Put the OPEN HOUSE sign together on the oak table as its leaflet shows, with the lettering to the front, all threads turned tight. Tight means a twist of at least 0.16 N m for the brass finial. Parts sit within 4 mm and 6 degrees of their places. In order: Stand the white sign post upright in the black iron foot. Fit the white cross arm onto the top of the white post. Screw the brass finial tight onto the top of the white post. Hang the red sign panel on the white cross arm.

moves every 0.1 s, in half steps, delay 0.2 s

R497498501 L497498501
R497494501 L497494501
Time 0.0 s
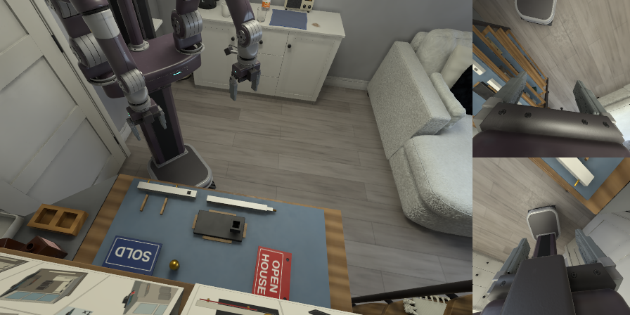C555 R425667399499600500420500440094e403547420 L514645435500600500580500559094e480541472

R499482502e500484500 L499482502e500484500
R499466502e500468500 L499464502e500466500
R499452502e499454502 L497450501e500454500
R497446501e497450503 L497446501e497454501
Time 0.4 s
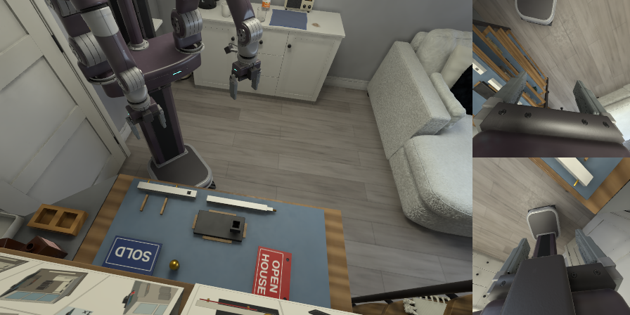C555 R425665399499600501420500440094e403546420 L514642435500600500580500560094e479540472

R497448501e497452503 L497448501e497454501
R497454501e500456500 L497454501e500456500
R499456502e501456498 L499456502e501458498
R499456502e501456498 L499456502e500458500
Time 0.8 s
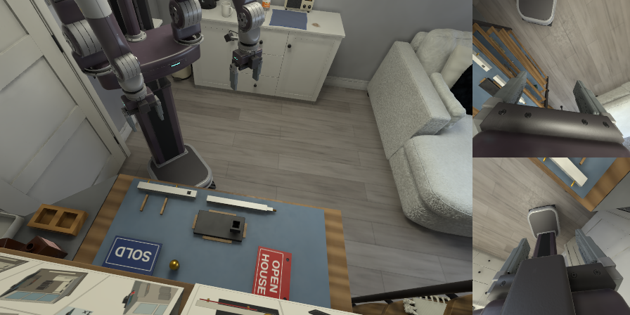C555 R424654399499600501420500440094e402536421 L514632435500600500580500560094e479530473

R499458502e501458498 L499458502e500458500
R497464501e504462495 L497464501e503460497
R497476501e507472492 L497476503e505468493
hold
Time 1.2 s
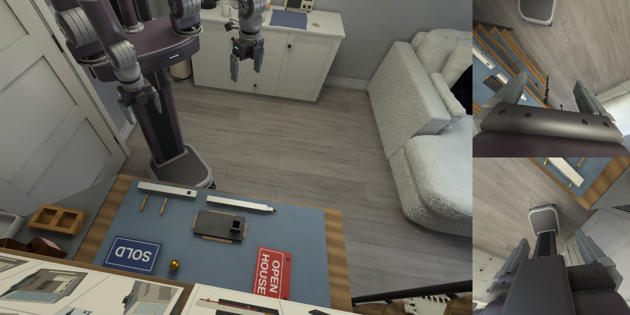C555 R425645399499600501420500440094e402527421 L514623434500600500580500560094e479521473

hold
hold
hold
R497498503
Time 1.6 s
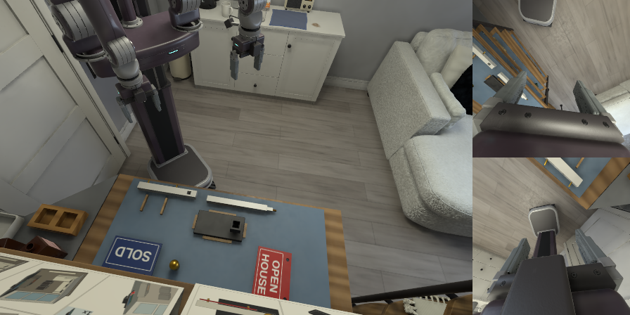C555 R425644399499600501420500440094e403523420 L514621435500600501580500560094e480517472

B501501498
B505505493
B512511485
B519517477
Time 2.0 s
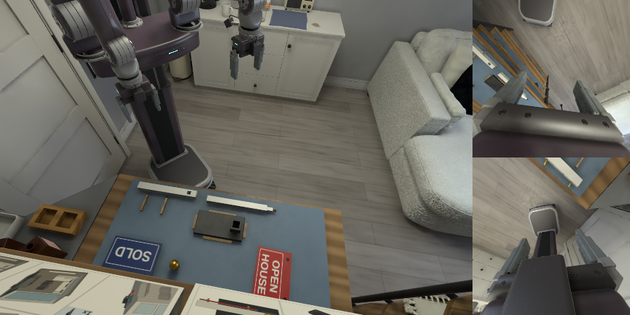C555 R424643399499600501419500441094e403523420 L514621434500600500581500559094e480517472

B525523469
B531529461
L507502498 B537533454
B542537447
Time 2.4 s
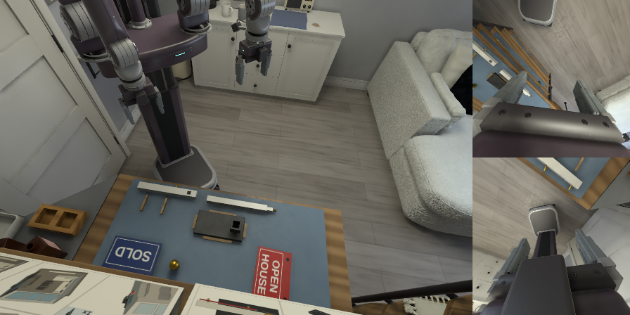C555 R429643396500600501415500447094e409523418 L521621424500600500585500553094e488517465

B546540442
B550543438
B552545436
B555547433
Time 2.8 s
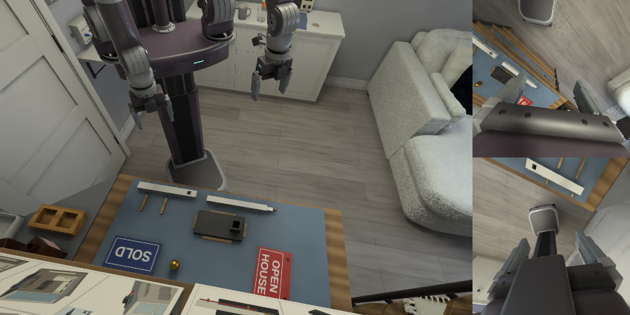C555 R437643389500600501409500459094e421523413 L532621405500600500591500541094e507517448

B555547432
B556547431
B554546434
B551544437
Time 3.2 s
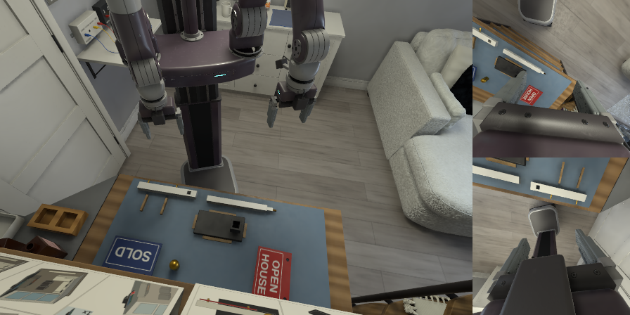C555 R448643377500600501403500477094e436523404 L544621374500600500597500523094e527517422

B548542440
B545540443
B541536449
B536531456
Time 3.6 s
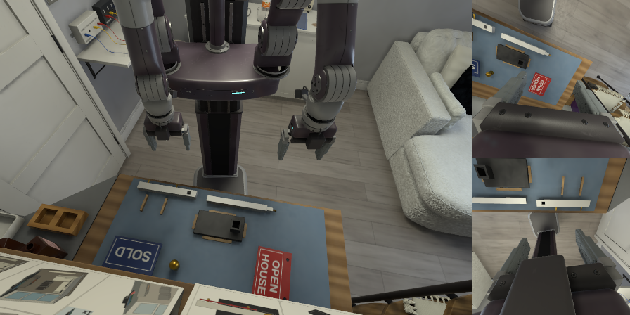C555 R455643364500600501400500496094e448523393 L549621343500600501600500504094e541517393

B530527463
B523521470
B516515479
B510509487
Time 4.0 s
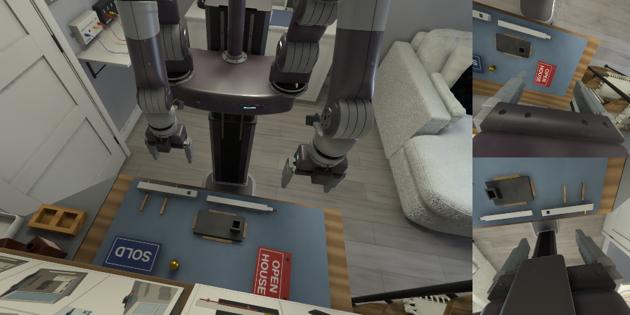C555 R459644353500600501401500510094e456523384 L549622318500600501599500490094e548517371

hold
hold
hold
hold
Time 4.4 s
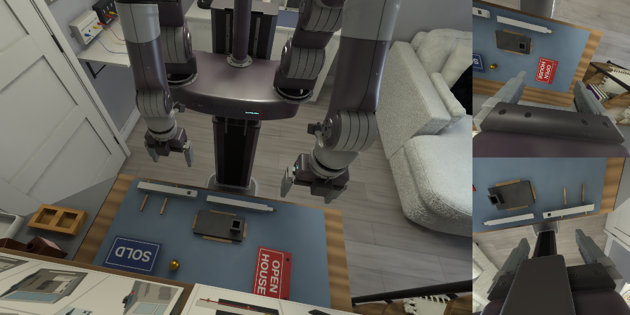C555 R459643351500600501401500514094e458523381 L548621314500600500599500486094e549517365

hold
L495522509499522491500
L489546524498546482500
L481566534497566478500
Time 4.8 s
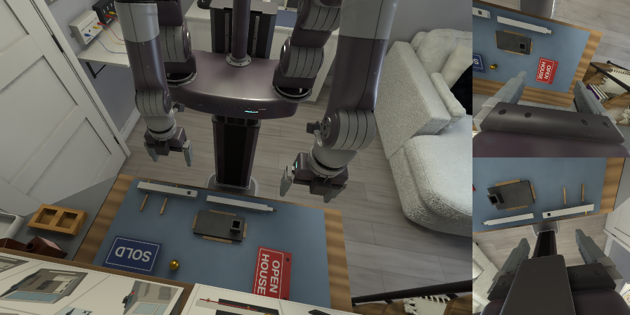C555 R459643351500600501401500513094e458523381 L547621314500600500599500487094e549517364

L478578539498576476494
L476586538499578480500
L475592534500578487490
L475596534503574499500
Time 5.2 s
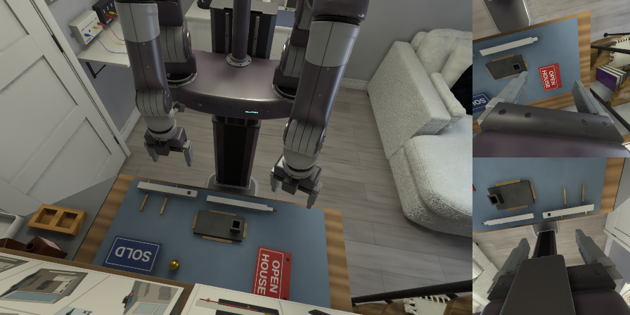C555 R459643351500600501401500513094e458523381 L544637320516599495579484440088e543521361

L472600537505572508488
L467602539508566520500
L464604542509562529489
L462602541507554534500
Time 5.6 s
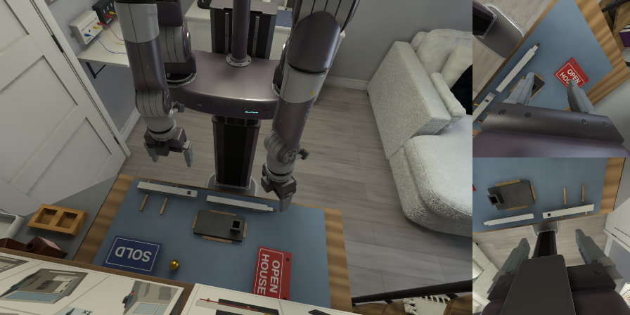C555 R459643351500600501401500513094e458523381 L538658327511599490537487408066e537533353

L462596540505548540492
L461592537505540544500
L460582534505532546500
L465566528506524543500
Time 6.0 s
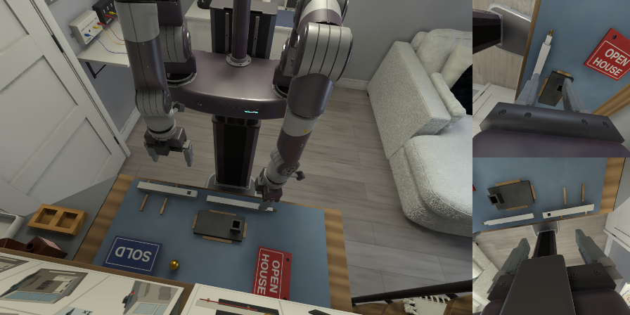C555 R459643351500600501401500513094e458523381 L530677334487599496505496400047e540551347

L468552523506518536500
L477536517505510527500
L486520510502506518500
L494508504500502511500
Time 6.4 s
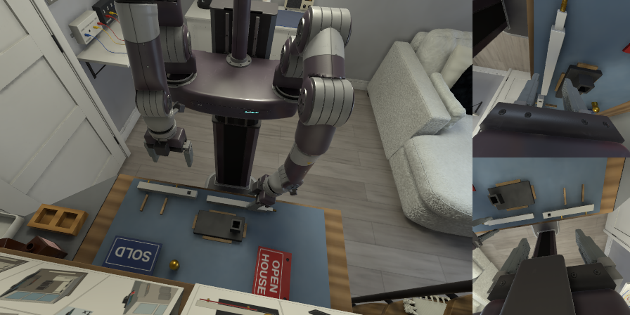C555 R459643351500600501401500513094e458523381 L522693341456590508484501401047e547571338

L497502501499500504500
hold
hold
L495514502
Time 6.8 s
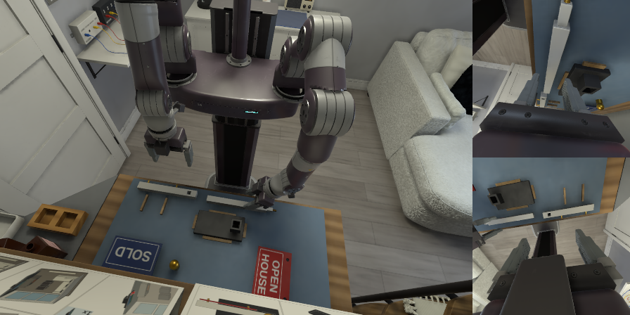C555 R459643351500600501401500513094e458523381 L520695342451587509482500402047e549576337

L488530504499498497500
L481540506499496497500
L476542506
L478538507
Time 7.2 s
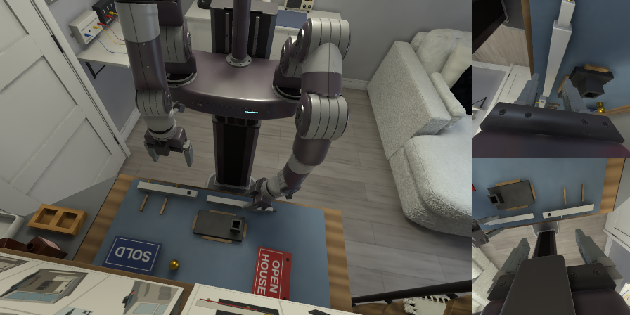C555 R459643351500600501401500513094e458523381 L518699342452587508483500401047e547579337

L484530503
L489518502
L495508502
L499502502
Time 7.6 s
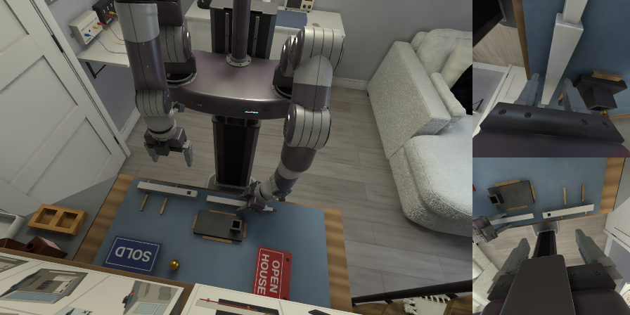C555 R459643351500600501401500513094e458523381 L514707343452587508484500401047e543587337

hold
hold
L499498502500500500460
L499498502500500500460
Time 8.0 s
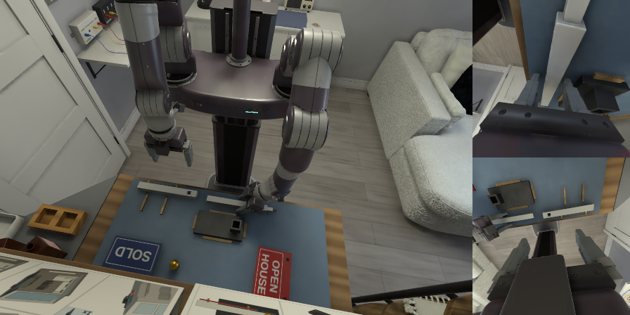C555 R459643351500600501401500513094e458523381 L514708343452587508484500401047e542589338

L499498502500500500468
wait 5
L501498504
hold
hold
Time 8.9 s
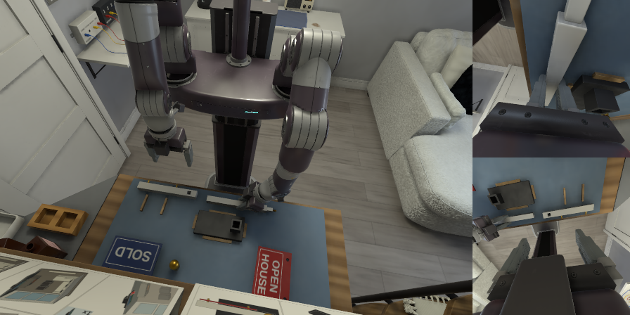C555 R459643351500600501401500513094e458523381 L514708343452587508484500401023e542588338

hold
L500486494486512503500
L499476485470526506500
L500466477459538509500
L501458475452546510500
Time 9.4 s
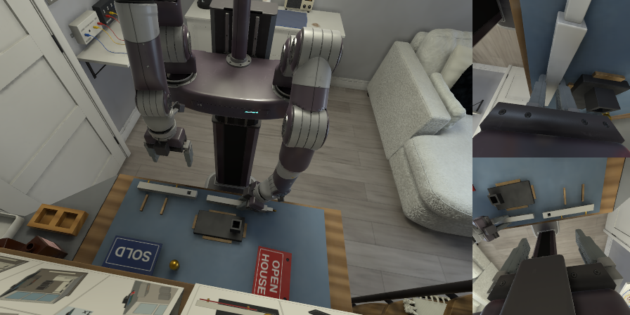C555 R459643351500600501401500513094e458523381 L514707343451587506481496402023e542588338

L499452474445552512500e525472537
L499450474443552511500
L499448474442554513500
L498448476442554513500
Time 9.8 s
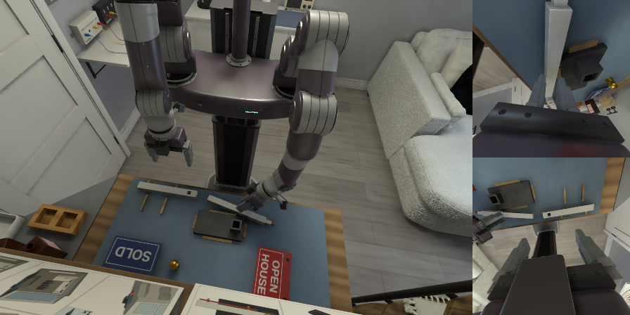C555 R459643351500600501401500513094e458523381 L514700338446584495457468416024e546582344

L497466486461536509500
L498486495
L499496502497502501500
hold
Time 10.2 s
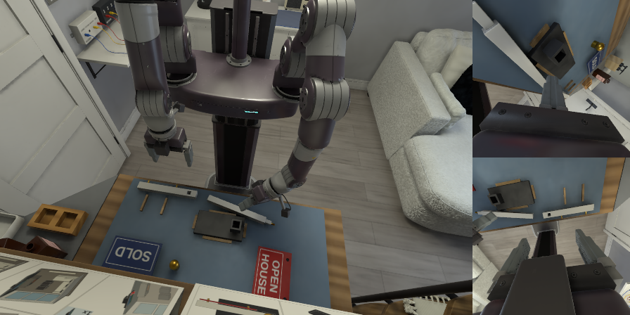C555 R459643351500600501401500514094e458523381 L513689333435574485436435459000e551578349

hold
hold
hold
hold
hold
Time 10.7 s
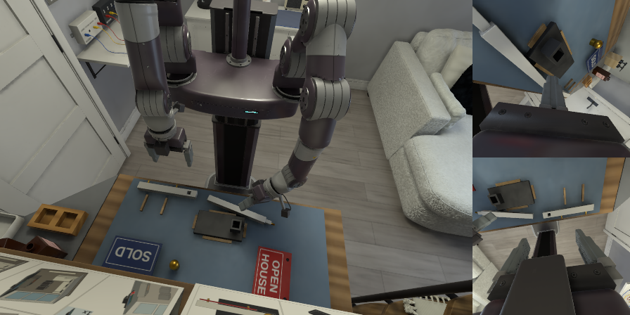C555 R459643351500600501401500513094e458523381 L513689333434574484436435460000e552578349

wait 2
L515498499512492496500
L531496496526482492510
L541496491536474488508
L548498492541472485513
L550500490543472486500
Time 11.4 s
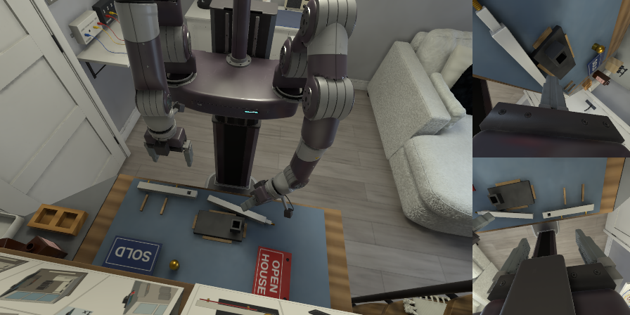C555 R459643351500600501401500513094e458523381 L516689332437577487437440451010e553576348

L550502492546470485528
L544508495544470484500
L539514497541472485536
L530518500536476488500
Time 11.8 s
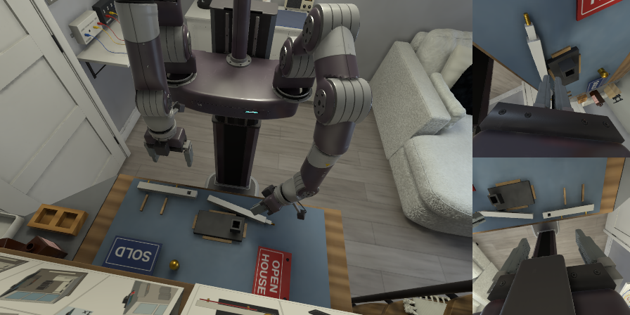C555 R459643351500600501401500513094e458523381 L526689330447585500446466423010e557572340

L521518501529480489500
L510516502522486493500
L503512503515490495500
hold
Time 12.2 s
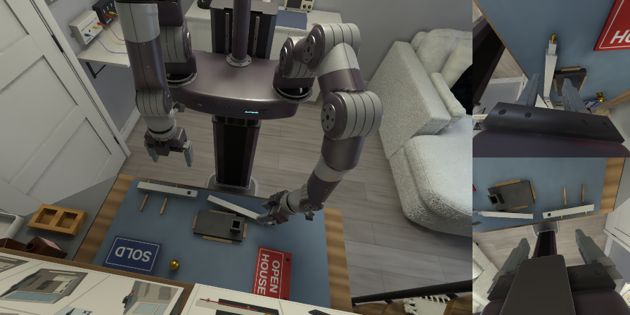C555 R459643351500600501401500513094e458523381 L533692329453587513457490410046e559574332

hold
hold
L492514505500500500500
L482532508
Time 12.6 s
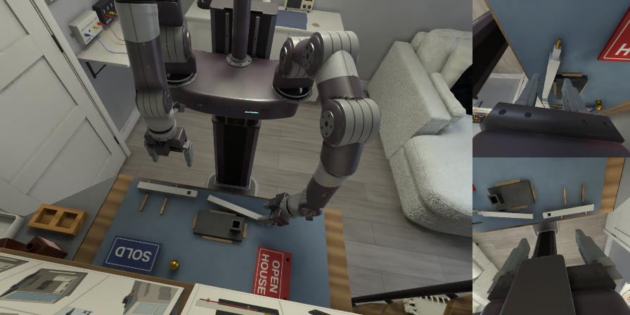C555 R459643351500600501401500513094e458523381 L534694329455587518463500407046e559576331

L475542510
L474544512
L477540511499500502500
L482530508
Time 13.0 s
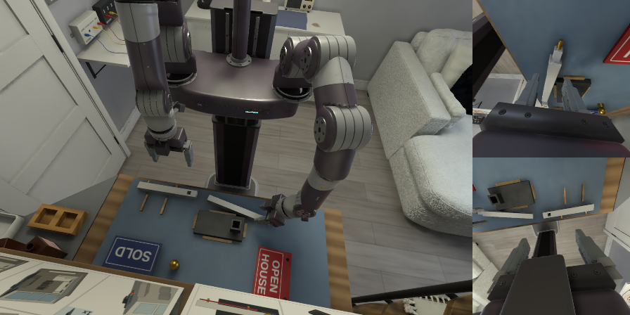C555 R459643351500600501401500513094e458523381 L531700330455587518463500407046e556581330

L489518507
L494508504
hold
hold
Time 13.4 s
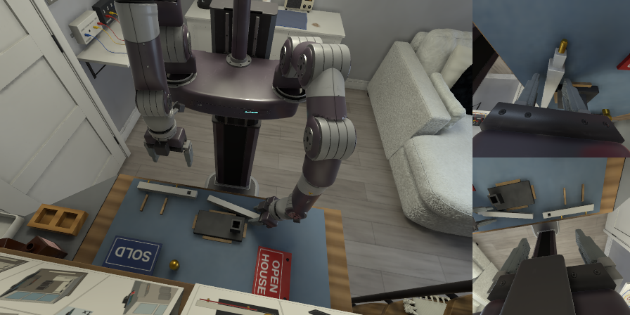C555 R459643351500600501401500513094e458523381 L527707332454587518462500407046e553588330

hold
L499498502500500500460
L499500502500500500460
L501500503500500500466
hold
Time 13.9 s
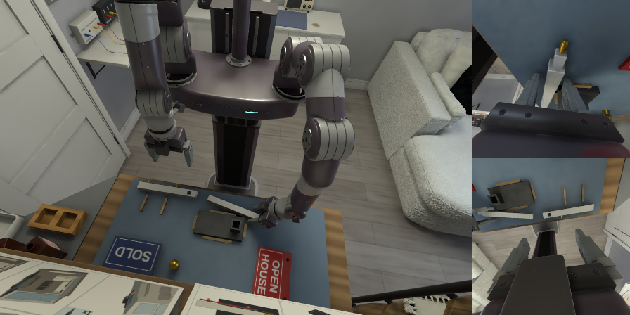C555 R459643351500600501401500513094e458523381 L526707332454587518463500407034e553589330

hold
hold
L497486497488512504500
L495472490474524508500
L493456485462536512500
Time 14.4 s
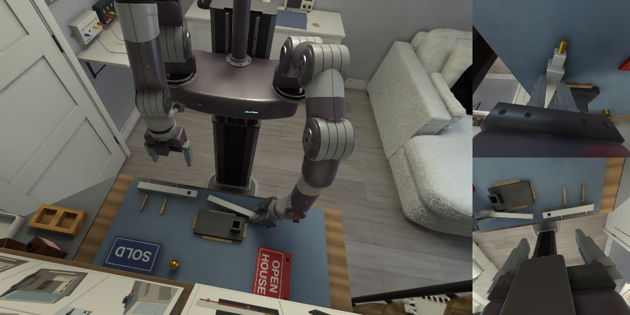C555 R459643351500600501401500513094e458523381 L527707332454587518463500407023e553589330

L493448485454542515500
L492442482449546518500
L492440482448550520500
L491438484446552519500
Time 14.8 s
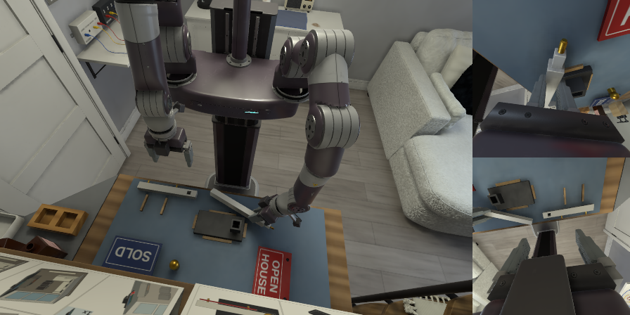C555 R459643351500600501401500513094e458523381 L525700329450586508443474422023e554581335

L491436484446552519500
L490438486446550519500
L490436486446552519500
L490436488446552519500
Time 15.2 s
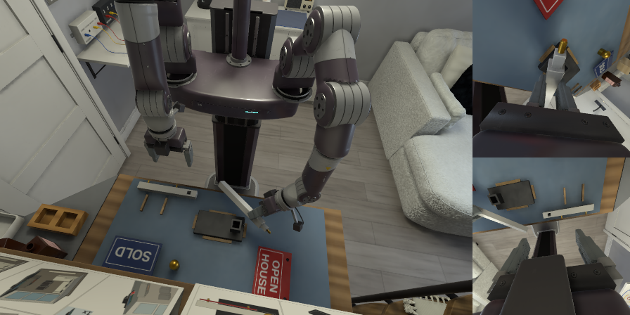C555 R459643351500600501401500513094e458523381 L524687325440580495427443463023e557573342

L490436488446552519500
L489436490446552521500
L489434490446552521500
L489436490446550519500
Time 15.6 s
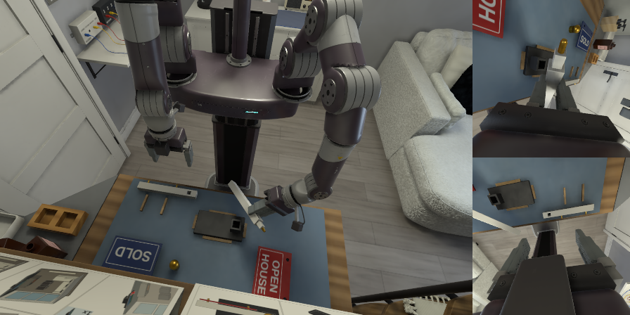C555 R459643351500600501401500513094e458523381 L522674322428568491431429516023e560568346

Re501500498 L489436490446550519500e505494510
L488436491446552519500
L486438493446552519500
L484442492446552519500
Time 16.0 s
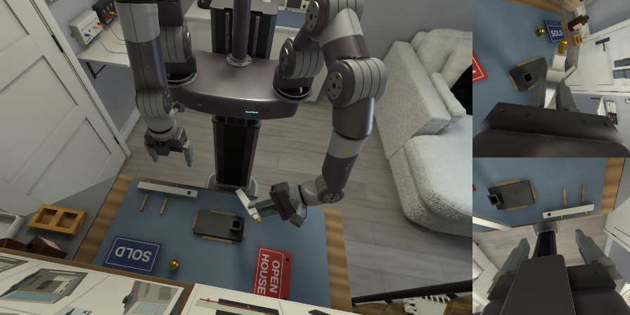C555 R459643351500600501401500513094e458523381 L520661319417555496456438564023e562566349

L483450489448550520500
L482462491453546517500
L482476491459538515500
L484490496471528511500
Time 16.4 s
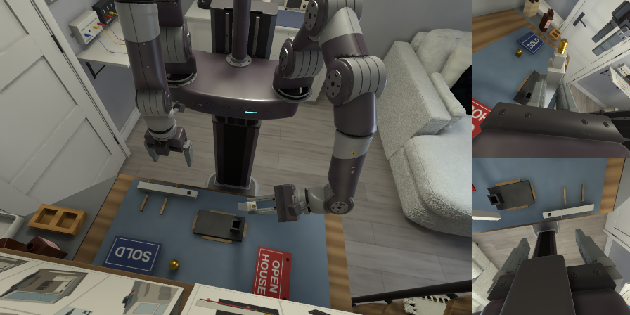C555 R459643351500600501401500513094e458523380 L517649317411545510493466594023e561566348

L490498498480518508500
hold
hold
L499498502500500500500
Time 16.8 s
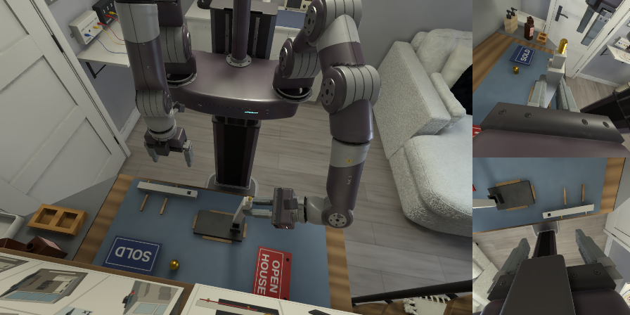C555 R459643351500600501401500513094e458523381 L514646315411541519515487598023e559568345

hold
hold
L500500500
L500504500
L500508500
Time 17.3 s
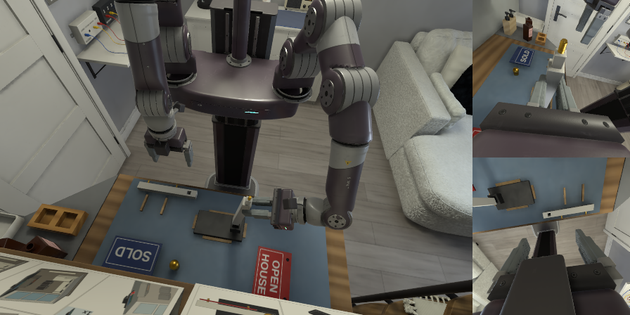C555 R459643351500600501401500513094e458523381 L513647315411540520518490598023e559569345

L500508500498498499500
L501508503
L501508503
L502508501
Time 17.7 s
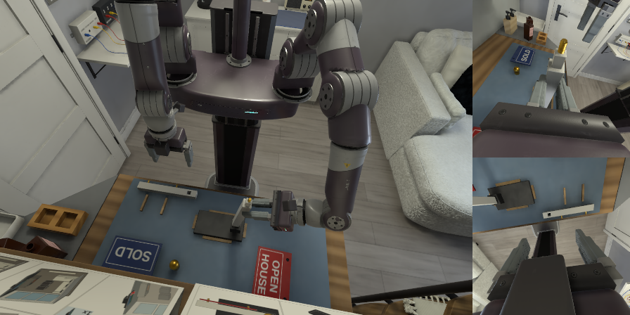C555 R459643351500600501401500513094e458523381 L513648315411540520517490598023e559570344

L501506498
L503504497
L503502497
L503500499496500499500
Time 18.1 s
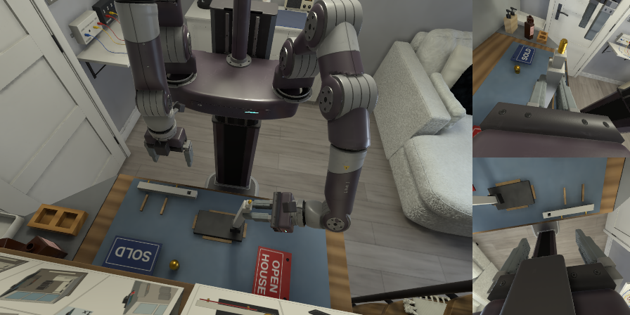C555 R459643351500600501401500513094e458523381 L514650314411541519517490598023e560572344

L499502504
L495504507493500495500
L495504509491500495500
L495502507493500495500
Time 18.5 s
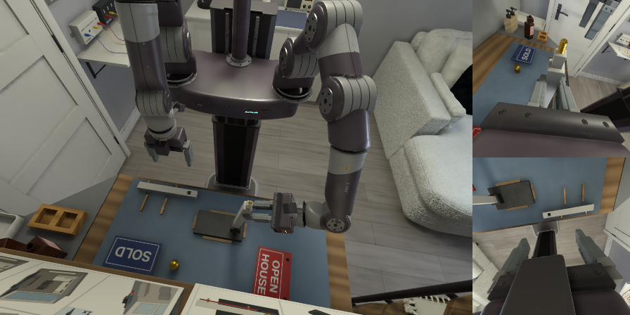C555 R459643351500600501401500513094e458523381 L514651314411541519517491598023e560573344

L495504507493500495500
L495504509493500495500
L495502509493500495500
L495502509493500495500
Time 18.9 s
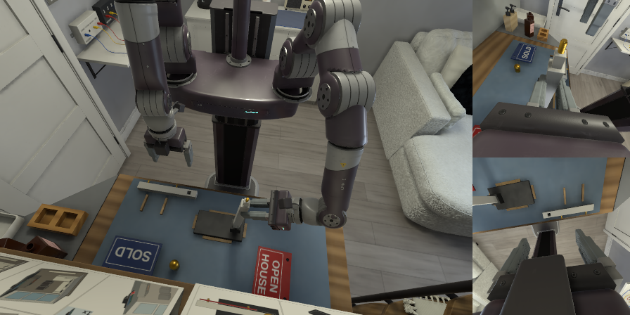C555 R459643351500600501401500513094e458523380 L513652316412544518517493598023e559571345

L495502509493500495500
L495504509493500495500
L495504509
L495502509494502498500
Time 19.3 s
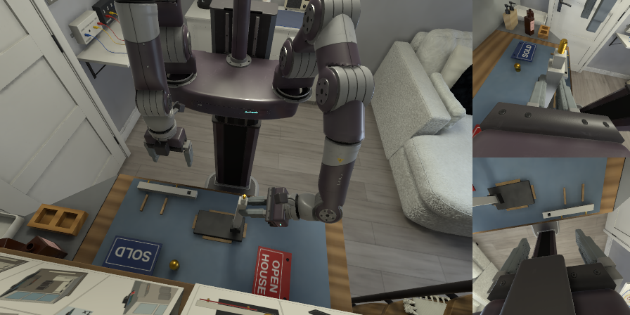C555 R459643351500600501401500513094e458523380 L511653318413547516516497599023e558569347

L495502509494502498500
L495502509494500498500
L497504508494500498500
L498506506
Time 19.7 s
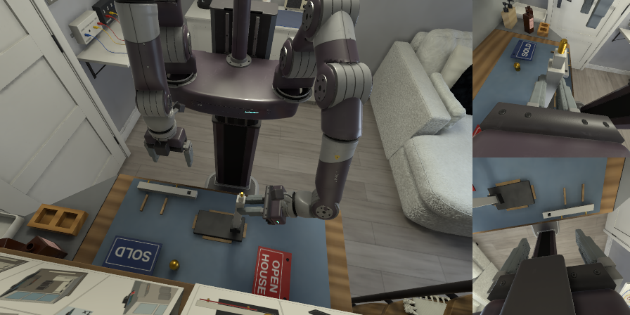C555 R459643351500600501401500513094e458523380 L510654319414549515517499599023e556568348

L499510502
L499510502
L499510502
L499508502
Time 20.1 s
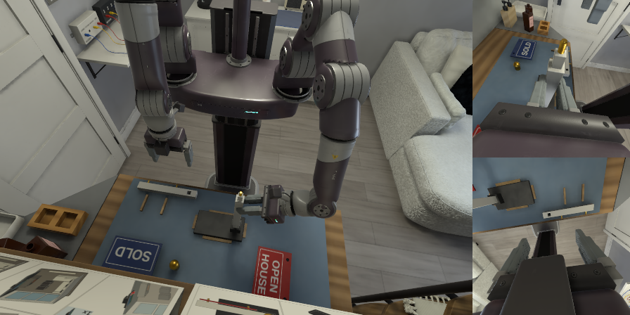C555 R459643351500600501401500513094e458523380 L510656320415550515517501599023e556569348

L499508502
L499506502
L499506502
hold
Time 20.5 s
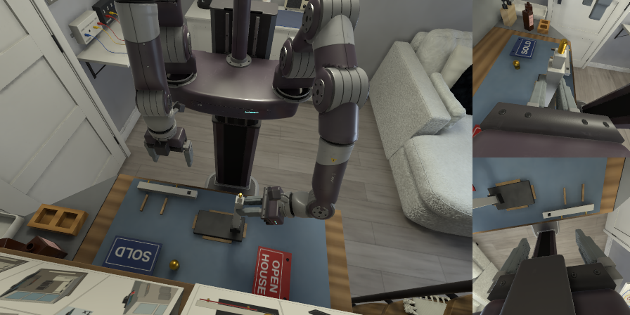C555 R459643351500600501401500513094e458523381 L510658320415550514517501599023e556571347

hold
hold
L499498502
hold
hold
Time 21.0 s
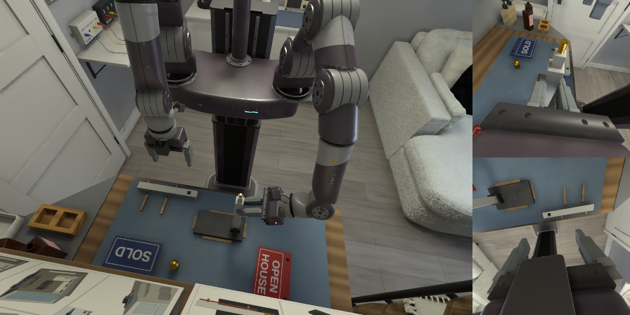C555 R459643351500600501401500513094e458523380 L510658320414550514517501599023e556571347

hold
hold
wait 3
L499498502500500500529
hold
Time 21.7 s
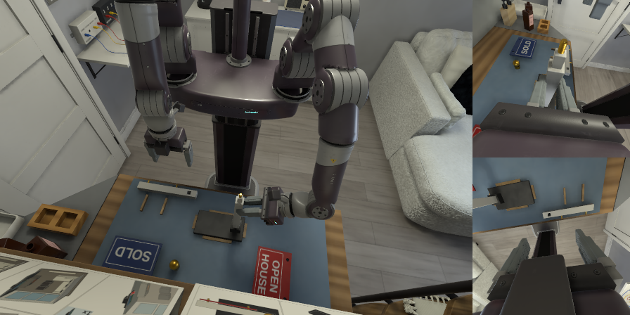C555 R459643351500600501401500513094e458523381 L510658320414550514517501599023e556571347

hold
hold
L504496501
L517492500
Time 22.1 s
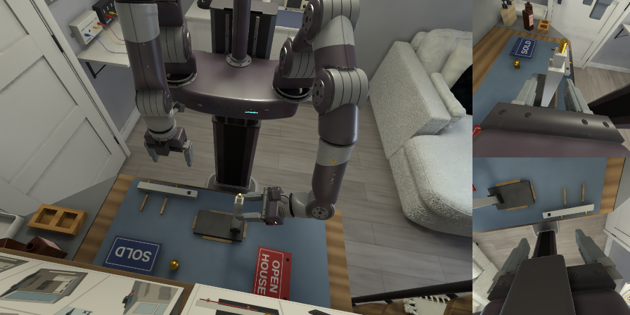C555 R459643351500600501401500513094e458523381 L510658320415550515517501599052e556571347

L531484496
L544476495
L546472495
L537476498500500500500
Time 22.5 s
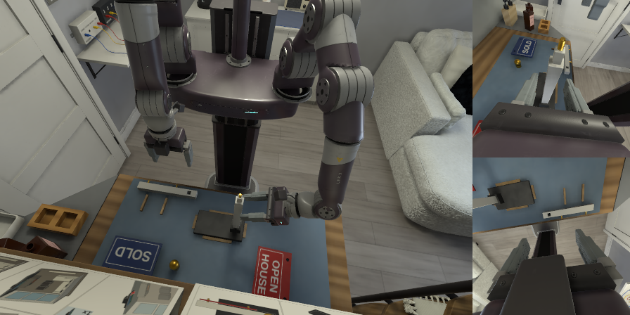C555 R459643351500600501401500513094e458523381 L514656319414550514517501599052e558570347

L524484498
L511492500
hold
hold
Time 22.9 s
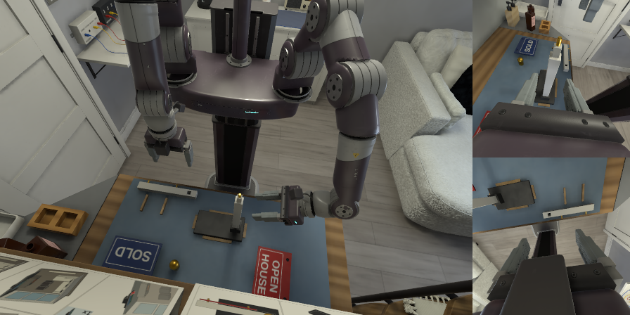C555 R459643351500600501401500513094e458523381 L521652318414550514516501599052e563567348

hold
hold
hold
R499502504500504500500 L503500503
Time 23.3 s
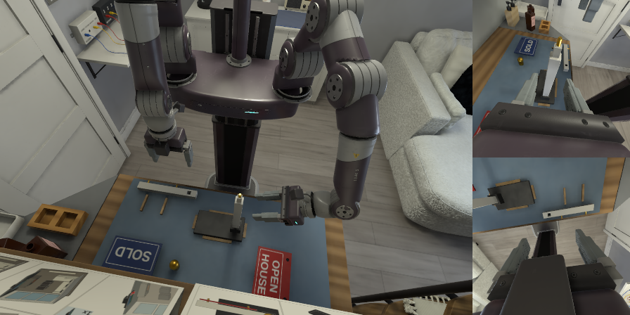C555 R459643351500600501401500513094e458523380 L522652318414550514517501599052e563567348

R496524505500522500500 L513514505500496500500
R493550508500546500500 L524528504500490500500
R490576511500568500500 L530538505500486500500
R489590513500582500481 L532538505500488500500
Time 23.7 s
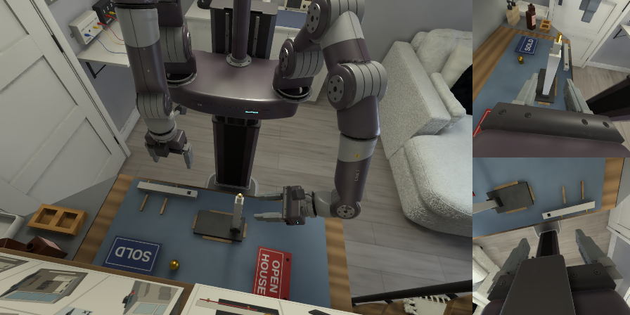C555 R458645351500600501402500520094e458524379 L523653318414550513516501599052e564568348

R488602515497592501500 L526532505498490499500
R488606515497596501482 L518520504498492499500
R488604515497592501500 L509510505
R486600514498588499491
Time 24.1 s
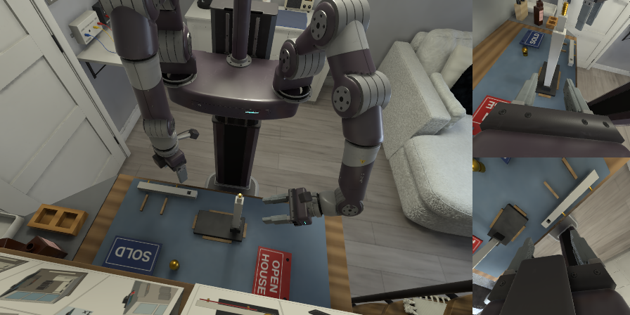C555 R456667353500600501434499575061e456538366 L530662319413549505507501600052e568573349

R489592513498584499500
R491580512498574499500
R495562509498556499500
R496542505498538499500
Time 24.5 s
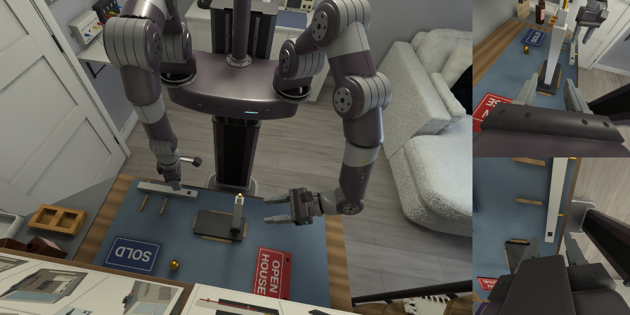C555 R454687356500600501491499600049e454558359 L530662319413550504505501600052e570574349

R497522501497520501500
hold
hold
hold
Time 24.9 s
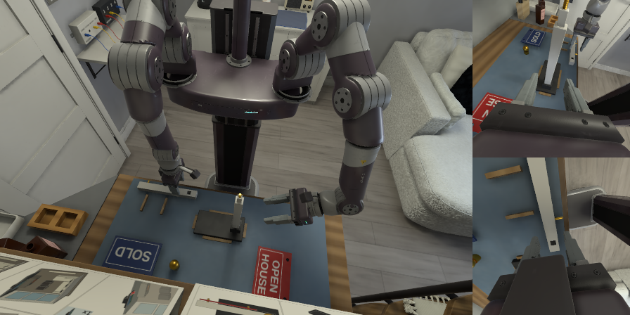C555 R453695356500600501515499599049e453568356 L530662319413550504506501600052e569574349

hold
hold
R499498502
R499498504
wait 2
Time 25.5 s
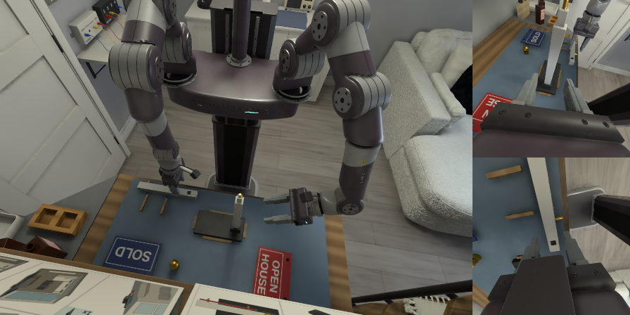C555 R453695356500600500515500599049e454568356 L530662319413550504506501600052e569574349

R499498502
hold
R499504502
R500520500
R500538500
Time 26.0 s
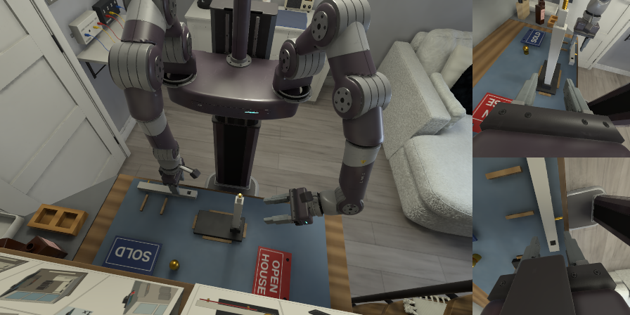C555 R453695357500600500515500599049e453568356 L530662319413550504506501600052e569574349

R500550500
R500550500
R499542502
R499530502
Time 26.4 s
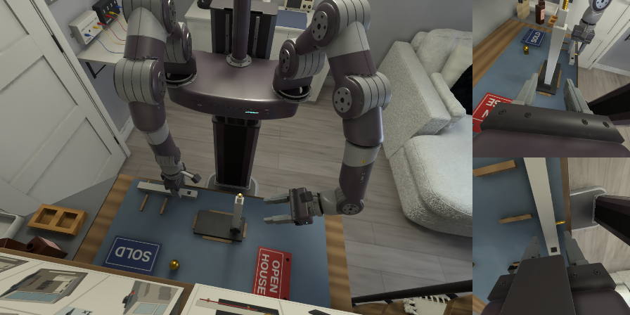C555 R453702356500600501515499599049e454575354 L530662319413550504505501600052e569574349

R499518502
R499508502
hold
hold
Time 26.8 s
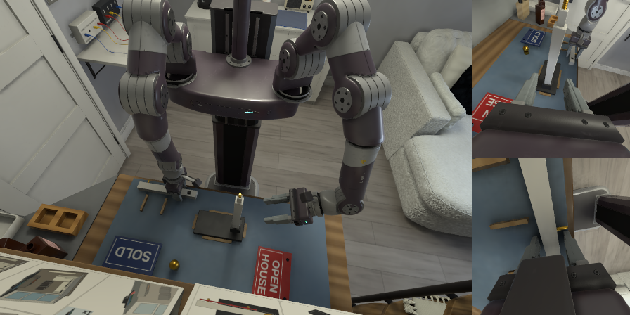C555 R453709356500600500515500599049e453582353 L530662319413550504506501600052e569574349

R499498502501502498460
R499498502501502498460
R497500501500500500462
hold
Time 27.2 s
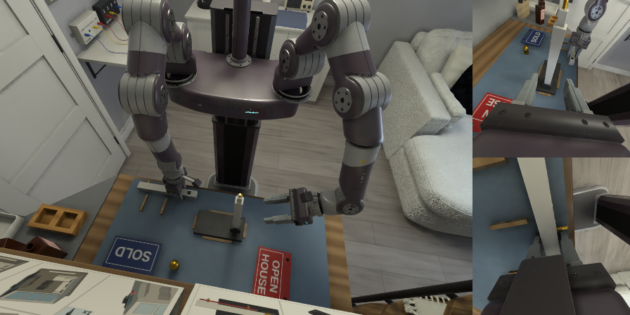C555 R453710356501600501516499599027e453583353 L530662319413550504506501600052e569574349

R499500502
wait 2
R517478493500498500500
R535456485500496500500
R549432475500494500500
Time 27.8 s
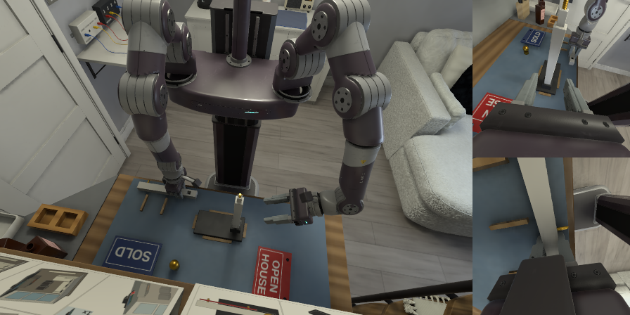C555 R453710356500600501515499599027e453583353 L530662319413550504506501600052e569574349

R556418474500494500500
R559406472
R559402472500498500500
R557398472
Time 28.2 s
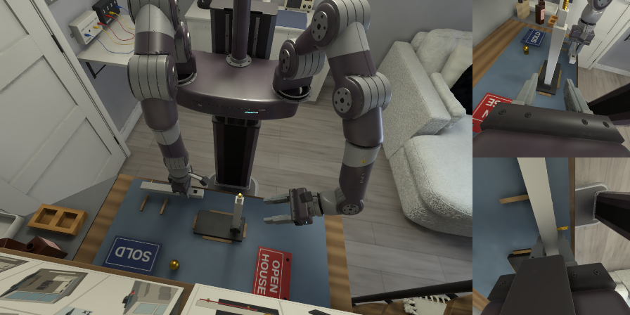C555 R462697351500600500512500599027e462570355 L530662319413550504506501600052e569574349

R556398474
R557396472
R556398474
R557398472
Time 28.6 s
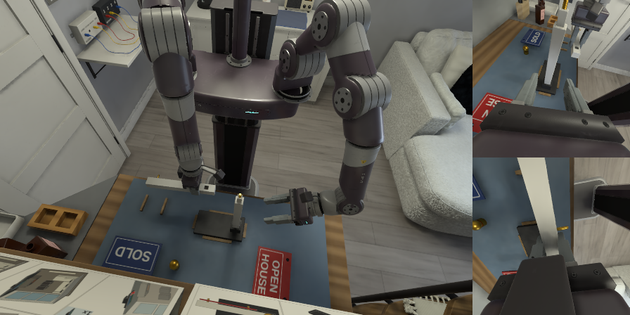C555 R475676345500600500511500599027e471551361 L530662319413550504506501600052e569574349

R557398472501502498500
R560398470501504498500
R559400472501506498500
R556412474501506498500
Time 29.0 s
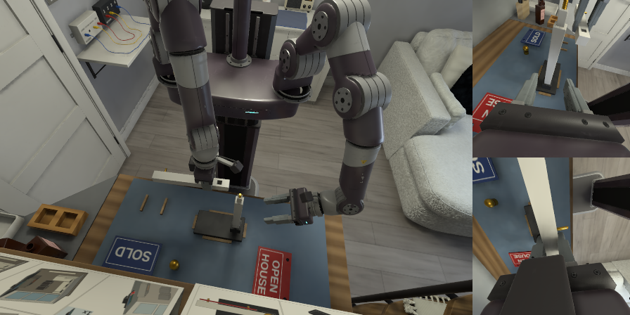C555 R486656339500600500512500599027e475537370 L530662319413550504506501600052e569574349

R549426475501506498500
R537450481
R523468489 L497498501
R510484495
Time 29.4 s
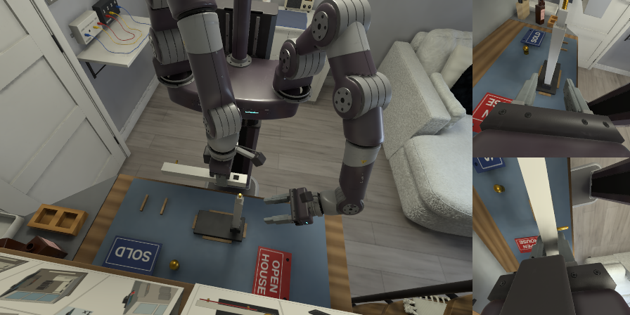C555 R498638333501600500516500599027e477529375 L531662319413550504506501600052e569574349

hold
hold
hold
hold
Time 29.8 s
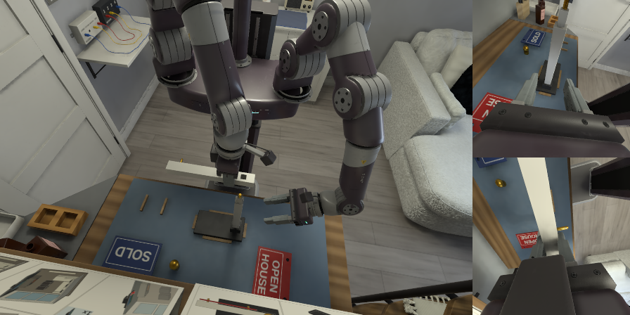C555 R502634331501600500516499599027e478529375 L530662319413550504506501600052e569574349

hold
R496498505
hold
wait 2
R496500488499502502500
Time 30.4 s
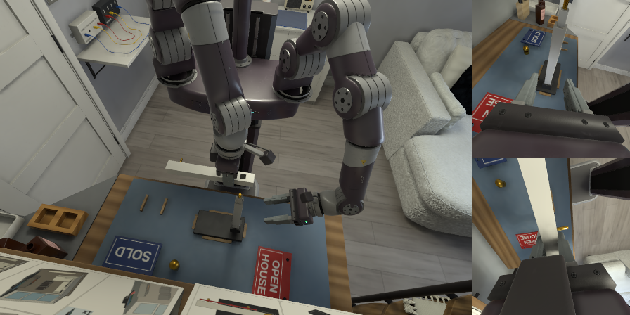C555 R501634331501600500516499599027e477528376 L530662319413550504506501600052e569574349

R493502472
R489504464501502503500
R489504466
R494506476
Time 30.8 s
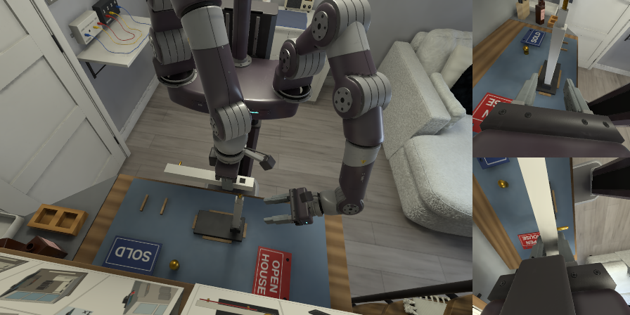C555 R501634328500600501517499599027e478530374 L530662319413550504506501600052e569574349

R495508490
R496512499
R497514501
R499514504
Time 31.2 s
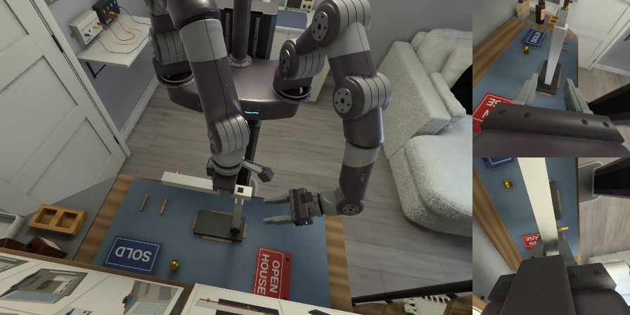C555 R500636322500600501518499598027e478533369 L530662319413550504506501600052e569574349

R499510502
R499504502
hold
hold
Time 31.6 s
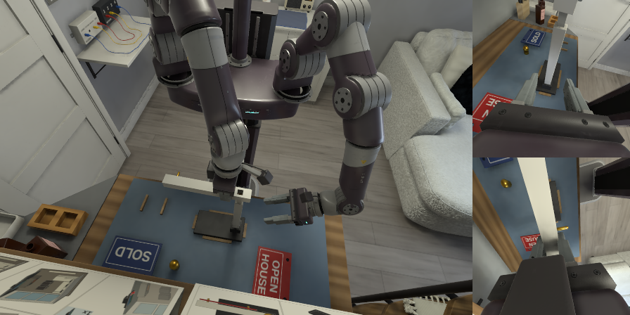C555 R500639322500600501518499598027e479534368 L530662319413550504506501600052e569574349

R497498503
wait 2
R499498504
R498500506
R498504506
R497508503
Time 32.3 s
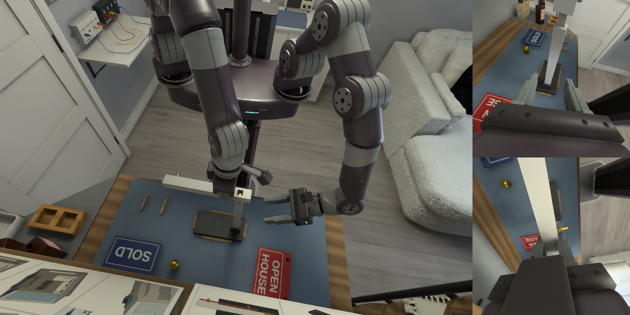C555 R500639322500600501518499598027e479534368 L530662319413550504506501600052e569574349

R497510501
R497510501
R499508502
R499510504
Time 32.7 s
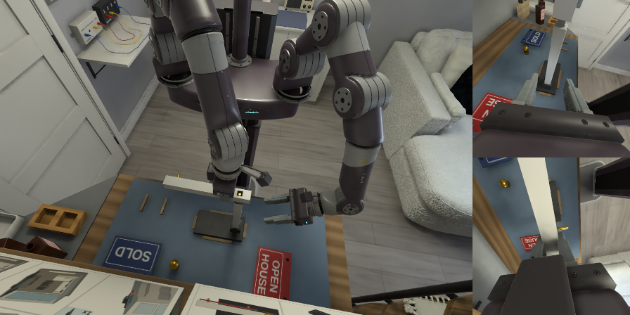C555 R500641322500600501518499598027e479535367 L530662319413550504506501600052e569574349

R499510504
R497510503
R497510503
R497510503
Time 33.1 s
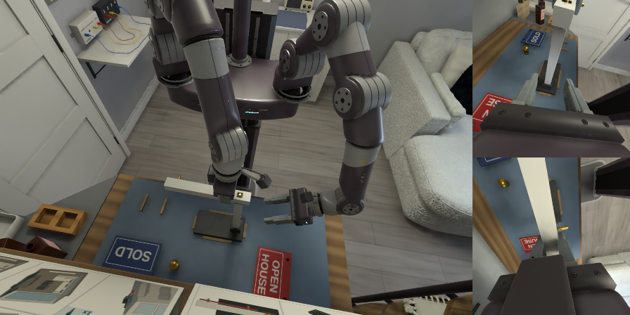C555 R500644322500600501518499598027e479537366 L530662319413550504506501600052e569574349

R499508504
R499504504
R497498503
hold
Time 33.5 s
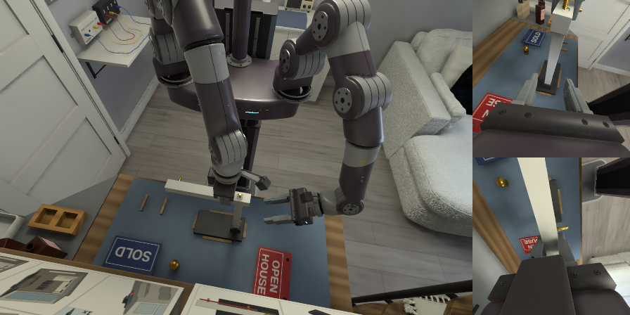C555 R500646322500600501518499598027e480538366 L530662319413550504506501600052e569574349

hold
hold
hold
hold
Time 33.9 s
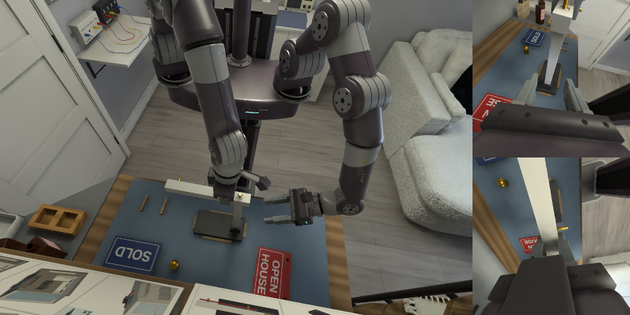C555 R500646322500600501518499598027e480538366 L530662319413550504506501600052e569574349

R499498504500500500521
hold
hold
hold
R497496503
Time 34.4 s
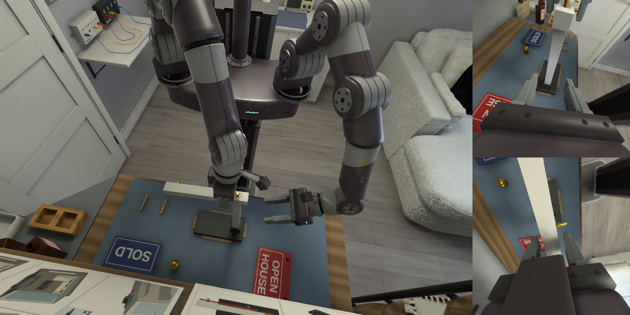C555 R500646322500600501518499598048e480538366 L530662319413550504506501600052e569574349

R497480503
R497464503
R499458502
R499466504
R499478502
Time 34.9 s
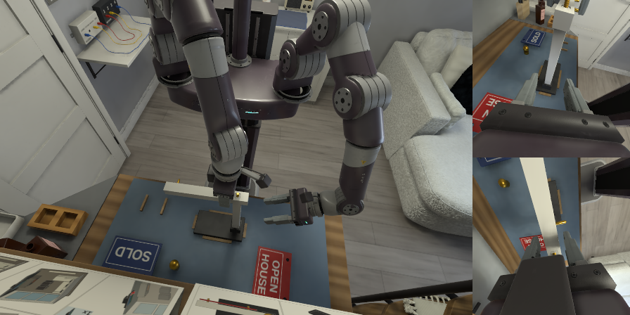C555 R500642322500600501518499598048e479536367 L530662319413550504506501600052e569574349

hold
hold
hold
R475486499499482502500
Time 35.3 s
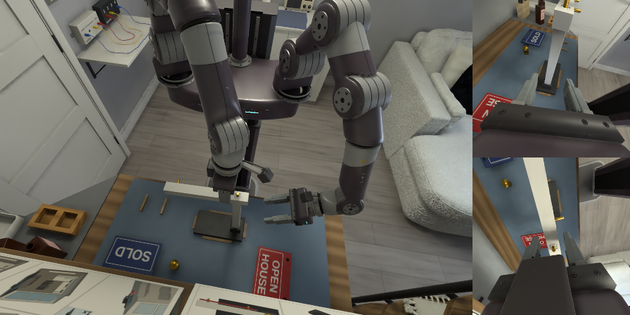C555 R500637322500600501518499598048e478533369 L530662319413550504506501600052e569574349

R451474493499462502500
R434474483500444500500
R426484469500432500500
R433508450500422500500
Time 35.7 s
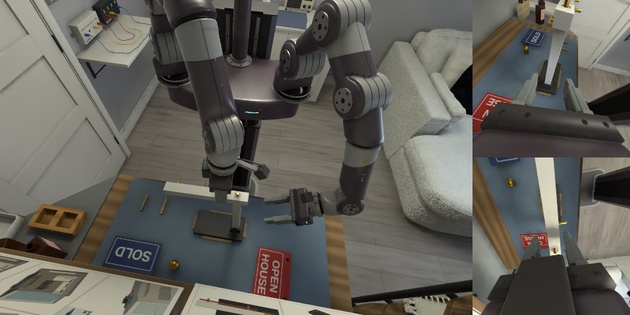C555 R495635321499600501505499600048e476532369 L531662319413549504506501600052e569574349

R442536437500416500500
R457566431499414502500
R467586431499410502503
R474600435499410502500
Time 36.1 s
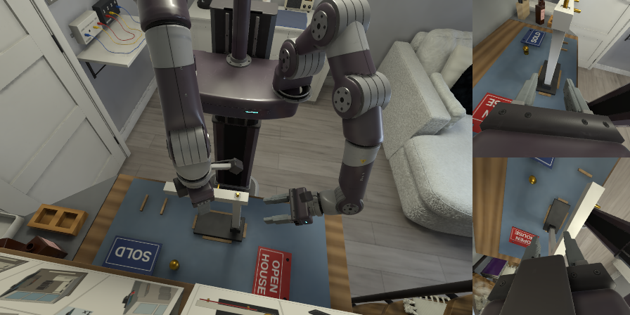C555 R482636312500600501453499588048e469535363 L530662319413550504505501600052e569574349

R474608442498410499504
R470610453498410499500
R464612459496408499505
R452610468496410501500
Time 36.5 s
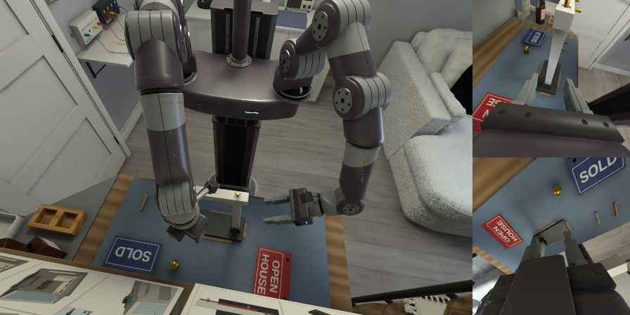C555 R476656298499600502409499542048e468553349 L530662319413550504505501600052e569574349

R446606474497412501500
R444592484497420501500
R448578490498432499500
R459554496498450499500
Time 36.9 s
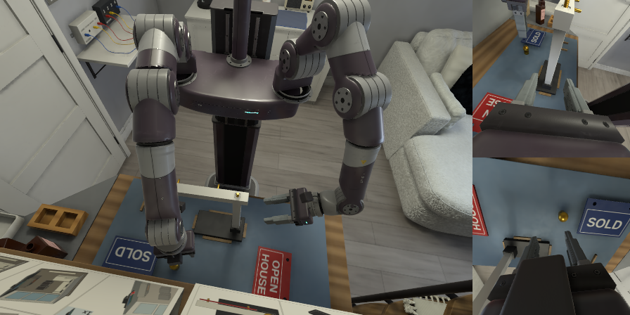C555 R467679290499600501402500478053e463574341 L530662319413550504505501600052e569574349

R473532499497468501500
R487514502497484501500
R495504502
hold
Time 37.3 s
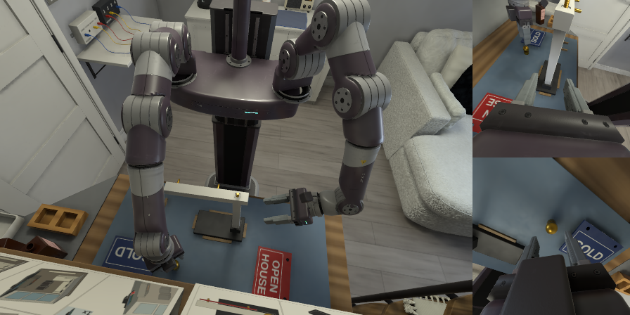C555 R458691289500600501418500443053e458586339 L530662319413550504505501600052e569574349

hold
R501514503
R502532501
R502544501501500498500
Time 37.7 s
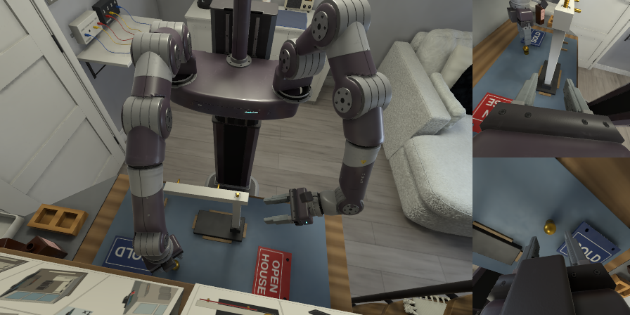C555 R457692289500600500419500441053e457586339 L530662319413550504506501600052e569574349

R502548501
R501544503
R501534503
R499520502
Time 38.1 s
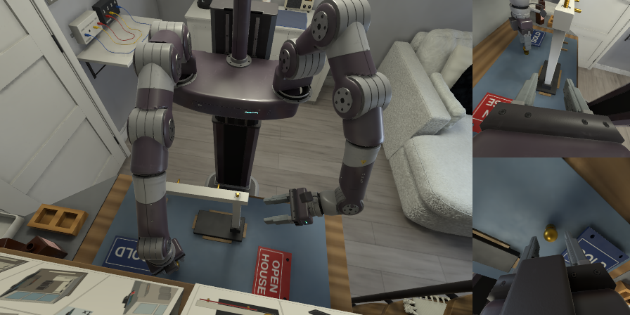C555 R458701288500600501419501442053e458596339 L530662319413550504506501600052e569574349

R499510504
hold
hold
R499498502500500500460
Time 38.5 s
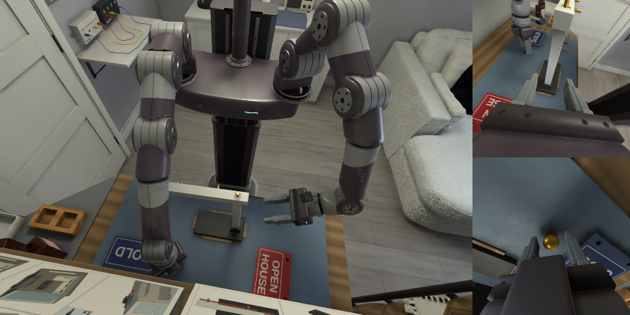C555 R458706288500600501419501441053e458601339 L530662319413550504506501600052e569574349

R499498502500500500460
R499498502500500500468
hold
hold
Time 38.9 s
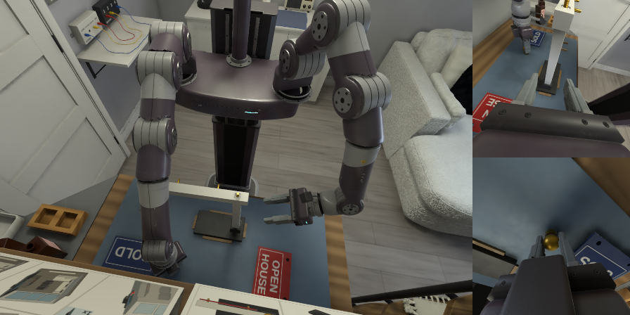C555 R458706288500600501419501442030e458602339 L530662319413550504506501600052e569574349

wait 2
R505478508500486500500
R515454516500470500500
R524430521498456499500
R530414528500446500500
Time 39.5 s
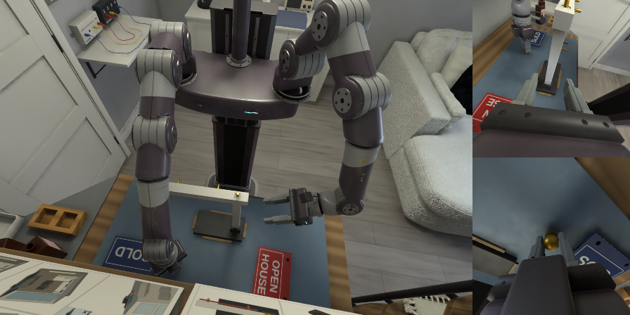C555 R459704289500600500423500436030e458600339 L530662319413550504506501600052e569574349

R535398532500436500500
R538390535500428500500
R540388538500426500500
R541382538500422500500
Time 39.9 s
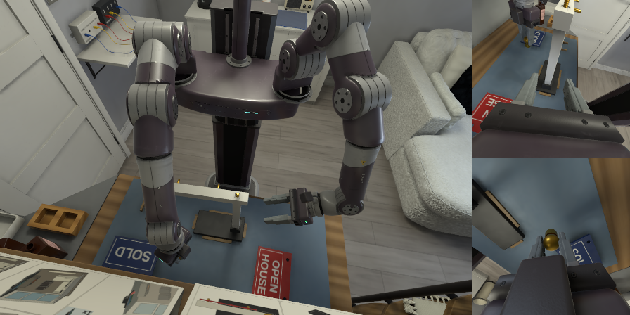C555 R466686294500600499455499411030e462579341 L530662319413549504506501600052e569574349

R543382539500422500500
R545382540502422501500
R546386542502422501500
R548384543501420498500
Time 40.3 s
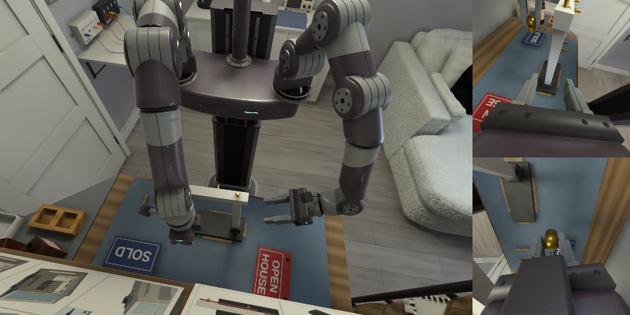C555 R473665301501600498502498400030e466556349 L530662319413549504506501600052e569574349

R548388545501422498500
R551388546500420500500
R556396550500420500500
R561406554500420500500
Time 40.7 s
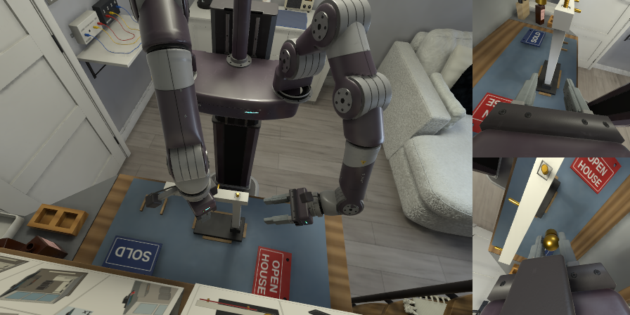C555 R485639310502600499560498420030e470538360 L530662319413549504506501600052e569574349

R566432558500420500500
R564464557501422498500
R556500552501428498500
R545526542501438498500
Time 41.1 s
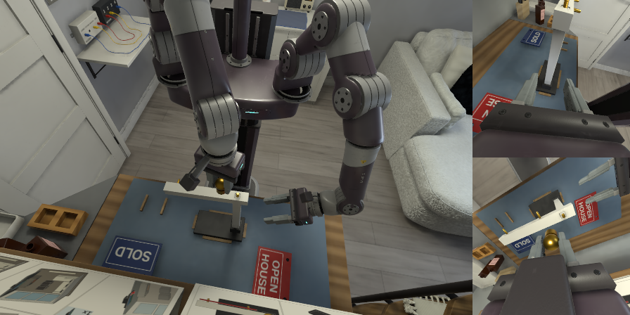C555 R498623321502600499594498466030e474527373 L530662319413550504506501600052e569574349

R528534527501456498500
R514530516498472499500
R504516508498486499500
hold
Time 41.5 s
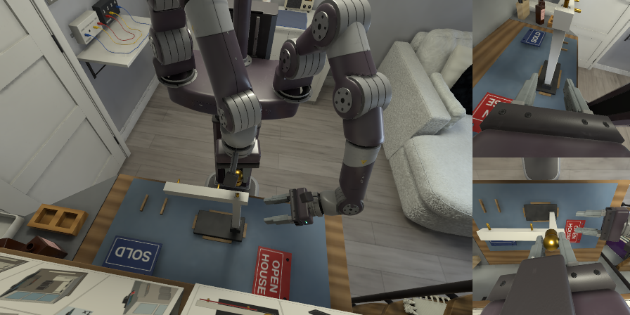C555 R506628328503600501600497504030e478528375 L530662319413550504506501600052e569574349

hold
R498500489500500500500
R499502474500498500500
R499504468
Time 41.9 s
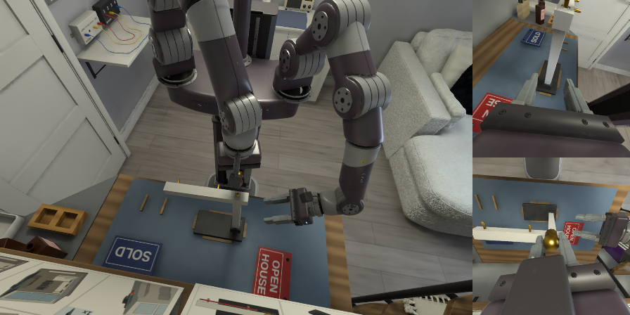C555 R507630328503600500600497508030e479528375 L530662319413550504506501600052e569574349

R497504473
R497506484
R499508496
R499508502
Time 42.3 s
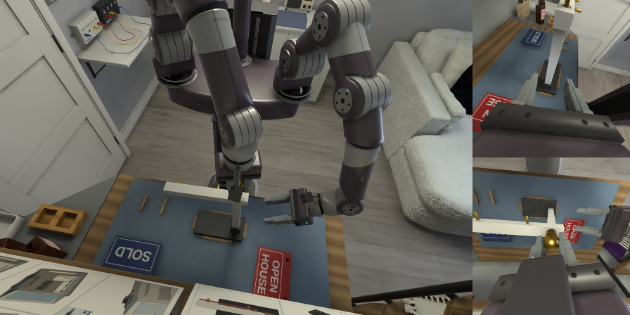C555 R507632321503600501600497509030e480531371 L530663319413550504506501600052e569574349

R499504504
hold
R497500503
hold
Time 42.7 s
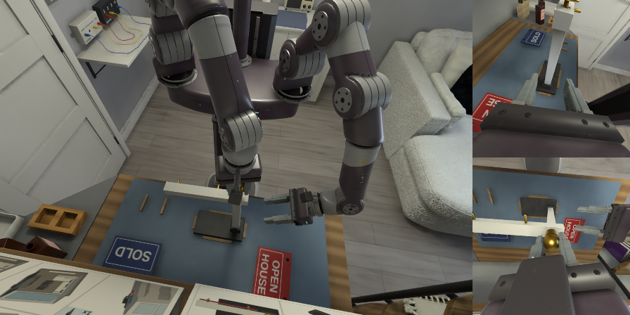C555 R507633321503600500600497509030e480533370 L530662319413550504506501600052e569574349

hold
R499500504
R499504504500508500500
R499504502502548501500
R497500501503592499500
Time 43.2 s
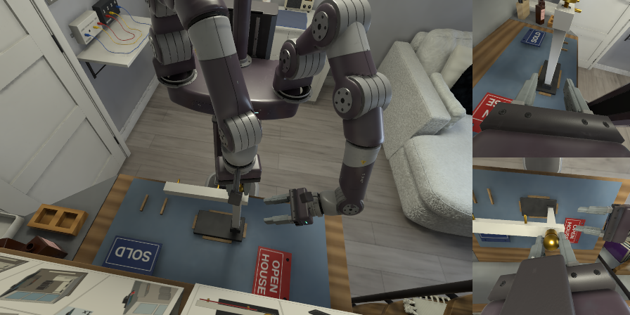C555 R507634321503600500600497509030e480533369 L530662319413550504506501600052e569574349

R497500503503614499500
R497498503504618499500
R499498504504618501500
R499500504504620501500
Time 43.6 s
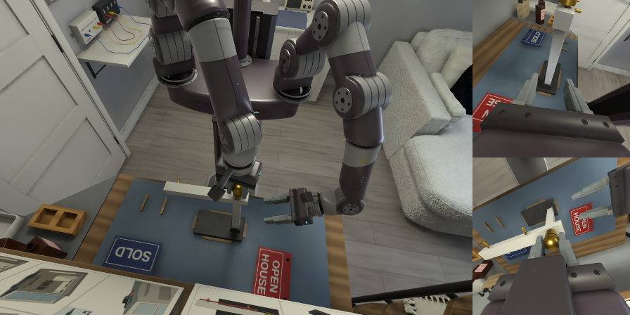C555 R507635321503600500590497456030e481533369 L530662319413550504506501600052e569574349

R499500504504620499500
R497498503504620499500
R497498503504618499500
R497500503504618499500
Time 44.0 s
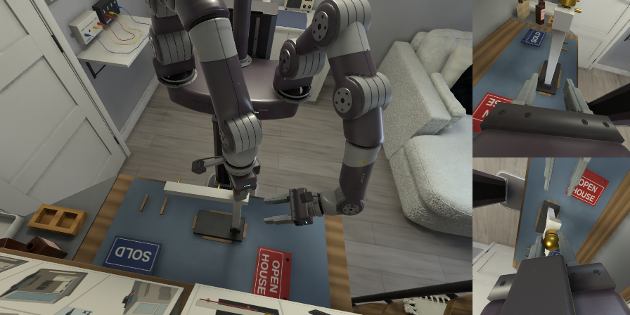C555 R507635321503600500524499403030e481533369 L530662319413550504506501600052e569574349

R499500504504620499500
R499500504505620498500
R499500504505618498500
R499500504505618498500
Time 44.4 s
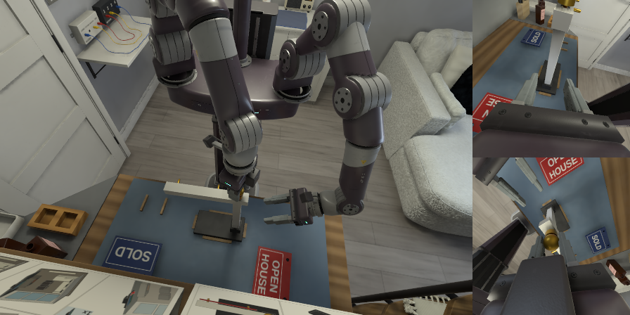C555 R507635321502600499442501419030e481533369 L530662319413550504506501600052e569574349

R499500504505620498500
R499498504505622498500
R499498504505620498500
R499500504503620497500
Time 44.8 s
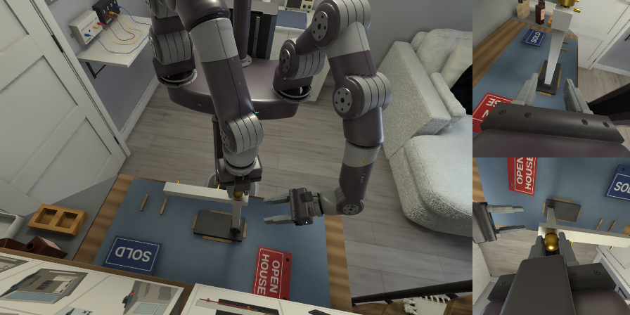C555 R507635321502600500400502492030e481533369 L530662319413550504506501600052e569574349

R499500504503620497500
R499500502503620497500
R499500502503620499500
R497500501503620499500
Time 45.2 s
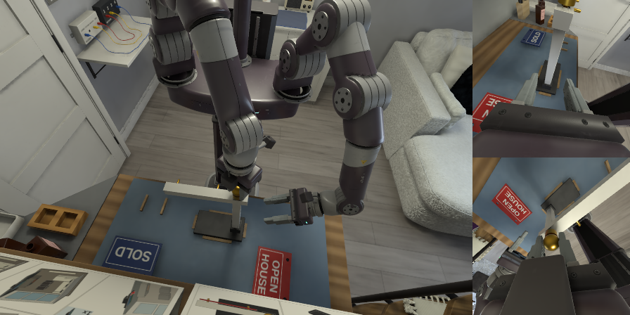C555 R507635321502600500430501571030e481533369 L530662319413550504506501600052e569574349

R497500501503618499500
R497500503503618499500
R497500503503620499500
R497500503503612499500
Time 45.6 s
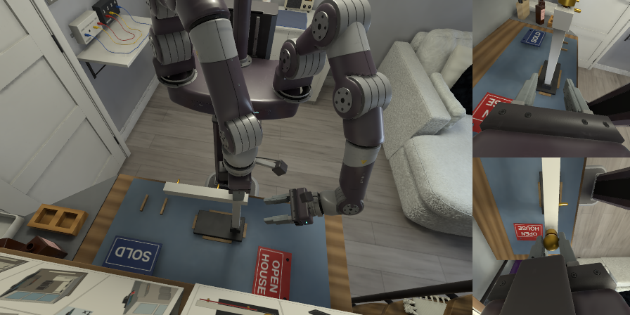C555 R507635321503600501508499600030e481533368 L530662319413550504506501600052e569574349

R497500503502572501500
R497500503502528501500
hold
R497498503500500500500
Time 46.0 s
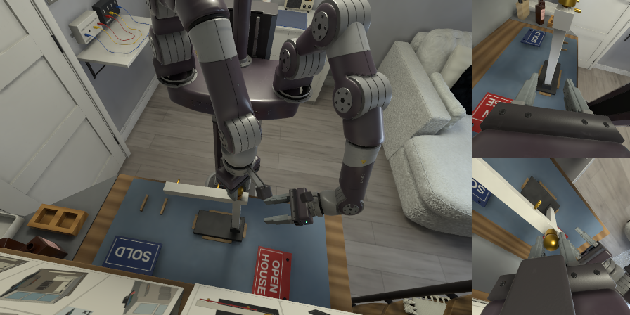C555 R507635321503600500573498568030e481533368 L530662319413550504506501600052e569574349

hold
R497500503500492500510
R499500504497450501500
R499500504497406501500
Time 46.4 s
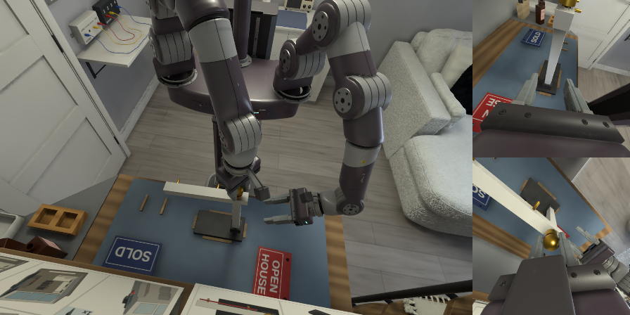C555 R507635321503600500574498567030e481533368 L530662319413550504506501600052e569574349

R499498502497384501500
R497498501496380499500
R497498501496378499500
R497498503496380501500
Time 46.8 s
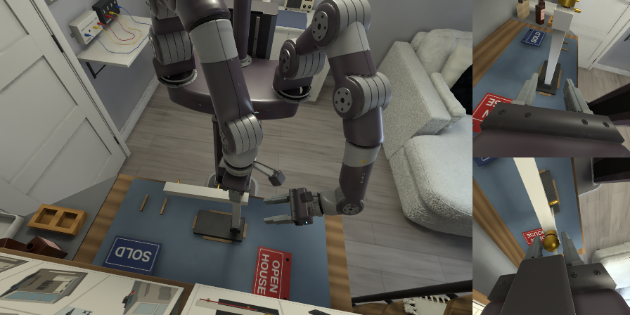C555 R507635321502600501517499599040e481533368 L530662319413550504506501600052e569574349

R499498504496378501500
R499498502496380501500
R499498502496380501500
R497498503497378501500
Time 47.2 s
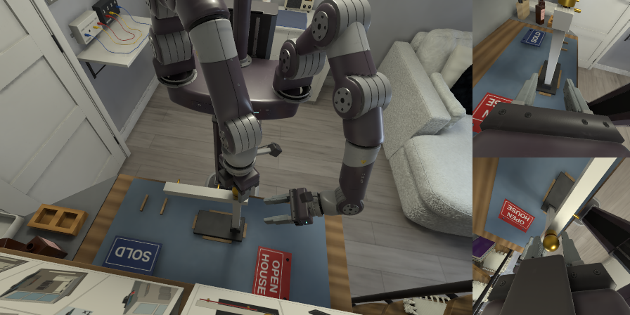C555 R507635321503600500444501583040e481533369 L530662319413550504506501600052e569574349

R497498503497380501500
R497498501496378499500
R499498502496380499500
R499498504496380501500
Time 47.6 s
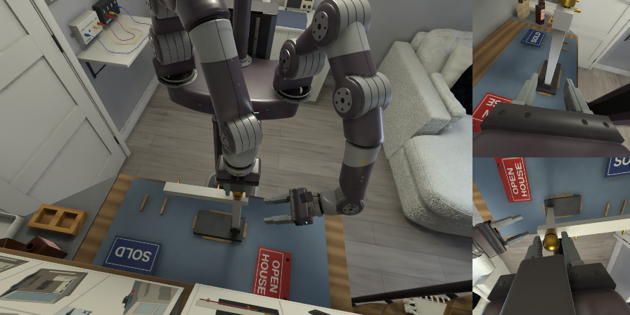C555 R507635321503600500400503498040e481533368 L530662319413550504506501600052e569574349

R497498503496380501500
R497498503496378501500
R497498501496380501500
R499498502496380501500
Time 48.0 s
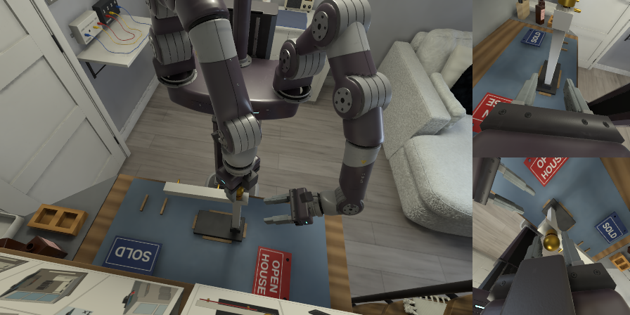C555 R507635321503600500438502422040e481533369 L530662319413550504506501600052e569574349

R499500504496378501500
R499500504496380501500
R497498503496378501500
R497498503496378501500
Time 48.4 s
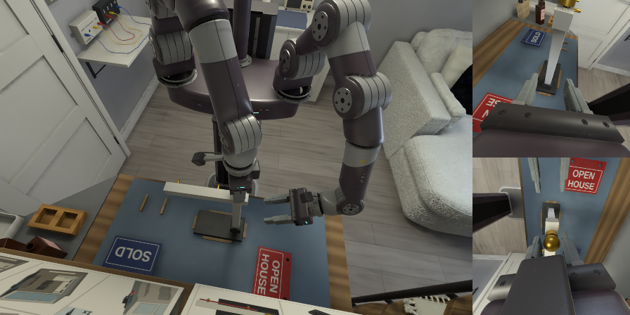C555 R507635321503600500520500402040e481533368 L530662319413550504506501600052e569574349

R497498503496380501500
R499498502496380501500
R499498502496380501500
R497498503496394501485
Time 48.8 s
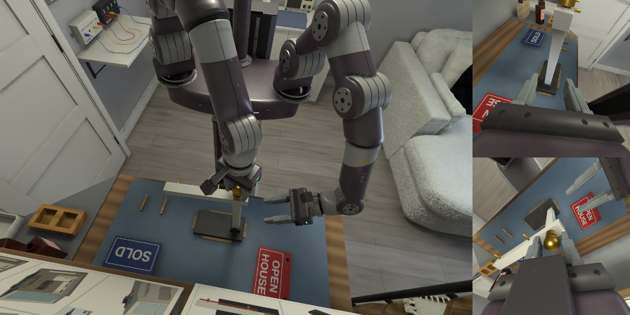C555 R507635321503600500588498453040e481533369 L530662319413550504506501600052e569574349

R497498503500476500500
R497500503503564499500
R499500504503612499500
R499500504503622499492
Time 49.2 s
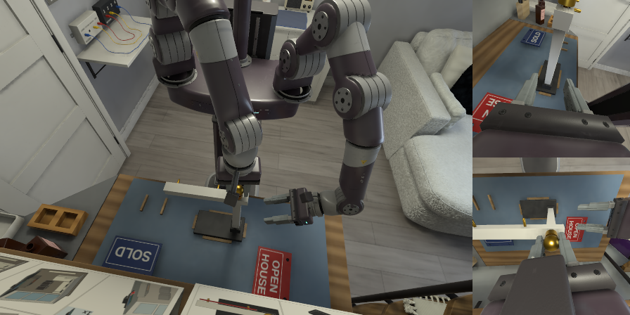C555 R507635321503600501600497493031e481533369 L530662319413550504506501600052e569574349

R499500504504622499500
R497500501504622499500
R497500501504622499500
R497500503504622499500
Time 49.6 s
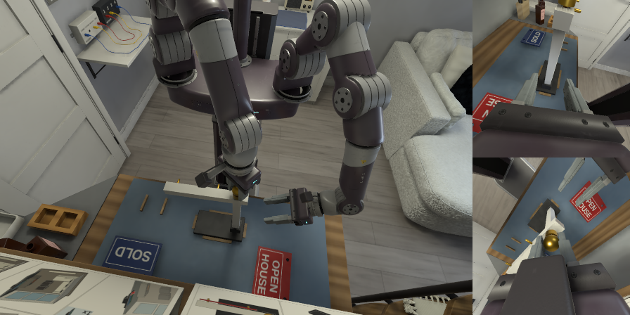C555 R507635321503600500559498419031e481533369 L530662319413550504506501600052e569574349

R499500504504622499500
R499500504504620499500
R499500504504622499500
R499500504504622499500
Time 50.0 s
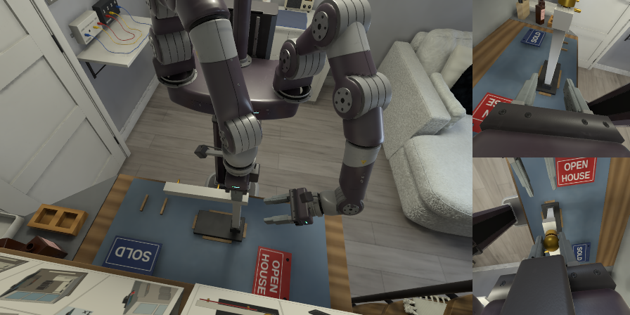C555 R507635321503600500475500403031e481533369 L530662319413550504506501600052e569574349

R499500504505622498500
R497500503505620498500
R499500504505620498500
R499500504505620498500
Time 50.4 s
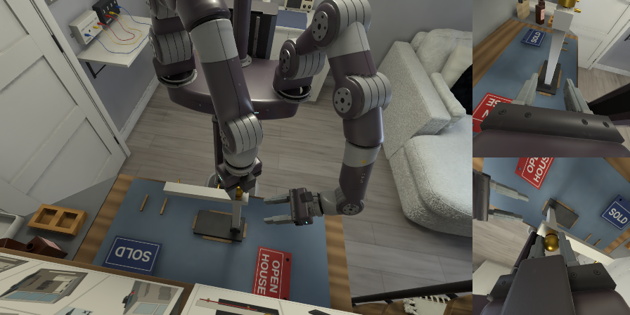C555 R507635321502600500409502458031e481533368 L530662319413550504506501600052e569574349

R499500504505622498500
R499500504503622497500
R499500504503622499500
R499500502503620499500
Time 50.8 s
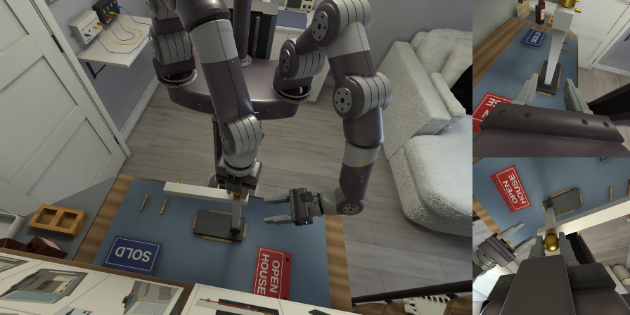C555 R507635321502600500410502543031e481533368 L530662319413550504506501600052e569574349

R497500501503620499500
R497500501503622499500
R497500503503622499500
R499500504504620499500
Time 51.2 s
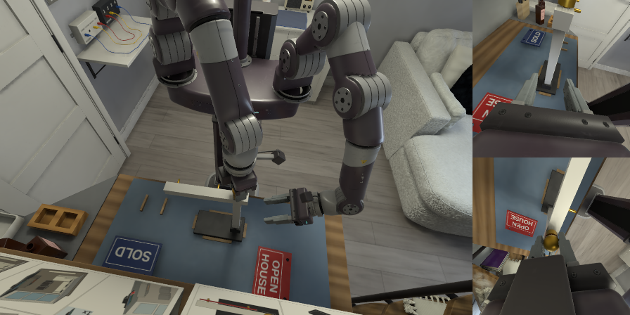C555 R507635321502600500464501593031e481533368 L530662319413550504506501600052e569574349

R499500504504620499500
R499500504504614499500
R499498504503574499500
hold
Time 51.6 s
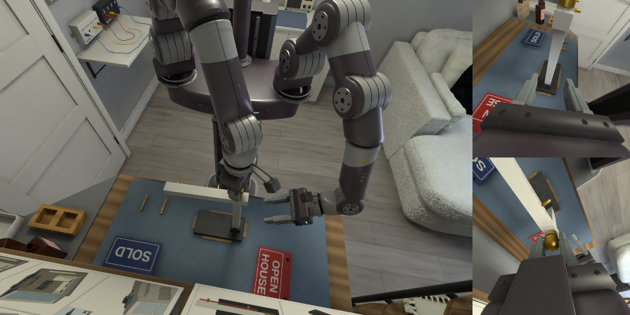C555 R507635321503600500558498581031e481533368 L530662319413550504506501600052e569574349

hold
hold
R497498503500452500510
R497498503498402499500
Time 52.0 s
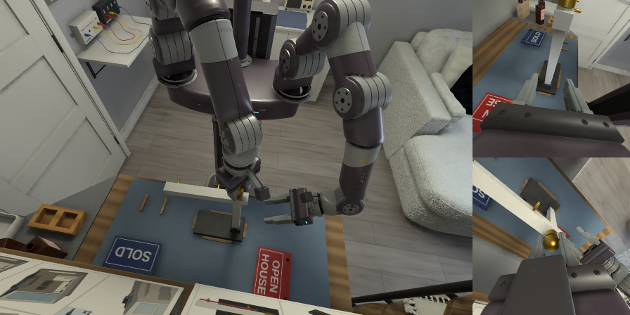C555 R507635321503600500574498567031e481533368 L530662319413550504506501600052e569574349

R499498502496380499500
R499498502496378501500
R497498501496378501500
R497500503497378501500
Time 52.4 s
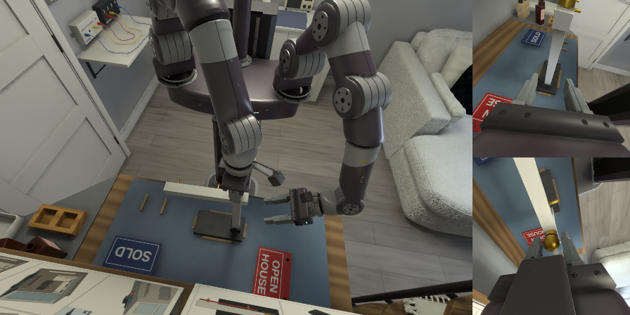C555 R507635321503600500518499598041e481533368 L530662319413550504506501600052e569574349

R497500503498380499500
R499498504496378499500
R499498504496380501500
R497498503496378501500
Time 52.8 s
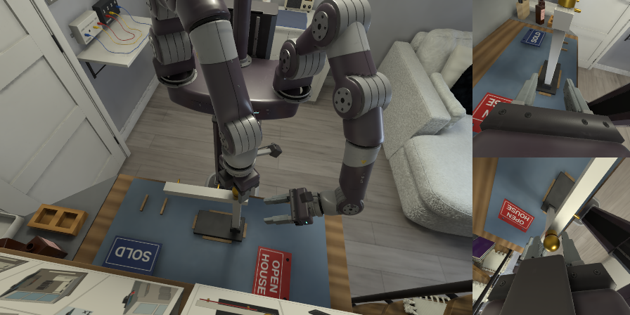C555 R507635321503600501435501576041e481533368 L530662319413550504506501600052e569574349

R497498503496378501500
R499498502496380501500
R499498502496380501500
R497498503497380501500
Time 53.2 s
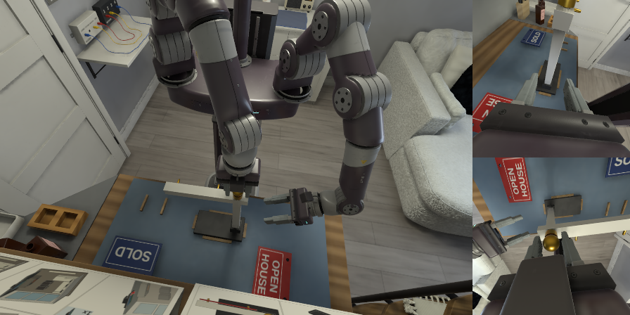C555 R507635321503600500400503498041e481533368 L530662319413550504506501600052e569574349

R497500503497380501500
R499500504496380501500
R499498504496378501500
R497498503496378501500
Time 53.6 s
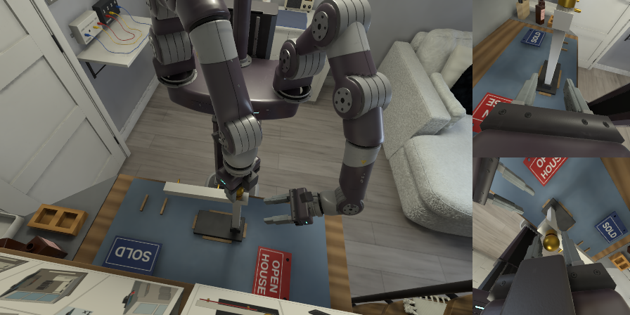C555 R507635321503600501438502422041e481533368 L530662319413550504506501600052e569574349

R497498501496380501500
R497498501496382501500
R499498504496380501500
R499498504497378501500
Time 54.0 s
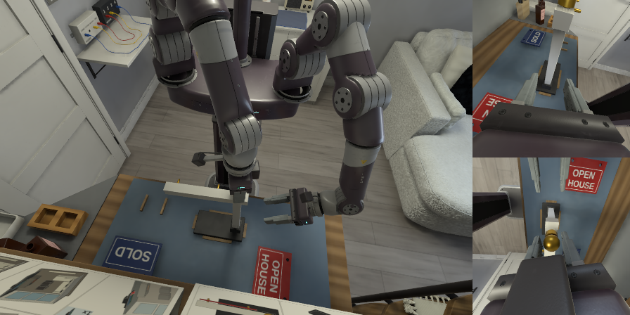C555 R507635321503600500520499402041e481533368 L530662319413550504506501600052e569574349

R499498504497380501500
R497498501496378499500
R497498501496378499500
R497498503496396501485
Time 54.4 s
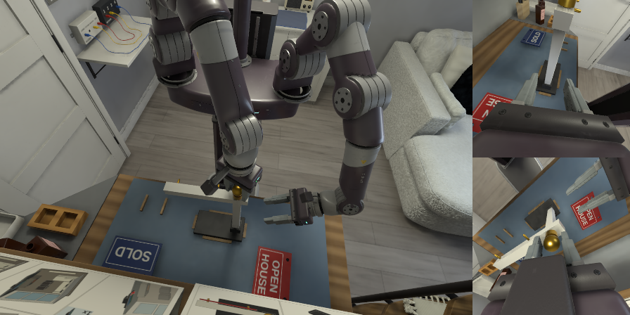C555 R507635321502600501589498453041e481533368 L530662319413550504506501600052e569574349

R499498504498478499500
R499498504503566499500
R499498502504610499500
R497498501503620499492
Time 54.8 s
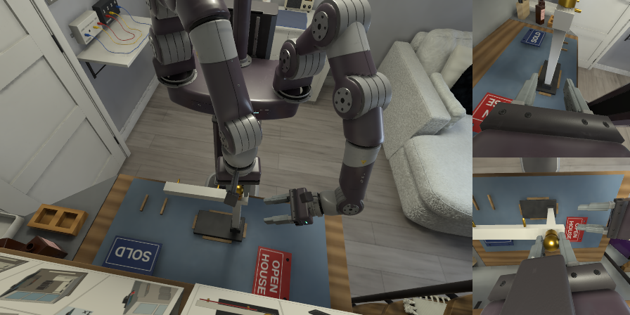C555 R507635321503600500600497493031e481533368 L530662319413550504506501600052e569574349

R497498503503622499500
R497498503504622499500
R499498504504622499500
R499498504504620499500
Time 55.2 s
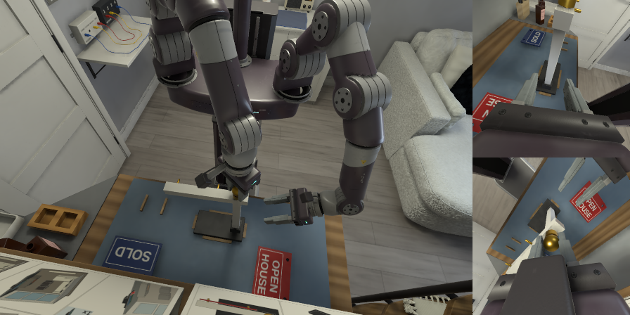C555 R507635321503600500559498419031e481533368 L530662319413550504506501600052e569574349

R499498504504620499500
R499498504504622499500
R499498504504622499500
R499498504504622499500
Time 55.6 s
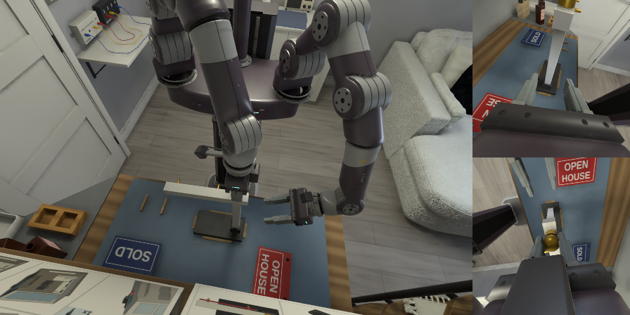C555 R507635321503600500486500401031e481533368 L530662319413550504506501600052e569574349

R497498503505622498500
R497498503505620498500
R499498504505622498500
R499498504505622498500
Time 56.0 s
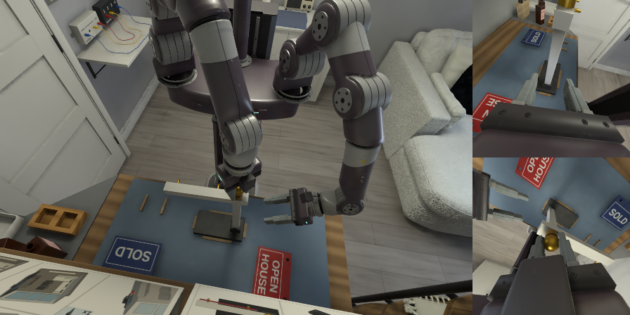C555 R507635321503600500410502457031e481533368 L530662319413550504506501600052e569574349

R499498504504620499500
R499498502503622499500
R499498502503622499500
R497498503503622499500
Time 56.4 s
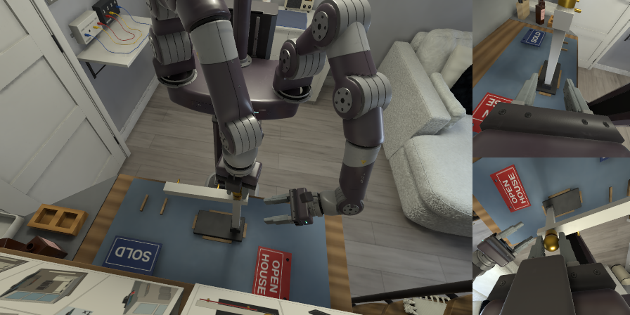C555 R507635321502600500409502542031e481533368 L530662319413550504506501600052e569574349

R497498503503620499500
R499498504503620499500
R499498502504622499500
R499498502504622499500
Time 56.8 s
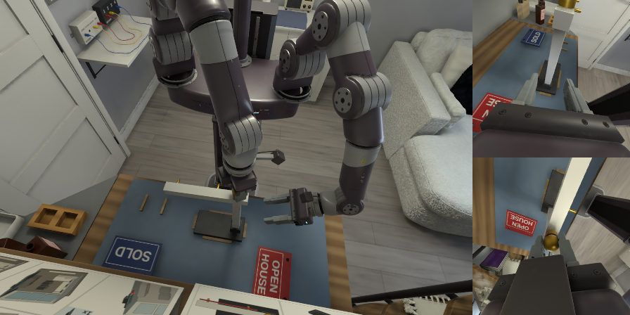C555 R507636321503600500474500597031e481533368 L530662319413550504506501600052e569574349

R497498503503622499500
R497498503503614499500
R499498504503574499500
hold
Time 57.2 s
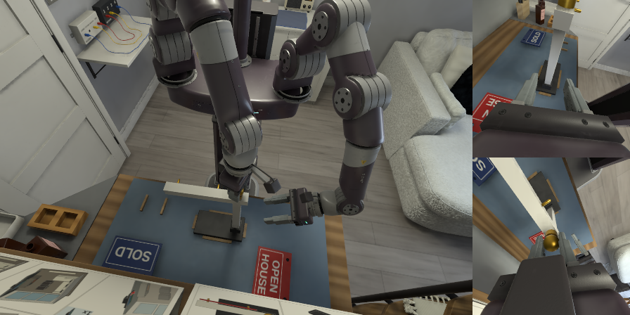C555 R507636321503600500558498581031e481533368 L530662319413550504506501600052e569574349

hold
hold
R497498503500452500510
R497498503498402499500
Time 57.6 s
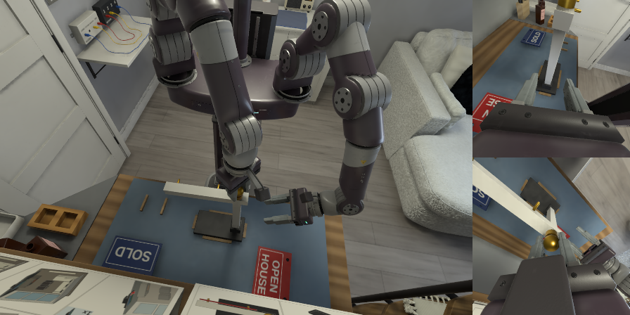C555 R507636321503600500574498567031e481533368 L530662319413550504506501600052e569574349

R499498504496378499500
R499498504496380499500
R497498501496378501500
R497498501496380501500
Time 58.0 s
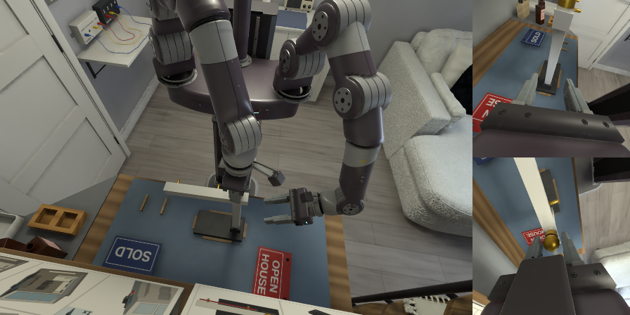C555 R507636321503600500516499599041e481533368 L530662319413550504506501600052e569574349

R499500504496378501500
R499500504496380501500
R497498503497380501500
R497498501497380501500
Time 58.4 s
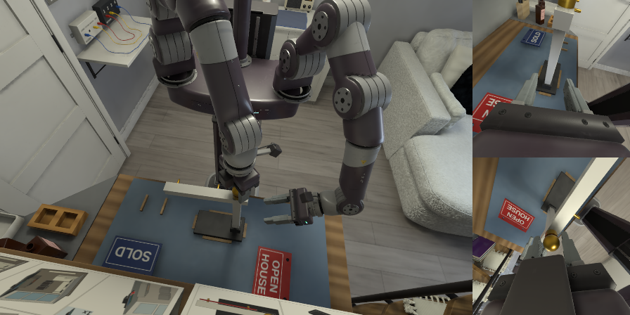C555 R507636321503600500435502576041e481533368 L530662319413550504506501600052e569574349

R497498501496380499500
R499498504496378499500
R499498504496380501500
R497498503496380501500
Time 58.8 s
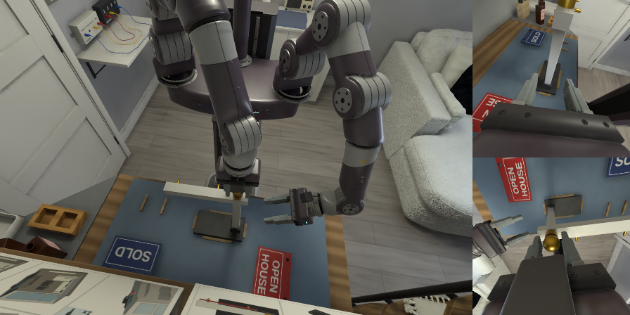C555 R507636321503600500400503498041e481533368 L530662319413550504506501600052e569574349

R497498501496378501500
R497498501496380501500
R499498504496380501500
R499498504496378501500
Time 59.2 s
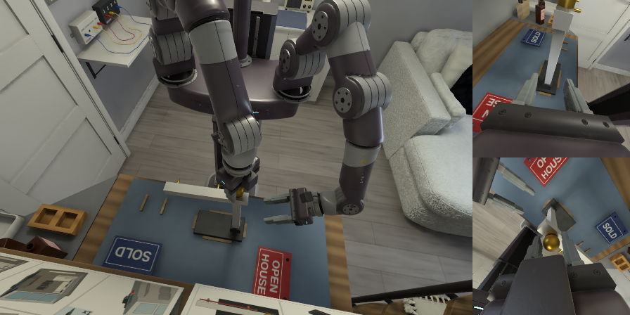C555 R507636321503600500438502422041e481533368 L530662319413550504506501600052e569574349

R499498504496378501500
R497500503496380501500
R497498503496378501500
R497498501496378501500
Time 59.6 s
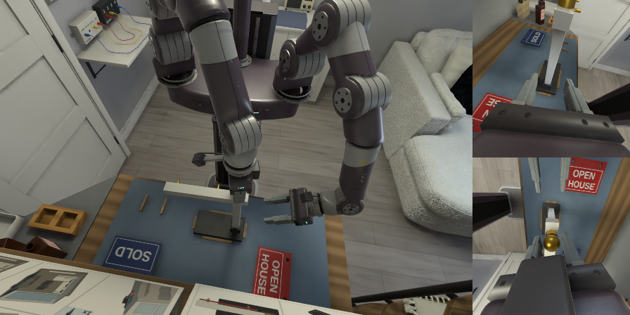C555 R507636321503600500510500400041e481533368 L530662319413550504506501600052e569574349

R499498502496380501500
R499500504496380501500
R497498503496380501500
R497498503497396501485
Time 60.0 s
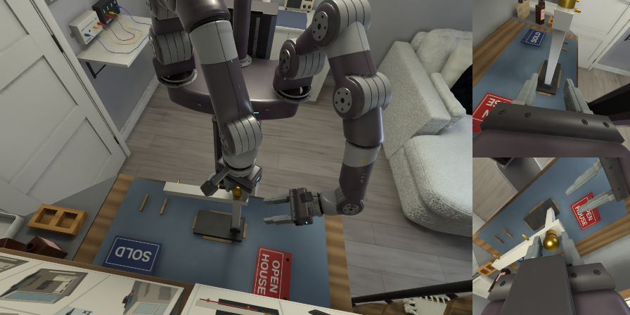C555 R507636321503600500589498454041e481533368 L530662319413550504506501600052e569574349

R497498503500476500500
R499498504503564499500
R499500504503612499500
R499500504503620499500
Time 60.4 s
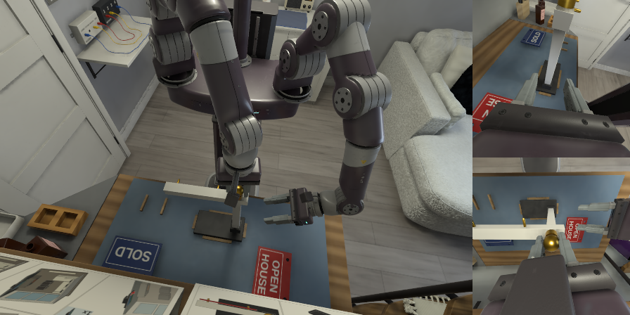C555 R507636321502600501600498493031e481533368 L530662319413550504506501600052e569574349

R499500504503622499492
R499500502504620499500
R497500501504622499500
R497500501504622499500
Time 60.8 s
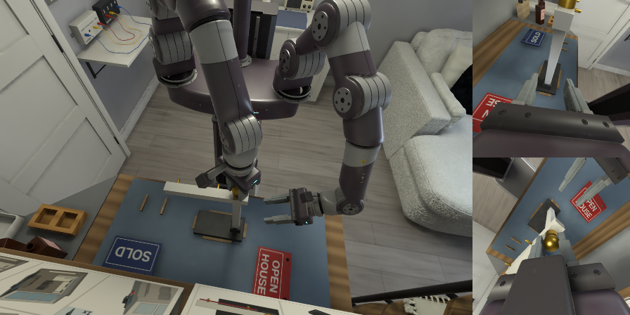C555 R507636321503600500560498420031e481533368 L530662319413550504506501600052e569574349

R497500503504620499500
R499500504504620499500
R499500504504620499500
R499500504504622499500
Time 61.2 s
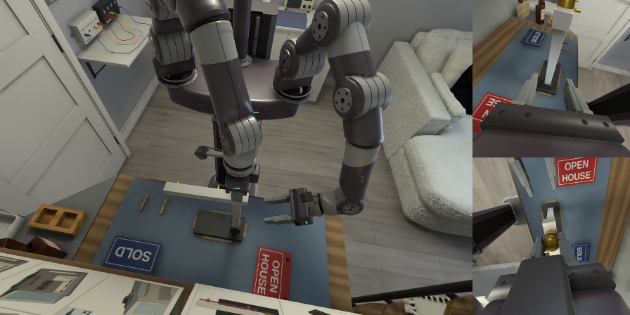C555 R507636321503600500487501401031e481533368 L530662319413550504506501600052e569574349

R499500504504624499500
R499500504504620499500
R497500503505620498500
R497500503505620498500
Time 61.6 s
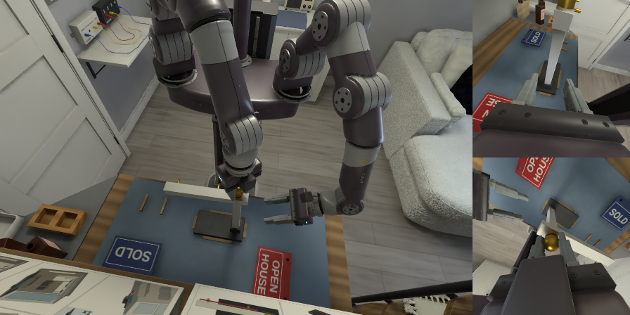C555 R507636321502600500415502447031e481533368 L530662319413550504506501600052e569574349

R499500504504622499500
R499500504503624499500
R499500504503620499500
R497500501504622499500
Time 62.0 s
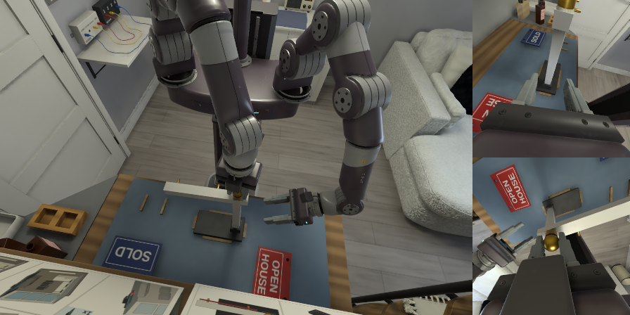C555 R507636321502600500409502542031e481533368 L530662319413550504506501600052e569574349

R497500501504620499500
R497500503503622499500
R499500504503620499500
R499500504504622499500
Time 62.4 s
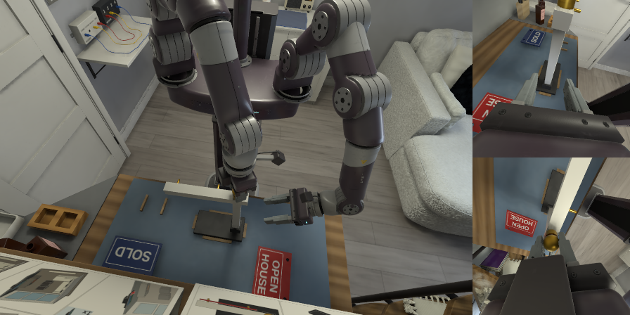C555 R507636321503600500474500597031e481533368 L530662319413550504506501600052e569574349

R499500504504622499500
R497500503504614499500
R499498504503572499500
hold
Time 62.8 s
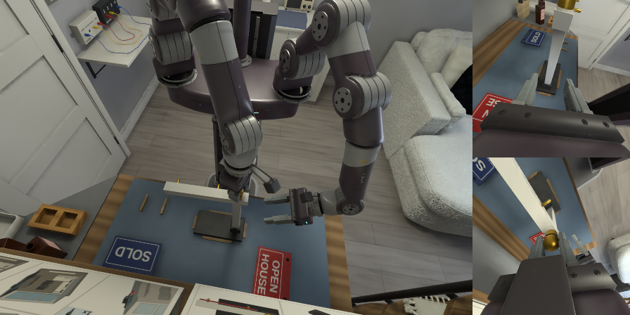C555 R507636321503600500558499582031e481533368 L530662319413550504506501600052e569574349

Re499512502
hold
hold
R497498503500452500510
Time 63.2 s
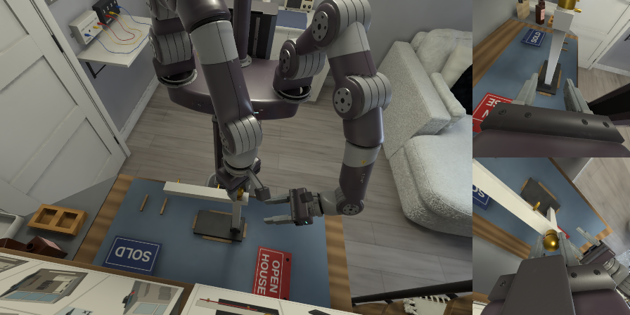C555 R507636321502600500574498567031e481533368 L530662319413550504506501600052e569574349

R497498503498404499500
R499498504498380499500
R499500502496378499500
R497500501496378501500
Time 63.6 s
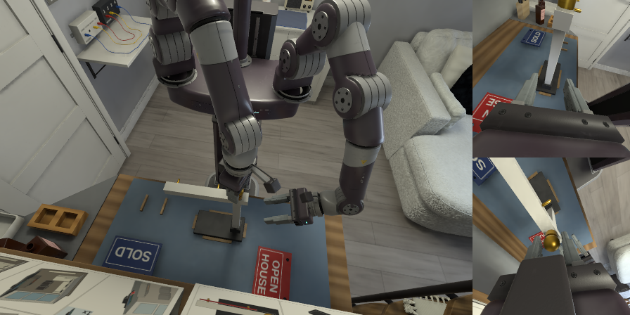C555 R507636321503600500539499592041e481533368 L530662319413550504506501600052e569574349

R497498503496378501500
R499496504496378501500
R499498502496378499500
R497498501497378501500
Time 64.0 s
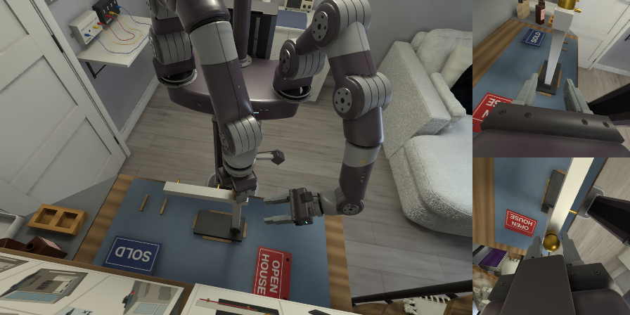C555 R507636321503600500453501588041e481533368 L530662319413550504506501600052e569574349

R497498503497378501500
R499498504496380501500
R499500504496380499500
R497498501496378501500
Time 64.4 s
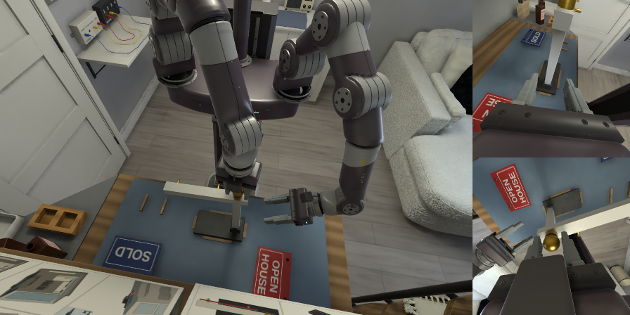C555 R507636321503600501402502520041e481533368 L530662319413550504506501600052e569574349

R497498501496378501500
R497498503496380501500
R497498503496380501500
R499498504496378501500
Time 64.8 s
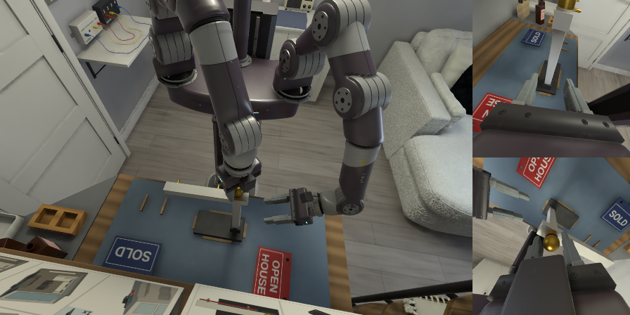C555 R507636321503600500422502437041e481533368 L530662319413550504506501600052e569574349

R499498502496380501500
R499498502496378501500
R497498503496378501500
R497498503497380501500
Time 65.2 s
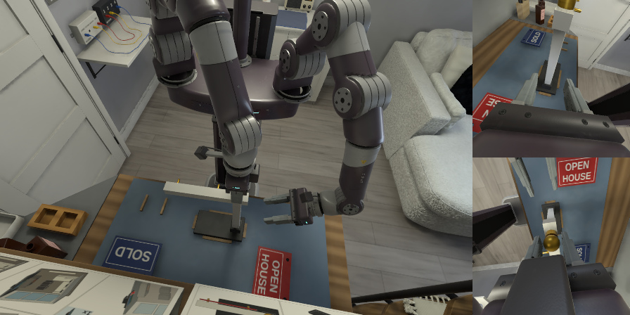C555 R507636321503600500488501401041e481533368 L530662319413550504506501600052e569574349

R497498503496380501500
R499500504496380501500
R499500504496378501500
R497498501496378501500
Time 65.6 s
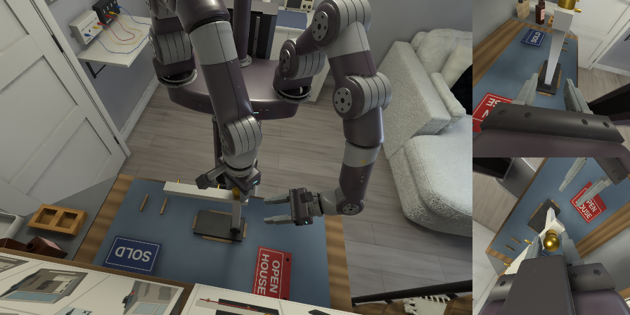C555 R507636321503600500576498435041e481534368 L530662319413550504506501600052e569574349

R497498501496396499485
R497498503500478500500
R499498504503566499500
R499498504503612499500
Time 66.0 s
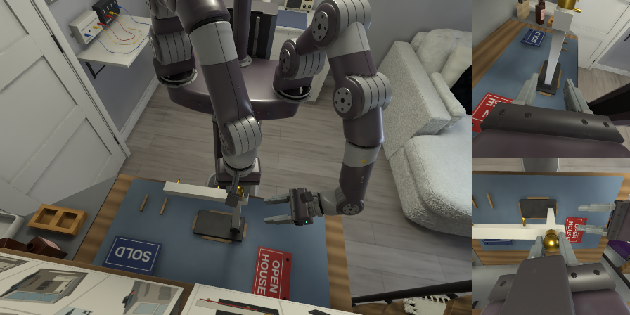C555 R507636321503600500600497506031e481534368 L530662319413550504506501600052e569574349

R499498504504622499492
R499498504504622499500
R497498501504622499500
R497498501504620499500
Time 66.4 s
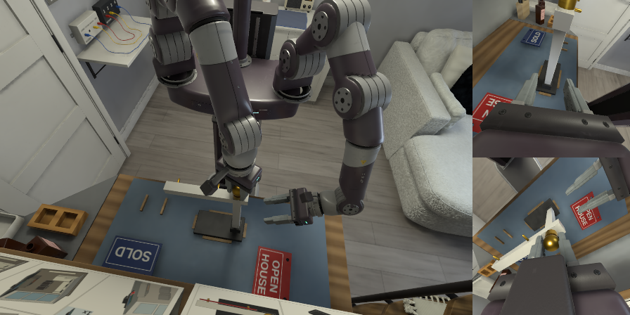C555 R507636321503600500576498435031e481533368 L530662319413550504506501600052e569574349

R497498503504622499500
R499498504504622499500
R499498504504622499500
R499498504506620500500
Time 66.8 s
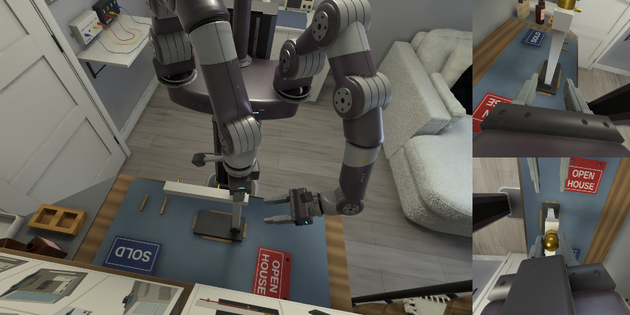C555 R507636321503600500498500400031e481533368 L530662319413550504506501600052e569574349

R499498504506622500500
R499498504505622498500
R499498504505622498500
R499498504505620498500
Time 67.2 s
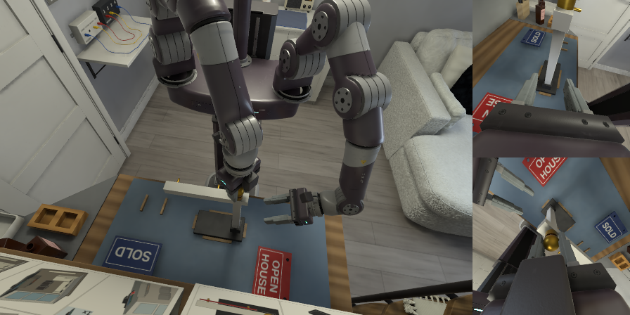C555 R507636321502600500421502438031e481533368 L530662319413550504506501600052e569574349

R499498504505622498500
R499498504503620497500
R499498504503622497500
R499498504503624499500
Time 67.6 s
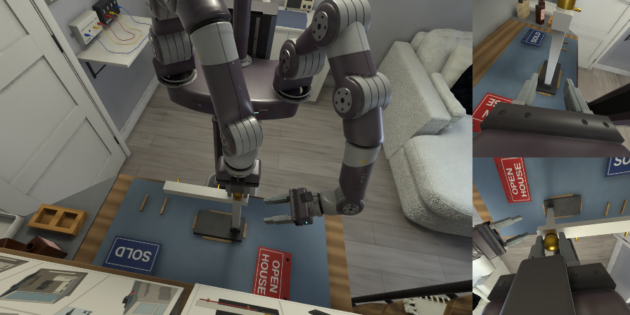C555 R507636321502600500402502520031e482533368 L530662319413550504506501600052e569574349

R499498502503622499500
R497498501503620499500
R497498503503622499500
R497498503503624499500
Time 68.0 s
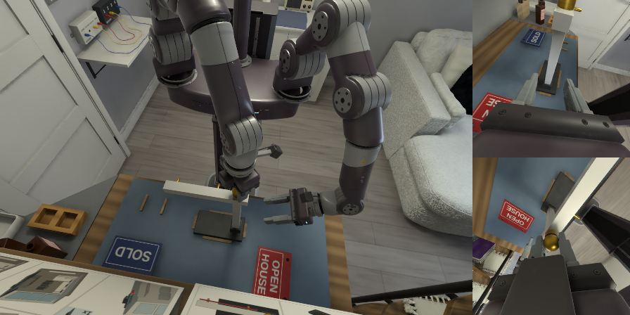C555 R507636321502600501454501589031e482533368 L530662319413550504506501600052e569574349

R497498503500456500500
hold
hold
hold
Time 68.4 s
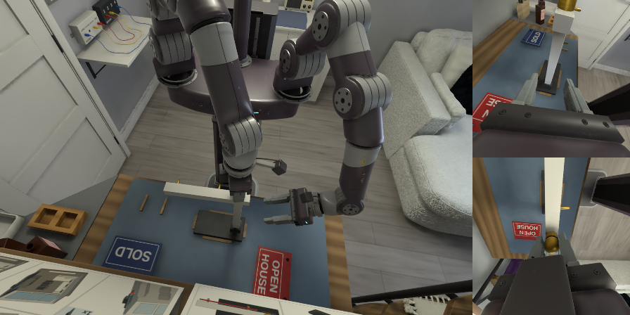C555 R507636321503600501476500597031e481533368 L530662319413550504506501600052e569574349

hold
R499498504500512500504
R499498504500524500500
R499498504500532500500
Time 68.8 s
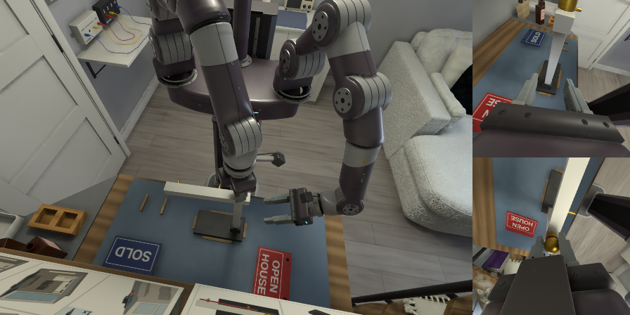C555 R507636321503600501467500594031e481533368 L530662319413550504506501600052e569574349

R499498504502536501500
R497498503502538501500
R497498503500538500500
R497498503500538500500
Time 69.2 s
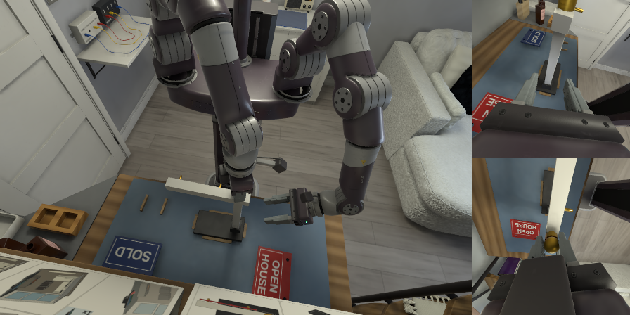C555 R507636321502600501488499599031e482533368 L530662319413550504506501600052e569574349

R497498503500534500504
R497498503500524500500
hold
hold
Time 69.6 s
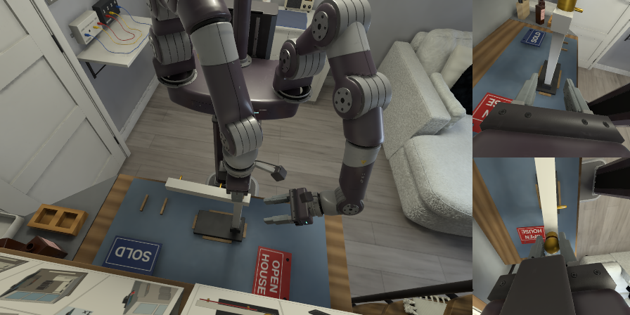C555 R507636321502600500512499599031e482533368 L530662319413550504506501600052e569574349

R499498502
hold
hold
hold
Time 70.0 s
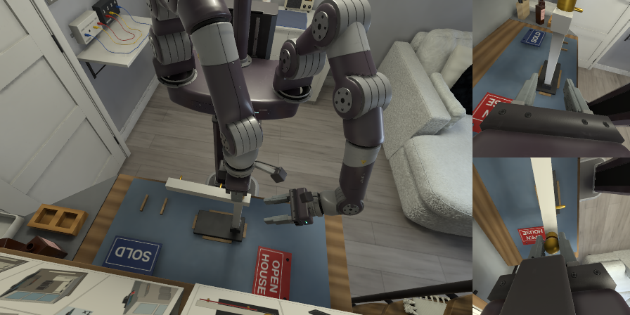C555 R507636321502600500514499599031e482533368 L530662319413550504506501600052e569574349

R497498503501502498517
hold
hold
hold
R499488502
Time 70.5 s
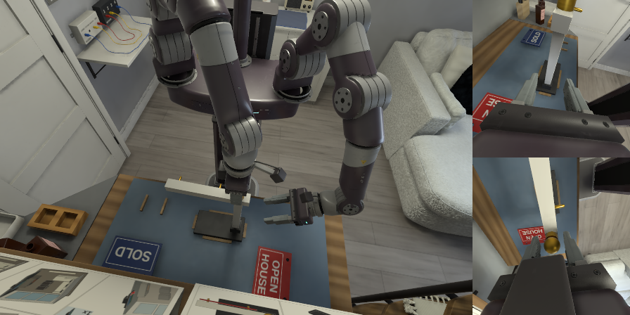C555 R507636321503600501514499599048e481533368 L530662319413550504506501600052e569574349

R499468504
R497458503
R497462503
R497472503
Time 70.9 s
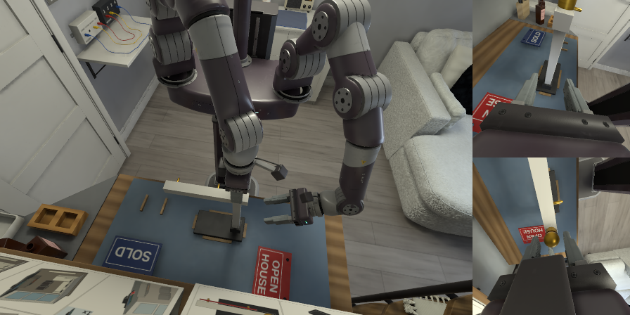C555 R507632321503600501515499599048e481532369 L530662319413550504506501600052e569574349

hold
hold
hold
R471490504499504502500 L499506468506480496500
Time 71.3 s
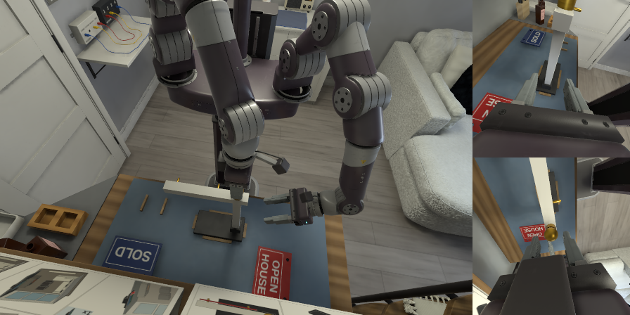C555 R507628321503600501515499599048e480529371 L530662319413550504506501600052e569574349

R441482511499510502500 L499514432510460491500
R412482515499518502500 L502518399514440490500
R393492519499520502500 L511520381519426490500
R382506521499522502500 L523522370524412494500
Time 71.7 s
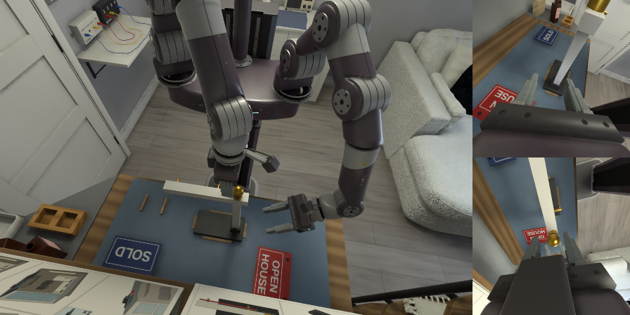C555 R501626322502600501518499598048e477527372 L531664312415552495492497600052e569575348

R378518520501524503500 L537520367526402499500
R389522519501522504500 L551520376528398504500
R407522517501518504500 L561518390529396508505
R431516515499512504500 L567520409531394515500
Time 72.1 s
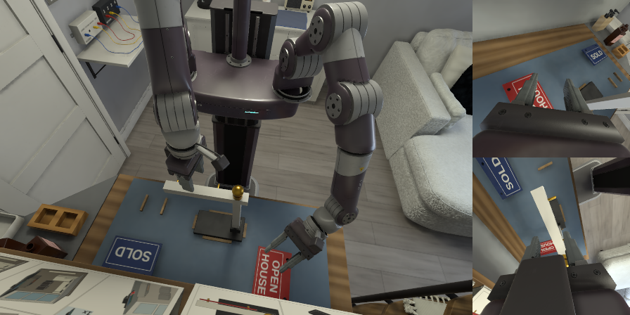C555 R475628326501600500535499594048e466523376 L536669282435560453431481570052e565576346

R454510511499508502500 L566520428531392520510
R476504506 L561526454532394524500
L557530472532394529515
L550536492533396533500
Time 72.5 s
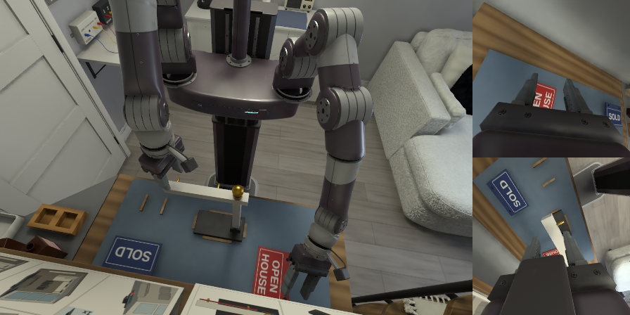C555 R463631328500600500543500591048e460523376 L548674265467567434407464510052e560578343

L543534505530398534505
Re501500498 L533530516525404532500e477554530
R499498504e501498498 L522526521520412528500e479560535
Re501498498 L516524525516412527506e480546514
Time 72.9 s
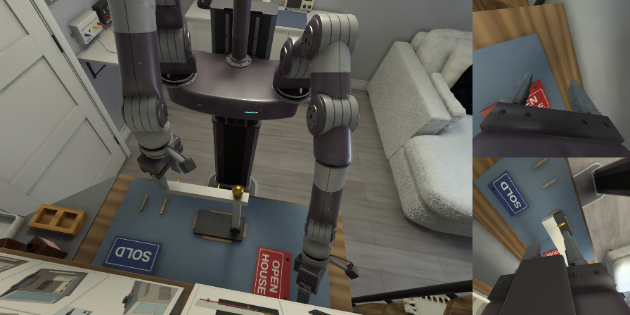C555 R463631328500600500543500590048e459523376 L559682262502580441444451433072e555582341

Re499498496 L512524526516406527500e483522483
Re499498496 L498528529516398531505e481514470
L481530536515394535500e481508463
L460532541517396536505
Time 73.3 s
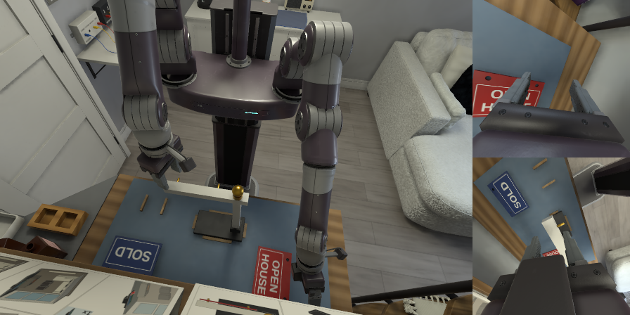C555 R462631328500600500543500590048e459523376 L562687266518589458509456411083e551590344

L441532545518398538500
L431530545521406537500
Re501500498 L429526543521416535500e487518476
Re499498497 L438520531517434530500e490512480
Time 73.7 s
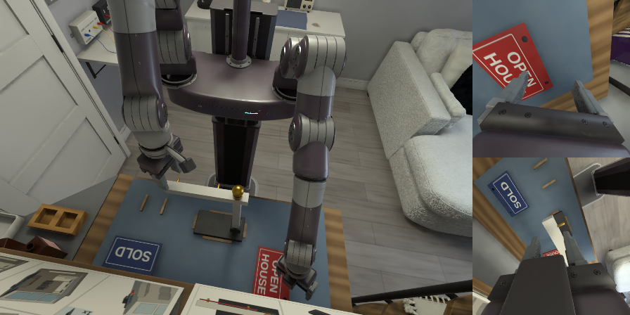C555 R462631328500600500543500590048e459523376 L553695275515597484578478441088e547593338

L454512522512456521500
L474506514506476513500
L489502507502490505500
hold
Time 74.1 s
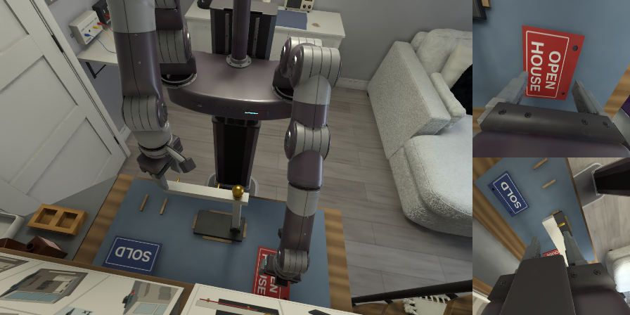C555 R462631328500600500543500590048e459522376 L542699280501600499597499477088e545596334

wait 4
R501498503
hold
hold
hold
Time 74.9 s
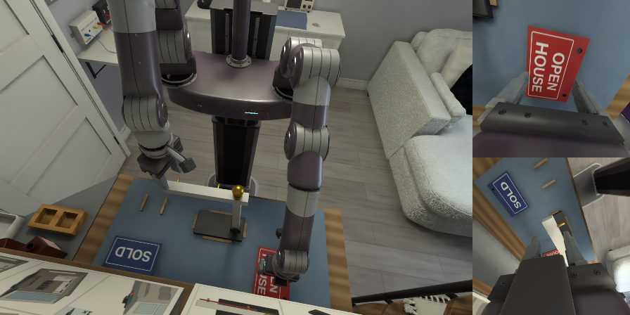C555 R463631328500600500543500590048e459522376 L541699281500600499598500480088e545597334

L501510503
L501522504
L501532504502500501500
L501536503
Re501500498 L501534503e500530494
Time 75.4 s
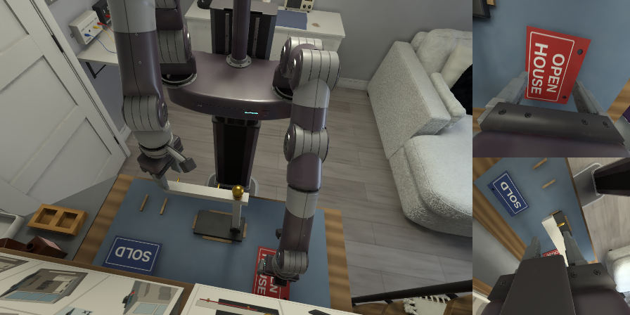C555 R463631328500600500543500590048e460522376 L541702281500600500598500480088e545599334

Re501498498 L501526503e498520493
L499514504
L499508504
hold
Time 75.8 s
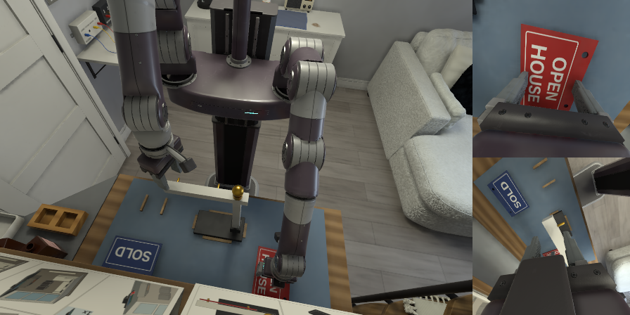C555 R463631328500600500543500590048e460522376 L541708281500600501598500480088e545605333

hold
hold
L501508504500506500500
L500508506500514500500
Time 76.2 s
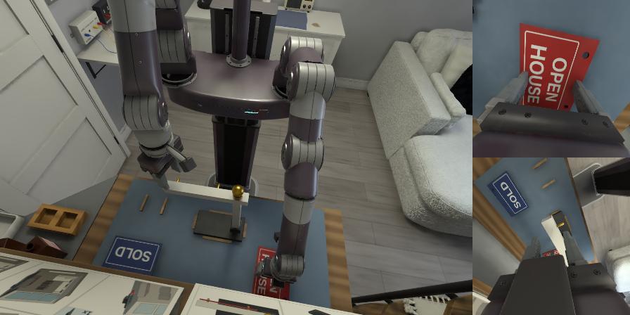C555 R463631328500600500543500590048e460522375 L541709281500600500598500480088e545606333

L500510511500524500500
L502510513500532500500
L502510513500536500500
L502508511500538500500
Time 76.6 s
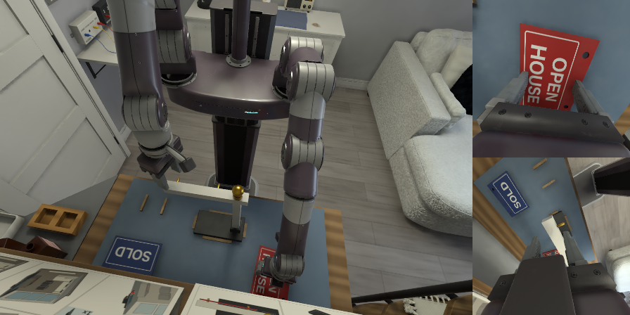C555 R462631328500600500543500590048e460522375 L541709281500600500596500471088e545605333

L502510511500538500500
L502510513500538500500
L501510515500538500500
L502510513500538500500
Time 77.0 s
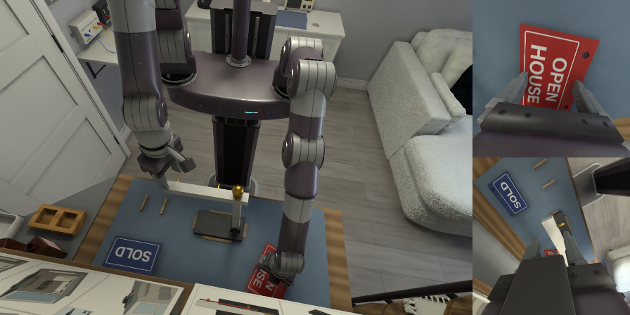C555 R462631328500600500543500590048e460522375 L541709282500600500585500447088e545604333

L503510514500538500500
L503510514500538500500
L502510513500538500500
L502510513500538500500
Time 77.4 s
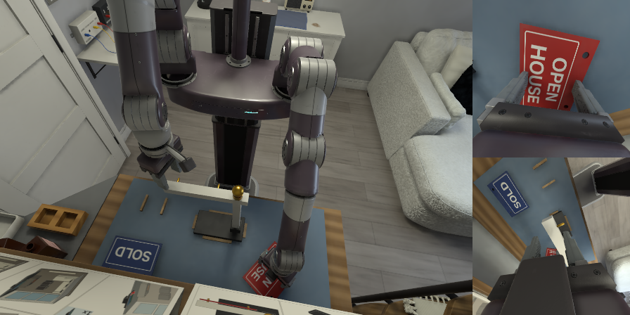C555 R462631328500600500543500590048e460522375 L541709284500600500568500426088e545603333

L502510513498538499500
L502510513498536499500
L502510513500536500500
L502510513498538499500
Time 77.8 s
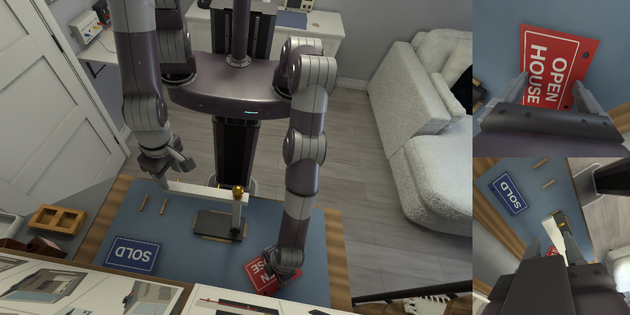C555 R462631328500600500543500590048e460522375 L542709286500600500545500411088e545601334

L502508513498538499500
L502510513498538499500
L502510511498538499500
L502510511498538499500
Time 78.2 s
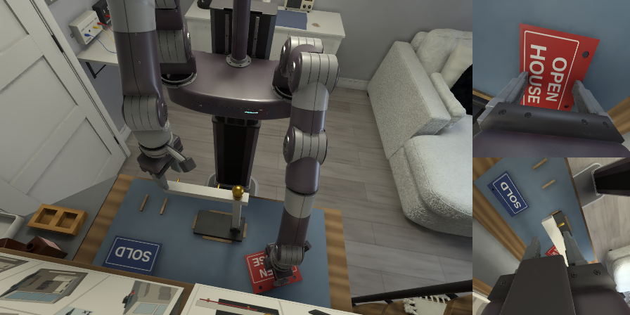C555 R462631328500600500543500590048e460522375 L542709287500600500521500402088e545600334

L502510511498538499500
L502510513498538499500
L503510514498538499500
L504510512498538499500
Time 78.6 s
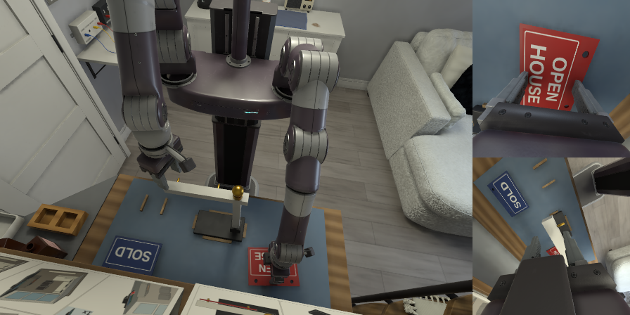C555 R462631328500600500543500590048e460522375 L542709289500600500494500400088e545599334

L502510511497540501500
L502510511497540501500
L502510513498538499500
L502510513498538499500
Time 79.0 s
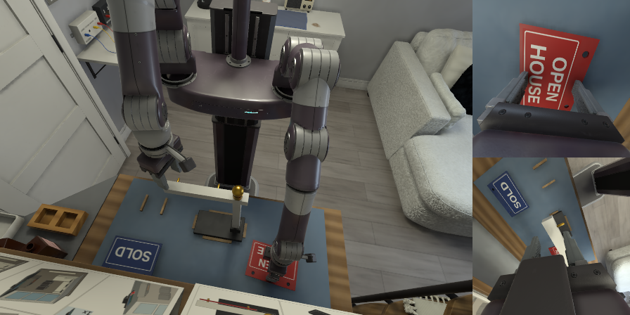C555 R462631328500600500543500590048e460522375 L542709290500600500468500405088e545598334

L502510513499538502500
L502508511499538502500
L502510511498538499500
L502510511498538499500
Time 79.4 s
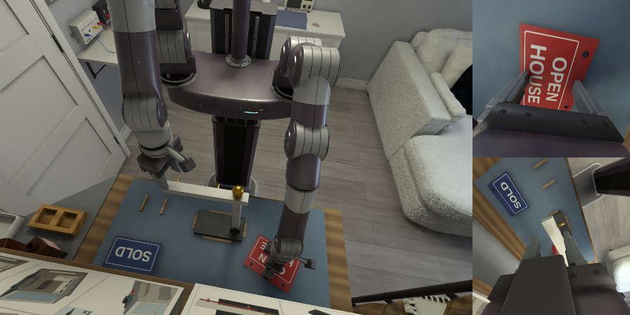C555 R462631328500600500543500590048e460522375 L542709292500600500444500417088e545597335

L502510513499538502500
L502510513499540502500
L502510511498540499500
L502508511498538499500
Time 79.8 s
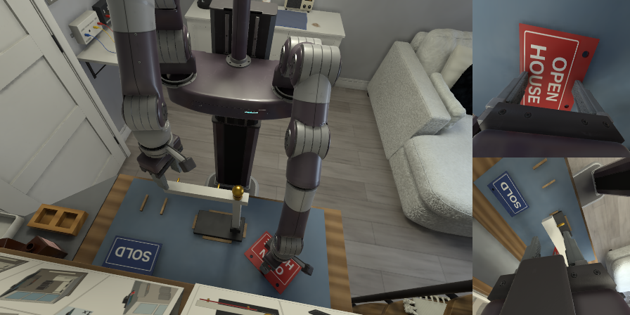C555 R462631328500600500543500590048e460522375 L543709293500600500424500435088e545596335

L502510518499536502500
L504510525499532502500
L505510538500524500500
L508510554500514500500
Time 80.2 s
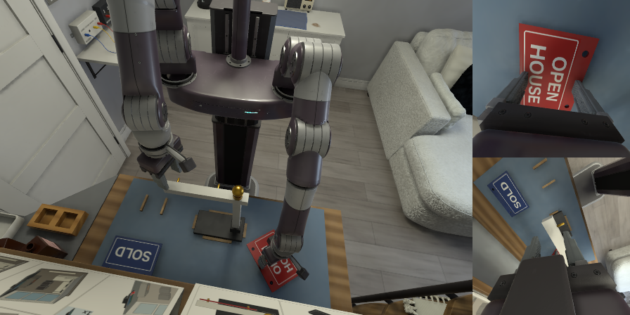C555 R462631328500600500543500590048e460522375 L543709295500600500410500457088e545595336

L512510568
L513510577500502500500
L513510583
L513510583
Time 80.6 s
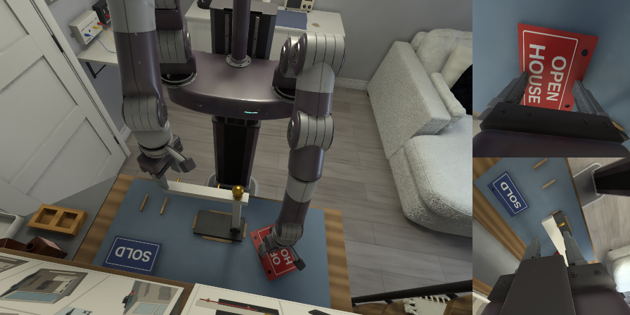C555 R462631328500600500543500590048e460522375 L544709304500600500405500468088e546591338

L510510584
L508510584
L501510579
L493510574
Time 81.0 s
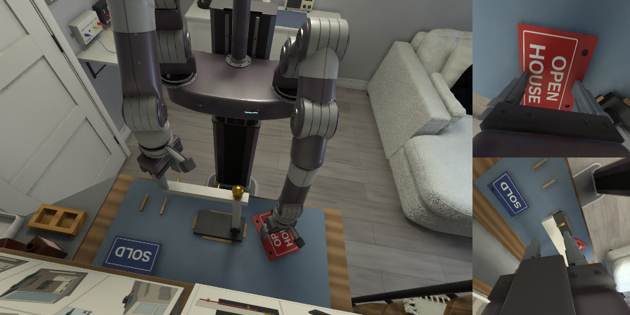C555 R462631328500600500543500590048e460522375 L547709320500600499405500469088e547586343

L486508567
L486508557
L485508548
L486508546
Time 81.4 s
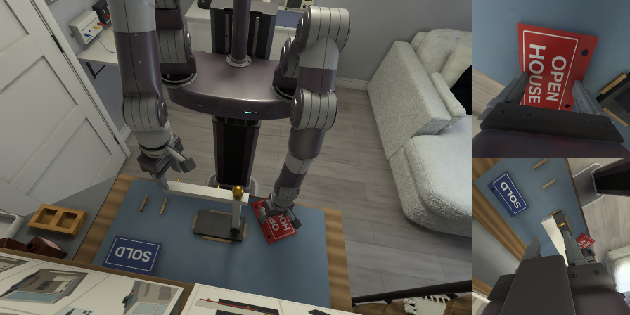C555 R462631328500600500543500590048e460522375 L546709334500600500405500469088e546583347

L487508542
L490508541
L490508535
L494508523
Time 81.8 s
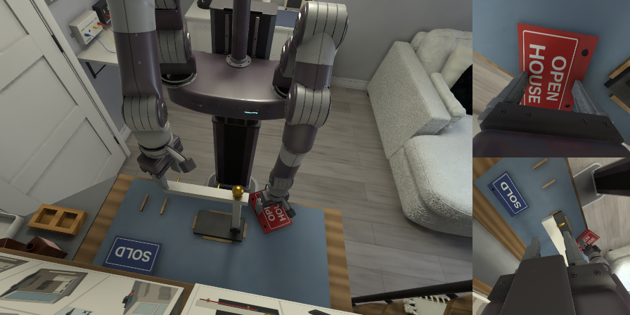C555 R462631328500600500543500590048e460522375 L543709342500600500405500469088e543582349

L496508518
hold
hold
hold
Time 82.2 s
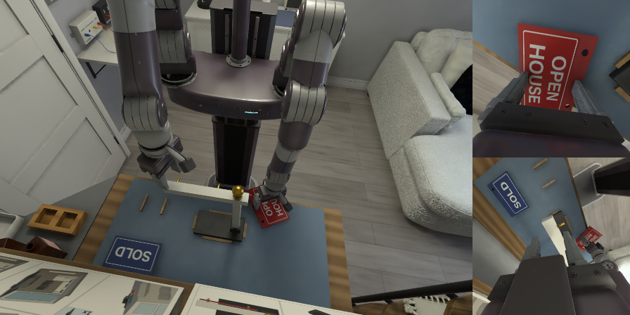C555 R462631328500600500543500590048e460522375 L541709347500600500405500469088e541582350

hold
L501492504
Re500502500 L501476504e499478491
L499460502
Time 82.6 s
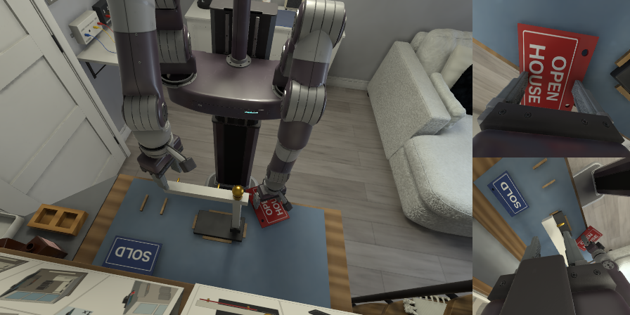C555 R463631328500600500543500590048e460522375 L541709347500600500405500469088e541582350

L501454504
L501462503
L499474502
L499486502
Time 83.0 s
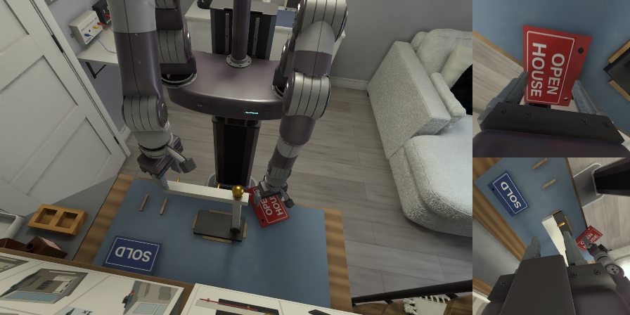C555 R463631328500600500543500590048e459522375 L541702347500600500405500469088e541575350

R500500500
hold
hold
B499500501
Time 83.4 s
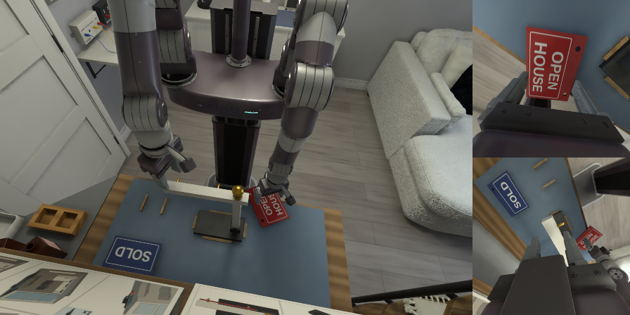C555 R463631328500600500543500590048e460523375 L541699347500600500405500469088e541572351

B494499507
B483497518
B470495531
B458493543
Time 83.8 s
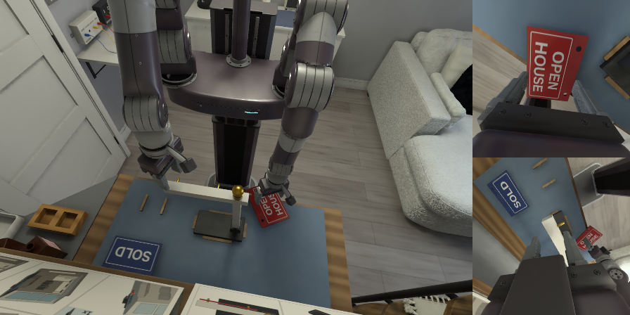C555 R463631328500600500543500590048e460522376 L541699347500600500405500468088e542572352

B450491552
B442489560
B437488566
B435487568
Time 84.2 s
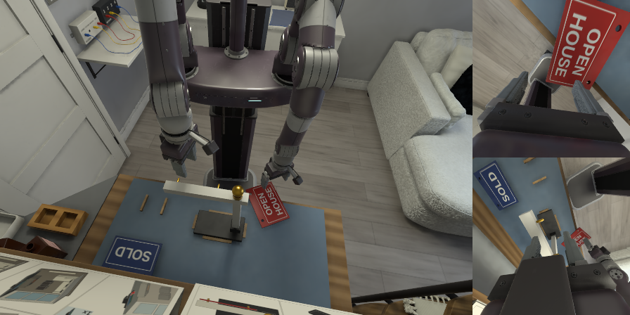C555 R474631341500600500531500595048e465522388 L549699369500600500410500457088e549572373

B436487567
B438487566
B444489560
B452491551
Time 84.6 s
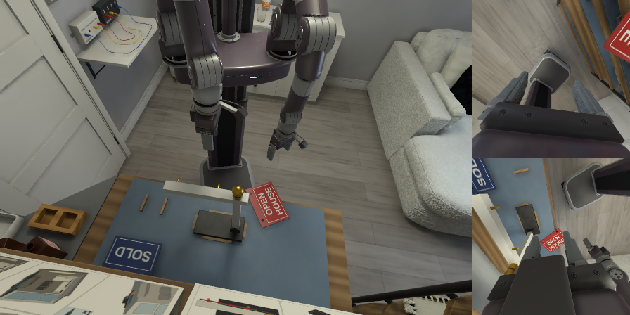C555 R486631360500600500515500599048e470522407 L556699401500600500418500443088e555572409

B461493541
B473495529
B485498515
hold
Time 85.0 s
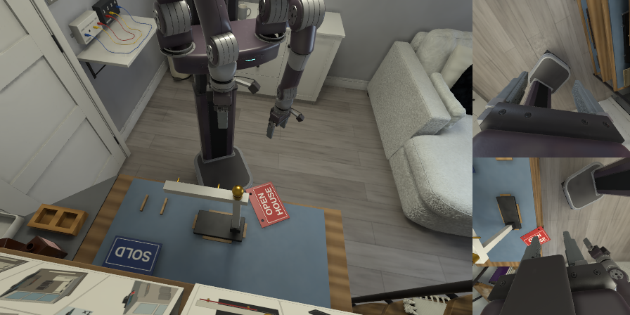C555 R495630384500600499497501600048e471523423 L556698436500600499430500429088e555572438

hold
hold
hold
hold
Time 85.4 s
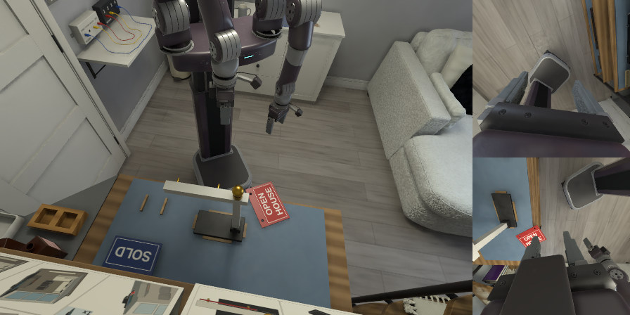C555 R496631386500600500494500600048e471523426 L556699440500600500432500427088e555572444

hold
R499502504 L499502502
R500516500e501518498 L500516500e500518500
R501534498e501536498 L500534500e500534500
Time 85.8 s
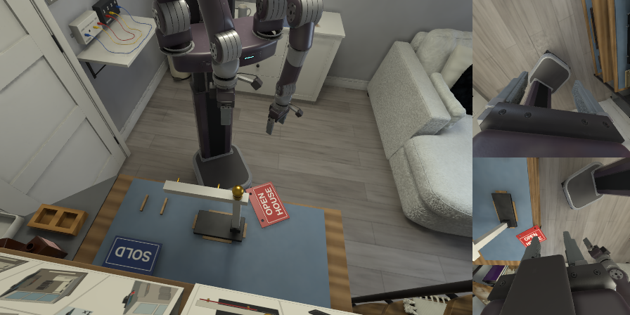C555 R496631386500600500494500600048e471522426 L556699440500600500432500427088e555572444

R500546500e501546498 L499546502e501548498
R499552502e504548495 L499552502e501554498
R497548503e501546496 L499548502e501550498
R497542503e500544500 L497542501e500544500
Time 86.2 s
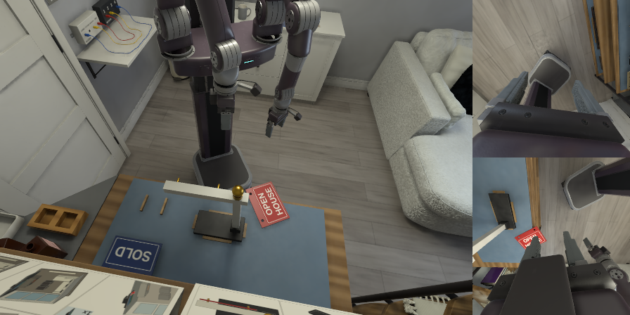C555 R497638386500600500494500600048e472529425 L556705440500600500432500427088e555579443

R499534504e497540503 L497534501e499536502
R499520502e495530507 L499520502e499522504
hold
hold
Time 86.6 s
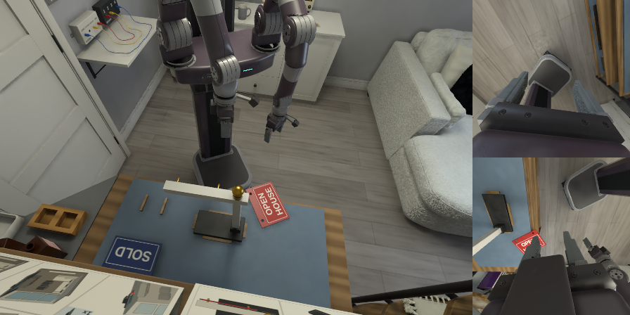C555 R496647386500600500494500600048e472538425 L556715440500600500432500427088e555588443

hold
hold
R499500502501498498500
R506508500498490493500
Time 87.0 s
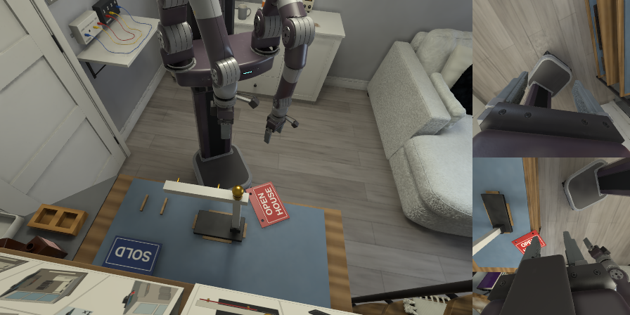C555 R496648386500600500494500600048e471540426 L556716440500600500432500427088e555589444

R515516499499478485500
R522524499497468480500
R526530499492460476500
R527534497485452476500
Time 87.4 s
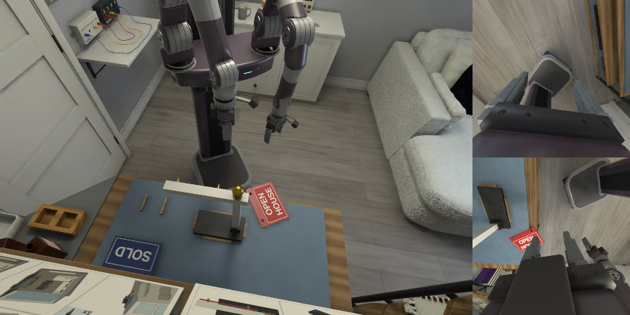C555 R498650386505600500487501599048e471540425 L556716440500600500432500427088e555589444

R525536494480448480500
R525540494472442488500
R525544494467436497500
R524546494459430509500
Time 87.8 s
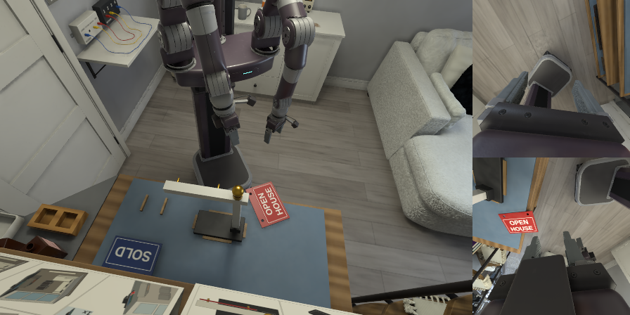C555 R503656385520598496460511591048e471545422 L556716440500600500432500427088e555589444

R520546492453426519500
R520546490447426528500
R523546489446428532497
R525548490443430535500
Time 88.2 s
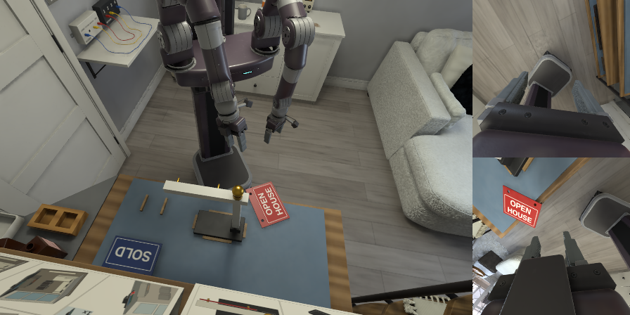C555 R508667382522595480419530551048e475552423 L556716440500600500432500427088e555589444

R521544488442434538500
R520542490441438540500
R522542491441438540496
R525544490438440542500
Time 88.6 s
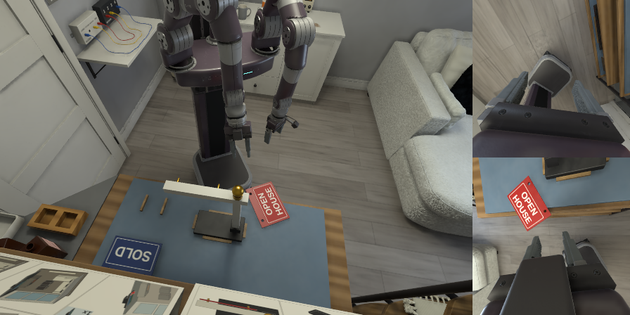C555 R513677379516587453401515495045e492559419 L556716440500600500432500427088e555589444

R527544491437442545500
R529544491434446548500
R528542493433450550496
R527540495432454552500
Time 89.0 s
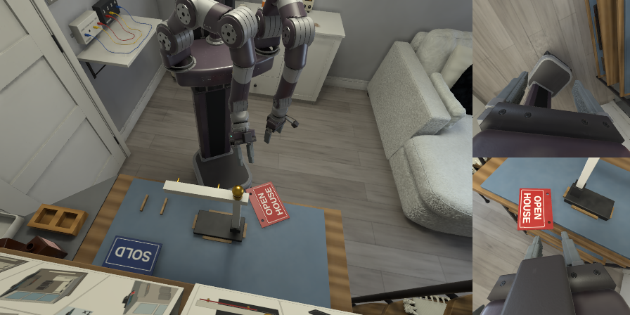C555 R518686376517566427415473455041e506579421 L556716440500600500432500427088e555589444

R527538497432458554500
R527536497434464555500
R524532498435470555500
R523528500441478551500
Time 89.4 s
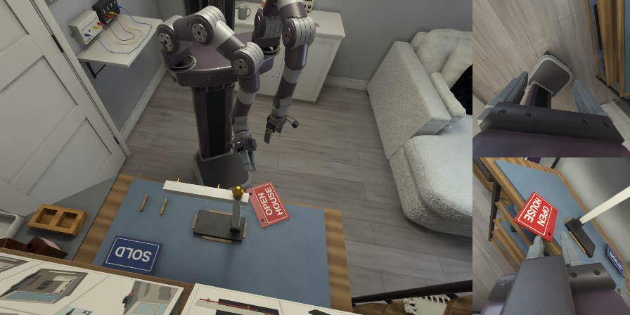C555 R524695374525535410452424457037e514607425 L556716440500600500432500427088e555589444

R521522501450484544500
R516514502463488531500
R510508502475492521500
R506504502488496510500
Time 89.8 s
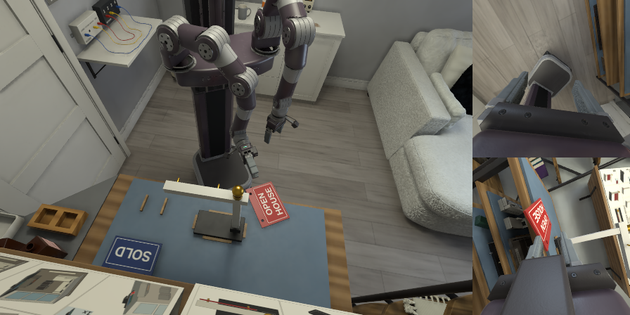C555 R529701373533507406490401489037e512629428 L556716440500600500432500427088e555589444

hold
hold
hold
R502512494501498498497
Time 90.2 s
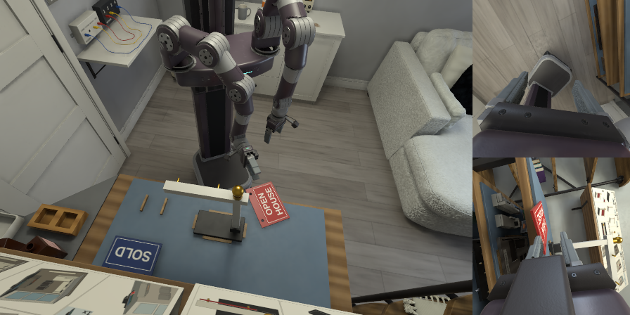C555 R531703373536500407501400500037e510634428 L556716440500600500432500427088e555589444

R507526488501498498495
R510532478
R515528471
R514518467
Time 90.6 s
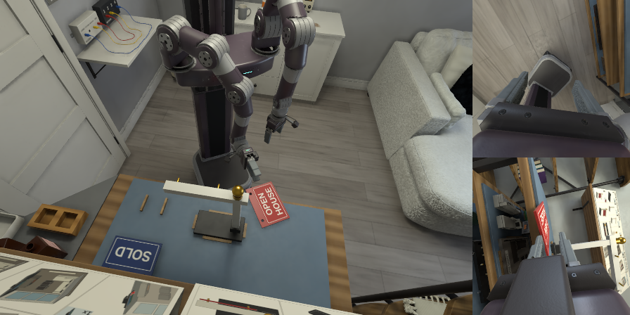C555 R532705372536500407500400500032e509637428 L556716440500600500432500427088e555589444

R514508467502498501496
R511502470
R509498476
R503500486
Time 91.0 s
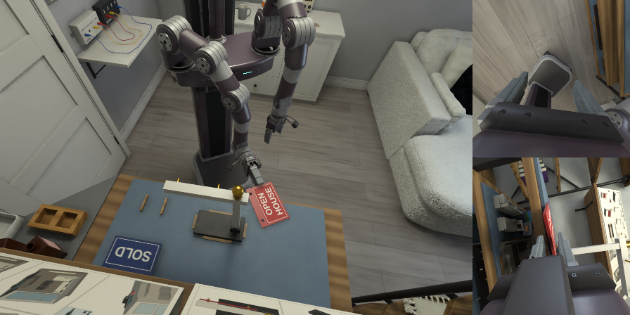C555 R535710365537500407500400500028e505642425 L556716440500600500432500427088e555589444

R502498494
R501498498
hold
hold
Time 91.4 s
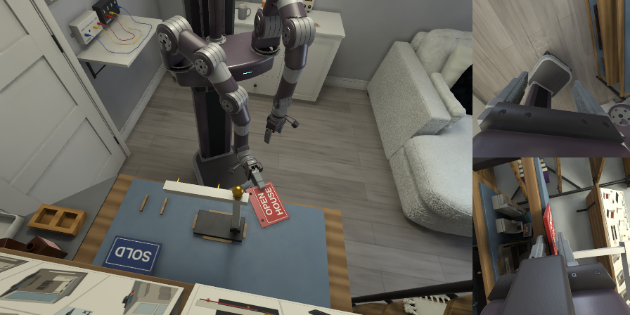C555 R536710361537501407500400499028e504643423 L556716440500600500432500427088e555589444

R497498501501500498472
hold
hold
hold
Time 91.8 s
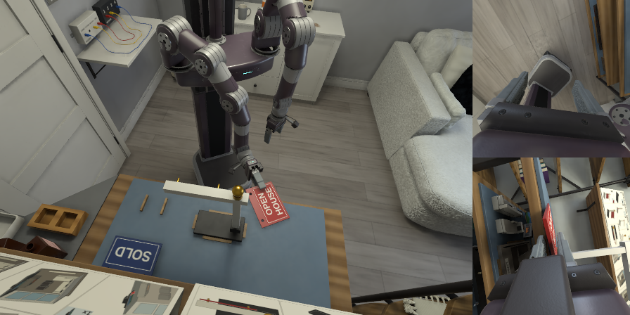C555 R537710361537501407500400499026e504643423 L556716440500600500432500427088e555589444

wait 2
R507474517492486504500
R516446533482472508500
R511420540474464512500
R498406540467462514500
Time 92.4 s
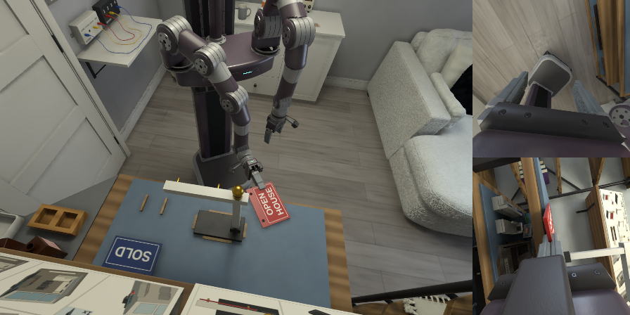C555 R537710361538500408500400500005e505641422 L556716440500600500432500427088e555589444

R478404532466468513500
R458410523464474512500
R445422512464482512500
R438432501466488511500
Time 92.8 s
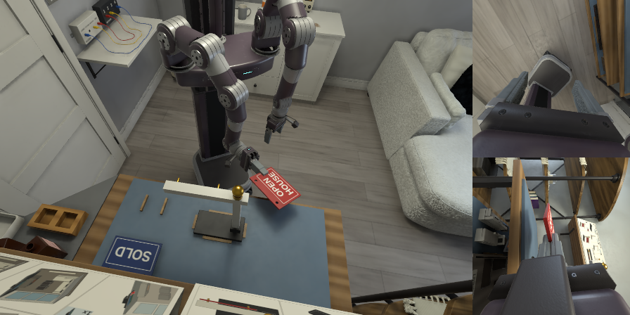C555 R537691370562489423509403521005e502630414 L556716440500600500432500427088e555589444

R434440493466492511500
R428444489465494515500
R420444486462498518500
R412444479458500521500
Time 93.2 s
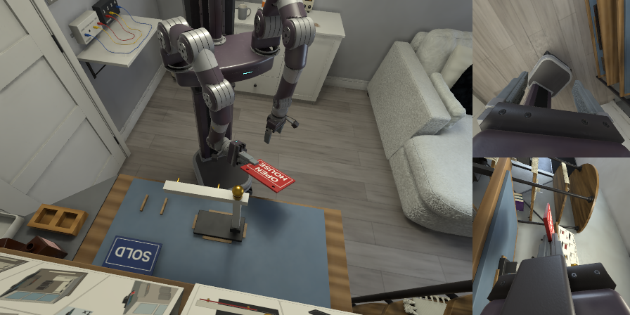C555 R525677371572479433515411544005e488622403 L556716440500600500432500427088e555589444

R406446472457500525500
R401448467456500529500
R397450461454496532500e369454534
R397456455456492535500
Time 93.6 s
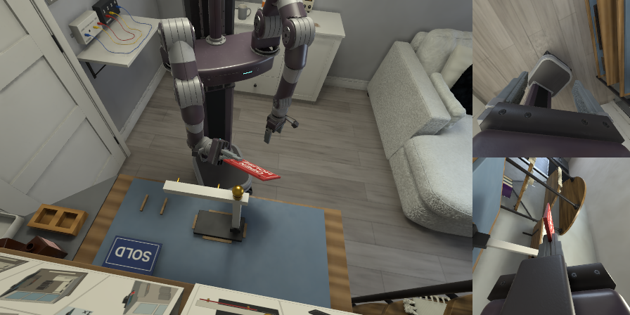C555 R511668368575474440525427563005e465614396 L556716440500600500432500427088e555589444

R399460449459488538500
R405468440460482539500
R415474435463476538500
R429482438467472533500
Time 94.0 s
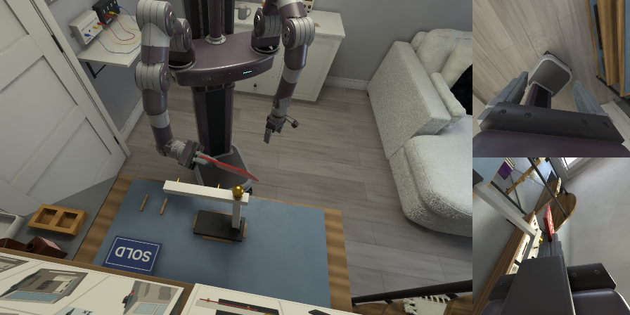C555 R487658358586477453536462585005e440605400 L556716440500600500432500427088e555589444

R447486447473472528500
R462492457481476523500
R479494471488484515500
R489496483493490508500
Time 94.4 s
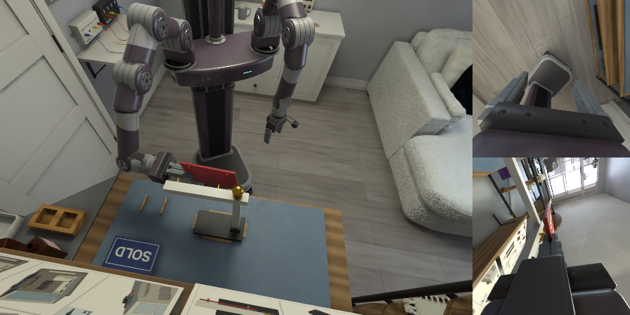C555 R472654345597491476523492597005e428604397 L556716440500600500432500427088e555589444

hold
R500498500498498499500
hold
hold
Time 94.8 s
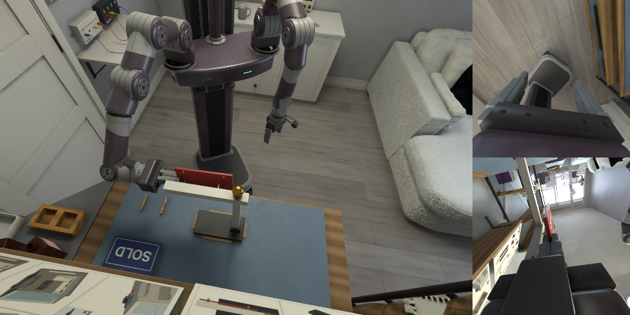C555 R468654340599498485515499599005e426607394 L556716440500600500432500427088e555589444

hold
hold
R505496504
R505494504
hold
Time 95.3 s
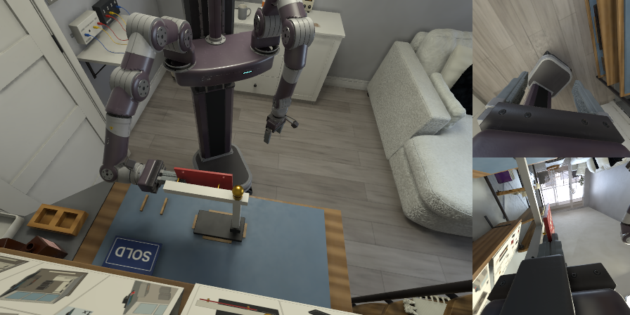C555 R468654340599497486514499599005e426608394 L556716440500600500432500427088e555589444

hold
hold
R497504503
R490510505499502502500
R487516506501502504500
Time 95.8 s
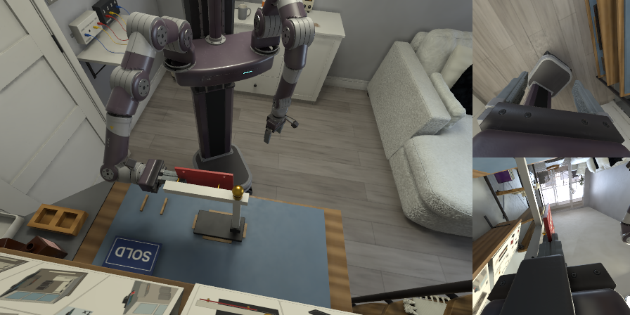C555 R469654340599497486514499599005e427607394 L556716440500600500432500427088e555589444

R488514504
R490510503499502502500
R493506502499502502500
R497502503
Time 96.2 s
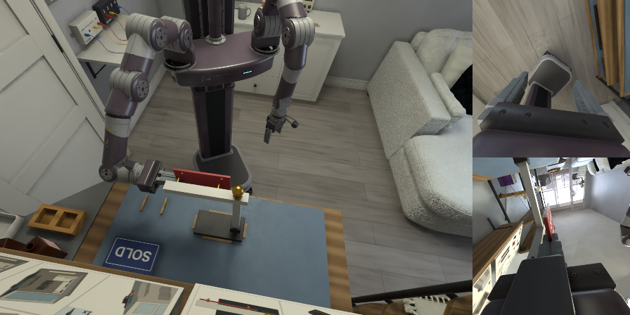C555 R466657340599499485515499599005e425609394 L556716440500600500432500427088e555589444

hold
hold
R502498501
R501498496499500497500
R501496492
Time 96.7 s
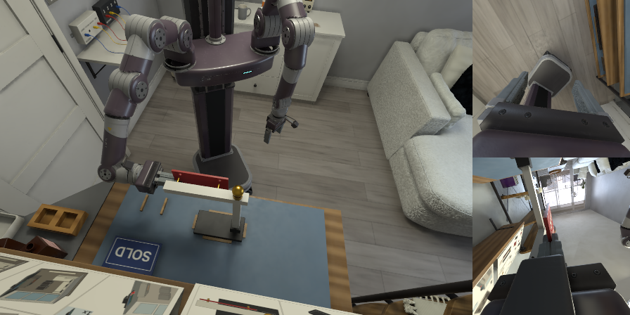C555 R465658340599500484516499599005e425610395 L556716440500600500432500427088e555589444

R502496490499500497500
R500496487501502498500
R499496485501502498500
R499498485
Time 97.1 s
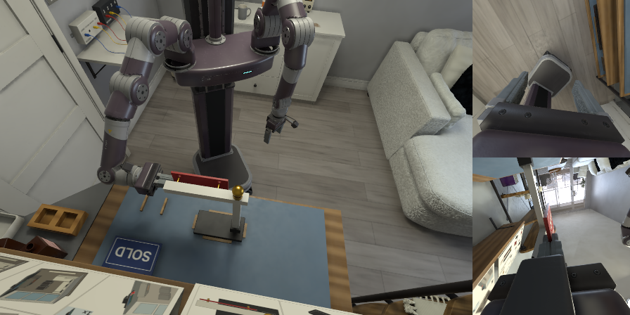C555 R465658338599499485515499599005e425612394 L556716440500600500432500427088e555589444

R498498487
R499498491
R500498494
hold
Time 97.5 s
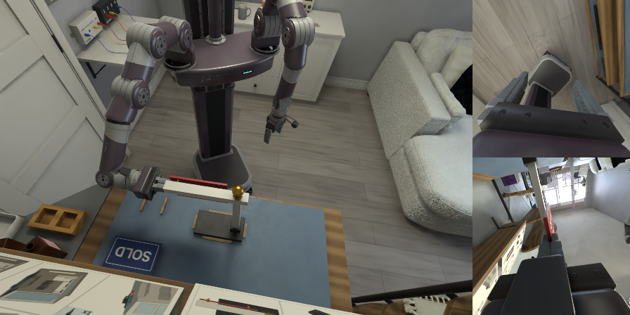C555 R465658334599498484516499599005e425614393 L556716440500600500432500427088e555589444

hold
hold
R501498503500500500521
hold
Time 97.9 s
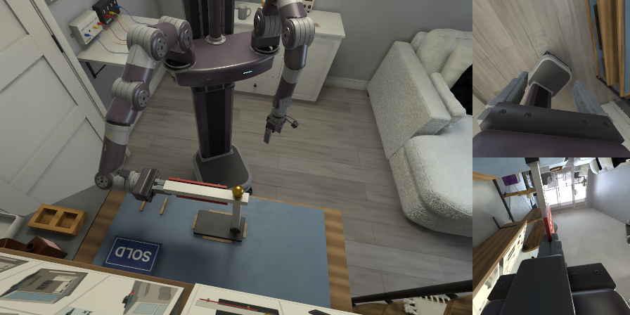C555 R464658333599498484516499599005e425615392 L556716440500600500432500427088e555589444

hold
R501496504
R492496505
R476498506
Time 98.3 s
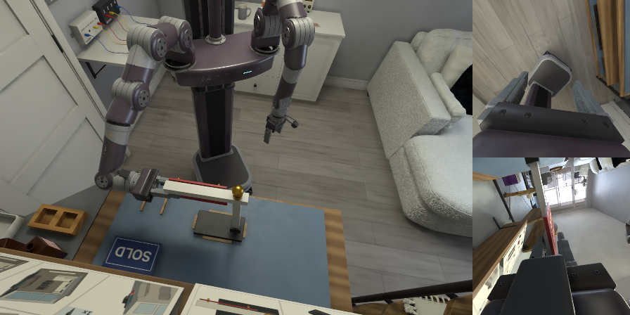C555 R464658333599498484516499599026e425616392 L556716440500600500432500427088e555589444

R460498511
R447498517
R439498523500500500534
R438500531
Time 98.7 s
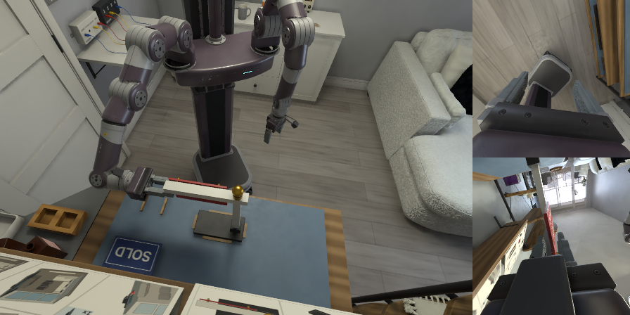C555 R458658335599498484516499599026e422616393 L556716440500600500432500427088e555589444

R445498533500500500532
R462498529
R478498520
hold
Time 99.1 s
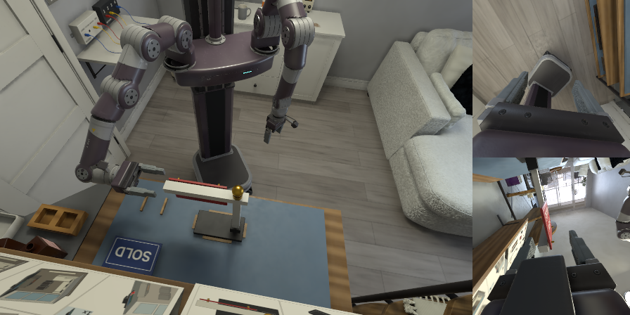C555 R446659340599498483517499599070e415617396 L556716440500600500432500427088e555589444

hold
hold
hold
hold
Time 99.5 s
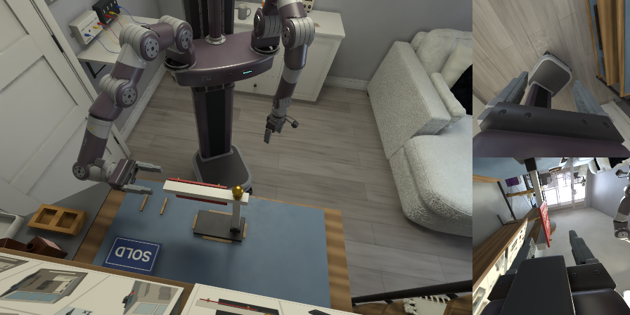C555 R444659342599498484516499599070e413617397 L556716440500600500432500427088e555589444

hold
hold
hold
hold
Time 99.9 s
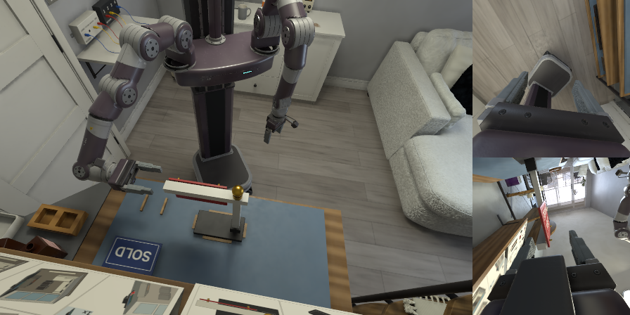C555 R444659342599498484516499599070e413617397 L556716440500600500432500427088e555589444

hold
hold
hold
hold
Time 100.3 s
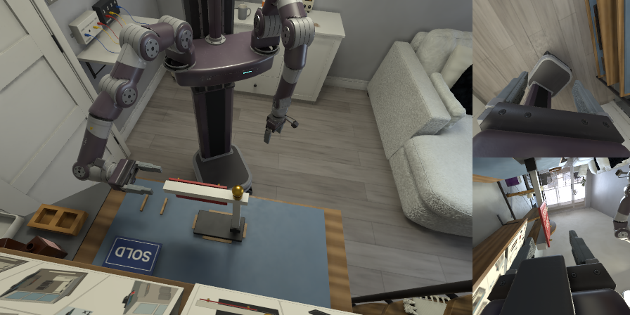C555 R444659342599498484516499599070e413617397 L556716440500600500432500427088e555589444

done
